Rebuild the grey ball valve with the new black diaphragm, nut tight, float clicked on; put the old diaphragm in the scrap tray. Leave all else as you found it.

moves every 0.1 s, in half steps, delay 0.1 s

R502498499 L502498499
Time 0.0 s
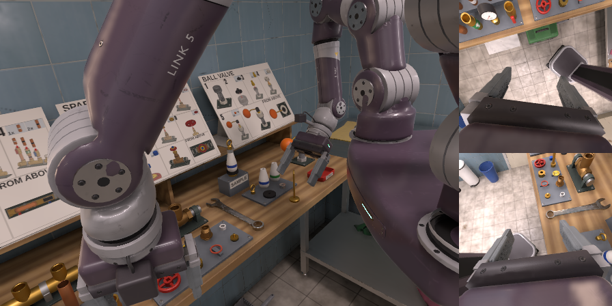C522 R533593416443568454435498576094e566485447 L466576310493597525596500529094e519471302

R502494499 L502494499
R502482499e500484500 L502482499e500484500
R502466499e501468502 L502466499e500468500
R502454499e501456497 L502454499e502456499
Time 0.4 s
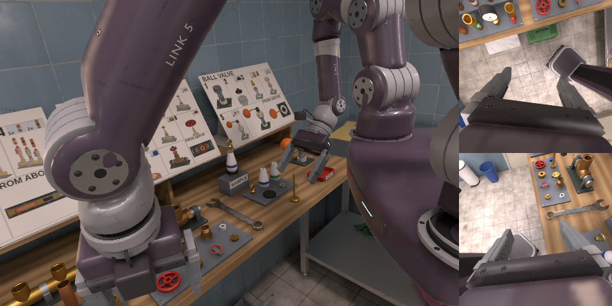C522 R533589417443568454435498576094e566481447 L465572310493597525596500529094e519467302

R502448499e502450495 L504448498e504454500
R502448499e501450497 L501448497e504454500
R502456499e500458500 L501456497e500458500
R502460499e500460500 L502458499e500458500
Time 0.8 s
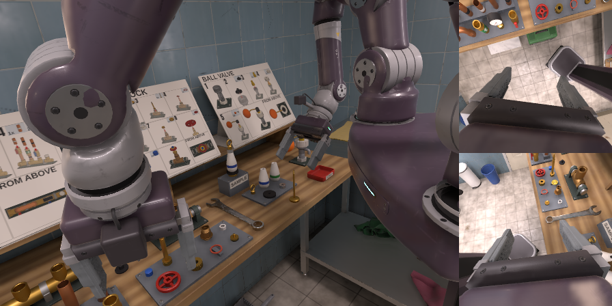C522 R533579416443568454435498576094e566471446 L465562310493597525596500529094e520458302

R502458499e500460500 L502458499e500458500
R502456499e501458502 L502458499e500458500
R502458499e499460503 L502460499e498460501
R502466499e498468505 L502466499e496462500
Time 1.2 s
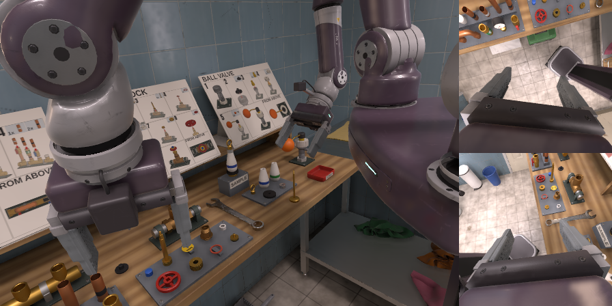C522 R533571417443568454435498576094e566464446 L465554310493597525596500529094e520451302

R502482499e497484508 L502480499e493474499
hold
hold
hold
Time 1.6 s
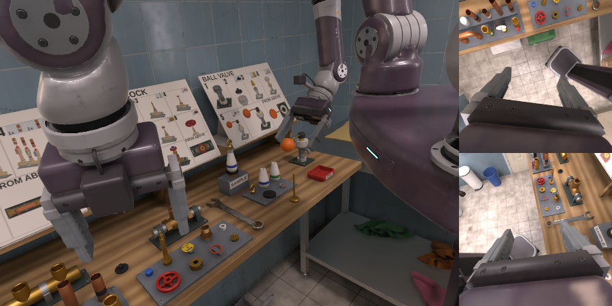C522 R533568417443568454435498576094e566460447 L465551310493597525596499529094e518446302

hold
hold
B501498497
B502494488
B504487476
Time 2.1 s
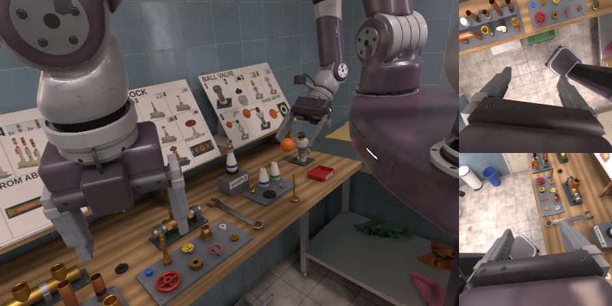C522 R534568417443568454436498577094e566460448 L465551311493597525596500528094e518446302

B506480464
B508474454
B509469444
B509464436
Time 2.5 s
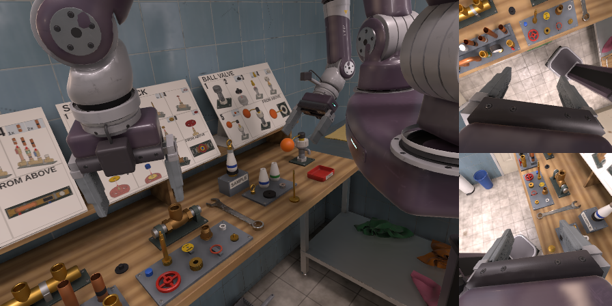C522 R542568435437568463447498585094e579460461 L459551340497597526599499515094e511446325

B510461430
B511459425
B511457422
B511456422
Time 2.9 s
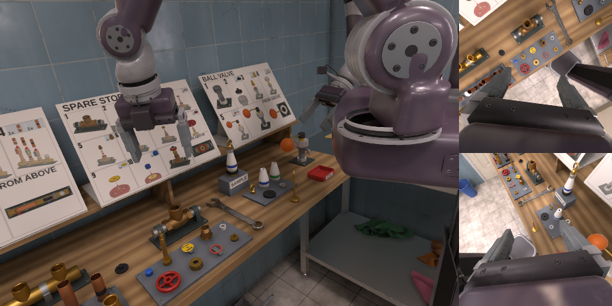C522 R561568461430568477467498594094e603460478 L459551386502597526600499493094e506446360

B511457422
B511459424
B510462431
B510465437
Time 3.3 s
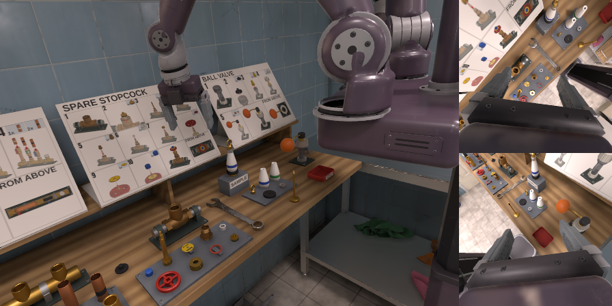C522 R586568483427568493489498599094e630460490 L470551432508597524596499471094e510445395

B509469445
B507475455
B505481465
B504488478
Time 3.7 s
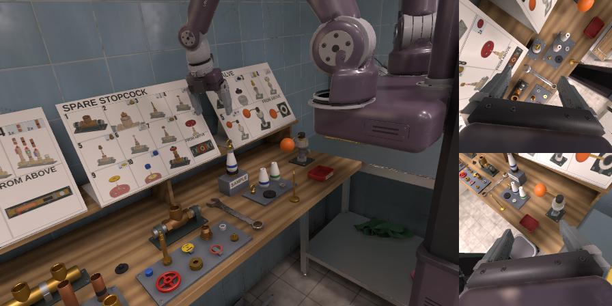C522 R604568494427568503503498600094e648460494 L482551460511597523591500458094e516446418

R497496493 B502495490
hold
hold
hold
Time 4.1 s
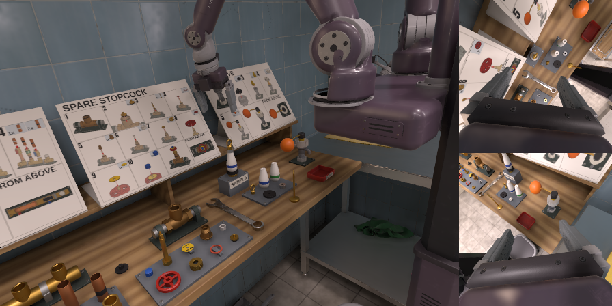C522 R605568494427568505505498600094e650459494 L483551462512597523590499456094e516446420

hold
hold
R489506509499496498500
R473514518501490497466
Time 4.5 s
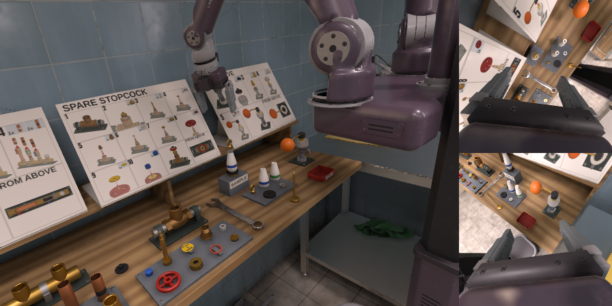C522 R605568494427568504504498600094e650460494 L483551462512597523590500456094e516446420

R456524530502486495500
R445530539501482493500
R432538549501478493500
R426542555501476493500
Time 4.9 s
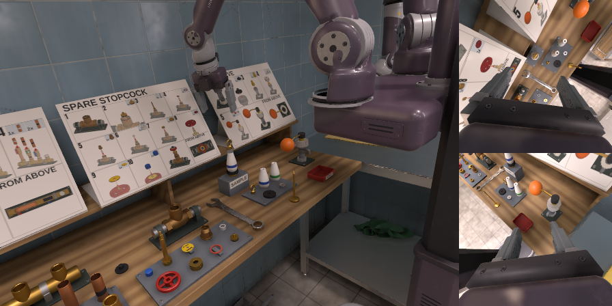C522 R593575503431572494490498599060e634465504 L483551462512597523590500456094e517446420

R422544557501474493500
R423542554501474493500
R430536549499476494500
R442530542500480496500
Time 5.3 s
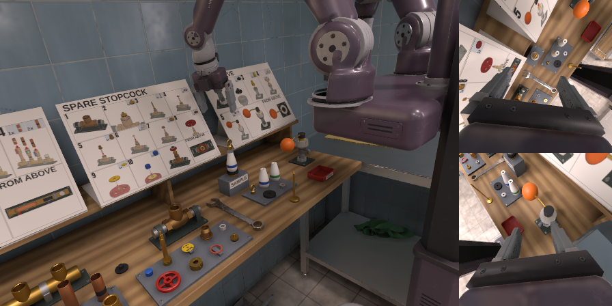C522 R579584514436575482473499596060e621471511 L483551462512597523590500456094e517445420

R456524534501484497500
R469518524501490497500
R484508513502496499500
hold
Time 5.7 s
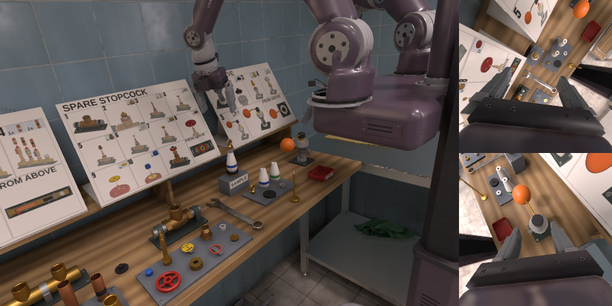C522 R570589521441577475463501593060e611478515 L483551462512597523590500456094e517445420

hold
hold
hold
hold
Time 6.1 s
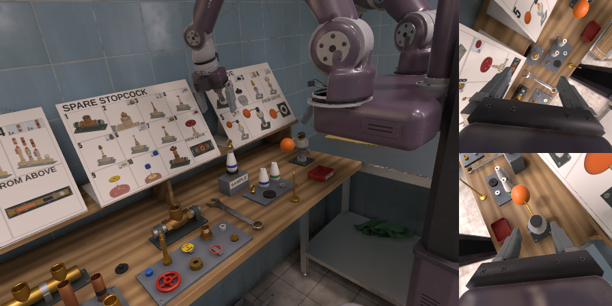C522 R570589521440576476463500593060e611478515 L483551462512597523590499456094e517445420

hold
R501498497
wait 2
R493510494
R483524492
R478534490
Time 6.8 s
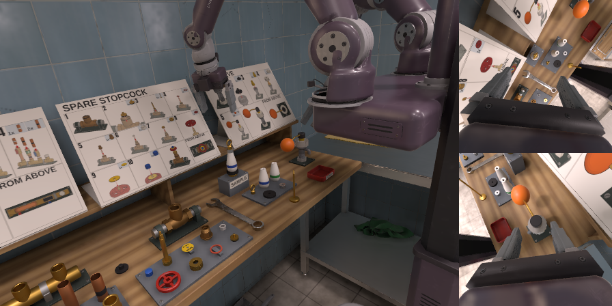C522 R569591520440576476463500593060e609481516 L483551462512597523590500456094e517445420

R476534490
R478530490
R481526491
R483520492
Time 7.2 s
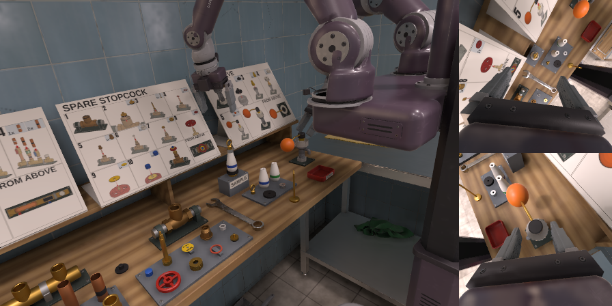C522 R564598518440577476463500593060e605487516 L483551462512597523590500456094e517445420

R488516492
R493508494
hold
R502498499
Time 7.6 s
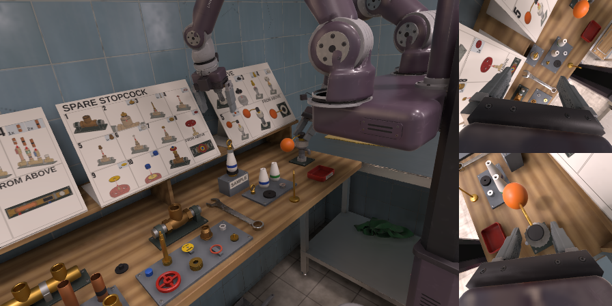C522 R561601517440577476463500593060e603489516 L483551462512597523590500456094e517445420

R502498499500500500460
R502498499500500500460
R501498497500500500465
hold
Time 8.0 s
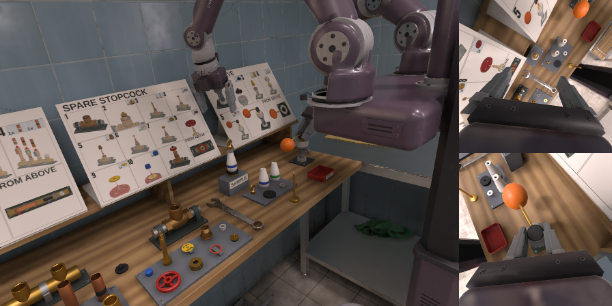C522 R561601518440577476463500593029e603489516 L483551462512597523590499456094e517445420

hold
hold
R502492495
R502484495
R502476495
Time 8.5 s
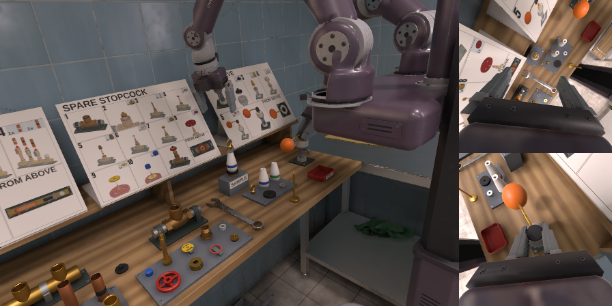C522 R561601518440577476463500593029e603489516 L483551462512597523590499456094e517445420

R503470497
R501476497
R500478500
R498474501
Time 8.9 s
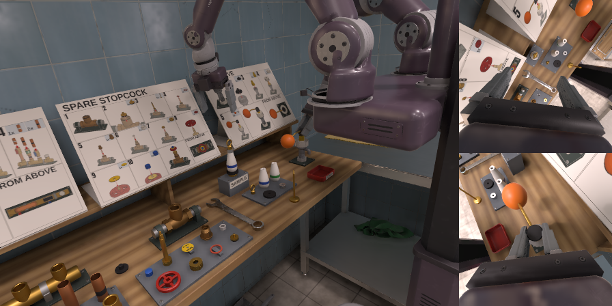C522 R562596517440577476463500593029e603485515 L483550462512597523590500456094e517445420

R500472500
R501480497
R503492497
hold
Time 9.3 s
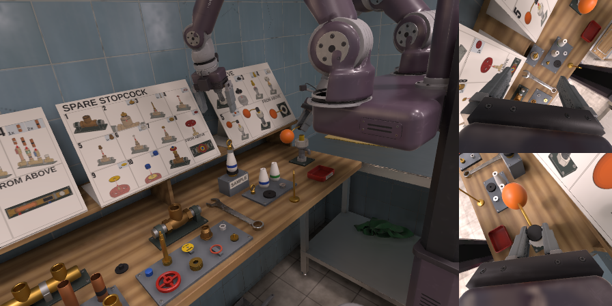C522 R561591518440577476463500593029e604481513 L483551462512597523590499456094e517445420

hold
R515488505 L517506508501520506500
R531476511 L533516521502544510480
R552472521500504500500 L551524533504566516500
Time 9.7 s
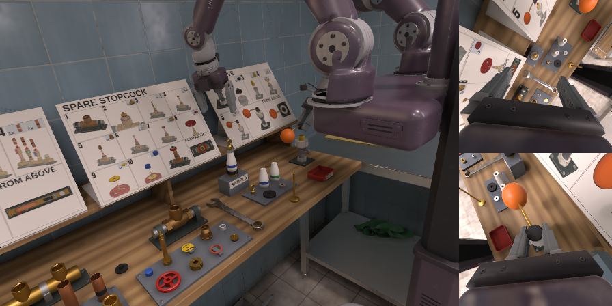C522 R562591518440577476463500593029e605480514 L484551463511597522587501451094e517445421

R569476529500510500500 L562530539504582520500
R583484537500516500500 L571532544505592522500
R591494540500520500500 L570534546505594522500
R592498542500524500500 L569534545504596520500
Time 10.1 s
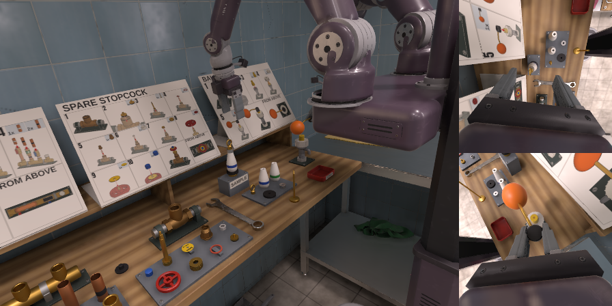C522 R578586525438576481471500596029e620475516 L498559473510598518538513408074e523449430

R592498542499526498500 L569534545503598518500
R592500542499526498500 L570536546505598517500
R591500540500524500500 L567534545504596516500
R585500538500522500500 L567534545503596516500
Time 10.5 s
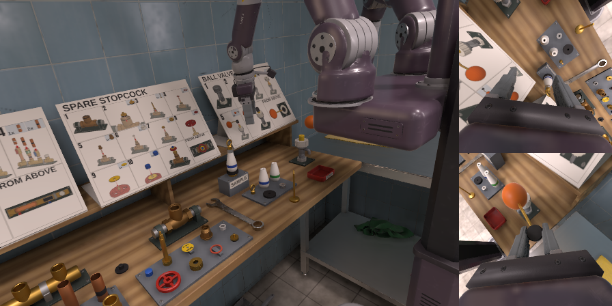C522 R597586534436576493489500599029e636476517 L513567483507599514465515408074e529454440

R578500534501520497500 L568534547502598514500
R562498528501518497500 L570534546503598512500
R545498520500514500500 L567534545502596510500
R523498508 L567534545500598511500
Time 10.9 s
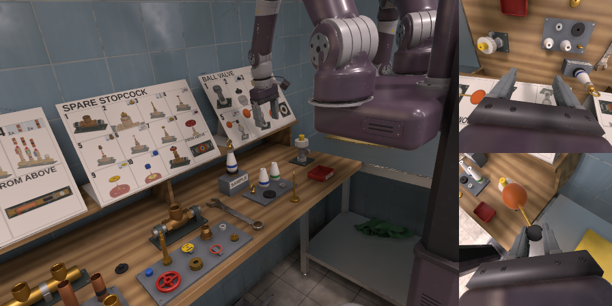C522 R613586541435576502503500600029e646477516 L528574494505599509411509455074e538461450

R506498499 L567534545500598511500
L567534545501598508500
L567534545501598506500
L567534545499598507500
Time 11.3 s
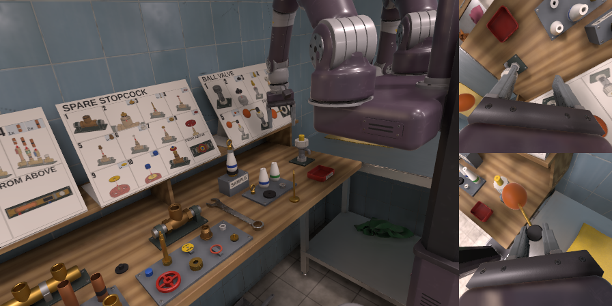C522 R615586542435576503505500600029e646477516 L541581503503600506402502518074e545468457

L568534547499598507500
L567534545498596505500
L562532543499588503500
L550524535498572501500
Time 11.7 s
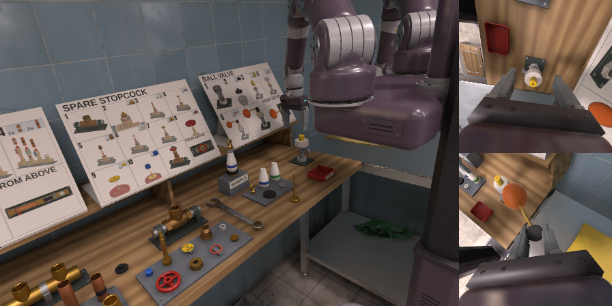C522 R615586542435576503505500600029e646477516 L557590514500600501445500584074e557483466

L536516524498554501500
L518508512500528500500
hold
L499498498502500499500
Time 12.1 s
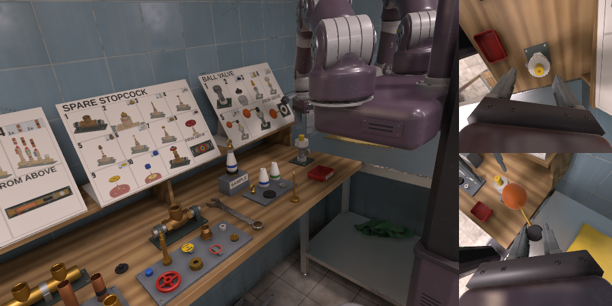C522 R615586542435576503505500600029e646477516 L564594519500600499475501597074e560488468

hold
hold
hold
L498496496
R498498496 L498496494
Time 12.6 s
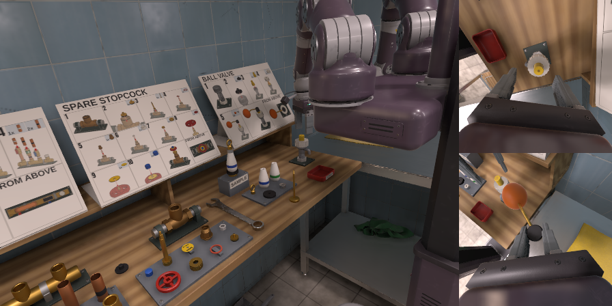C522 R615586542435576503505500600029e646477516 L564594519500600499475500597074e560488468

hold
hold
hold
L496512500
L490528502
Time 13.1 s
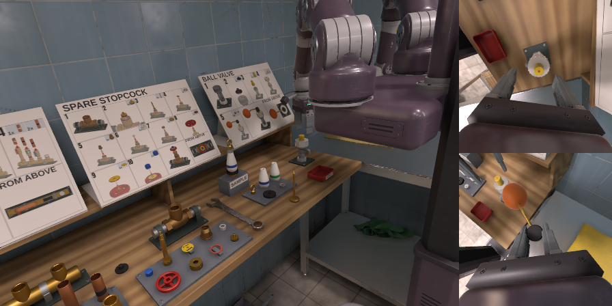C522 R614586542435576503505500600029e646477516 L563594519500600500475500597074e560487468

L490540502
L492540501503498501500
L496536500
L497532499
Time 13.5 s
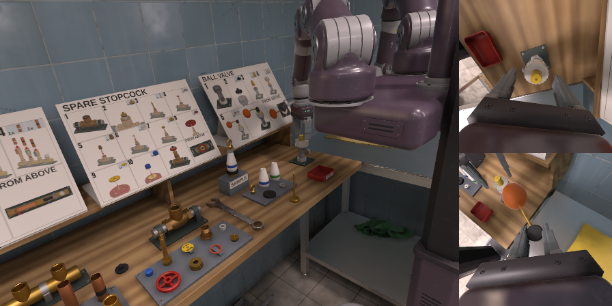C522 R614586542435576503505500600029e646477516 L561602520500600500474500597074e559496470

L499530498
L499526498
L499514498
hold
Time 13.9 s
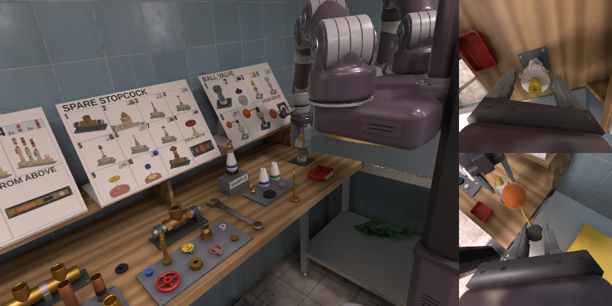C522 R615586542435576503505500600029e646477516 L561609520500600500474500597074e559501471

hold
L501498497500500500467
hold
hold
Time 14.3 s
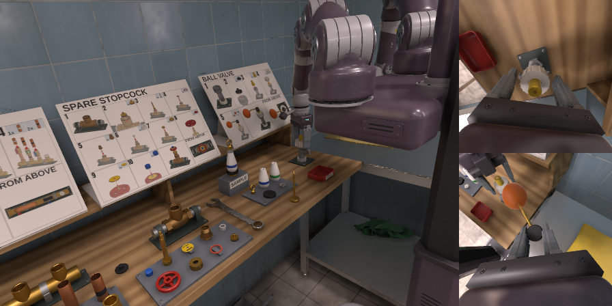C522 R614586542435576503505500600029e646477516 L561609520499600500474500597054e559501471

L499498498
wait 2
L499498498502464499500
L499498498500424500500
L499496498500402500500
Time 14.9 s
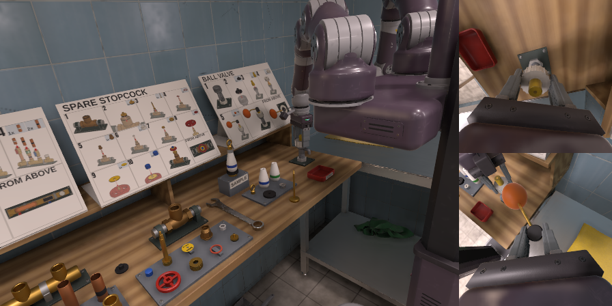C522 R615586542435576503505500600029e646477516 L561609520500600500457500590054e559501471

L499496498500392500500
L499496498500390500500
L499496498500390500500
L497496499500386500500
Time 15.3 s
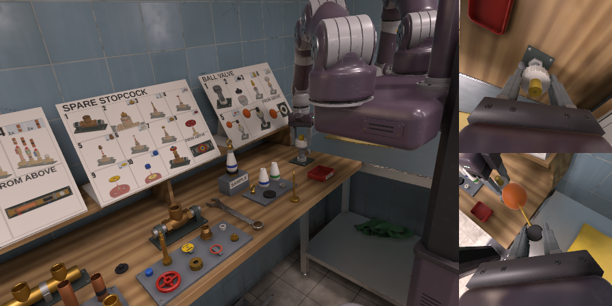C522 R615586542435576503505500600029e646477516 L561609519500600500406500534054e559501471

L497496499500386500500
L497496499500388500500
L497496499500388500500
L497496499500388500500
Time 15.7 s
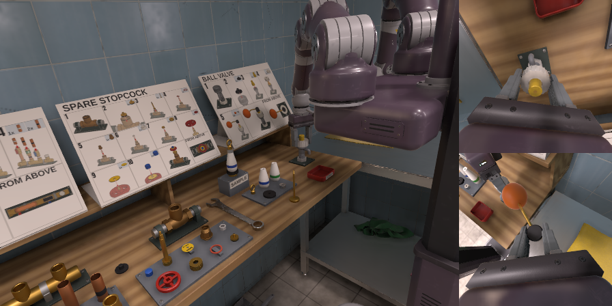C522 R615586542435576503505500600029e646477516 L562609519500600500412500453054e559501471

L496494500500388500500
L496494500500388500500
R498496496 L496494500500388500500
L495494498500388500500
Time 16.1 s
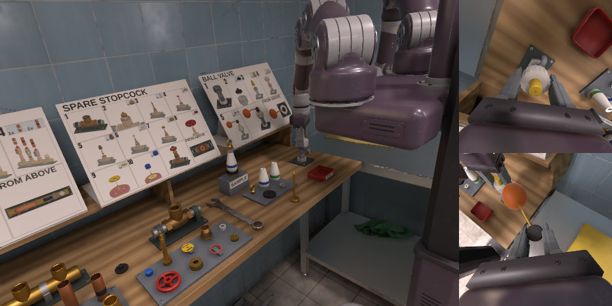C522 R615586542435576503505500600029e646477516 L562609520500600500476500403054e559501471

L495494498500388500500
L495494498500388500500
L497494497499390498500
L496494495499398498500
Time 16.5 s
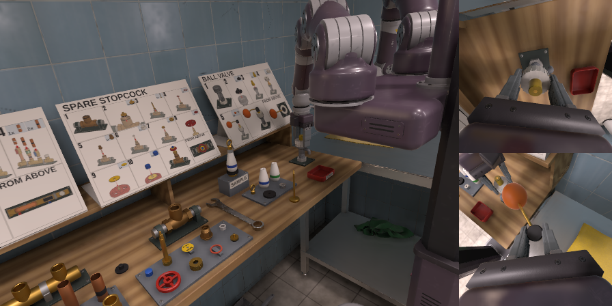C522 R615586542435576503505500600029e646477516 L562609520500600501556501417054e559500471

R498498496 L496494495499412498500
L496494495499446498500
L496494495499480498500
L496494495499496498500
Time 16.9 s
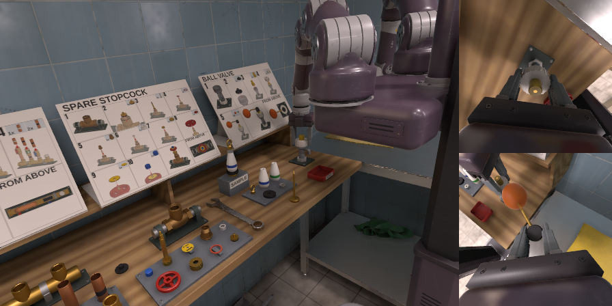C522 R615586542435576503505500600029e646477516 L562609520499600501589501455054e559500471

hold
hold
L498498496500500500500
hold
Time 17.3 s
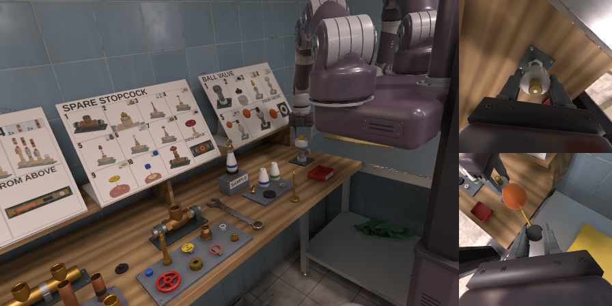C522 R615586542435576503505500600029e646477516 L562609520499600501590501457054e559500471

hold
hold
L499498498500500500500
hold
hold
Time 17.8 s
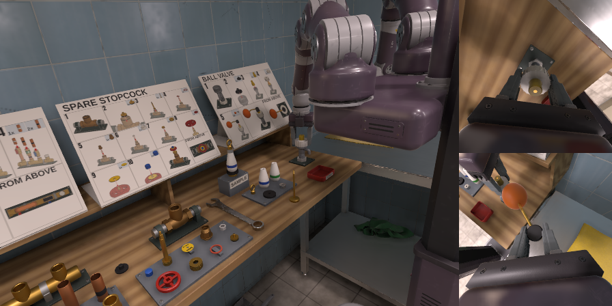C522 R614586542435576503505500600029e646477516 L562609520499600501590501457054e559501471

hold
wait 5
L498496496500502500511
L498494496499504498500
hold
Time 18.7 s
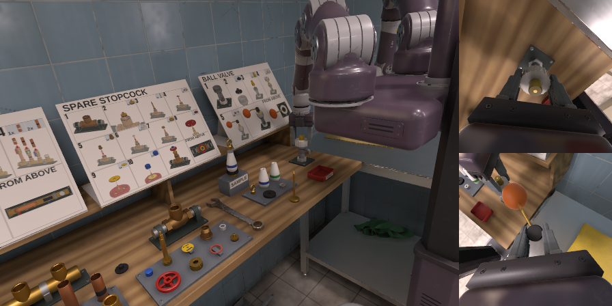C522 R614586542435576503505500600029e646477516 L562608520499600501590501456065e559500471

L499496494500508500500
L499498494500538500500
L500498496500572500500
L498500496500594500500
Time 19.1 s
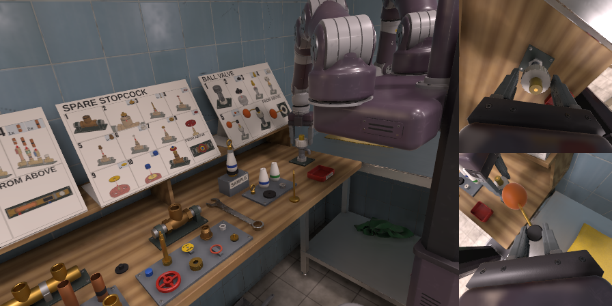C522 R614586542435576503505500600029e646477516 L562608520500600500579500439065e559500471

L499500498500606500500
L499498498500612500500
L501498497500610500500
L500498496502610499500
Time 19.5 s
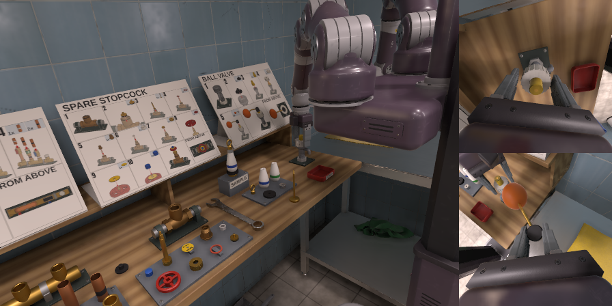C522 R614586542435576503505500600029e646477516 L561608520500600500523500403065e559501471

L498498496502612499500
L498498496500612500500
L500500496500612500500
L501498497500612500500
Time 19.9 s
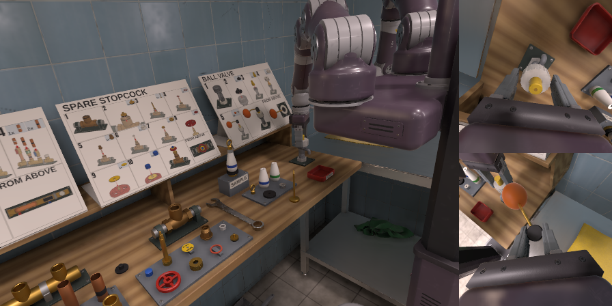C522 R614586542435576503505500600029e646477516 L561608520500600500436500423065e559501471

L499498498500612500500
L498498496500610500500
L498498496502612499500
L499498498502612499500
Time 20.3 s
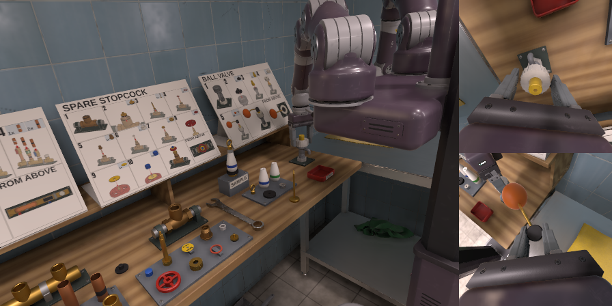C522 R614586542435576503505500600029e646477516 L561608520500600500401500485065e559501471

L501498497500610500500
L500498496501612502500
L498498496503612501500
L498498496500602500500
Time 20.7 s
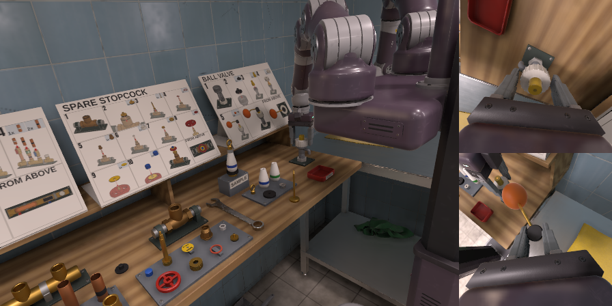C522 R614586542435576503505500600029e646477516 L561608520500600500429500570065e559500470

L499498498500588500476
L501500497500554500500
hold
hold
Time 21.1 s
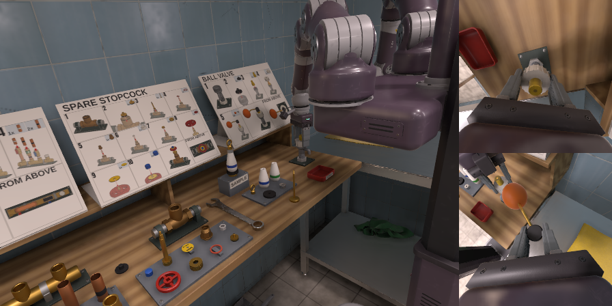C522 R614586542435576503505500600029e646477516 L561608520500600500474500597053e559501471

L499498498500494500500
L499498498500464500500
L499498498500428500500
L499498498500404500500
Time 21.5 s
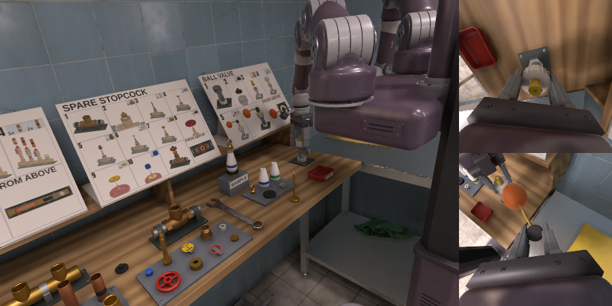C522 R614586542435576503505500600029e646477516 L561608520500600500464500593053e559501471

L499498498500392500500
L499498498500388500500
L499498498500390500500
L499496498500388500500
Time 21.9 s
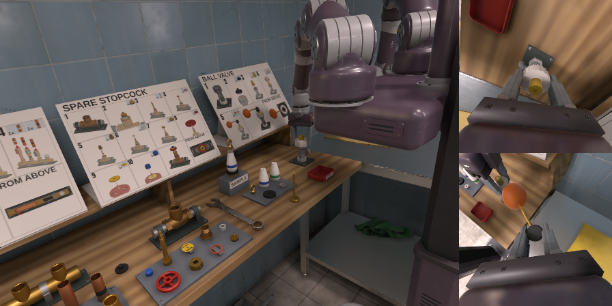C522 R614586542435576503505500600029e646477516 L562608520500600500406500533053e559501470

L499496498500388500500
L499496498500388500500
L499496498500390500500
L499496498498388501500
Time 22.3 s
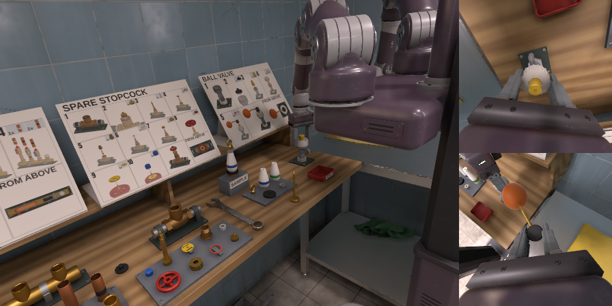C522 R614586542435576503505500600029e646477516 L562608520500600500412500453053e559500470

L499496498498388501500
L499496498500386500500
L499496498500388500500
L499496498498388501500
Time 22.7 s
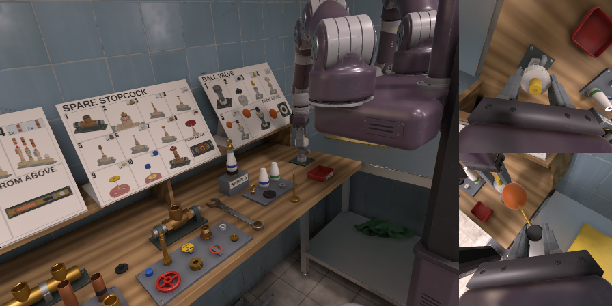C522 R614586542435576503505500600029e646477516 L562608520500600501476500403053e559500470

L498494496497388499500
L498494496499386498500
L498494496499390498500
L498494496499398498500
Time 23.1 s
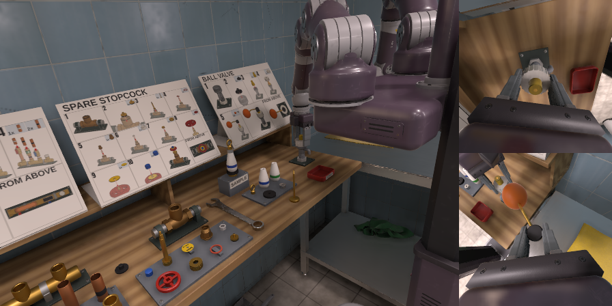C522 R614586542435576503505500600029e646477516 L562608520500600501547501412053e559500470

L498494496499412498500
L498494496499446498500
hold
hold
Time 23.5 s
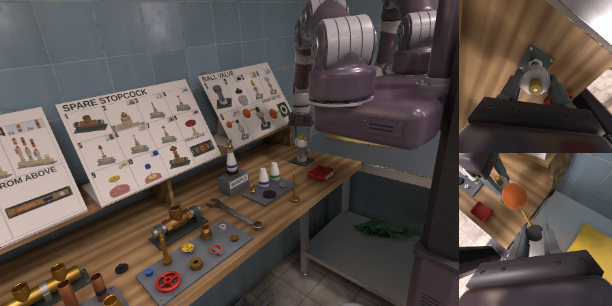C522 R614586542435576503505500600029e646477516 L562608520499600500589501455053e559500470

L498494496499500498500
L498498496500500500500
hold
hold
hold
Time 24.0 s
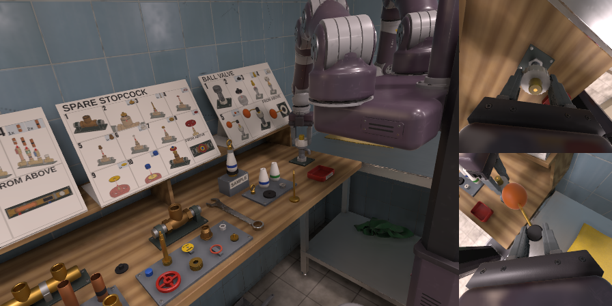C522 R614586542435576503505500600029e646477516 L562608520499600500590501456053e559500470

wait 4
L499498498500500500512
L498496496
L498496496499502498500
hold
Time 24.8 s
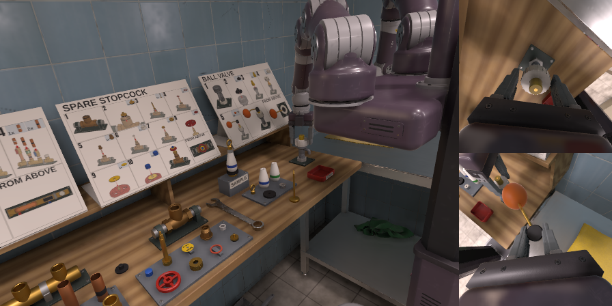C522 R614586542435576503505500600029e646477516 L561608520500600500590500456065e559500470

L500498496500508500500
L500498496500538500500
L501498497500572500500
L499498498500596500500
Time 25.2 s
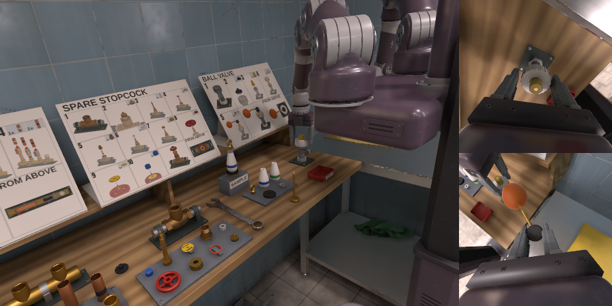C522 R614586542435576503505500600029e646477516 L561608520500600500579500439065e559500470

L498498496502606499500
L498498496502610499500
L500498496500610500500
L501498497500612500500
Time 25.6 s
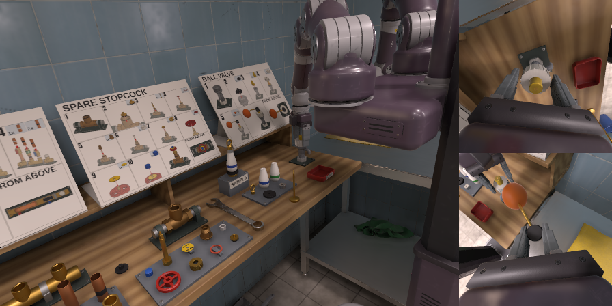C522 R614586542435576503505500600029e646477516 L561608520500600500503500400065e559500470

L501498497500612500500
L499498498500610500500
L498498496500612500500
L498498496502612499500
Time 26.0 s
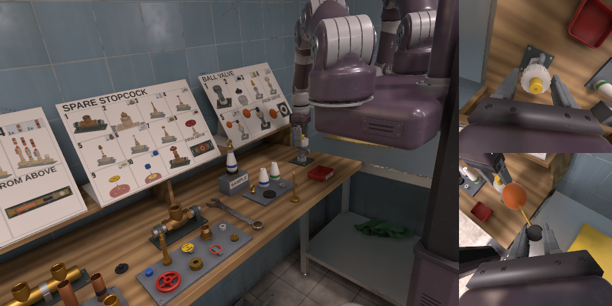C522 R614586542435576503505500600029e646477516 L561608520500600500428500430065e559500470

L500498496502612499500
L500498496500612500500
L499498498500612500500
L499500498500610500500
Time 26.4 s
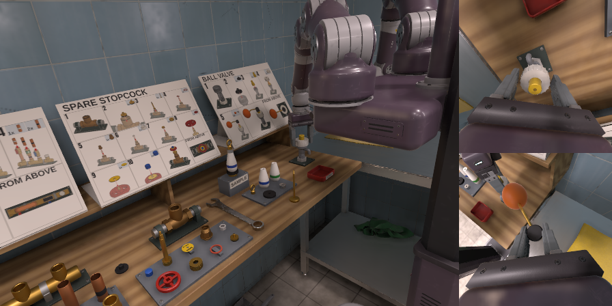C522 R614586542435576503505500600029e646477516 L562608520500600500400500496065e559500470

L499500498500612500500
L500498496500612500500
L500498496502610499500
L499498498502602499500
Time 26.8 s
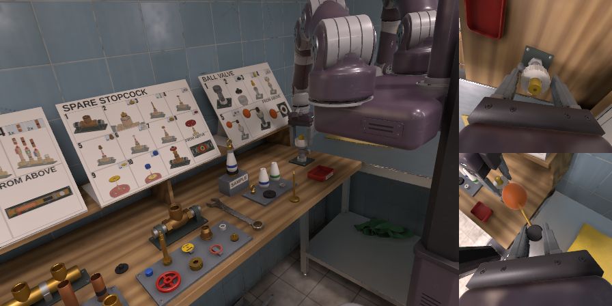C522 R614586542435576503505500600029e646477516 L562608520500600500437500577065e559501470

L498498496501588502476
L498498496501554502500
L501498497500520500500
hold
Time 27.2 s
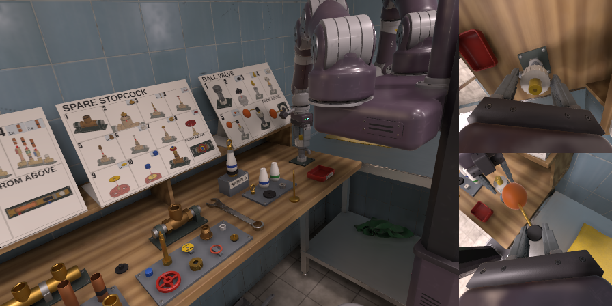C522 R614586542435576503505500600029e646477516 L561608520500600500474500597065e559501470

L498498496502494499500
L498498496502464499500
L499498498500428500500
L499498498500404500500
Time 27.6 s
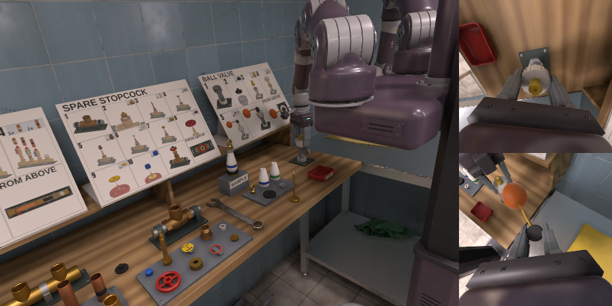C522 R615586542435576503505500600029e646477516 L562608520500600500457500590054e559500470

L499496498500394500500
L499496498500390500500
L499496498500388500500
L499496498500386500500
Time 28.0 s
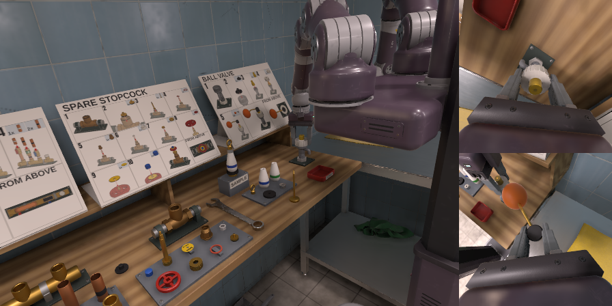C522 R614586542435576503505500600029e646477516 L562608520500600500403500523054e559500470

L499496498500388500500
L499496498500388500500
L499496498500388500500
L499496498500388500500
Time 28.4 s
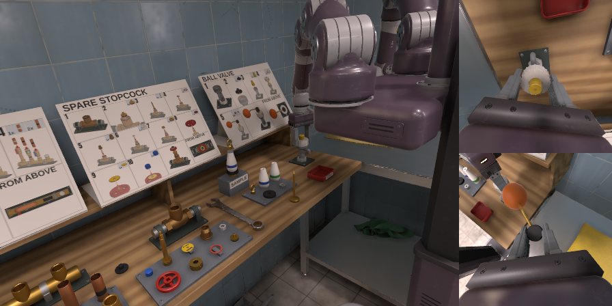C522 R614586542435576503505500600029e646477516 L562608520500600500412500453054e559500470

L499496498499388498500
L498494496499388498500
L498494496500388500500
L498494496500388500500
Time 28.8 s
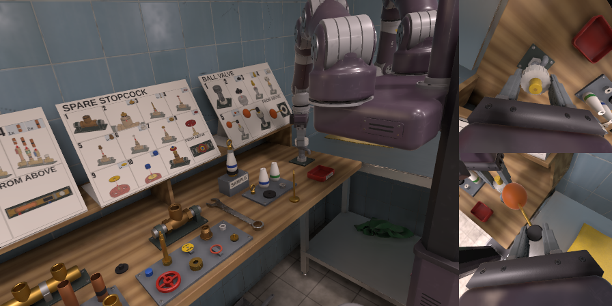C522 R615586542435576503505500600029e646477516 L562608520500600500486500401054e559500470

L498494496499388498500
L498494496499388498500
L498494496500388500500
L498494496500396500500
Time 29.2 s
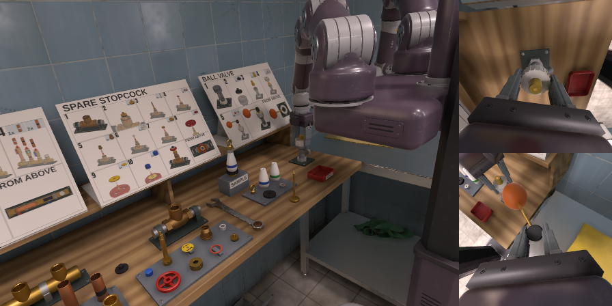C522 R615586542435576503505500600029e646477516 L562608520500600501564501423054e559500470

L498494496499412498500
L498494496499446498500
hold
hold
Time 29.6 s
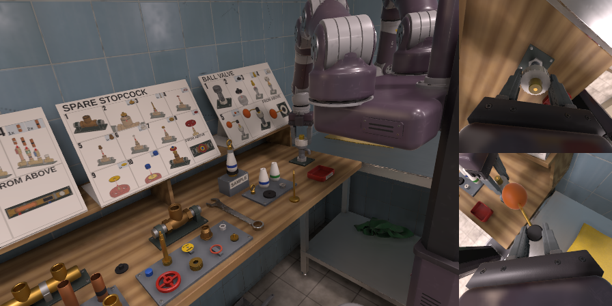C522 R615586542435576503505500600029e646477516 L562608520499600501590501456054e559500470

hold
L498498496500500500500
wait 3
L499498498
hold
hold
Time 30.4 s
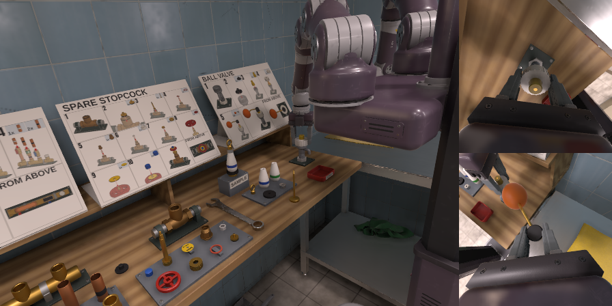C522 R614586542435576503505500600029e646477516 L562608520499600501590501456054e559500470

hold
L498496496500500500511
L498494496499502498500
hold
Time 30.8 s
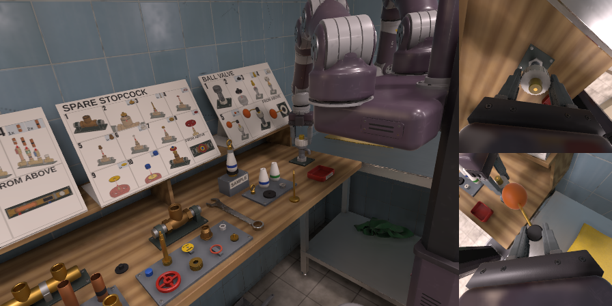C522 R614586542435576503505500600029e646477516 L561607520500600501590501456065e559500470

L500498496500508500500
L500498496500538500500
L500498496500572500500
L499498498500596500500
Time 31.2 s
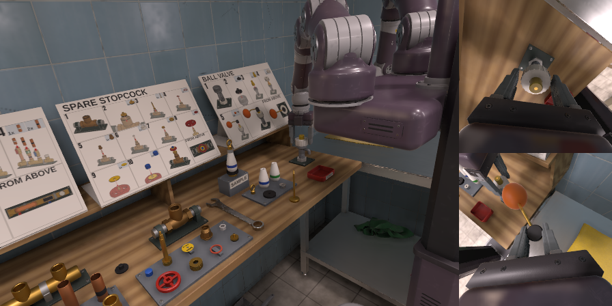C522 R614586542435576503505500600029e646477516 L561607520500600500579500439065e559500470

L499498498500606500500
L499498498502612499500
L500498496502612499500
L500498496500612500500
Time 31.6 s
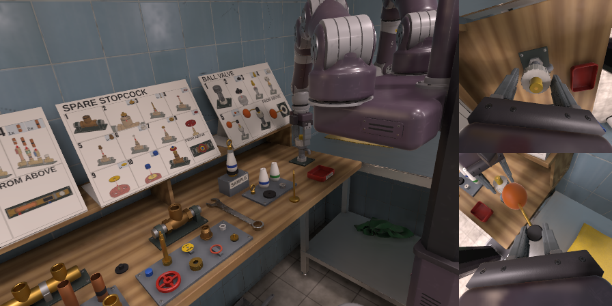C522 R614586542435576503505500600029e646477516 L561607520500600500513500401065e559500470

L500500496500610500500
L499500498502612499500
L499498498502612499500
L498498496500610500500
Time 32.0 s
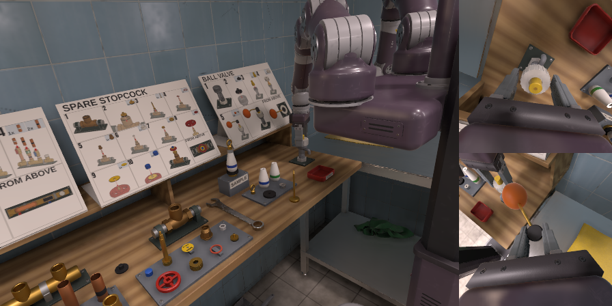C522 R614586542435576503505500600029e646477516 L562607520500600500444500417065e559500470

L498498496500612500500
L498498496500612500500
L501498497501612502500
L501498497503612501500
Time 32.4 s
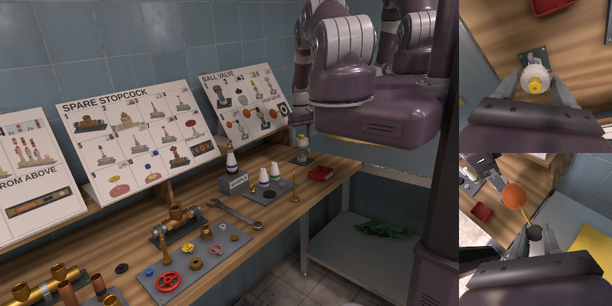C522 R614586542435576503505500600029e646477516 L561607520500600500400500496065e559500470

L500498496502610499500
L498498496500610500500
L498500496500610500500
L499500498500602500500
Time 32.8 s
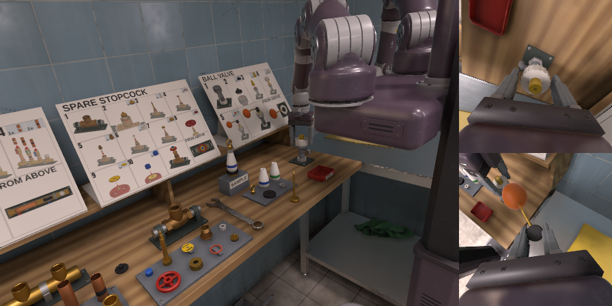C522 R614586542435576503505500600029e646477516 L561607520500600500429500570065e559500470

L499498498500588500476
L501498497500554500500
L500498496502520499500
L499498498503504501500
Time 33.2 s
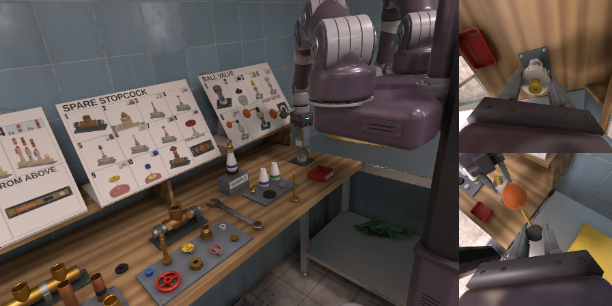C522 R614586542435576503505500600029e646477516 L561608520500600499473501596053e559501470

L499498498501494502500
L499498498502462499500
L499498498502428499500
L499496498501404502500
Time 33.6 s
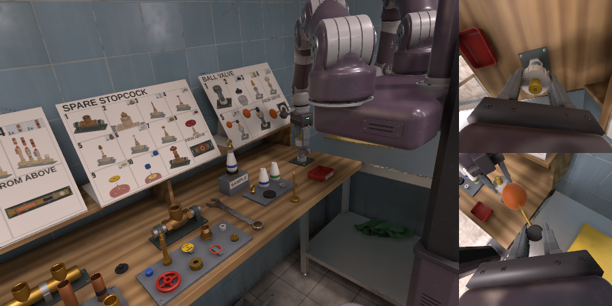C522 R614586542435576503505500600029e646477516 L561608520500600500464501593053e559500470

L499496498501394502500
L499496498500390500500
L499496498500388500500
L499496498500388500500
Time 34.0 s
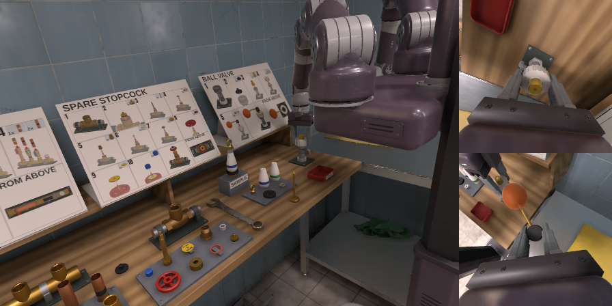C522 R614586542435576503505500600029e646477516 L562608520500600500406500533053e559500470

L499496498500388500500
L499496498498388501500
L497496499498388501500
L497494499500386500500
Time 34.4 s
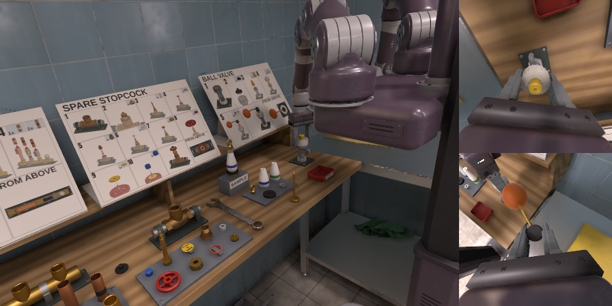C522 R614586542435576503505500600029e646477516 L562607520500600500412500453053e559500470

L497494499500388500500
L497494499498390501500
L497494499498390501500
L497494497500388500500
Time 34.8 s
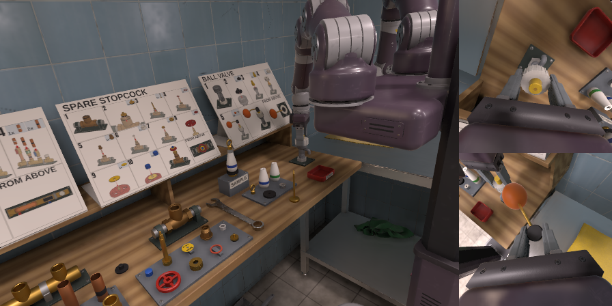C522 R615586542435576503505500600029e646477516 L562607520500600500465500406053e559500470

L497494497500386500500
L497494497497386499500
L497494497499390498500
L498494496499398498500
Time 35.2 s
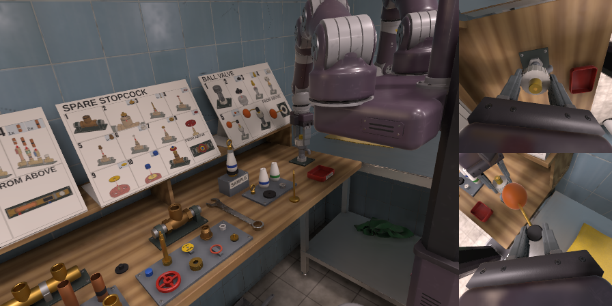C522 R615586542435576503505500600029e646477516 L562607520500600501547501412053e559500470

L498492496499410498500
L498494496499446498500
L498494496499480498500
hold
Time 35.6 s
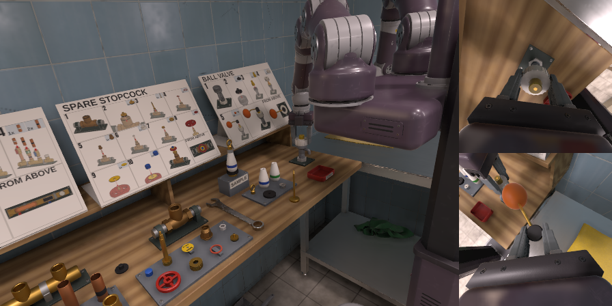C522 R614586542435576503505500600029e646477516 L562607520500600501589501455053e559500470

hold
L498498496500500500500
hold
hold
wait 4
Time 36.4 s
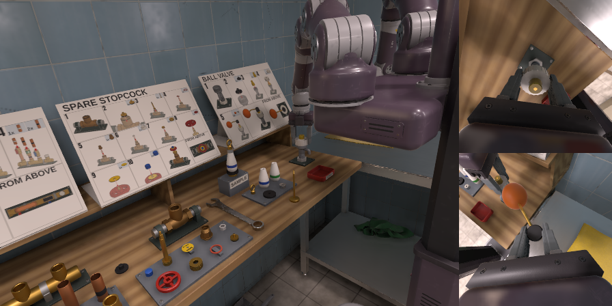C522 R614586542435576503505500600029e646477516 L562607520500600501590501456053e559500470

hold
L499498498500500500512
L498496496500502500500
L498494496
L500496496499502498500
L500498496499508498500
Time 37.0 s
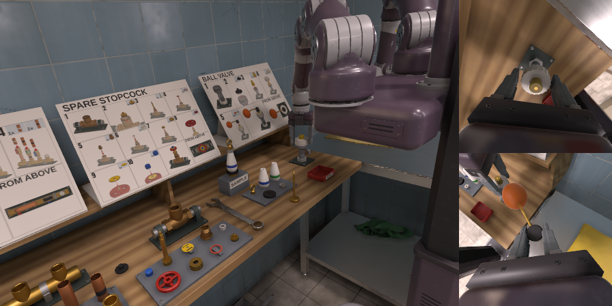C522 R614586542435576503505500600029e646477516 L561607520500600501590501456065e559499470

L500498496500538500500
L500498496501572502500
L500498496500596500500
L499498498500606500500
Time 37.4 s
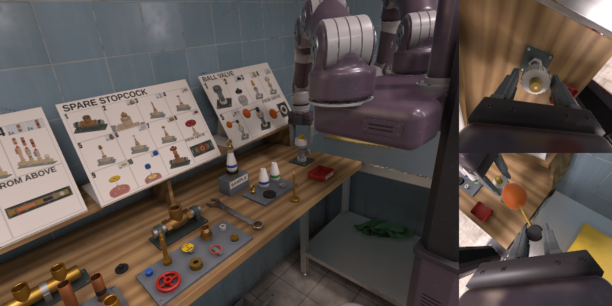C522 R614586542435576503505500600029e646477516 L562607520500600500568500426065e559499470

L499498498500610500500
L501498497500612500500
L500498496502614499500
L498498496502612499500
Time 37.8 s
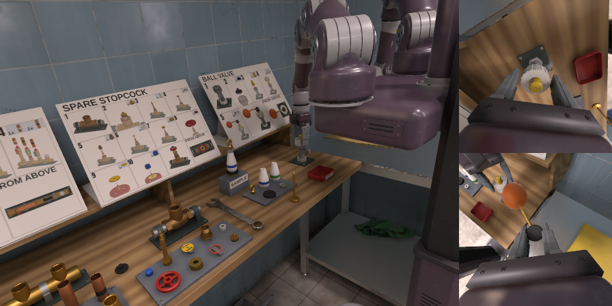C522 R614586542435576503505500600029e646477516 L562607520500600500492500400065e559499470

L498498496500612500500
L499498498500610500500
L501500497500610500500
L498500496500610500500
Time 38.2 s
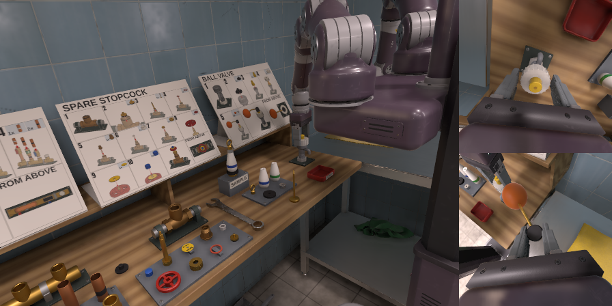C522 R614586542435576503505500600029e646477516 L562607520500600500421500438065e559500470

L498498496500612500500
L499498498502612499500
L501498497502612499500
L500498496500612500500
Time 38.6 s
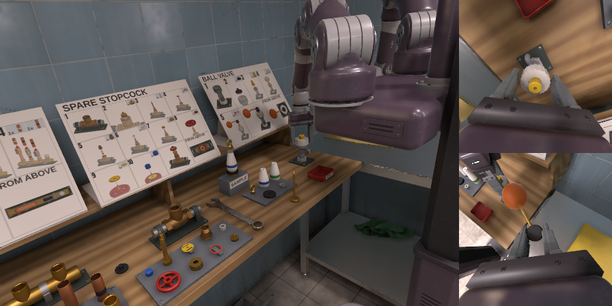C522 R614586542435576503505500600029e646477516 L562607520500600500401500516065e559500470

L498498496501612502500
L499498498503608501500
L501498497500602500500
L500498496500588500476
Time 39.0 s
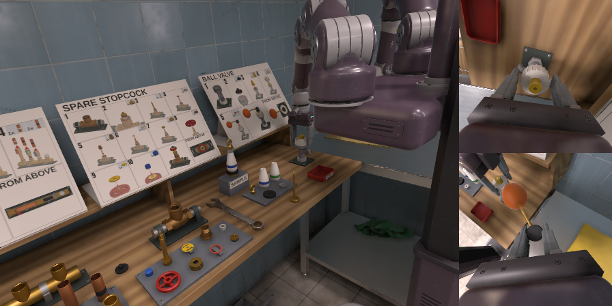C522 R614586542435576503505500600029e646477516 L561607520500600500437499577065e559500470

L499498498500554500500
L499498498500520500500
hold
L499498498500494500500
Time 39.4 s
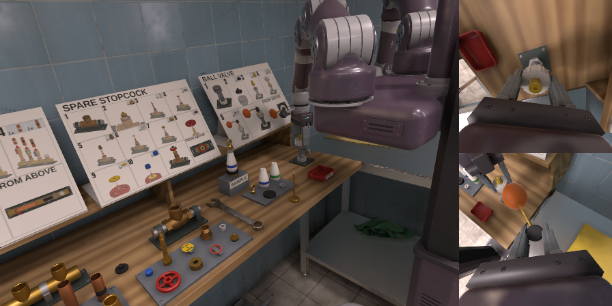C522 R614586542435576503505500600029e646477516 L562607520500600500475500597054e559500470

L499498498500464500500
L499496498500428500500
L499496498500404500500
L499496498500392500500
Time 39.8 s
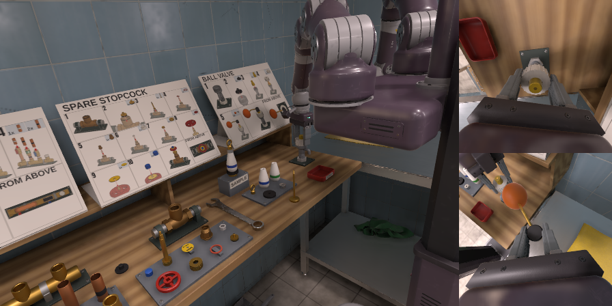C522 R614586542435576503505500600029e646477516 L562607520500600500450500587054e559500470

L499496498500390500500
L499496498500388500500
L499496498500388500500
L499494498500388500500
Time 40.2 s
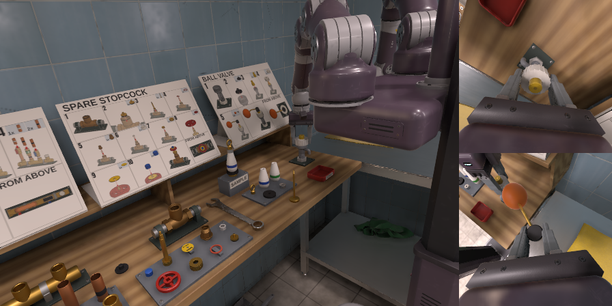C522 R614586542435576503505500600029e646477516 L562607520500600500403500523054e559500470

L499494498500388500500
L499494498500388500500
L499494498500388500500
L499494498499388498500
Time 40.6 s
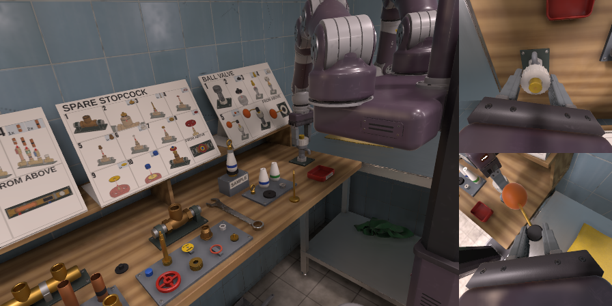C522 R614586542435576503505500600029e646477516 L562607520500600500423500436054e559500470

L499494498499388498500
L499492498500386500500
L499492498500388500500
L499492498500388500500
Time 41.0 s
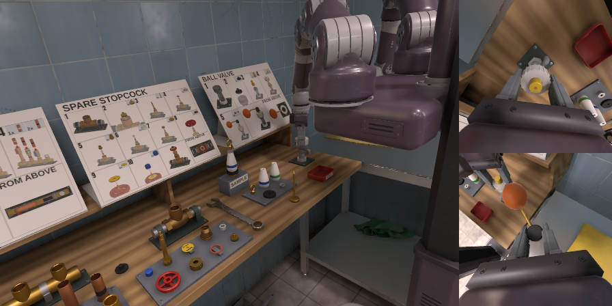C522 R614586542435576503505500600029e646477516 L562607520500600500496500400054e559499470

L499492498500388500500
L500492496500390500500
L499498494499398498500
L500500496500412500500
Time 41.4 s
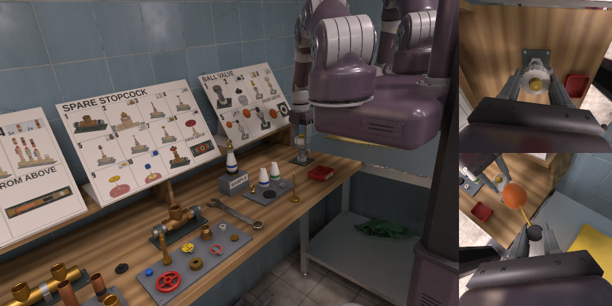C522 R614586542435576503505500600029e646477516 L562606520500600500570500429054e559499470

L498498496500446500500
L500498496500480500500
L500498496
hold
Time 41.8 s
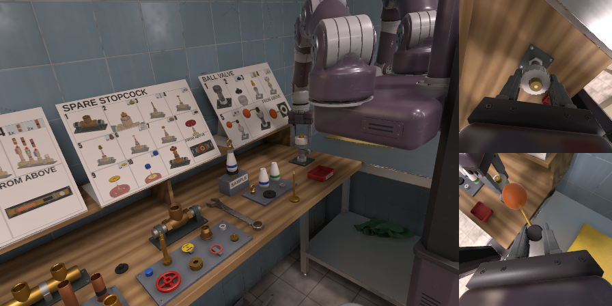C522 R614586542435576503505500600029e646477516 L562606520500600500590500456054e559499470

L499494498
L499484498
L498472496
L500460496
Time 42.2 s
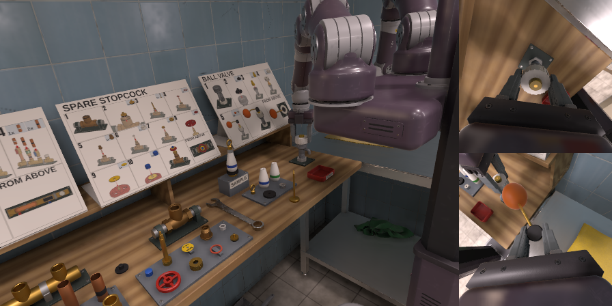C522 R614586542435576503505500600029e646477516 L562605520500600500590500456054e559498470

L500454496
L497446493
L489444483
L466460460
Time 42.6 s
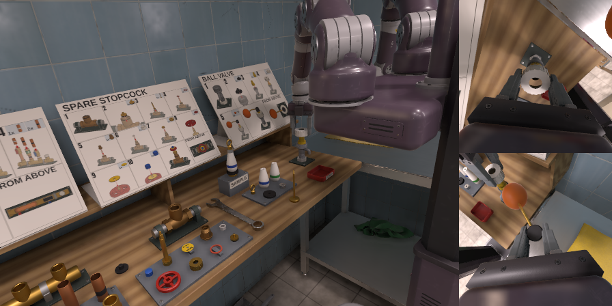C522 R614586542435576503505500600029e646477516 L561594519500600501590500456054e558487467

L445488437
L438530431
L444568439
L460596456
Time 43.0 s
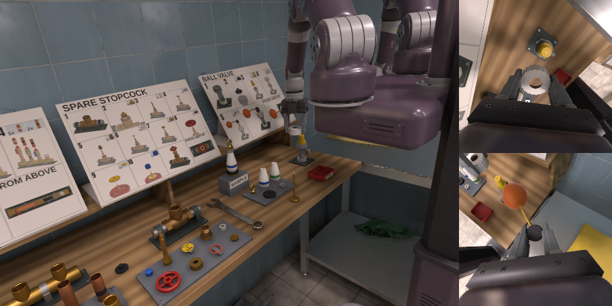C522 R614586542435576503505500600029e646477516 L550595507500600500590500456054e551484464

L476606473
L485602480
L489586485
L491564489
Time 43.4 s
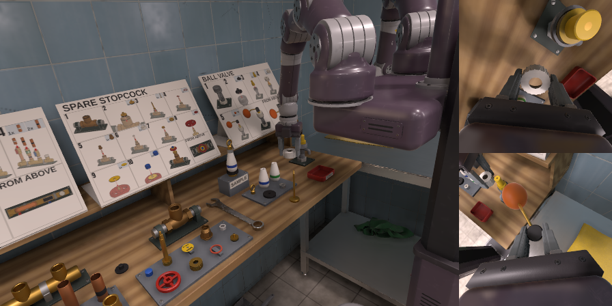C522 R614586542435576503505500600029e646477516 L545617502500600499589499455054e548500468

L495544493
L498530496
L501522497
hold
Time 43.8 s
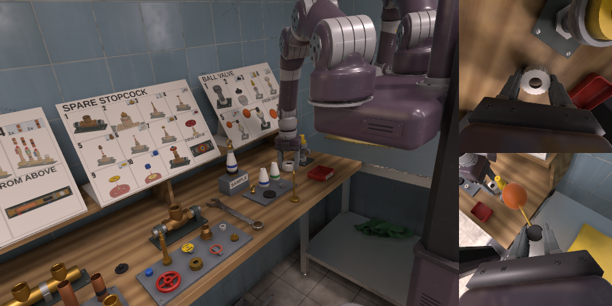C522 R614586542435576503505500600029e646477516 L544627501500600500590500455054e547508468

hold
L499500498
hold
L499498498
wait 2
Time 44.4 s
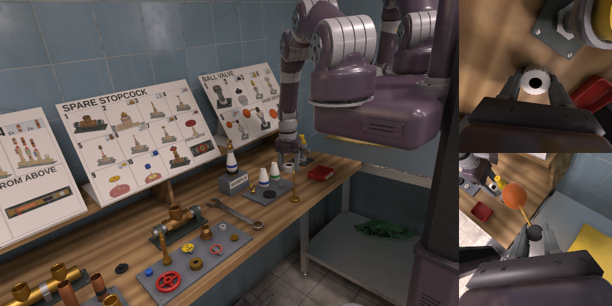C522 R614586542435576503505500600029e646477516 L544628501500600500589500455054e547508468

hold
L500498496500500500512
hold
hold
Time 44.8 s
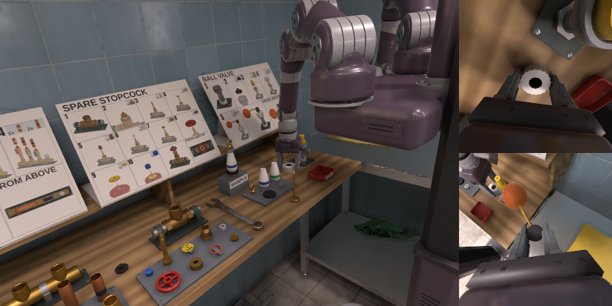C522 R614586542435576503505500600029e646477516 L544628501500600500590500455066e547508468

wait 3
L499476498
L500454500502500499500
L506434504508502494500
L515426511515506489480
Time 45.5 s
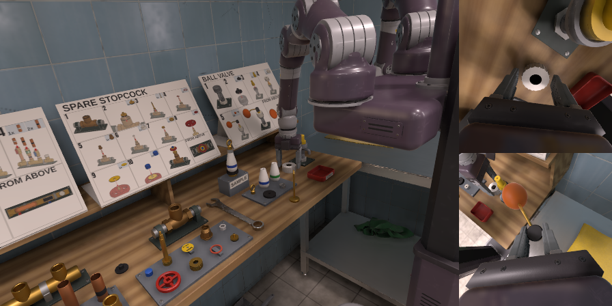C522 R614586542435576503505501600029e646477516 L545621501501600501589500455066e547500467

L525428522524510481500
L530438529533514475500
L529442533539514475500
L529444533541514474500
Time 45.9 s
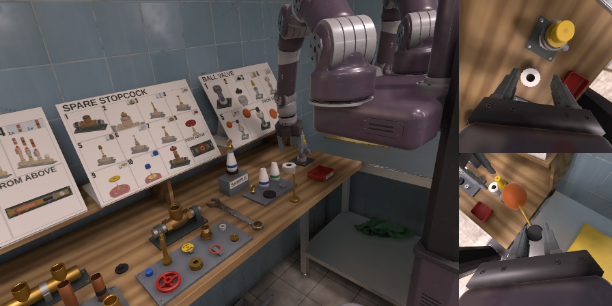C522 R614586542435576503505501600029e646477516 L550607507515597520585497448058e545490458

L530448531541514474500
L530450529541512474500
L524458525534510479500
L517468519528508484500
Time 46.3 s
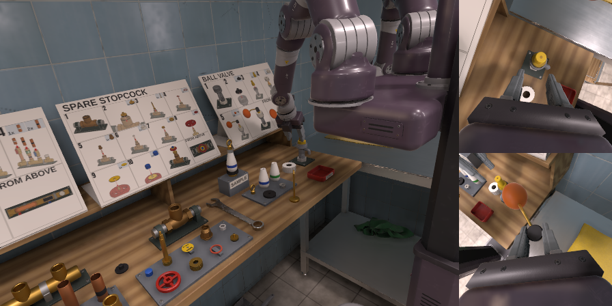C522 R614586542435576503505500600029e646477516 L556598513532585541580498441046e544493447

L508484509516504491500
L503494503
L501498497
hold
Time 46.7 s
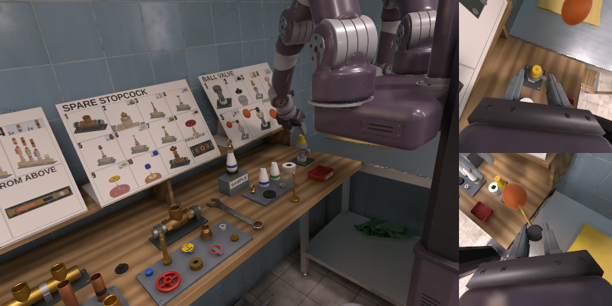C522 R614586542435576503505500600029e646477516 L558594516540577550578500438046e544495443

L501500497
L506510504e501508513
L513522510502498499500e505516522
L516526513
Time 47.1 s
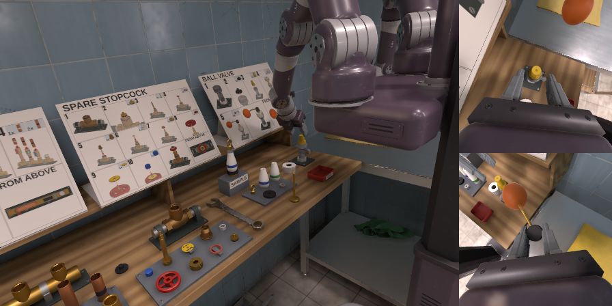C522 R614586542435576503505500600029e646477516 L559596517540577551579500438046e544497445

L514524513
L511518511500500500500
L508514508
L505508502
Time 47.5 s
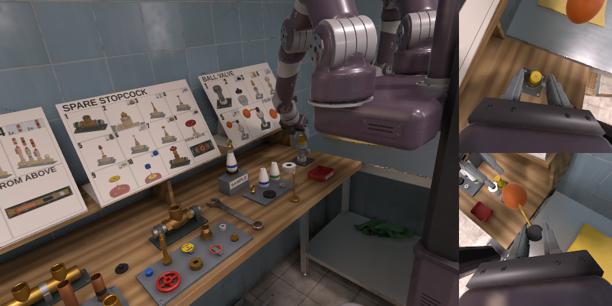C522 R614586542435576503505500600029e646477516 L562601520540577551579500438046e545502448

hold
hold
L499498498500500500468
hold
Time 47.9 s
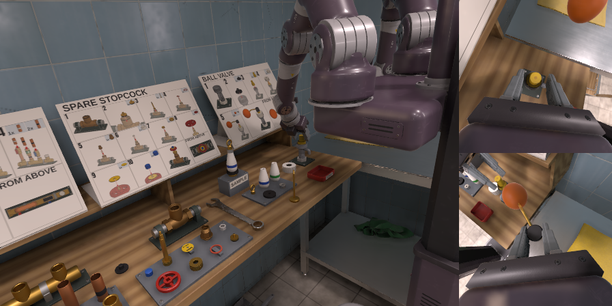C522 R614586542435576503505500600029e646477516 L562602520540577551579500438041e546502448

hold
hold
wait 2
L500482496500500500490
L502468495
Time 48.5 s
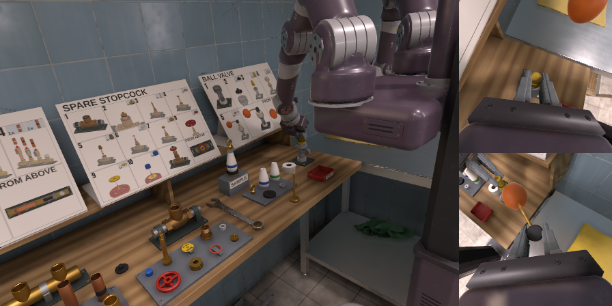C522 R614586542435576503505500600029e646477516 L562601520540577550579500438020e546501448

L515464483500504500500
L530470468500508500500
Re499502498 L555484446500516500500e523472482
Re498502496 L573504432500520500500e528480490
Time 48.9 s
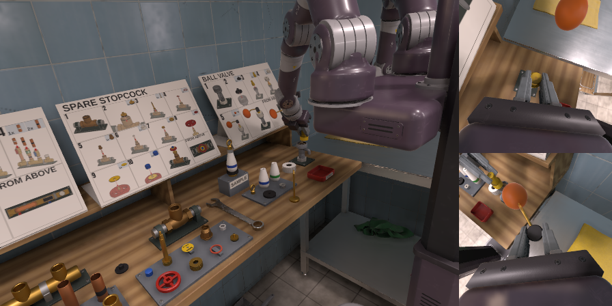C522 R614586542435576503505501600029e646477516 L567595516541577549576500436020e549494444

L570544435500520500500e527512508
Re500502500 L554580449499516498500e521552519
L535592464501510497500
L520584476502506499500
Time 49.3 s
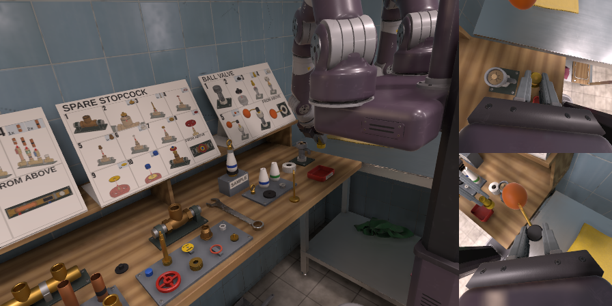C522 R615586542435576503505500600029e646477515 L581606504548577543567500426020e553502446

L511564485
L506548489500502500500
L502532495
L499522498
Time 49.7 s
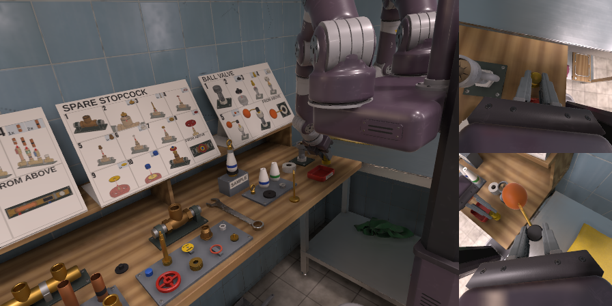C522 R614586542435576503505500600029e646477515 L583619501549577542565500424020e554511447

L499510498
L499502498
hold
hold
L499498498
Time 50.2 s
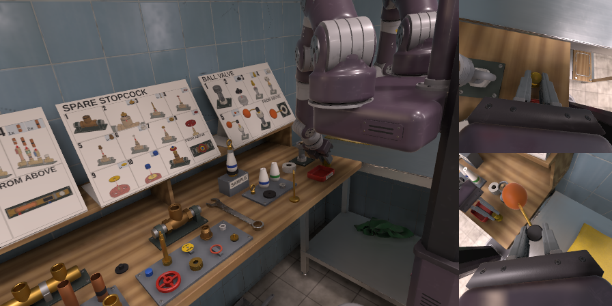C522 R614586542435576503505500600029e646477515 L583621502549576542565500424020e554514448

hold
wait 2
L500498496500500500517
hold
hold
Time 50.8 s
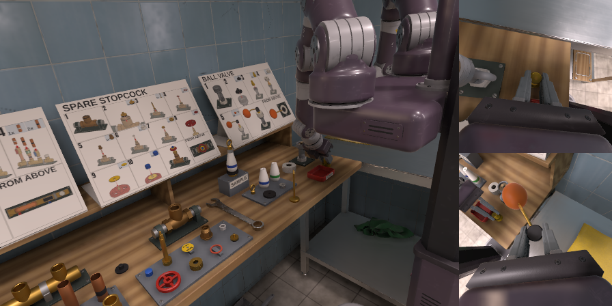C522 R614586542435576503505500600029e646477515 L583621502549577542565500424035e554514448

hold
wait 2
L492478492
L486456487
Re499502498 L482436493502498499500e490436498
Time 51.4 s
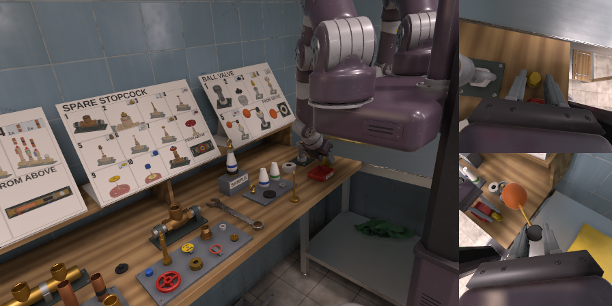C522 R614586542435576503505501600029e646477515 L583620501549577542565500424037e554512447

L477422503500496500500
L466406523500492500500
L456402540500488500500
L441430560500484500500
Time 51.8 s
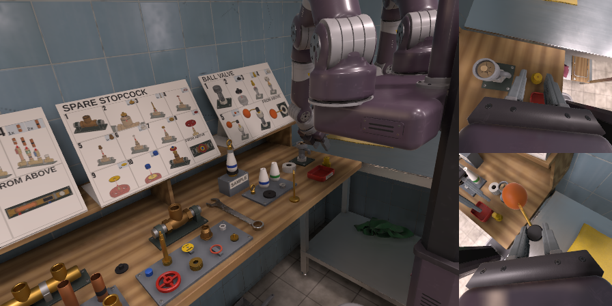C522 R614586542435576503505500600029e646477515 L577604502547576544568500427037e551497446

L432468570500480500500
L440490563500482500500
L456496545500488500500
L474496522500492500500
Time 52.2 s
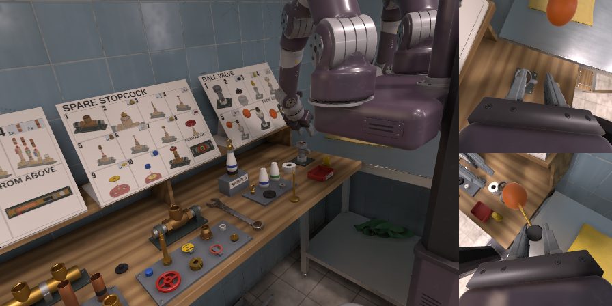C522 R614586542435576503505500600029e646477515 L565595516542577549577500436037e546492450

hold
hold
hold
L503512503503500501500
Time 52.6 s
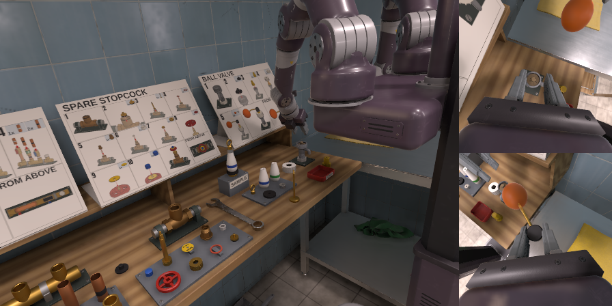C522 R614586542435576503505500600029e646477515 L561595519540577550579499439037e544492452

L506526508
L508534509
L508532508
L505528502
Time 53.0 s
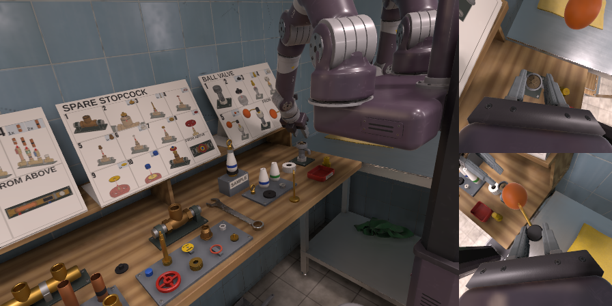C522 R614586542435576503505500600029e646477515 L563601521540576551579500438037e545499454

L502520499
L499512498
hold
L498498496
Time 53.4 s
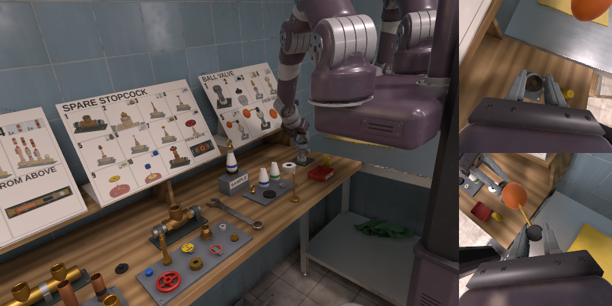C522 R614586542435576503505500600029e646477515 L564605522540576551579500438037e546502454

L498496496500500500469
hold
hold
hold
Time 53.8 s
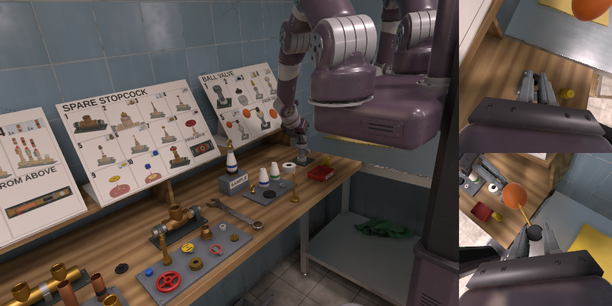C522 R614586542435576503505500600029e646477515 L563604522540576551579500439010e545502454

hold
hold
L500480496
L501462491
L502462473500504500500
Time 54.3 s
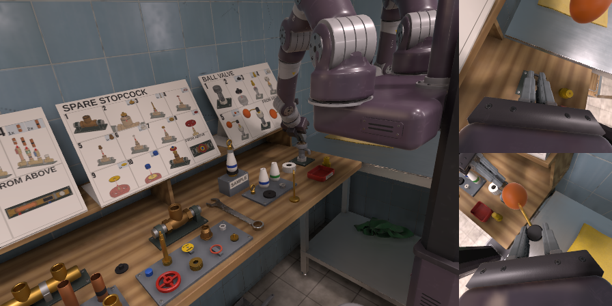C522 R614586542435576503505501600029e646477515 L563601521539576551579500439010e546498453

L502480447500506500500
L502504417500510500500
L503526394500512500500
Re499502498 L505538389500512500500e490510467
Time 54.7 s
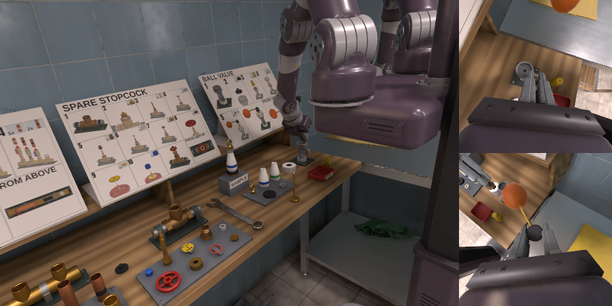C522 R614586542435576503505500600029e646477515 L564601506542576549575501434010e545495446

L504540396500510500500
L502534419500508500500
L502526443500506500500
L500514470
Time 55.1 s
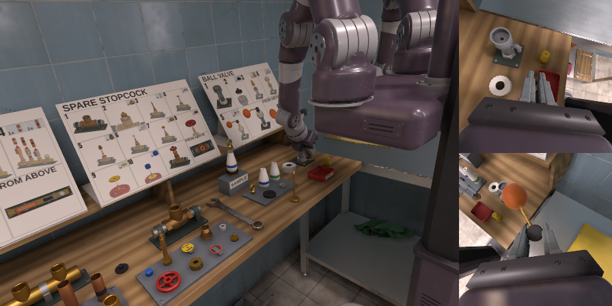C522 R614586542435576503505500600029e646478515 L564608488545576546571501429010e543498440

L500504489
hold
hold
L513506490
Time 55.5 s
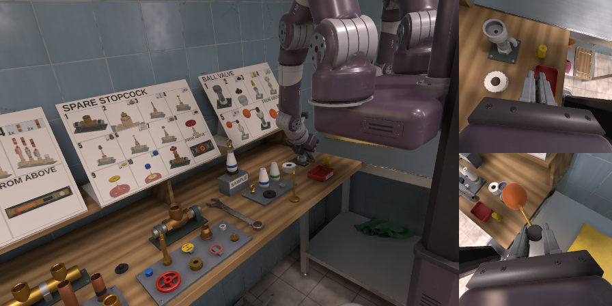C522 R614586542435576503505500600029e646478515 L564609487545576546571501429010e543498440

L529514481e518510507
L538528477e521520519
L538538482e522530527
Re500502500 L528544488e517538525
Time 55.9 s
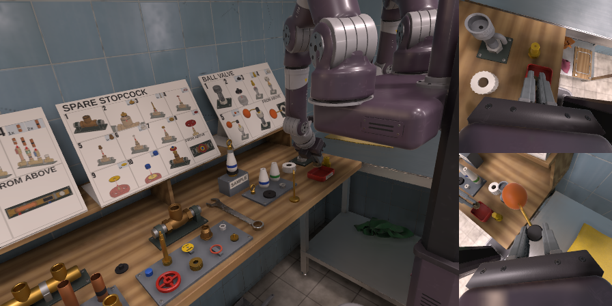C522 R614586542435576503505500600029e646478514 L572615484545576546571501429010e547503443

Re502500504 L512540497e508538523
Re502500506 L502532499e501530517
Re502500506 L499520498e499520513
L498510496
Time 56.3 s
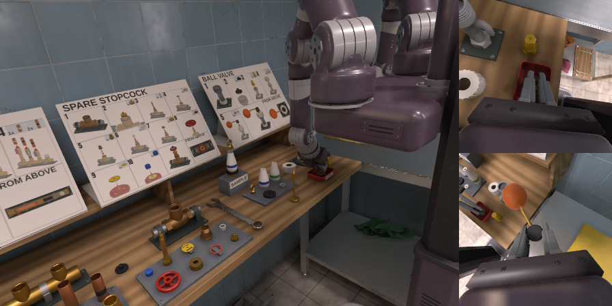C522 R614586542435576503505501600029e646477515 L573622484546576546570501429010e548509447

hold
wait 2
L499498498500500500500
hold
hold
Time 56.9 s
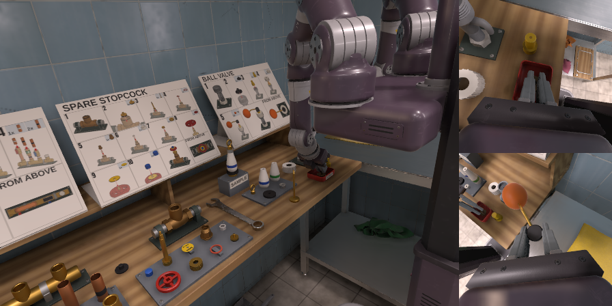C522 R614586542435576503505500600029e646477515 L573622484546576546571501429010e548509448

hold
L499498498500500500515
hold
hold
hold
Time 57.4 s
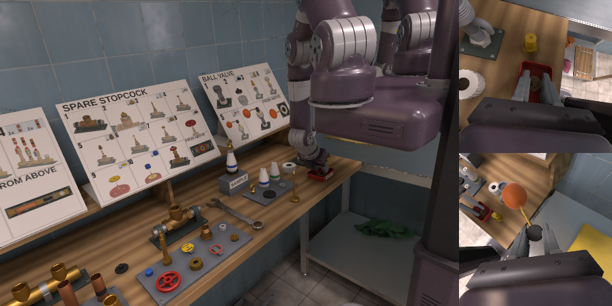C522 R614586542435576503505500600029e646477515 L573622484546576546571501429025e548509448

L497478493
L492454491500498500513
L474436489498494501500
L451426488500490500500
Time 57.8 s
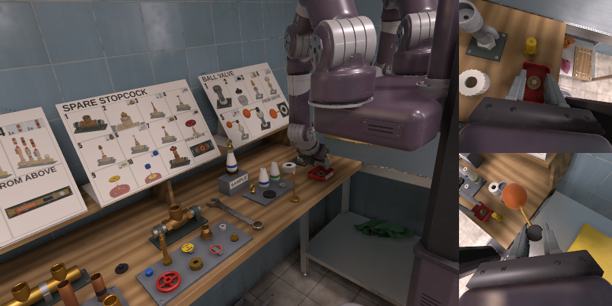C522 R614586542435576503505501600029e646477515 L571614483544577547572501431038e546501446

L428420483500484500500
L410418477500476500500
L394432465497468499500
L384452452497462499500
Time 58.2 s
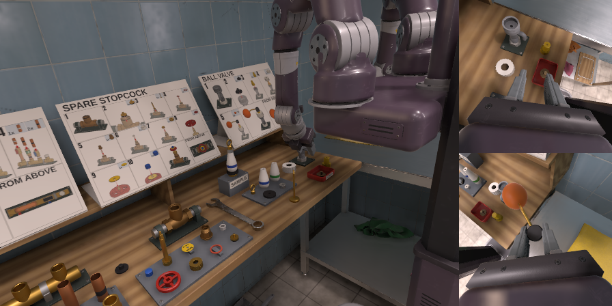C522 R614586542435576503505501600029e646477515 L555599480537576553581501441038e539488440

L379468440498458501500
L379478434498456501500
L379486430496454502500
L379490425496454502500
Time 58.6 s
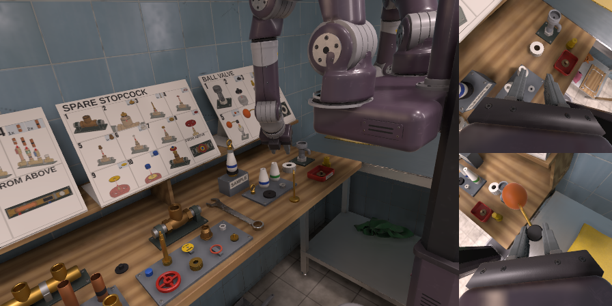C522 R614586542435576503505500600029e646477515 L526592466518577561596500472038e522479424

L380492423498456501500
L383494419498456501500
L383496415498456501500
L385498412498456501500
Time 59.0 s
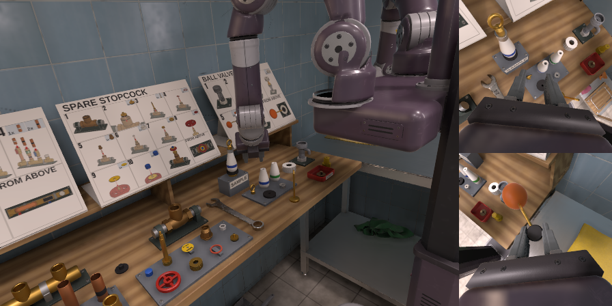C522 R614586542435576503505500600029e646477515 L504591451500578563600499500038e514477413

L388500411498456501500
L389502408498458501500
L388502406498460501500
L388502406498460501500
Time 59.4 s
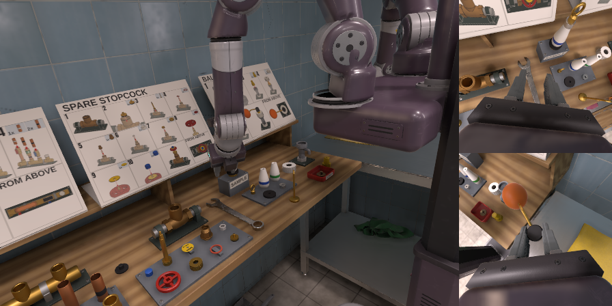C522 R614586542435576503505500600029e646477515 L477591430480578559594499533038e504478395

L391502407498462501500
L391502407498466501500
L390502405498468501500
L393502406498470501500
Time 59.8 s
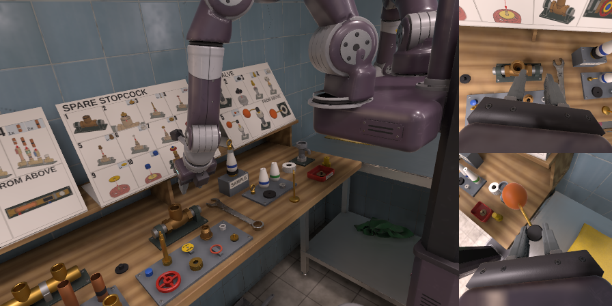C522 R614586542435576503505500600029e646477515 L454592411466578552583499556038e498481385

L392502405498472501500
L393502406498474501500
L391508407498476501500
L396520414499478503500
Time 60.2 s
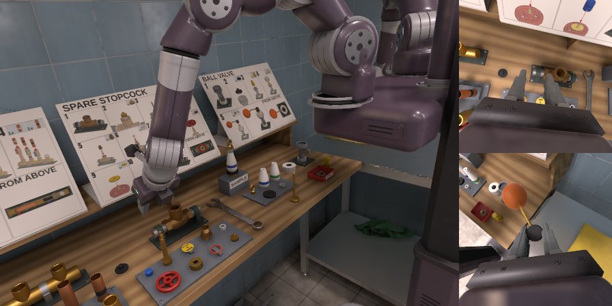C522 R614586542435576503505500600029e646477515 L434593394458579546573499568038e492485378

L412544431501482502500
L431564451501488502500
L455562471
L474550485
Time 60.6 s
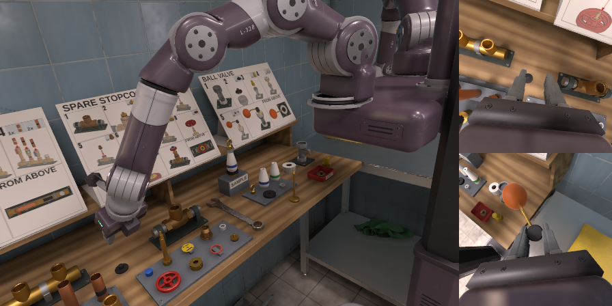C522 R614586542435576503505500600029e646477515 L416605381454578542566498575038e483504370

L489526494
L499508498498498501500
L502498499
hold
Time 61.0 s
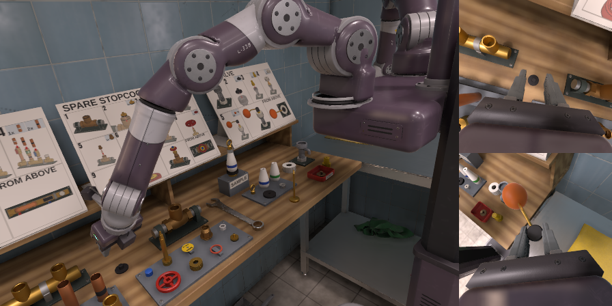C522 R614586542435576503505500600029e646477515 L415609381453578541565499576038e482508370

hold
hold
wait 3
L502514504
L498530505500498500500
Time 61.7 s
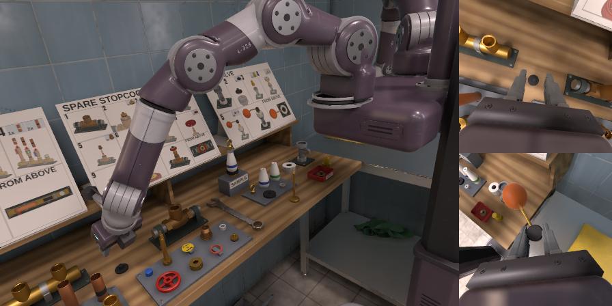C522 R614586542435576503505500600029e646477515 L415609381453578541565499576038e482509371

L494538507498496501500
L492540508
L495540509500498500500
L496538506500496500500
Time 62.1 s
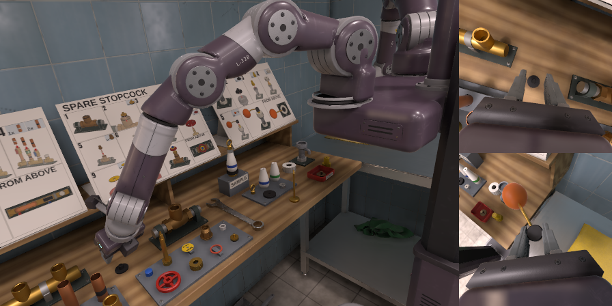C522 R614586542435576503505500600029e646477515 L413618382453579539564500577038e482518372

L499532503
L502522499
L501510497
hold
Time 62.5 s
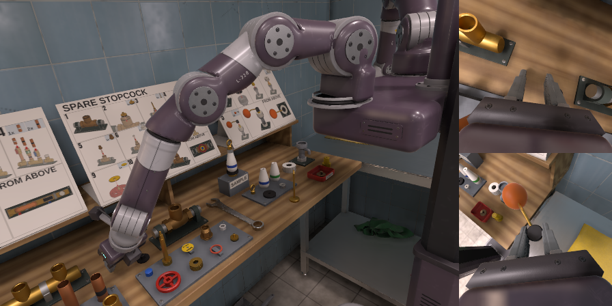C522 R614586542435576503505500600029e646477515 L413624383452579539562500578038e482524373

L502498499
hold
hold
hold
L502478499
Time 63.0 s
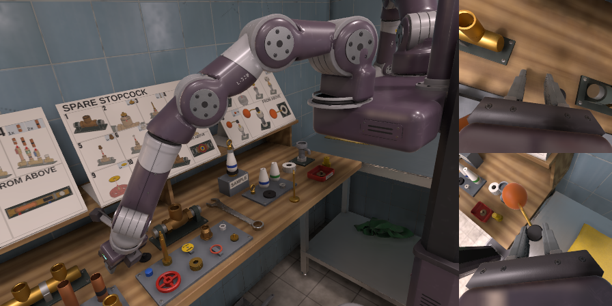C522 R614586542435576503505500600029e646477515 L413624383452579538562500578038e482524373

L504458500500504500500
L509448505497520497500
L515448509491538493500
L520454511487550490500
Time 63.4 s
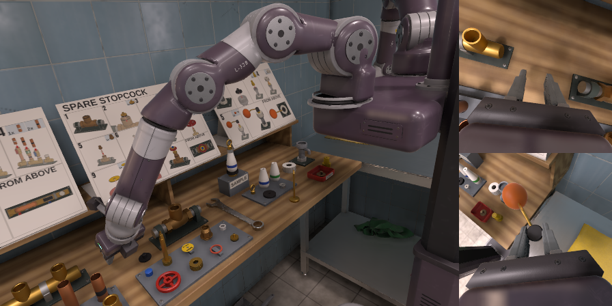C522 R614586542435576503505500600029e646477515 L414615384459581542573501569038e480515372

L525464513487556490500
L533478516485560491500
L537486517483560492500
L540492518483560492500
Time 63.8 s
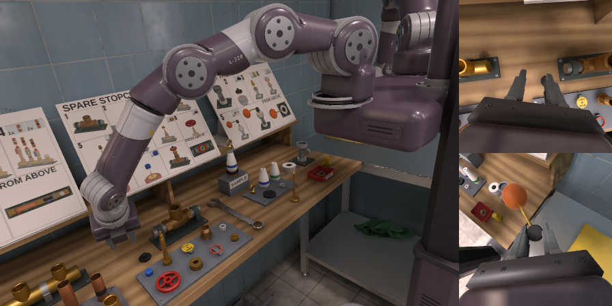C522 R614586542435576503505500600029e646477515 L420610387483588545594502533038e478510374

L541498515484558494500
L536506509488548497500
L529508503490536498500
L518506501493520499500
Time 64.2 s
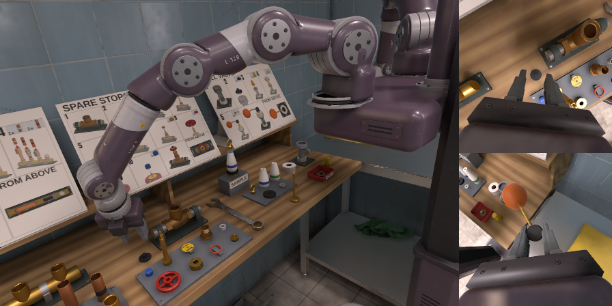C522 R614586542435576503505500600029e646477515 L427611389500592539600500498038e477511378

L508500499
L504498498500500500500
hold
L502500499
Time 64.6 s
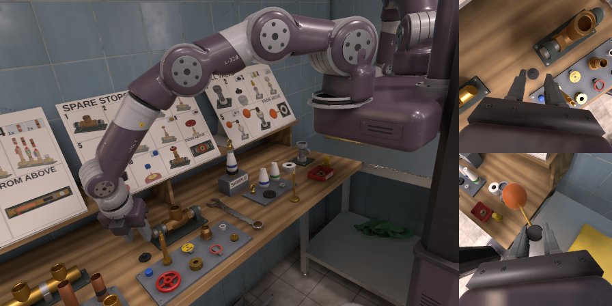C522 R614586542435576503505500600029e646477515 L428611390502593537600500495038e477510378

L502516504
L499534509
L499546509
L499548509
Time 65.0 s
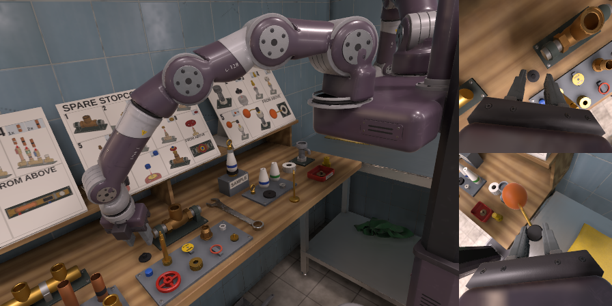C522 R614586542435576503505500600029e646477515 L428616391502593537600500495038e477514379

L501540506501498502500
L501530502
L502516499
hold
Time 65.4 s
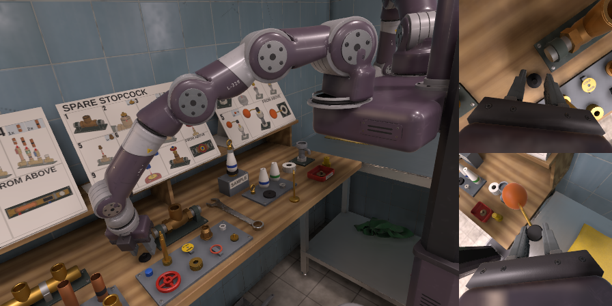C522 R614586542435576503505500600029e646477515 L428625392501593538600500496038e478525380

hold
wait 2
L502498499500500500469
hold
hold
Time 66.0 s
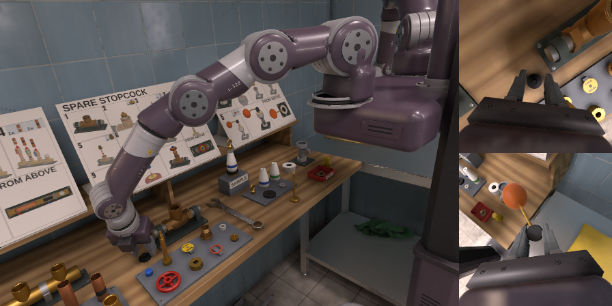C522 R614586542435576503505500600029e646477515 L428625392501593538600500496036e478525380

hold
hold
hold
L502476499
L502454499
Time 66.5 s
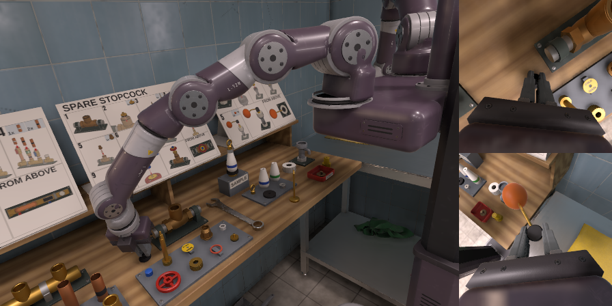C522 R614586542435576503505500600029e646477515 L428625392501593538600500496010e477523380

L502440499
L504434498
L504416500
L510404504
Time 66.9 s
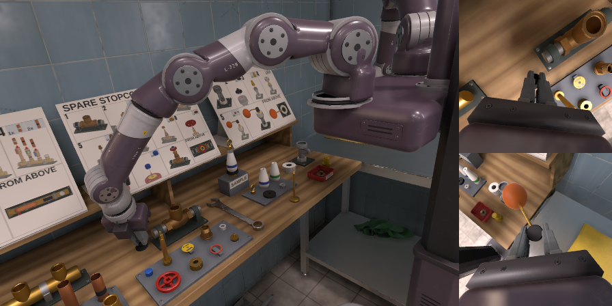C522 R614586542435576503505500600029e646477515 L427614392501593537600501497010e477512380

L539408525
L569424549
L592450568
L604474575
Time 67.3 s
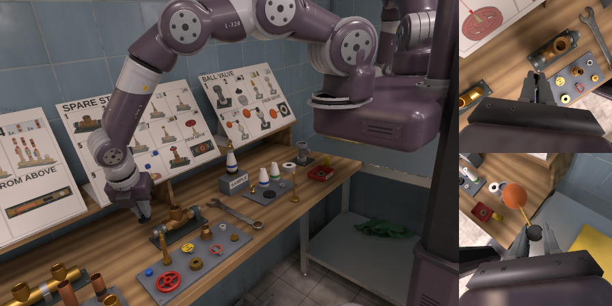C522 R614586542435576503505500600029e646477515 L437594399500593537600501497010e482485385

L606488577
L605492577501502497500
L605494577501504497500
L605494579
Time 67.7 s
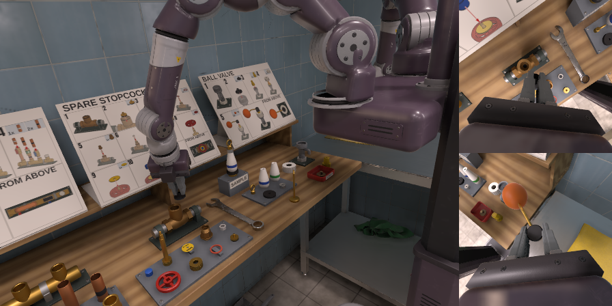C522 R614586542435576503505500600029e646477515 L456592414501593537600501496010e488477393

L603494580502506499500
L602496581502510499500
L602498583502510499500
L603500584501512497500
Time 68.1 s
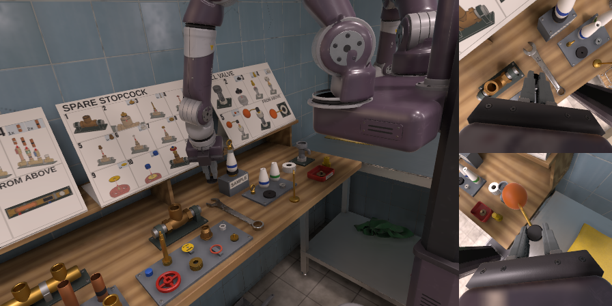C522 R614586542435576503505500600029e646477515 L480591434503593537600501491010e501471408

L599500584502514499500
L596500583502514499500
L597502585502516499500
L595502586502516499500
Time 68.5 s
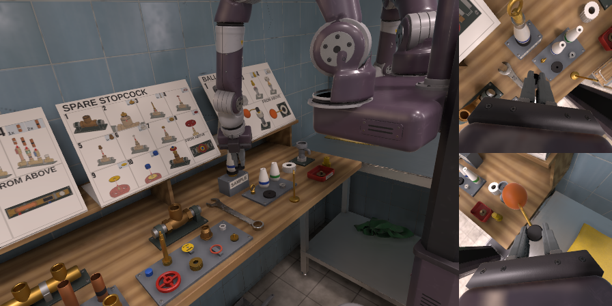C522 R614586542435576503505500600029e646477515 L501591452506593536598501481010e515471422

L594504588502518499500
L592504589502520499500
L593506591503522497500
L589506593503524497500
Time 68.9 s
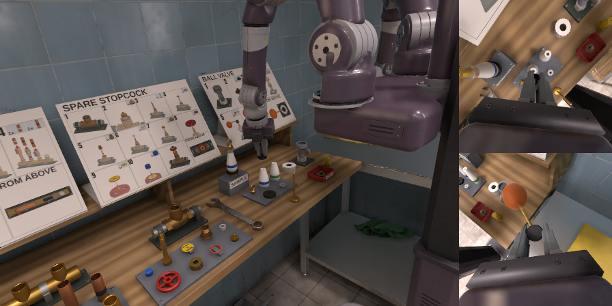C522 R614586542435576503505500600029e646477515 L521592471511593535595501468010e528473435

L586510596502528499500
L584512597502530499500
L583512599502528499500
L581514598502526499500
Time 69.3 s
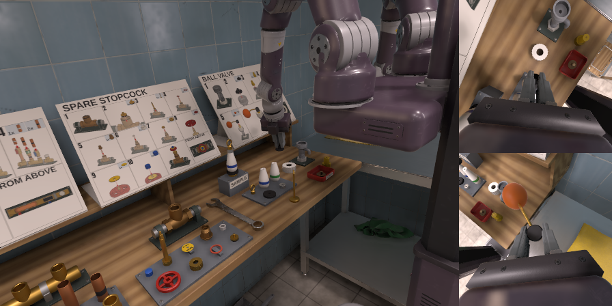C522 R614586542435576503505500600029e646477515 L537595489517593532588501452010e535476447

L573514591504520498500
L564514579503514497500
L550510561
L534508544502502499500
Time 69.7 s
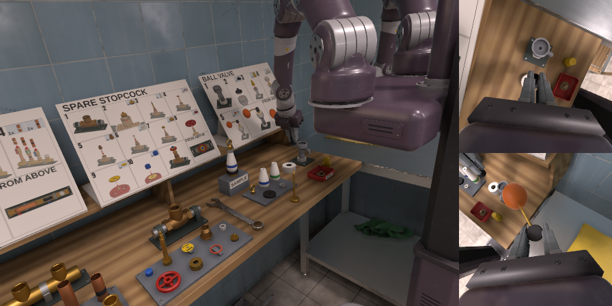C522 R614586542435576503505500600029e646477515 L554599510523593529579500439010e545483463

L518504523
hold
hold
hold
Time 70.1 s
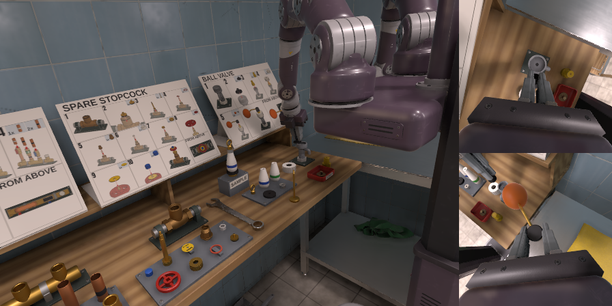C522 R614586542435576503505500600029e646477515 L557600515523593530579500439010e547484465

hold
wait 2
L498498496
hold
hold
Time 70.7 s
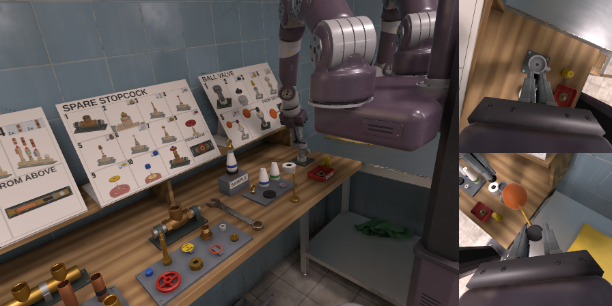C522 R614586542435576503505500600029e646477515 L557600515523593530579500439010e547484465

hold
L509500507
L519502518
L525504524
L524506525
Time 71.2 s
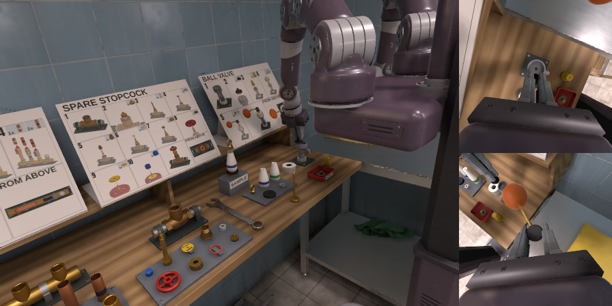C522 R614586542435576503505500600029e646477515 L560601518523593530579500439010e549486467

L519508518
L511510511
L503508503
hold
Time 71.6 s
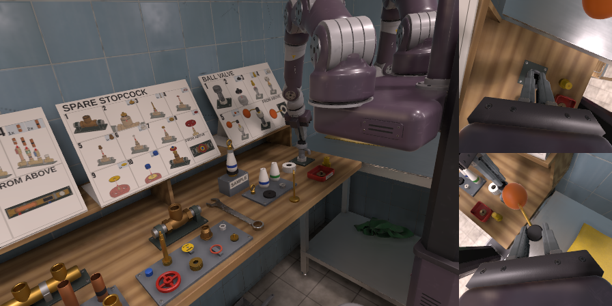C522 R614586542435576503505500600029e646477515 L563603521523593530579500439010e551489469

hold
L501496497
hold
hold
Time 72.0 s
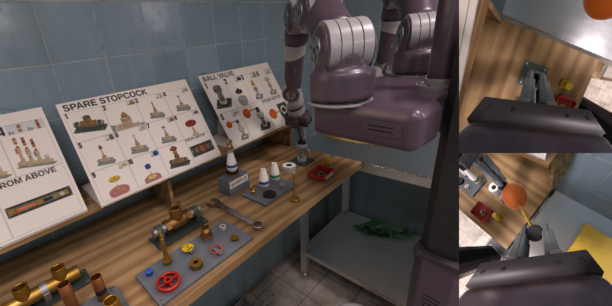C522 R614586542435576503505500600029e646477515 L563603521523593530579500439010e551489469

hold
L498500496
L498502496
L500504496
L500506496
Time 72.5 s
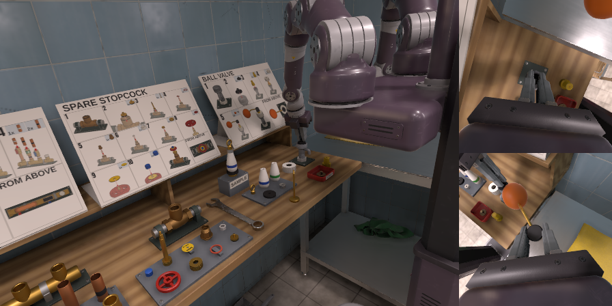C522 R614586542435576503505500600029e646477515 L563604521523593530579500439010e551489469

L500508496
L498508496
L498510496
L498510496
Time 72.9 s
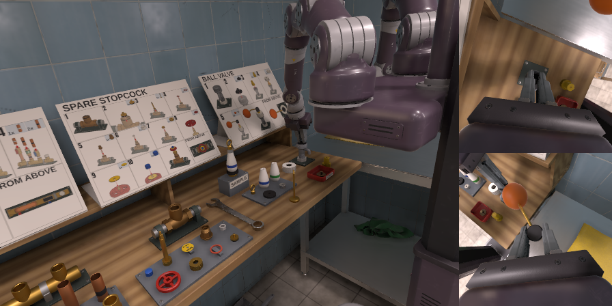C522 R614586542435576503505500600029e646477515 L563605521523593530579500439010e551491469

L500510496
L500510496
L500498496
hold
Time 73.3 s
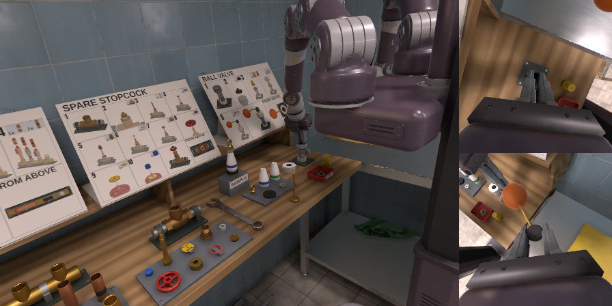C522 R614586542435576503505500600029e646477515 L563606521523592530579501439010e551492469

hold
hold
hold
hold
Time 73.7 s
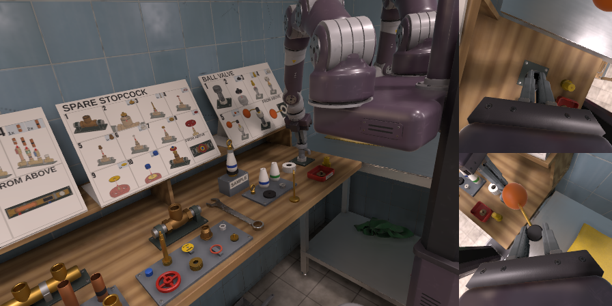C522 R614586542435576503505500600029e646477515 L563606521523593530579500439010e551492469

L499498498500500500510
L499498498500500500506
hold
hold
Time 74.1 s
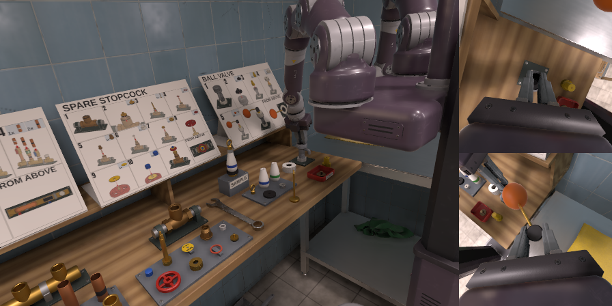C522 R614586542435576503505500600029e646477515 L563606521523593530579500439014e551492469

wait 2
L500480496
L503466492502502499532
L514468477505506496500
L528488458509510490500
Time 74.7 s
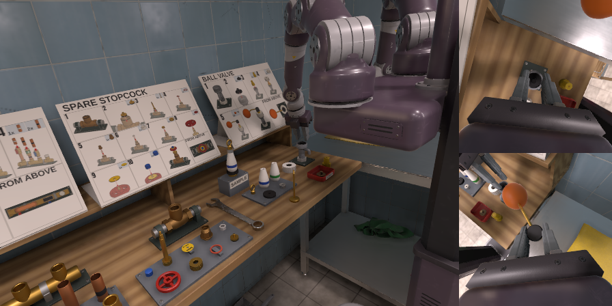C522 R614586542435576503505501600029e646477515 L565602520525592531578500437046e552487467

L539510442515514485500
L546526430518516481500
L550534429520516481500
L545536433518516481500
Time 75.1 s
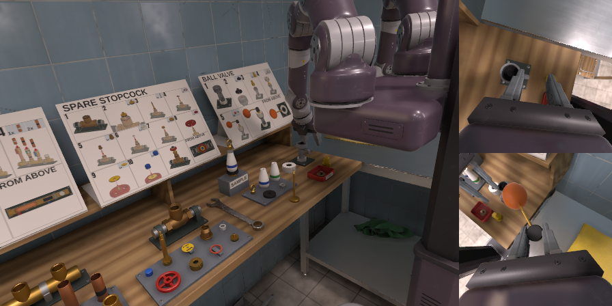C522 R614586542435576503505500600029e646477515 L574606507539584538571499429046e552493457

L536532446515514485500
L524526459511510489500
L514514477507504495500
hold
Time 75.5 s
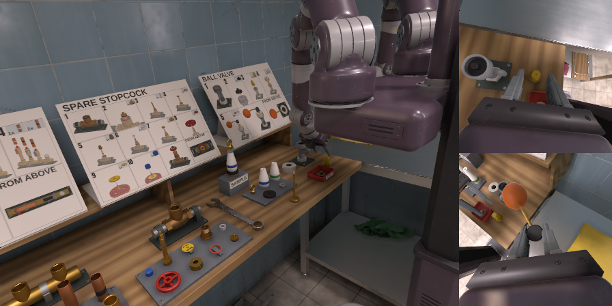C522 R614586542435576503505500600029e646477515 L580611499548577542565500424046e552501453

hold
hold
L502514499499500498500
L505530502
L508536508
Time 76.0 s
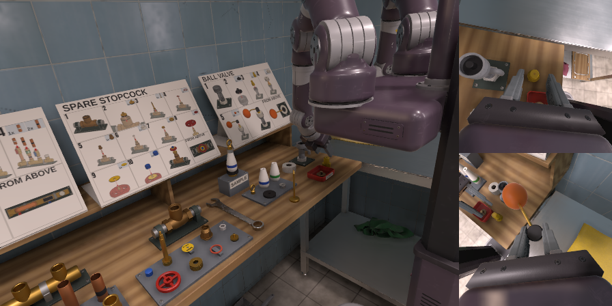C522 R614586542435576503505500600029e646477515 L580614499549577542565500424046e553504454

L510532509
L512524508
L511516506
L507508501
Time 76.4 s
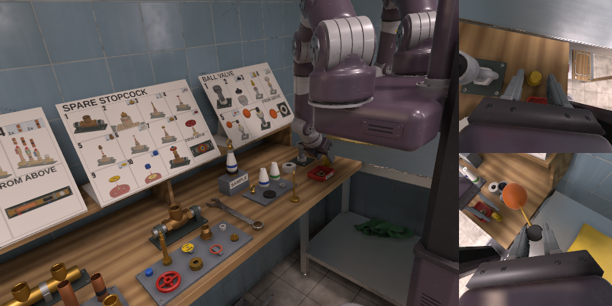C522 R614586542435576503505500600029e646477515 L583620501549577542565499424046e554510455

hold
hold
hold
hold
L499498498500500500468
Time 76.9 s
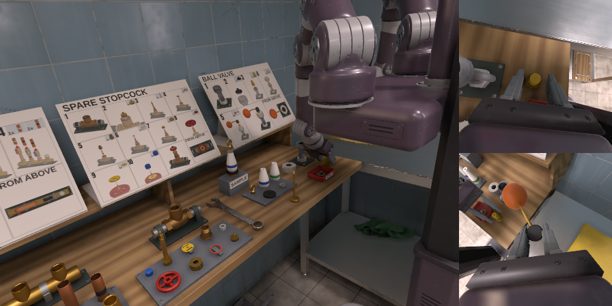C522 R614586542435576503505500600029e646477515 L583621502549577542565500424046e555511455

hold
hold
hold
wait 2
L499476498500500500490
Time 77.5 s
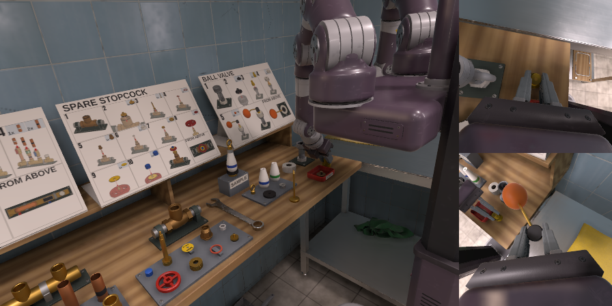C522 R614586542435576503505500600029e646477515 L583621502549577542565500424020e555511455

L497454499
L489434500
L476422506499496498500
L455412517499490498500
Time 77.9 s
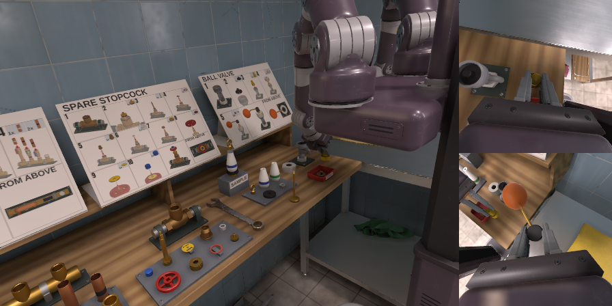C522 R614586542435576503505501600029e646477515 L581608503548577542566500425020e553499454

L436414527500486500500
L417442535500484500500
L412476537500482500500
L423496533500482500500
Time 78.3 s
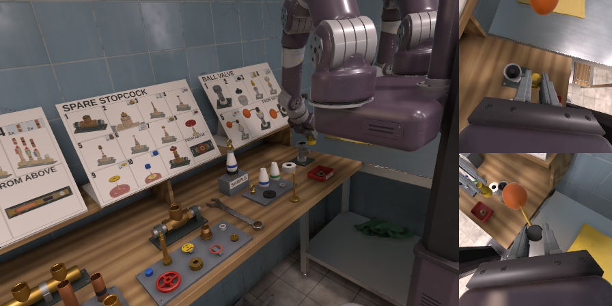C522 R614586542435576503505500600029e646477515 L565596510544577547575499433020e544489453

L444498526501488502500
L471498512501494502500
hold
L500498496500498500500
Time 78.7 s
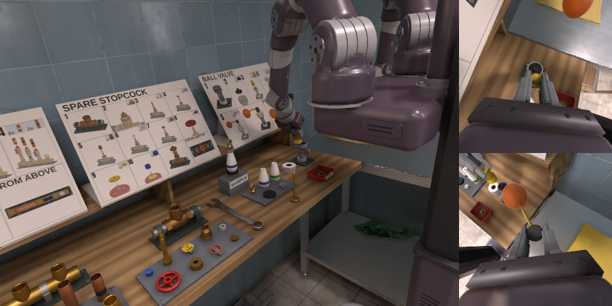C522 R614586542435576503505500600029e646477515 L557596514540577550578500438020e540489454

hold
L501500497
L508500508
L516500517
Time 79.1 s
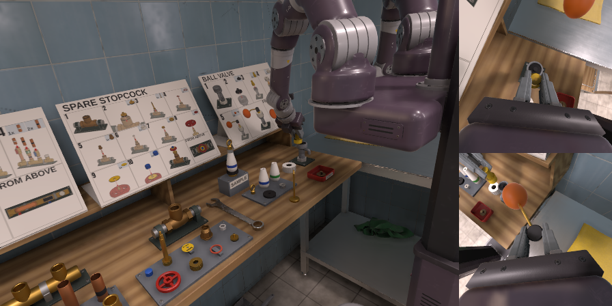C522 R614586542435576503505500600029e646477515 L558597514540577550579499438020e541490455

L520500522
L521502524502500499500
L516508517
L508510508
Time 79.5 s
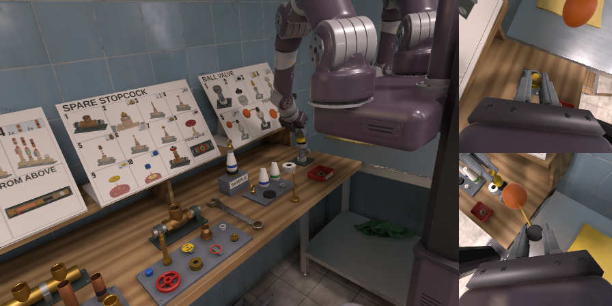C522 R614586542435576503505500600029e646477515 L562597519540577550578499438020e543491457

L503506501
hold
hold
hold
L499498498
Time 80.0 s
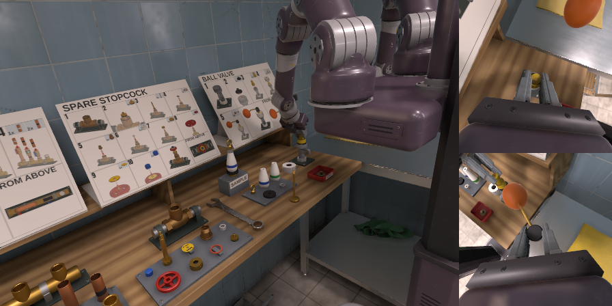C522 R614586542435576503505500600029e646477515 L563599520540576550578499438020e544493457

L500500500
L500502500
L501506497
L500506496
L498506496
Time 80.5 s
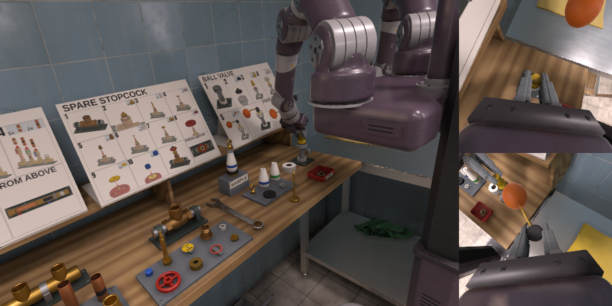C522 R614586542435576503505500600029e646477515 L563600520540576550578499438020e544495458

L498506496
L501506497
L501506497
L499498498
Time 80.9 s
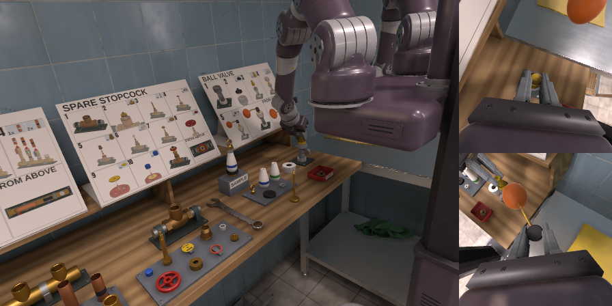C522 R614586542435576503505500600029e646477515 L563601520540576550579499438020e544496458

hold
hold
hold
hold
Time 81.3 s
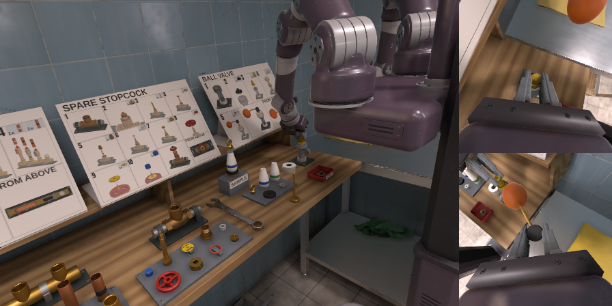C522 R614586542435576503505500600029e646477515 L563601520540577550578499438020e544496458

hold
L501498497500500500518
hold
hold
hold
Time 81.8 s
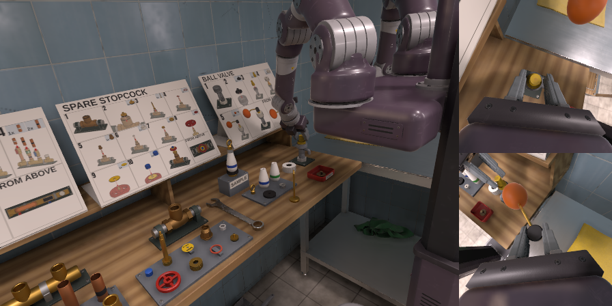C522 R614586542435576503505500600029e646477515 L563601520540577550578499438038e544496458

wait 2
L496478491
L492460486498500501536
L484466477488498507500
L475486467477494512500
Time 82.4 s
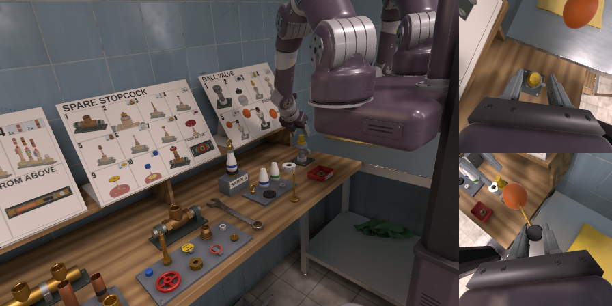C522 R614586542435576503505500600029e646477515 L561596518538579548579499439074e544489457

L469514463468490518500
L464538461462490523500
L462552457459488526500
L462554457461486525500
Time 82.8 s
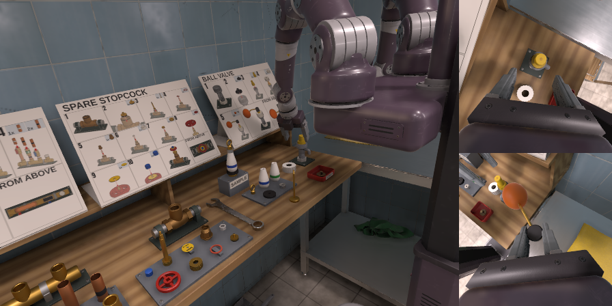C522 R614586542435576503505500600029e646477515 L555601512525592531583496444074e544485461

L465552458466488523500
L468546461470488521500
L473542466476490519500
L476538469479492518500
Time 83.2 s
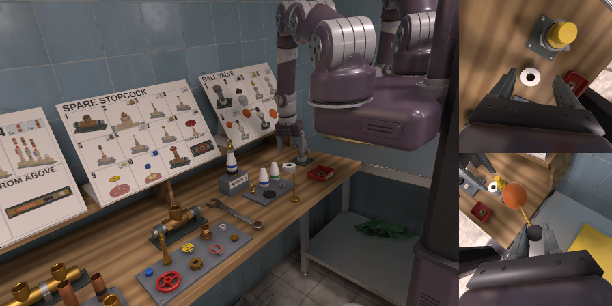C522 R614586542435576503505500600029e646477515 L548612504508599509588497453074e546489471

L482526477484494513500
L491510489
hold
L499498498
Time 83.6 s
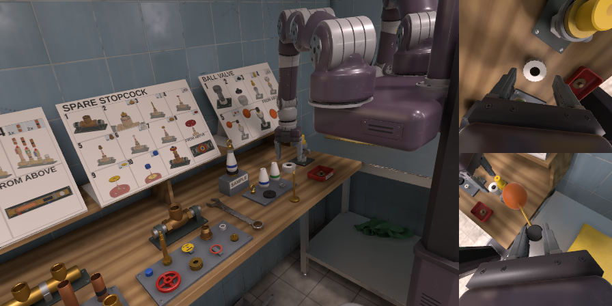C522 R614586542435576503505500600029e646477515 L545616501500600500590500456074e547494472

hold
L499510498
L497528499
L497536499
L497534499
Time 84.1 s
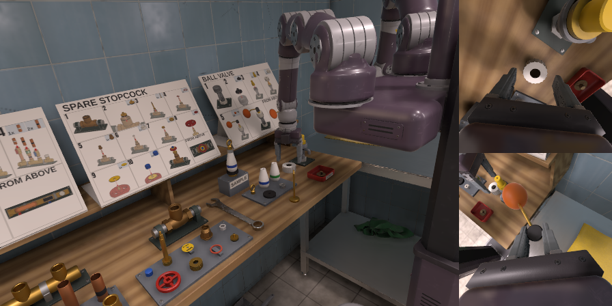C522 R614586542435576503505500600029e646477515 L544619501500600500590500456074e547497473

L499530498
L501526497
L501518497
L500508496501500502500
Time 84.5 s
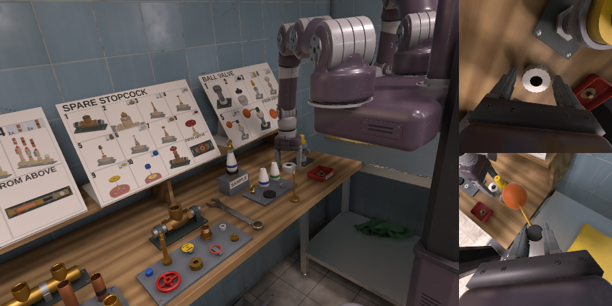C522 R614586542435576503505500600029e646477515 L544627501500600500590500456074e547505474

hold
hold
L499498498
L499498498500500500467
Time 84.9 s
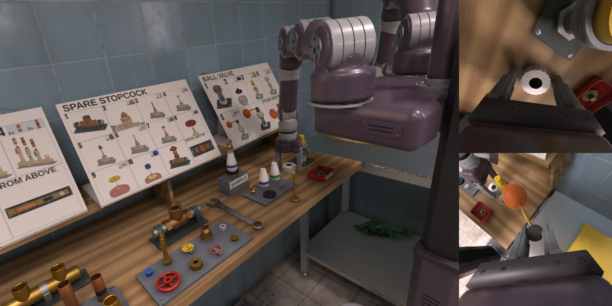C522 R614586542435576503505500600029e646477515 L544628501500600500590500456074e547505474

hold
hold
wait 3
L498478496
L499456498
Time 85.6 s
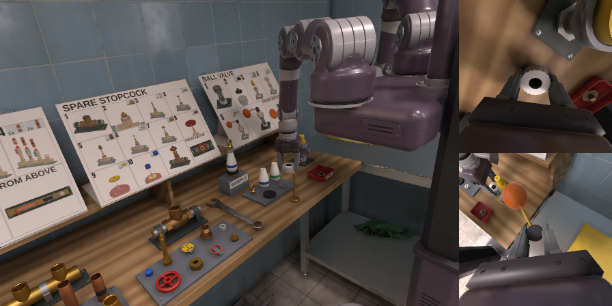C522 R614586542435576503505500600029e646477515 L544628501500600500590500456054e547505474

L503438501
L507426501
L512408508
L518398516
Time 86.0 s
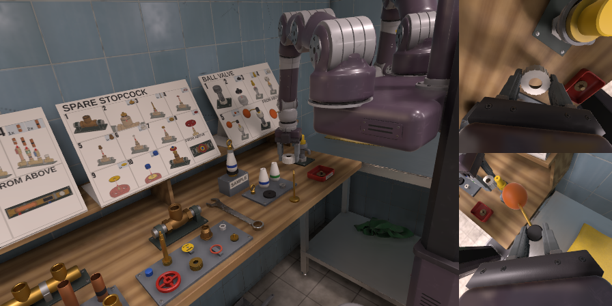C522 R614586542435576503505500600029e646477515 L545613502499600500590501456054e548490471

L530396529
L541406541499500498500
L555440557
L562478565
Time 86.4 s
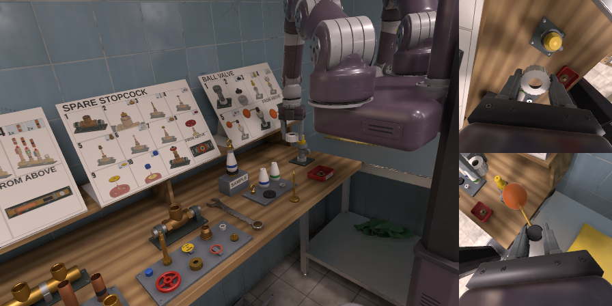C522 R614586542435576503505500600029e646477515 L552593510500600500590500456054e554479468

L548510551
L529526531
L513534514
L504534500
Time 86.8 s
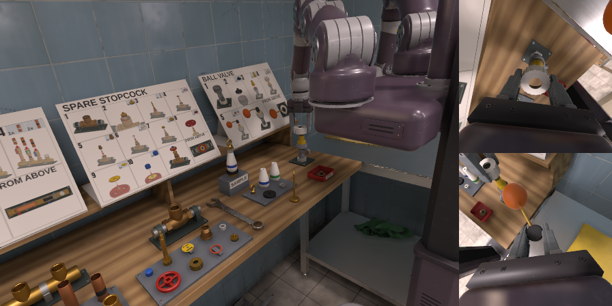C522 R615586542435576503505500600029e646477515 L561596520500600500590500456054e559488471

L500520496
hold
hold
L500500496
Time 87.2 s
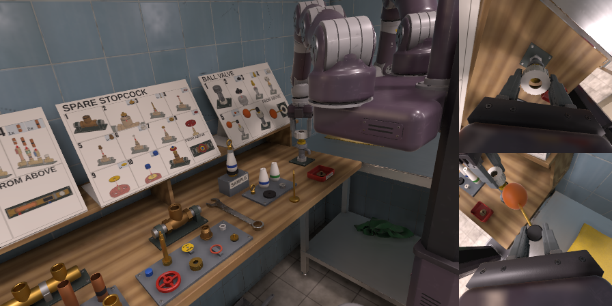C522 R614586542435576503505500600029e646477515 L561599520500600500590500456054e559490472

L501502497
L501504497
L499506498
L498508496
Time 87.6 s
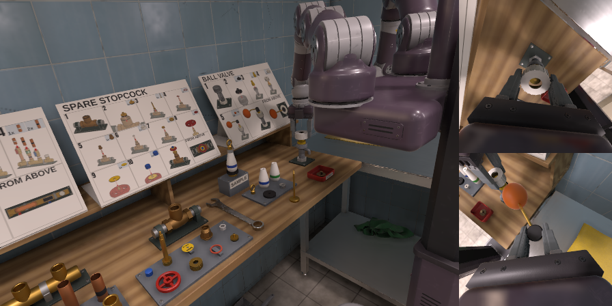C522 R614586542435576503505500600029e646477515 L562601520500600500590500456054e559492472

L498510496
L501510497
L501510497
L498510496
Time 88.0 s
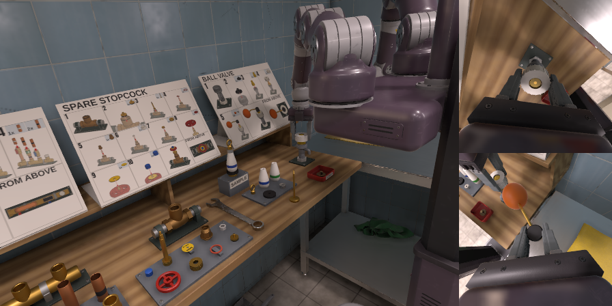C522 R614586542435576503505500600029e646477515 L562603520500600500590500456054e559493472

L498510496
L499508498
L501508497
L501510497
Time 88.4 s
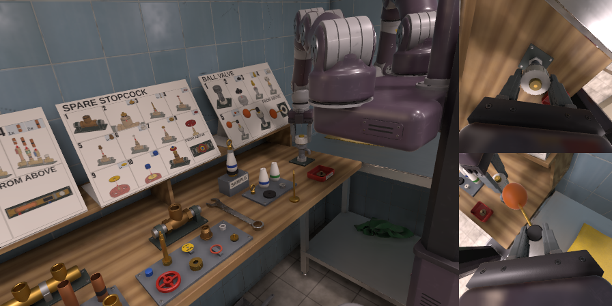C522 R614586542435576503505500600029e646477515 L562605520500600500590500456054e559495473

L500510496
L498510496
L498510496
L498498496
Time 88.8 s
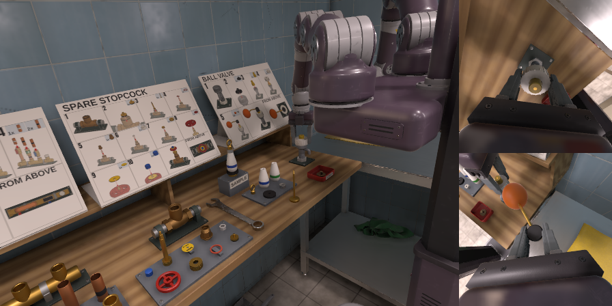C522 R615586542435576503505500600029e646477515 L562607520500600500590500456054e559497473

hold
hold
hold
hold
hold
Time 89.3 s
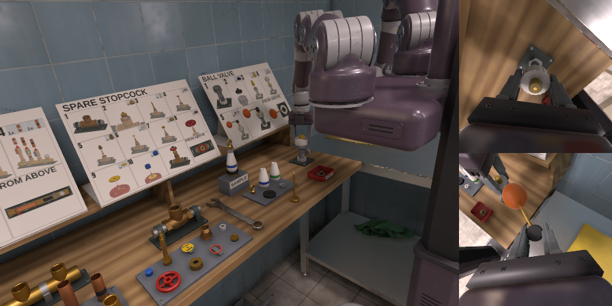C522 R614586542435576503505500600029e646477515 L562607520500600500590500456054e559497473

L498498496500536500500
L498498496500576500500
L498498496500598500500
L498498496500608500500
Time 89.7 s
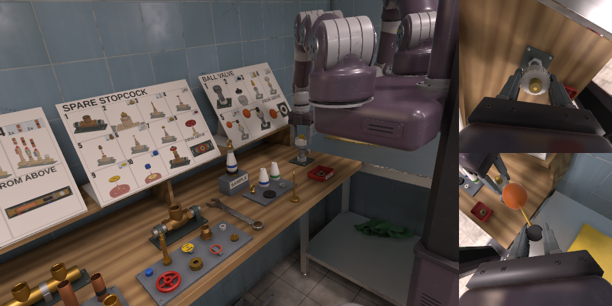C522 R614586542435576503505500600029e646477515 L562607520500600500569500427054e559497473

L498498496500612500500
L498498496502614499500
L498500496502614499500
L499500498500614500500
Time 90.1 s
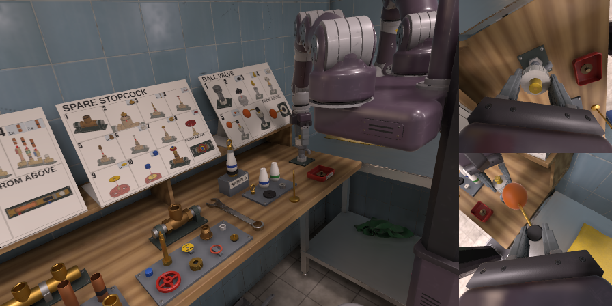C522 R614586542435576503505500600029e646477515 L562607520500600500494500400054e559497473

L499500498500612500500
L499500498502612499500
L497500499502612499500
L499500498502614499500
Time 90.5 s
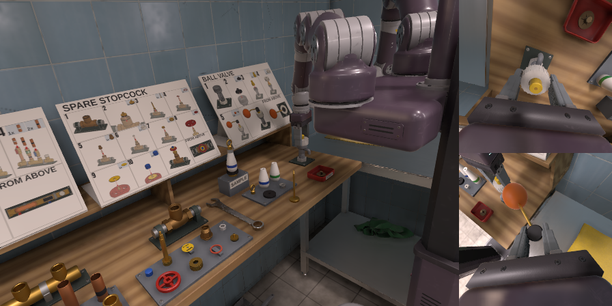C522 R614586542435576503505500600029e646477515 L562607519500600500422500437054e559497473

L499500498502612499500
L499500498502612499500
L499500498502612499500
L500500500502612499500
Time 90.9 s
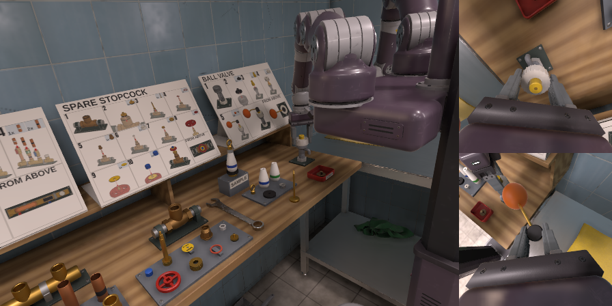C522 R614586542435576503505500600029e646477515 L562607519499600500401499516054e559497473

L500500500502612499500
L500500500502612499500
L500500500502604499500
L501500497500588500500
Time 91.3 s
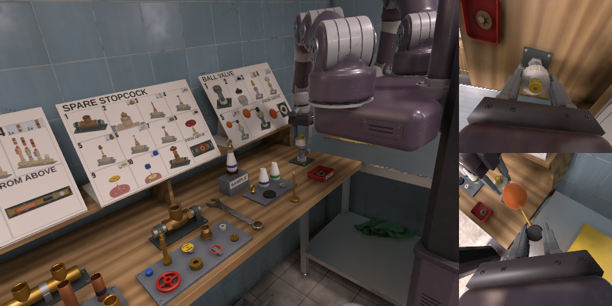C522 R614586542435576503505500600029e646477515 L561607520499600500437500577054e559497473

L501500497500552500500
L501500497502520499500
hold
hold
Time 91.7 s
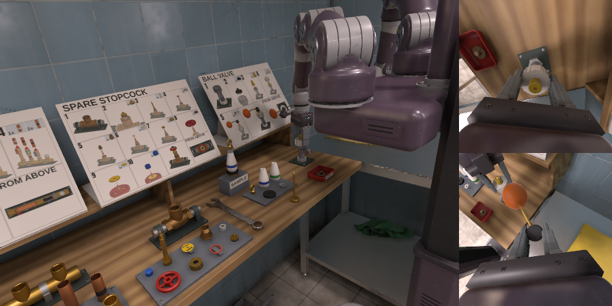C522 R614586542435576503505500600029e646477515 L561607520499600500475500597054e559497473

L501498497500500500500
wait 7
L501498497500500500511
L501500497500498500500
hold
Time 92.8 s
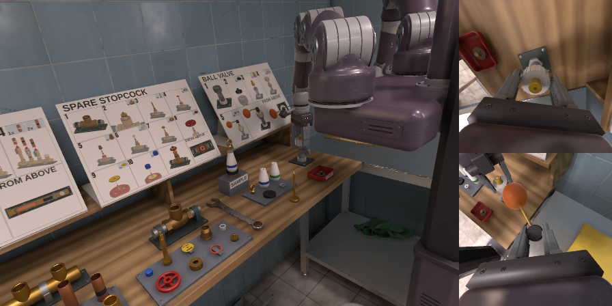C522 R614586542435576503505500600029e646477515 L562607520499600500475500597065e559498473

hold
L499498498502492499500
L498498496501460497500
L498498496499428498500
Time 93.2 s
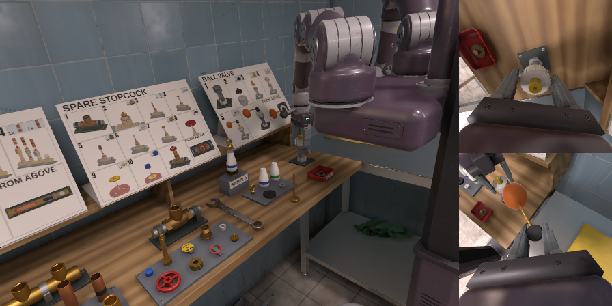C522 R614586542435576503505500600029e646477515 L562608520500600501462500593065e559497473

L498498496500406500500
L501498497500394500500
L501498497500388500500
L501498497500388500500
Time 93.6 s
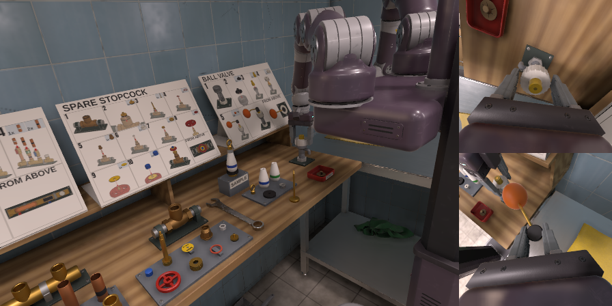C522 R614586542435576503505500600029e646477515 L562608520500600500409500542065e559498473

L499498498500388500500
L499496498499388498500
L498498496499388498500
L498498496500390500500
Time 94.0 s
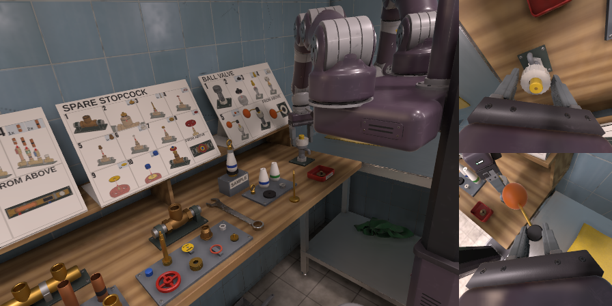C522 R614586542435576503505500600029e646477515 L562607520500600500408500461065e559498473

L500498496500390500500
L501498497500388500500
L500498496500386500500
L498498496500388500500
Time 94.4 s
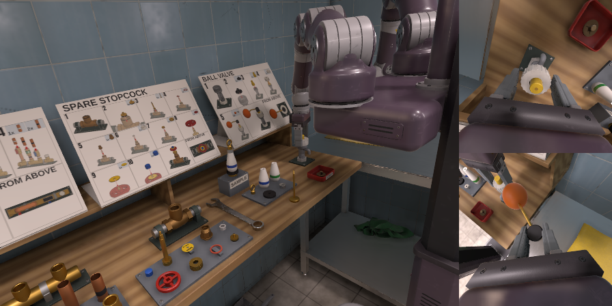C522 R614586542435576503505500600029e646477515 L562608520500600500466500406065e559498472

L499498498500388500500
L499498498500388500500
L500498496500390500500
L500496496500390500500
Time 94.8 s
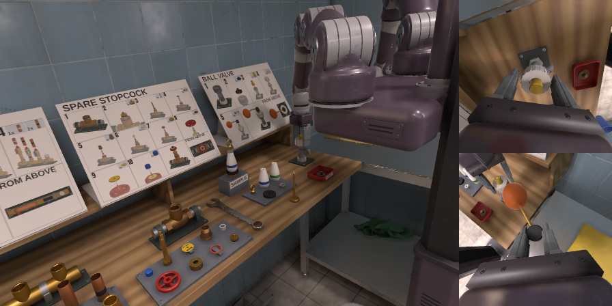C522 R614586542435576503505500600029e646477515 L562608520500600500538500407065e559498472

L501496497500398500500
L499498498500412500476
L498498496500448500500
L498498496500480500500
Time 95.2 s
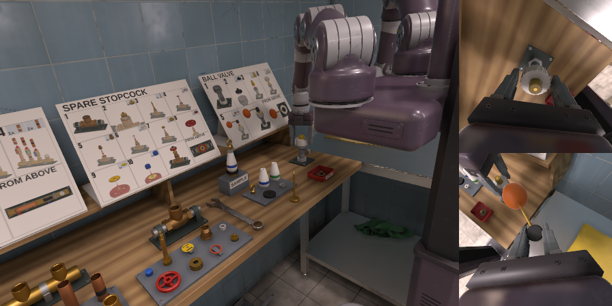C522 R614586542435576503505500600029e646477515 L562607520500600500589500455053e559498472

hold
L498498496503506501500
L498498496503538501500
L498498496500572500500
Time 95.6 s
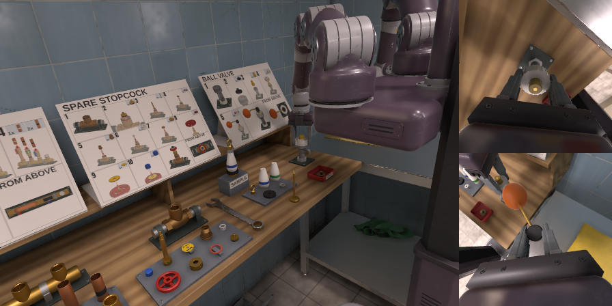C522 R614586542435576503505500600029e646477515 L562607520500600500585500447053e559498472

L498498496500596500500
L498498496500608500500
L499498498500612500500
L499498498502612499500
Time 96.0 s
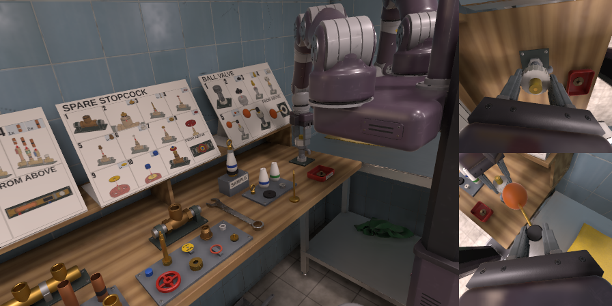C522 R614586542435576503505500600029e646477515 L562607520500600500525500403053e559498472

L499498498502612499500
L499498498502612499500
L499498498502614499500
L499498498502612499500
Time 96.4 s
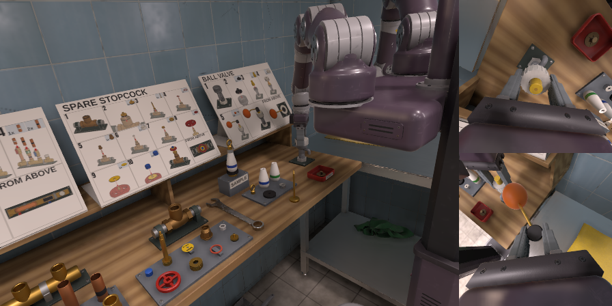C522 R614586542435576503505500600029e646477515 L562608520500600500454500411053e559498472

L499498498502612499500
L499498498502612499500
L499498498502612499500
L499498498502612499500
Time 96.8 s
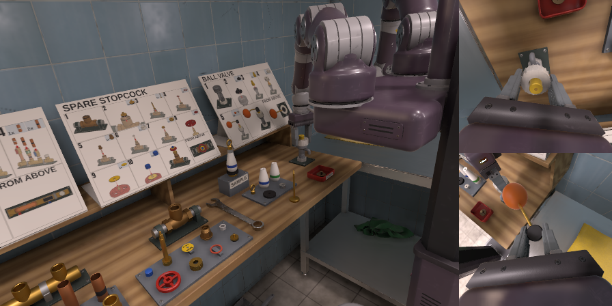C522 R614586542435576503505500600029e646477515 L562608520499600500403499475053e559498472

L499498498502612499500
L499498498501612497500
L499498498501612497500
L499498498501610497500
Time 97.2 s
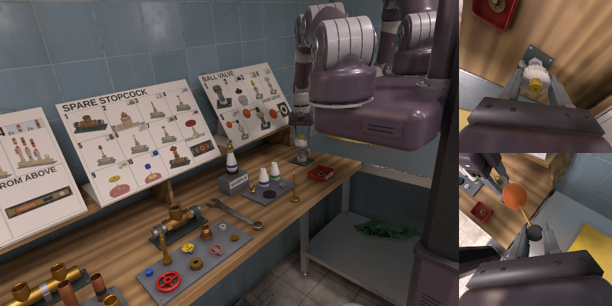C522 R614586542435576503505500600029e646477515 L562608520499600500422499563053e559498472

L499498498499602498500
L501498497499588498500
L501498497499554498500
hold
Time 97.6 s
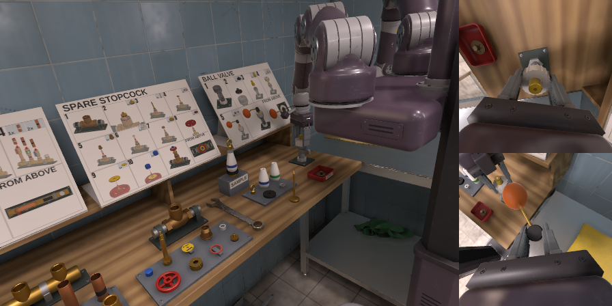C522 R614586542435576503505500600029e646477515 L561608520499600500472500596053e559498472

hold
hold
L501498497499500498512
hold
L501498497500498500500
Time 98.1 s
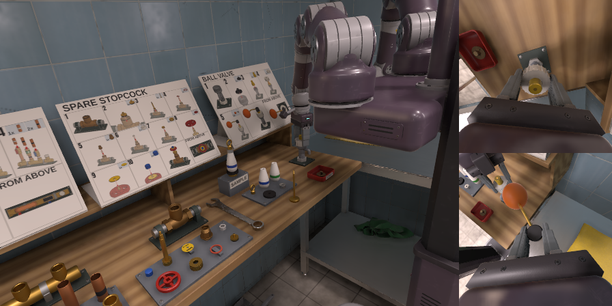C522 R614586542435576503505500600029e646477515 L562608520500600500474500597065e559499472

L498498496500492500500
L498498496500462500500
L498498496500428500500
L500498496500406500500
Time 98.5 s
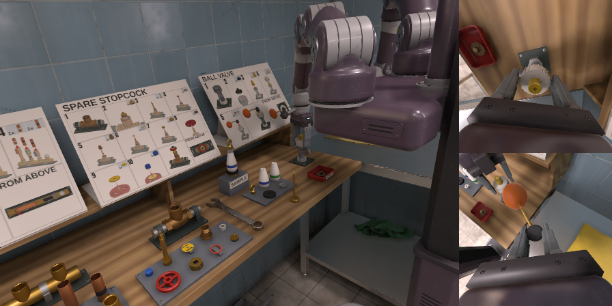C522 R614586542435576503505500600029e646477515 L562608520499600500456500590065e559499472

L501498497500394500500
L501498497499390498500
L498498496499388498500
L498498496500388500500
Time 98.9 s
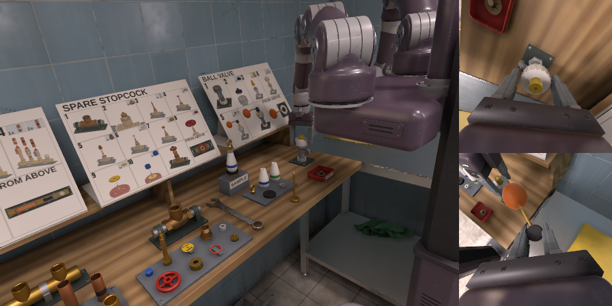C522 R614586542435576503505500600029e646477515 L562608520500600500405500532065e559499472

L498498496500388500500
L500498496500388500500
L501498497500388500500
L501498497500388500500
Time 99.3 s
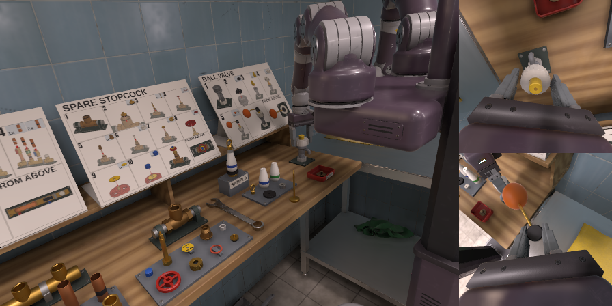C522 R614586542435576503505500600029e646477515 L562608520500600500408500461065e559499472

L498498496500388500500
L498498496500388500500
L499498498500390500500
L501498497500388500500
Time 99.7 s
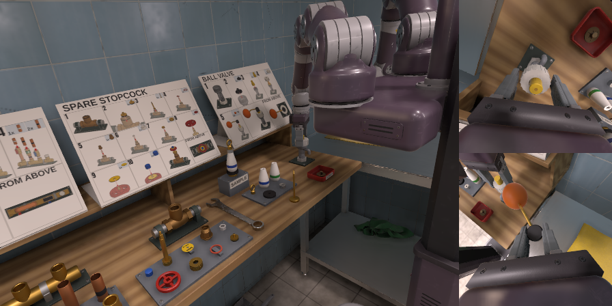C522 R614586542435576503505500600029e646477515 L562608520500600500467500406065e559499472

L501498497500390500500
L499498498502388499500
L498498496500390500500
L498498496500398500500
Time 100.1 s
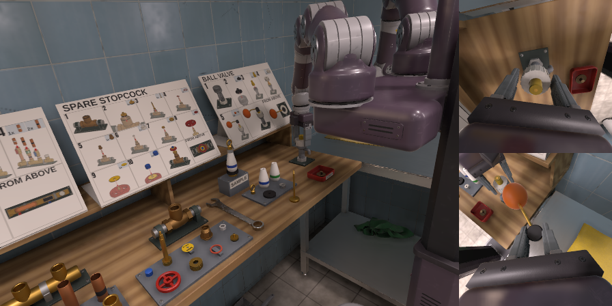C522 R614586542435576503505500600029e646477515 L562608520500600500556500417065e559499472

L500498496500412500476
L501498497500446500500
hold
L499498498
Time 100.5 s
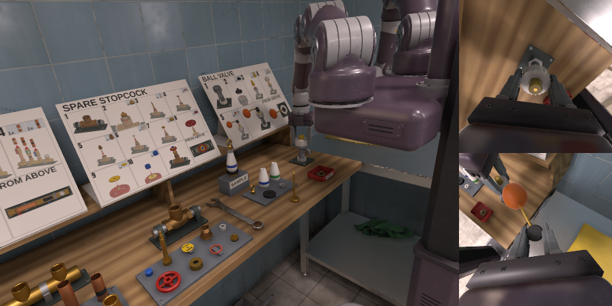C522 R614586542435576503505500600029e646477515 L562608520500600500590500456054e559499472

L499498498500506500500
L499498498500536500500
L499498498501572502500
L499498498501596502500
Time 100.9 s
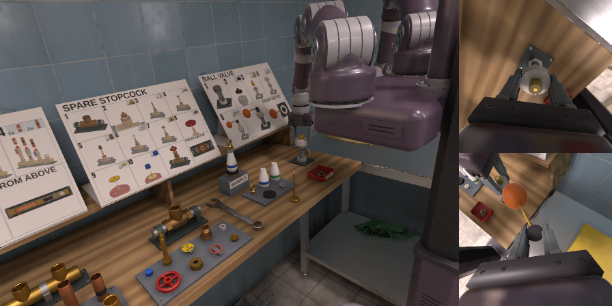C522 R614586542435576503505500600029e646477515 L562608520500600500585500447054e559499472

L499498498502606499500
L499498498502610499500
L499498498503614501500
L499498498502612499500
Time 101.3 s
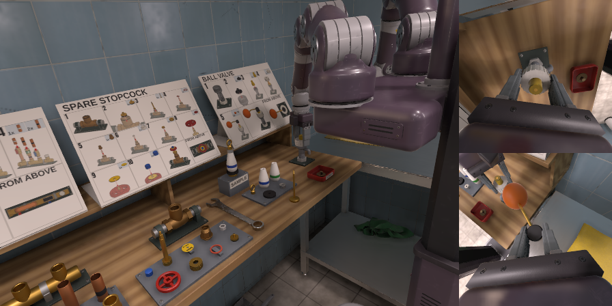C522 R614586542435576503505500600029e646477515 L562608520500600500515500401054e559499472

L499498498502612499500
L499498498502612499500
L499498498502612499500
L499498498502612499500
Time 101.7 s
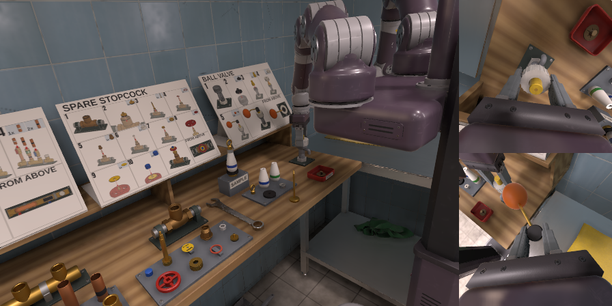C522 R614586542435576503505500600029e646477515 L562608520500600499445499417054e559499472

L499498498502610499500
L499498498502612499500
L499498498502612499500
L499498498501614497500
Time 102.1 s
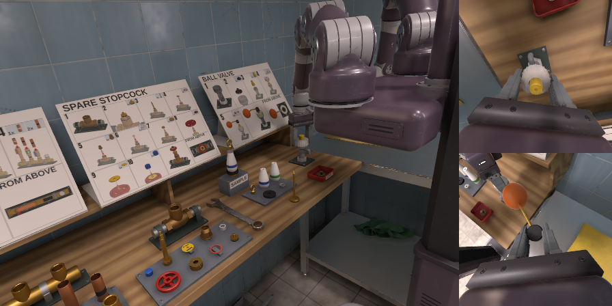C522 R614586542435576503505500600029e646477515 L562608520499600500401499484054e559499472

L499498498501612497500
L499500498501612497500
L499500498499610498500
L499498498499604498500
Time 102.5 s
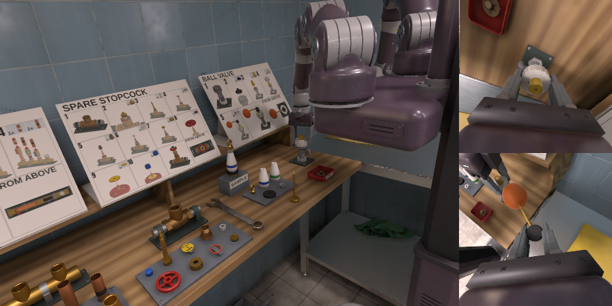C522 R614586542435576503505500600029e646477515 L562608520499600500422499563054e559499471

L499498498499588498500
L499498498499552498500
L499498498499520498500
hold
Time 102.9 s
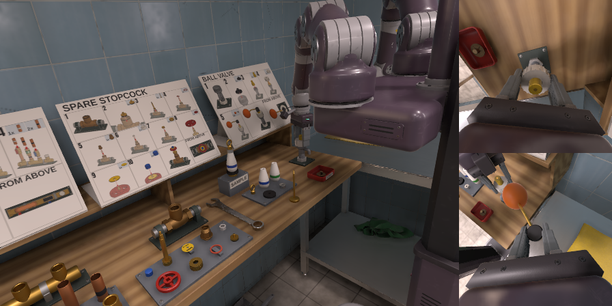C522 R614586542435576503505500600029e646477515 L562608520500600501473499596054e559500471

hold
L499498498500498500511
hold
hold
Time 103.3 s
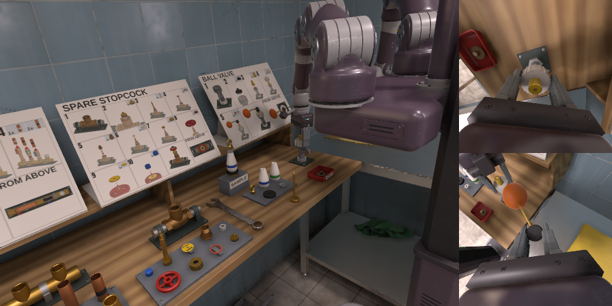C522 R614586542435576503505500600029e646477515 L562608520499600501474499597065e559499471

L500498496499492498500
L500498496499462498500
L500498496500428500500
L500498496500404500500
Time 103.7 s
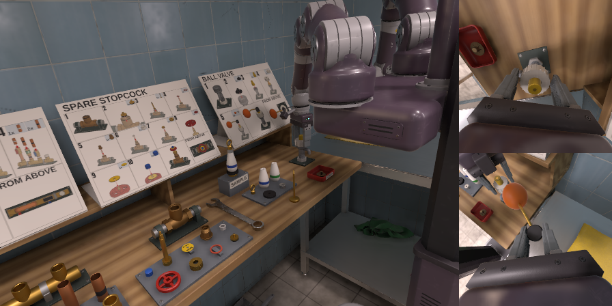C522 R614586542435576503505500600029e646477515 L562608520500600500456500590065e559500471

L500498496500394500500
L498498496500390500500
Re500502500 L499498498500388500500e501500506
L499498498499388498500
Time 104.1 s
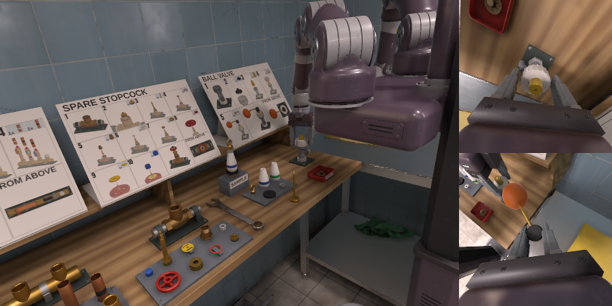C522 R614586542435576503505500600029e646477515 L562608520500600501409499542065e559499471

L500498496499388498500
L500498496500388500500
L499498498500390500500
L499498498500388500500
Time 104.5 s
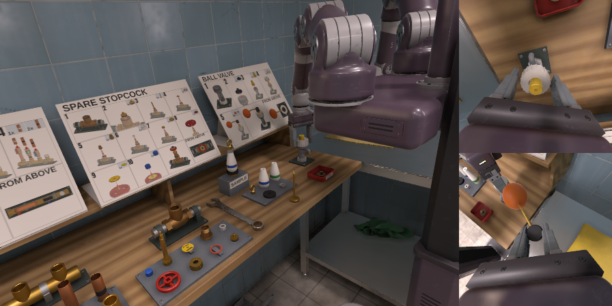C522 R614586542435576503505500600029e646477515 L562608520500600500413500452065e559499472

L500498496500388500500
L500498496500388500500
L498498496500390500500
L499498498500390500500
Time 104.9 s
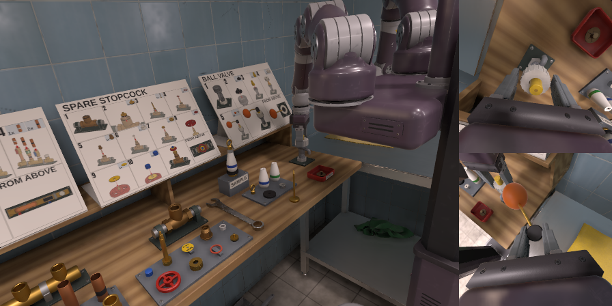C522 R614586542435576503505500600029e646477515 L562608520500600500467500406065e559499472

L501498497500390500500
L500498496500388500500
L498498496502390499500
L499498498502396499500
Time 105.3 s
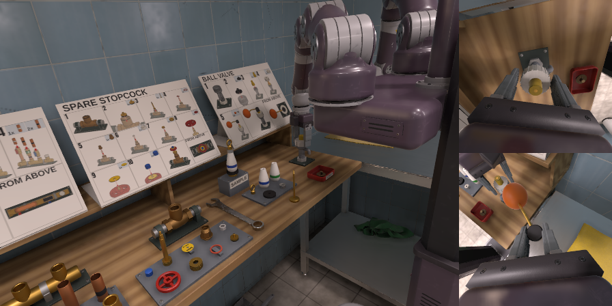C522 R614586542435576503505500600029e646477515 L562608520500600500547500412065e559499472

L499498498500410500476
L500498496500448500500
L499498498500480500500
hold
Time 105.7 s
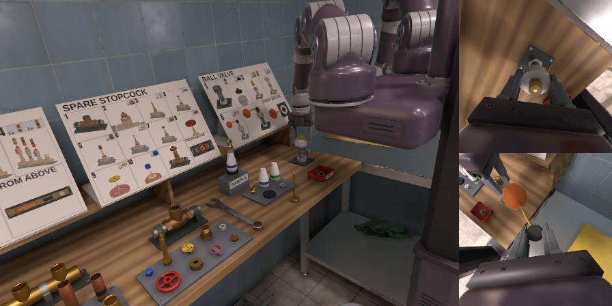C522 R614586542435576503505500600029e646477515 L562608520500600500590500456053e559499472

L499498498500506500500
L499498498500538500500
L499498498500572500500
L499498498500596500500
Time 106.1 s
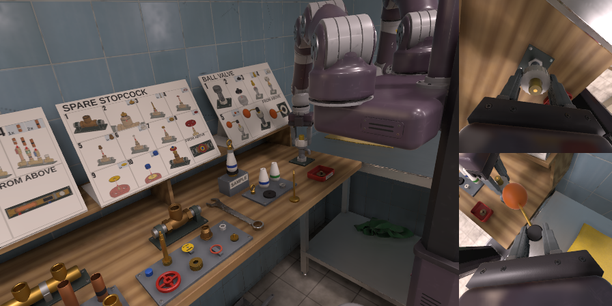C522 R614586542435576503505500600029e646477515 L562608520500600500580500441053e559499472

L499498498502606499500
L499498498502612499500
L499498498502614499500
L499498498502612499500
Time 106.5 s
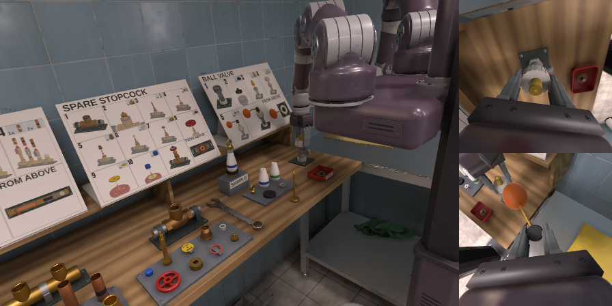C522 R614586542435576503505500600029e646477515 L562608520500600500514500401053e559500472

L499498498502610499500
L499498498502612499500
L499498498502612499500
L499498498502612499500
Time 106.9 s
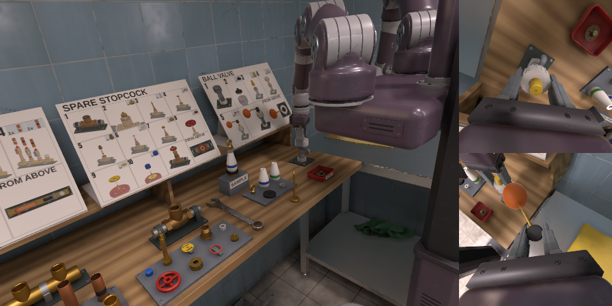C522 R614586542435576503505500600029e646477515 L562608520499600500437499423053e559500472

L499498498502612499500
L499498498502612499500
L499498498502612499500
L499498498501614497500
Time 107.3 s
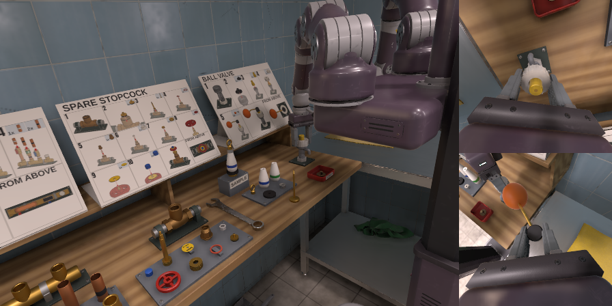C522 R614586542435576503505500600029e646477515 L562609520499600500401499484053e559500472

L499498498501614497500
L499498498501612497500
L499498498501610497500
L499498498499604498500
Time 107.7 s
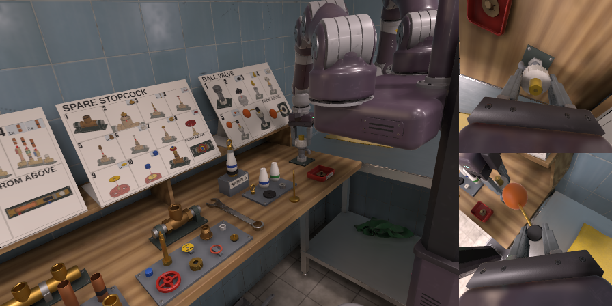C522 R614586542435576503505500600029e646477515 L562609520499600500429499570053e559500471

L499498498499588498500
L499498498499554498500
hold
hold
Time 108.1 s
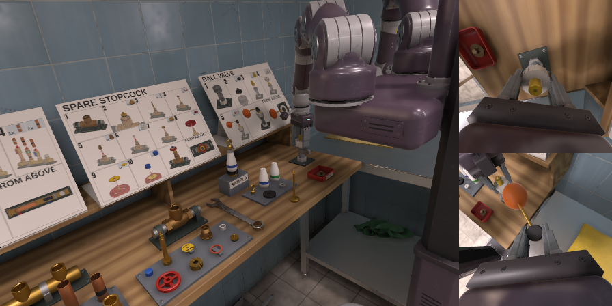C522 R614586542435576503505500600029e646477515 L562609520499600500474499596053e559500471

hold
L499498498499498498512
hold
L500500496
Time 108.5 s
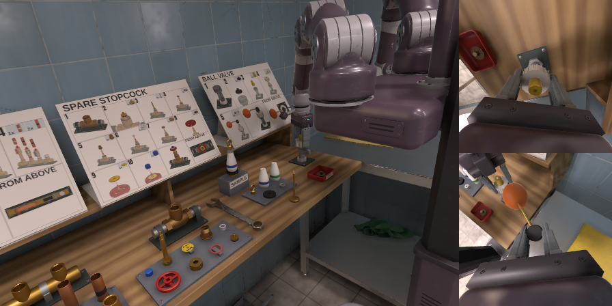C522 R614586542435576503505500600029e646477515 L562609520500600501474499597065e559500471

L500498496500492500500
L500498496500462500500
L500498496500428500500
L500498496500406500500
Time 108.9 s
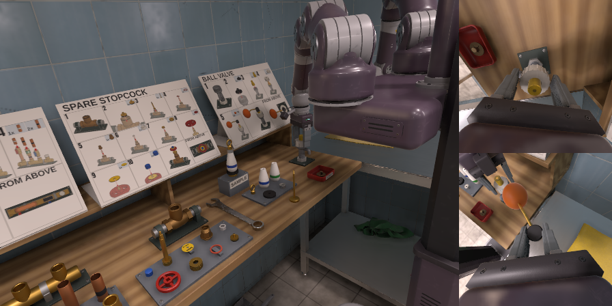C522 R614586542435576503505500600029e646477515 L562609520500600500462500593065e559500471

L501498497500394500500
L499498498500388500500
L498498496500388500500
L498498496500388500500
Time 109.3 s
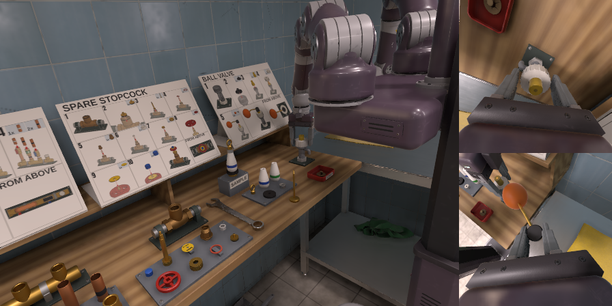C522 R614586542435576503505500600029e646477515 L562609520499600500405499532065e559500471

L501498497500388500500
L501498497500388500500
L500498496502388499500
L498498496502388499500
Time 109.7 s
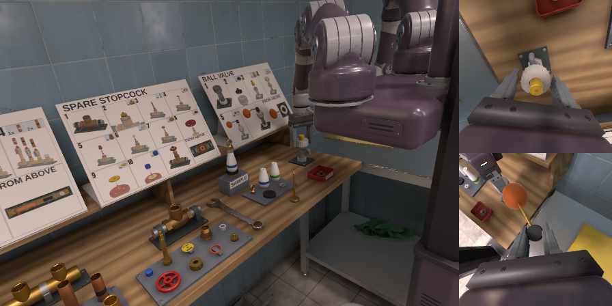C522 R614586542435576503505500600029e646477515 L562609520499600500413499452065e559500471

L499496498499388498500
L499496498499388498500
L499498498500388500500
L500498496500390500500
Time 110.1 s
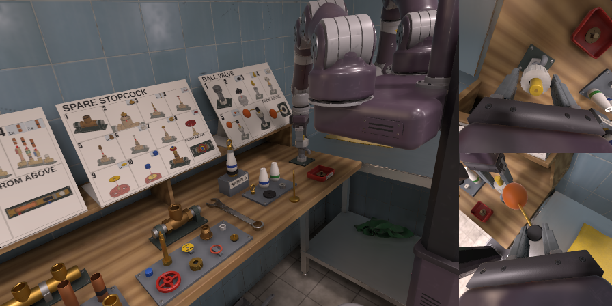C522 R614586542435576503505500600029e646477515 L562609520500600500467500406065e559500471

L500498496500388500500
L499498498500388500500
L499498498500390500500
L500498496500398500500
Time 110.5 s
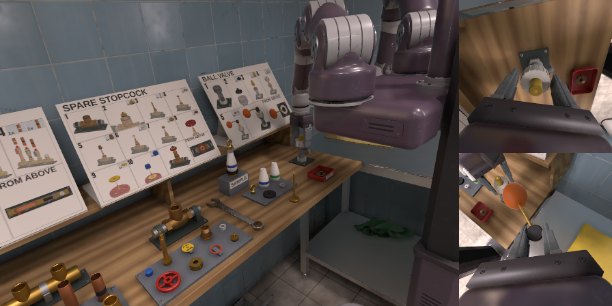C522 R614586542435576503505500600029e646477515 L562609520500600500556500417065e559500471

L500498496500412500476
L499498498500448500500
L499498498500480500500
hold
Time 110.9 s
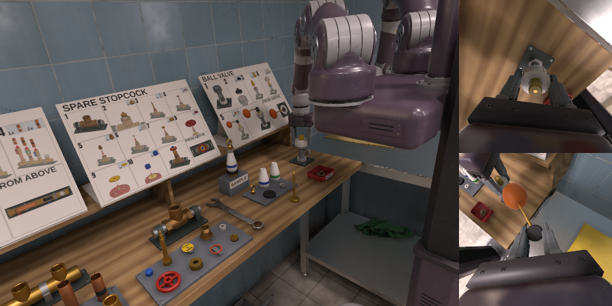C522 R614586542435576503505500600029e646477515 L562609520500600500589500455054e559500471

hold
hold
hold
L499498498500536500500
L499498498501572502500
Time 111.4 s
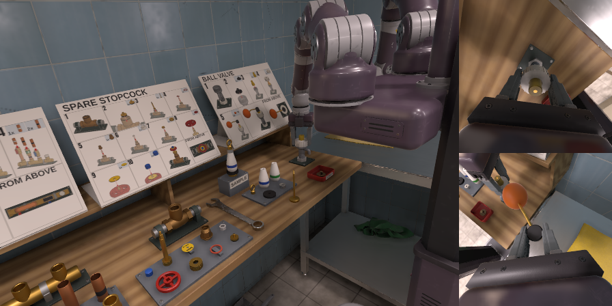C522 R614586542435576503505500600029e646477515 L562609520500600500585500448054e559500471

L499498498501594502500
L499498498503604501500
L499498498502608499500
L499498498502606499500
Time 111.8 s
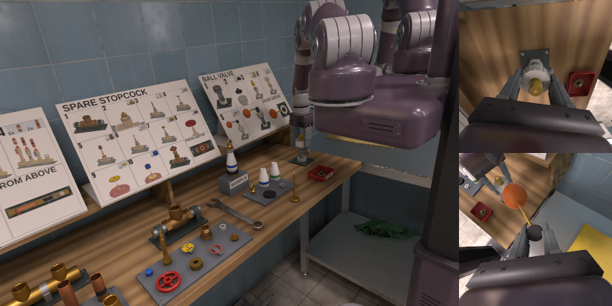C522 R614586542435576503505500600029e646477515 L562609520500600500528500404054e559500471

L499498498502608499500
L499498498502608499500
L499498498502608499500
L499498498502608499500
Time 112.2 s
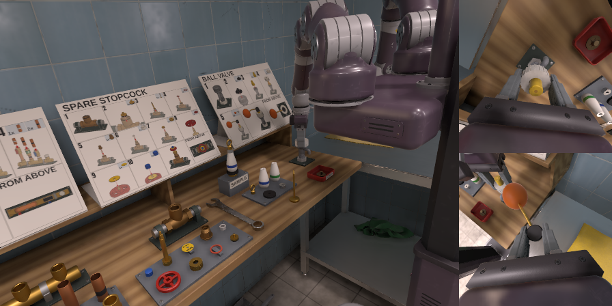C522 R614586542435576503505500600029e646477515 L562609520499600499450499413054e559501471

L499498498502608499500
L499498498502606499500
L499498498502600499500
L499498498501588497500
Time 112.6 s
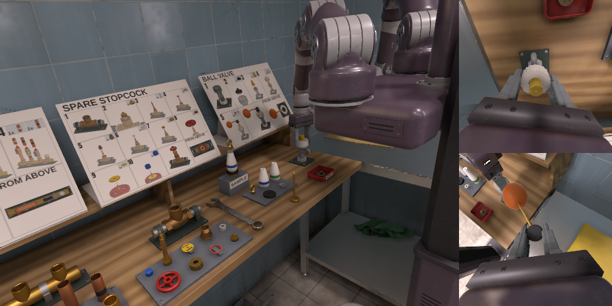C522 R614586542435576503505500600029e646477515 L562609520499600500406499465054e559501471

L499498498501568497500
L499498498501550497500
L499498498501542497500
L499498498501540497500
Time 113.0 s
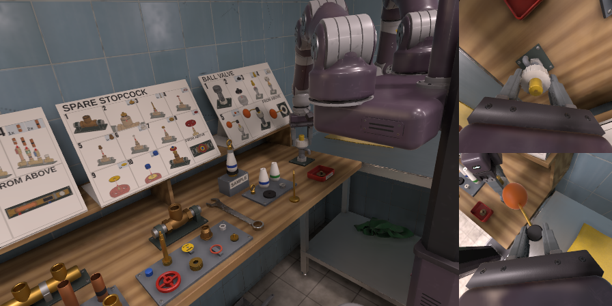C522 R614586542435576503505500600029e646477515 L562609520499600500401499512054e559501471

L499498498501540497500
L499498498501540497500
L499498498501540497500
L499500498501540497500
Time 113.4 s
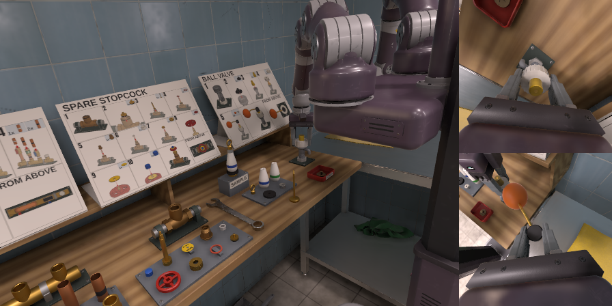C522 R614586542435576503505500600029e646477515 L562609520499600500410499543054e559501471

L499500498499540498500
L499500498499540498500
L499500498499532498500
L498498496500524500500
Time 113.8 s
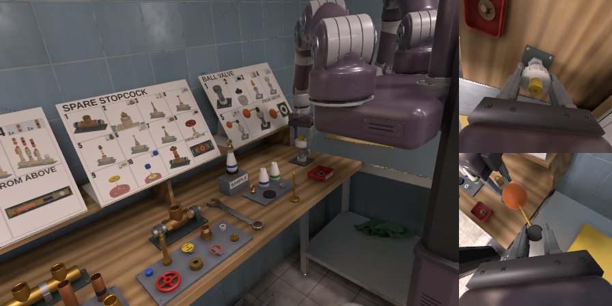C522 R614586542435576503505500600029e646477515 L562609520500600500422500563054e559501471

L498498494500518500500
L498498494500518500500
L498498496500518500500
L498498496500518500500
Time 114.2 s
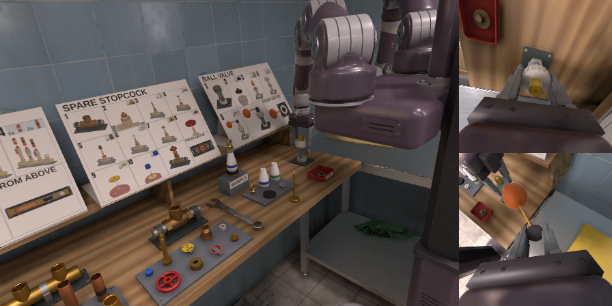C522 R614586542435576503505500600029e646477515 L562609520500600500431500572053e559501471

L499500498500526500500
L499500498500536500500
L499498498500496500500
hold
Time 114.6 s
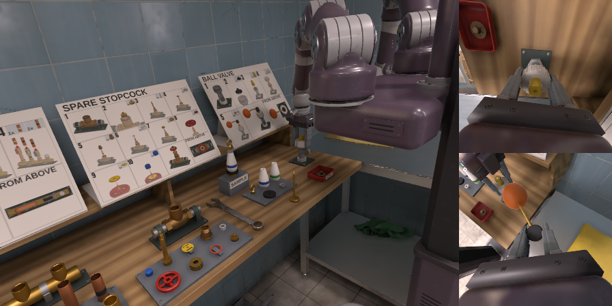C522 R614586542435576503505500600029e646477515 L562609520500600500440500580053e559501471

hold
hold
hold
L499498498500494500513
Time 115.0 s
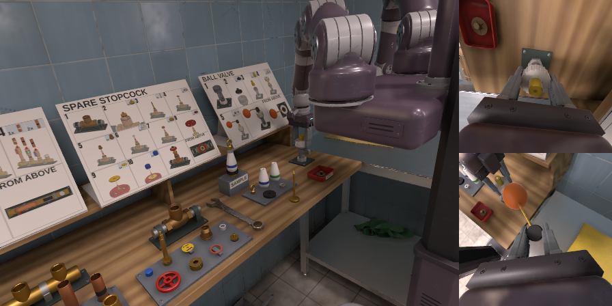C522 R614586542435576503505500600029e646477515 L562609520499600500437500578053e559501471

hold
hold
L500498496
hold
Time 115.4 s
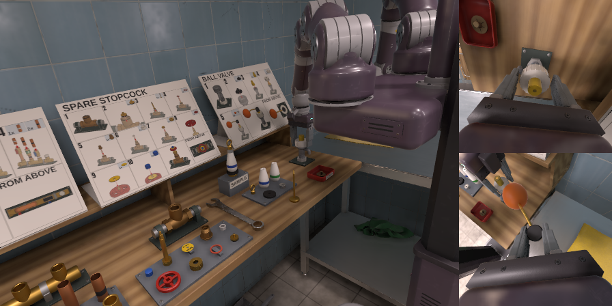C522 R614586542435576503505500600029e646477515 L562609520499600500435500576066e559501471

hold
hold
L498480496
R496498495 L498458496
R479498487500494500500 L500436496
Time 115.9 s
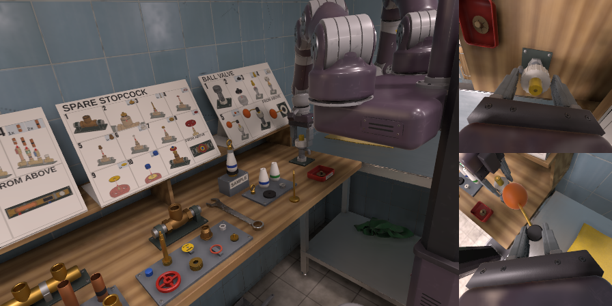C522 R614586542435576503505500600029e646477515 L562608520499600500435500576066e559500471

R460496478500488500500 L498426490502498499500
R438496466500480500500 L485430474508490494500
R418498456500474500500 L467438453514478487500
R405498451501472502500 L452446433518468481500
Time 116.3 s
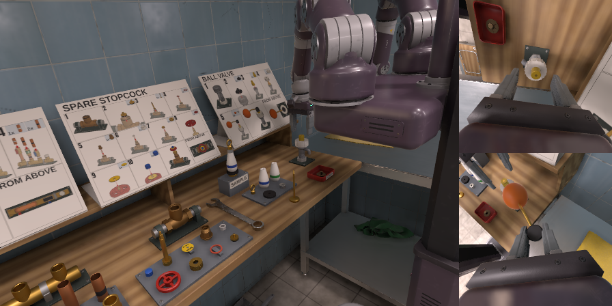C522 R607586538436576497497501600029e640476516 L561594518501600503433498574066e558485467

R404496452501470502500 L444452419523460477500
R407496450500470500500 L441456417526458478500
R412498452500472500500 L441460417524458481500
R421510457501478502500 L440460415524458479500
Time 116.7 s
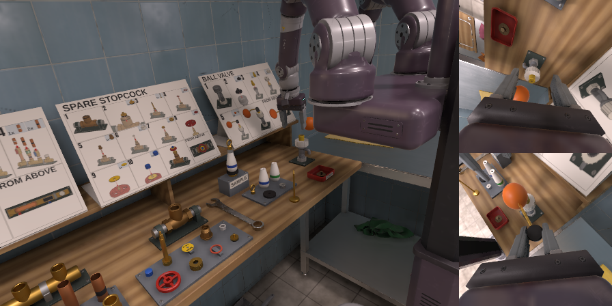C522 R584586528439577482472501596029e621476515 L548582501514596524413500550066e545466447

R428522463501484502500 L439458413526458478500
R444530471501492502500 L444462419524462479500e480490380
R464532483 L451468432521466482500
R482524493 L461474449518474486500e491488443
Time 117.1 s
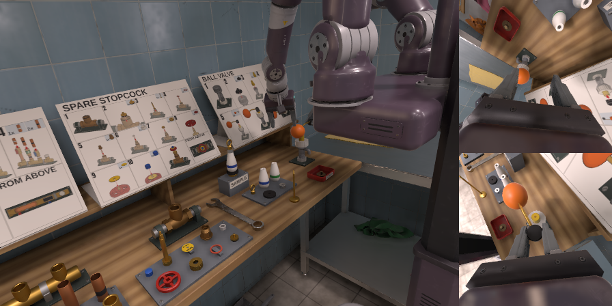C522 R571591521440577476463500593029e611482515 L536573484518587546403508524066e541464421

R495508498500500500500 L471478462513480490500e489486468
L482486479507488495500
L493496490
hold
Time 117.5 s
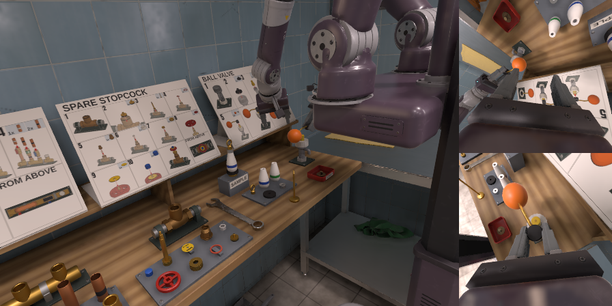C522 R569593520440576476463500593029e610483516 L530569478517582555402512512066e539462416

hold
R487502495
R475506491
R469508487
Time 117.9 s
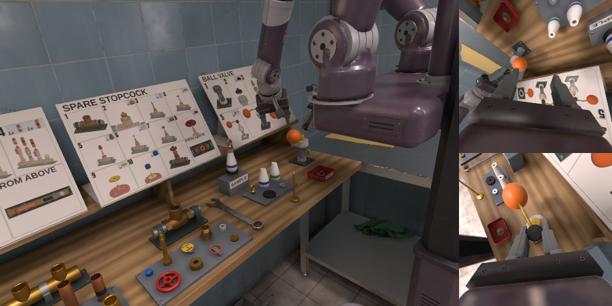C522 R567594520440577476463500593029e609483515 L530570477517582555401512512066e539462416

R468508485 L499498498
R475510487
R485510491
R496506495
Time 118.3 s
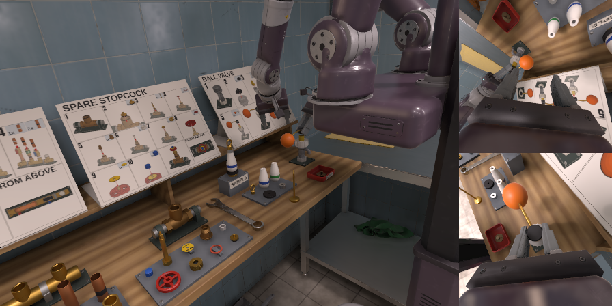C522 R561597518441577476463500593029e604486514 L530570477517582555402512512066e539462416

R499502498
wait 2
R501498497
hold
R503500497
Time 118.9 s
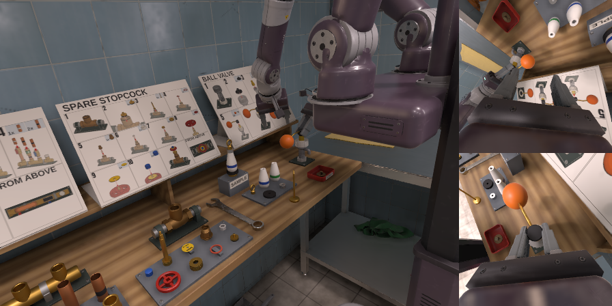C522 R561597518440577476463500593029e603486514 L530570477517582555402512512066e539462416

R503504497
R501508497
R499510498
R499508498
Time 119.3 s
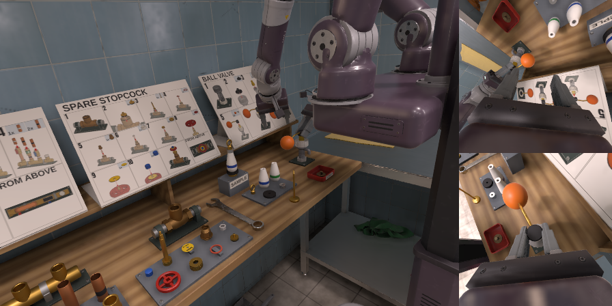C522 R561599518440576476463500593029e603487514 L530569477517582555402512512066e539462416

R501508497
R501510497
R502510499
R501498497
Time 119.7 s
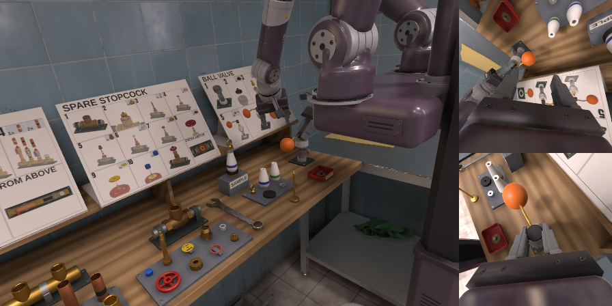C522 R561601518440576476463500593029e603490515 L530569477517582555402512512066e539462416

hold
hold
hold
hold
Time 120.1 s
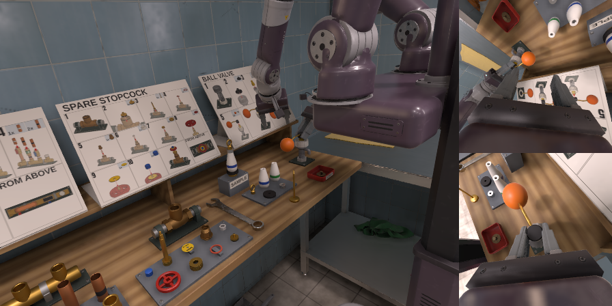C522 R561601518440577476463500593029e603489515 L530570477517582555402512512066e539462416

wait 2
R499506498
R499512498
R499516498500500500500
R501520497
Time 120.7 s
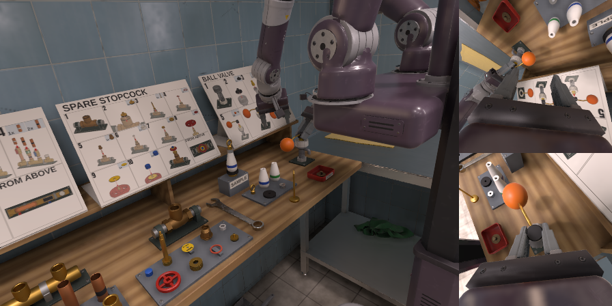C522 R561601518440576476463500593029e603491515 L530569477517582555401512512066e539462417

R501522497
R501524497
hold
hold
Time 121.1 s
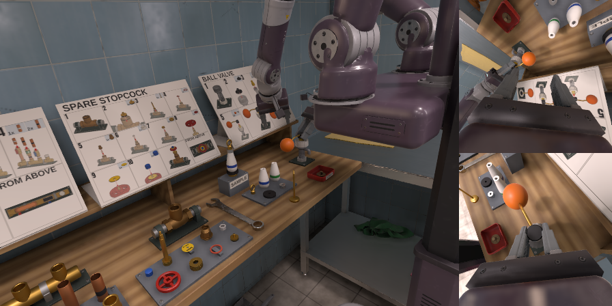C522 R561601518439575475462500593029e604491516 L530569477517582555401512512066e539462417

R501518497
R501510497
R501504497
R501498497
R501496497
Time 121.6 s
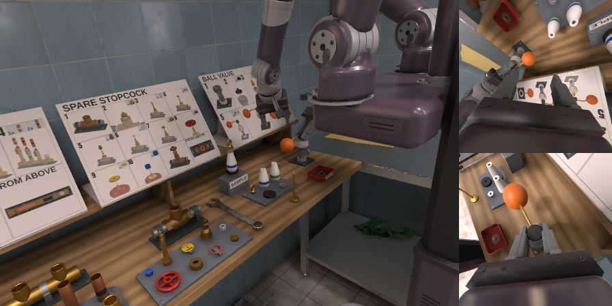C522 R561601518439575475462500593029e604491515 L530570477517582555402512512066e539462416

R501494497
hold
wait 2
R501496497
R501498497500500500531
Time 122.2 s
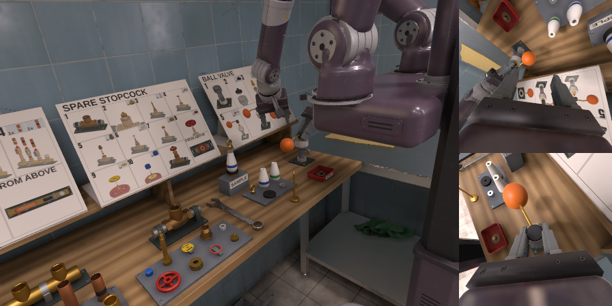C522 R561601518440576475462500593029e603490515 L530569477517582555402512512066e539462416

hold
hold
hold
hold
hold
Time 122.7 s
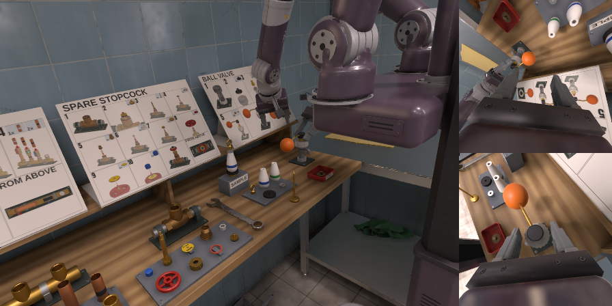C522 R561601518440576475462500593060e603490515 L530569477517582555402512512066e539462416

hold
hold
hold
R502500499
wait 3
R514482503
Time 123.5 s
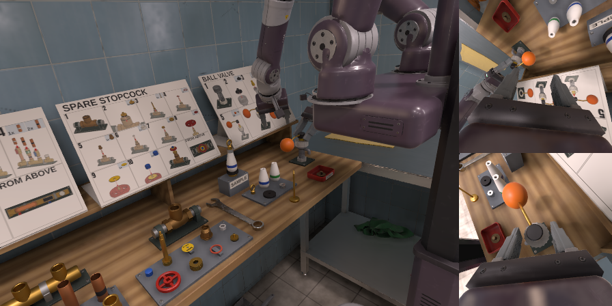C522 R561601518440576475462500593060e603490515 L530569477517582555402512512066e539462416

R527464508
R538450512
R543444514
R544436516
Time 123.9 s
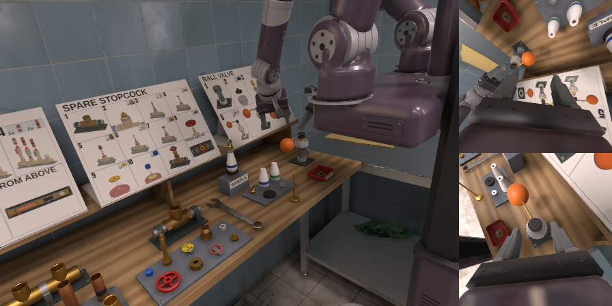C522 R568592521440576476462500593060e610482515 L530569477517582555402512512066e539462416

R544430516
R546422517
R548420516
R542432512
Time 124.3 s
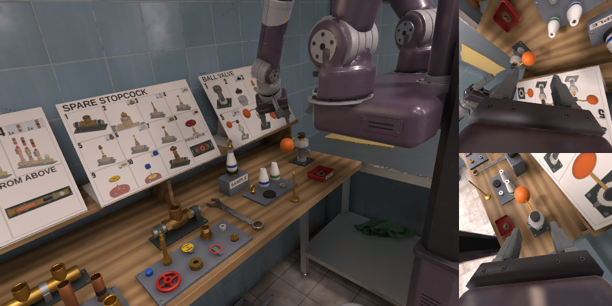C522 R578576525440576476463500593060e618468512 L530570477517582555402512512066e539462416

R530450509
R515472505
hold
hold
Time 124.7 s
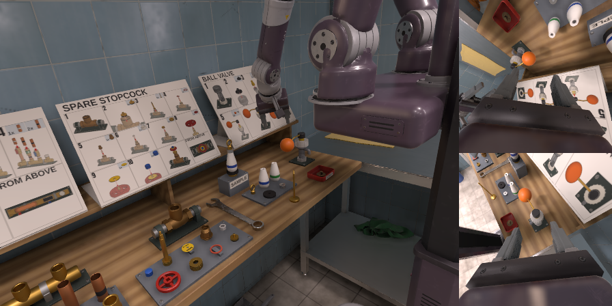C522 R582569526440576476462500593060e622464510 L530569477517582555402512512066e539462417

hold
hold
hold
hold
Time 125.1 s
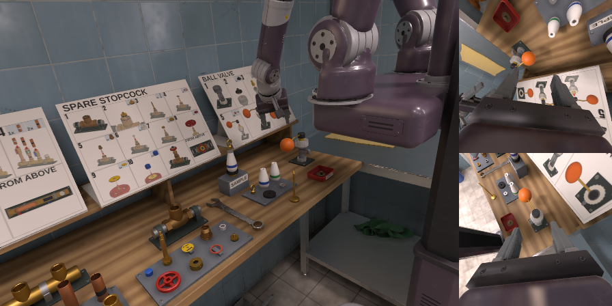C522 R582569526440576475462500593060e622464510 L530569477517582555401512512066e539462416

hold
hold
hold
hold
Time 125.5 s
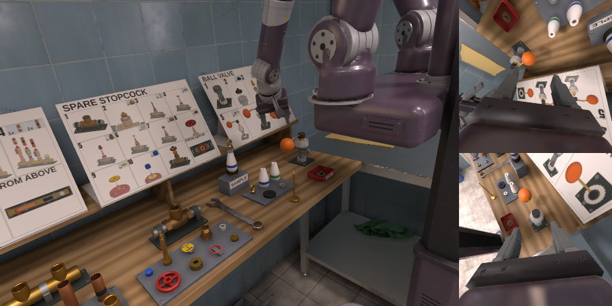C522 R582569526440576475462500593060e622464510 L530570477517582555402512512066e539462416

hold
hold
hold
hold
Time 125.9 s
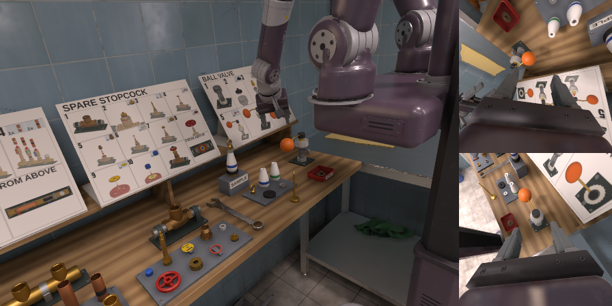C522 R582569526440576475462500593060e622464510 L530570477517582555402512512066e539462416

done
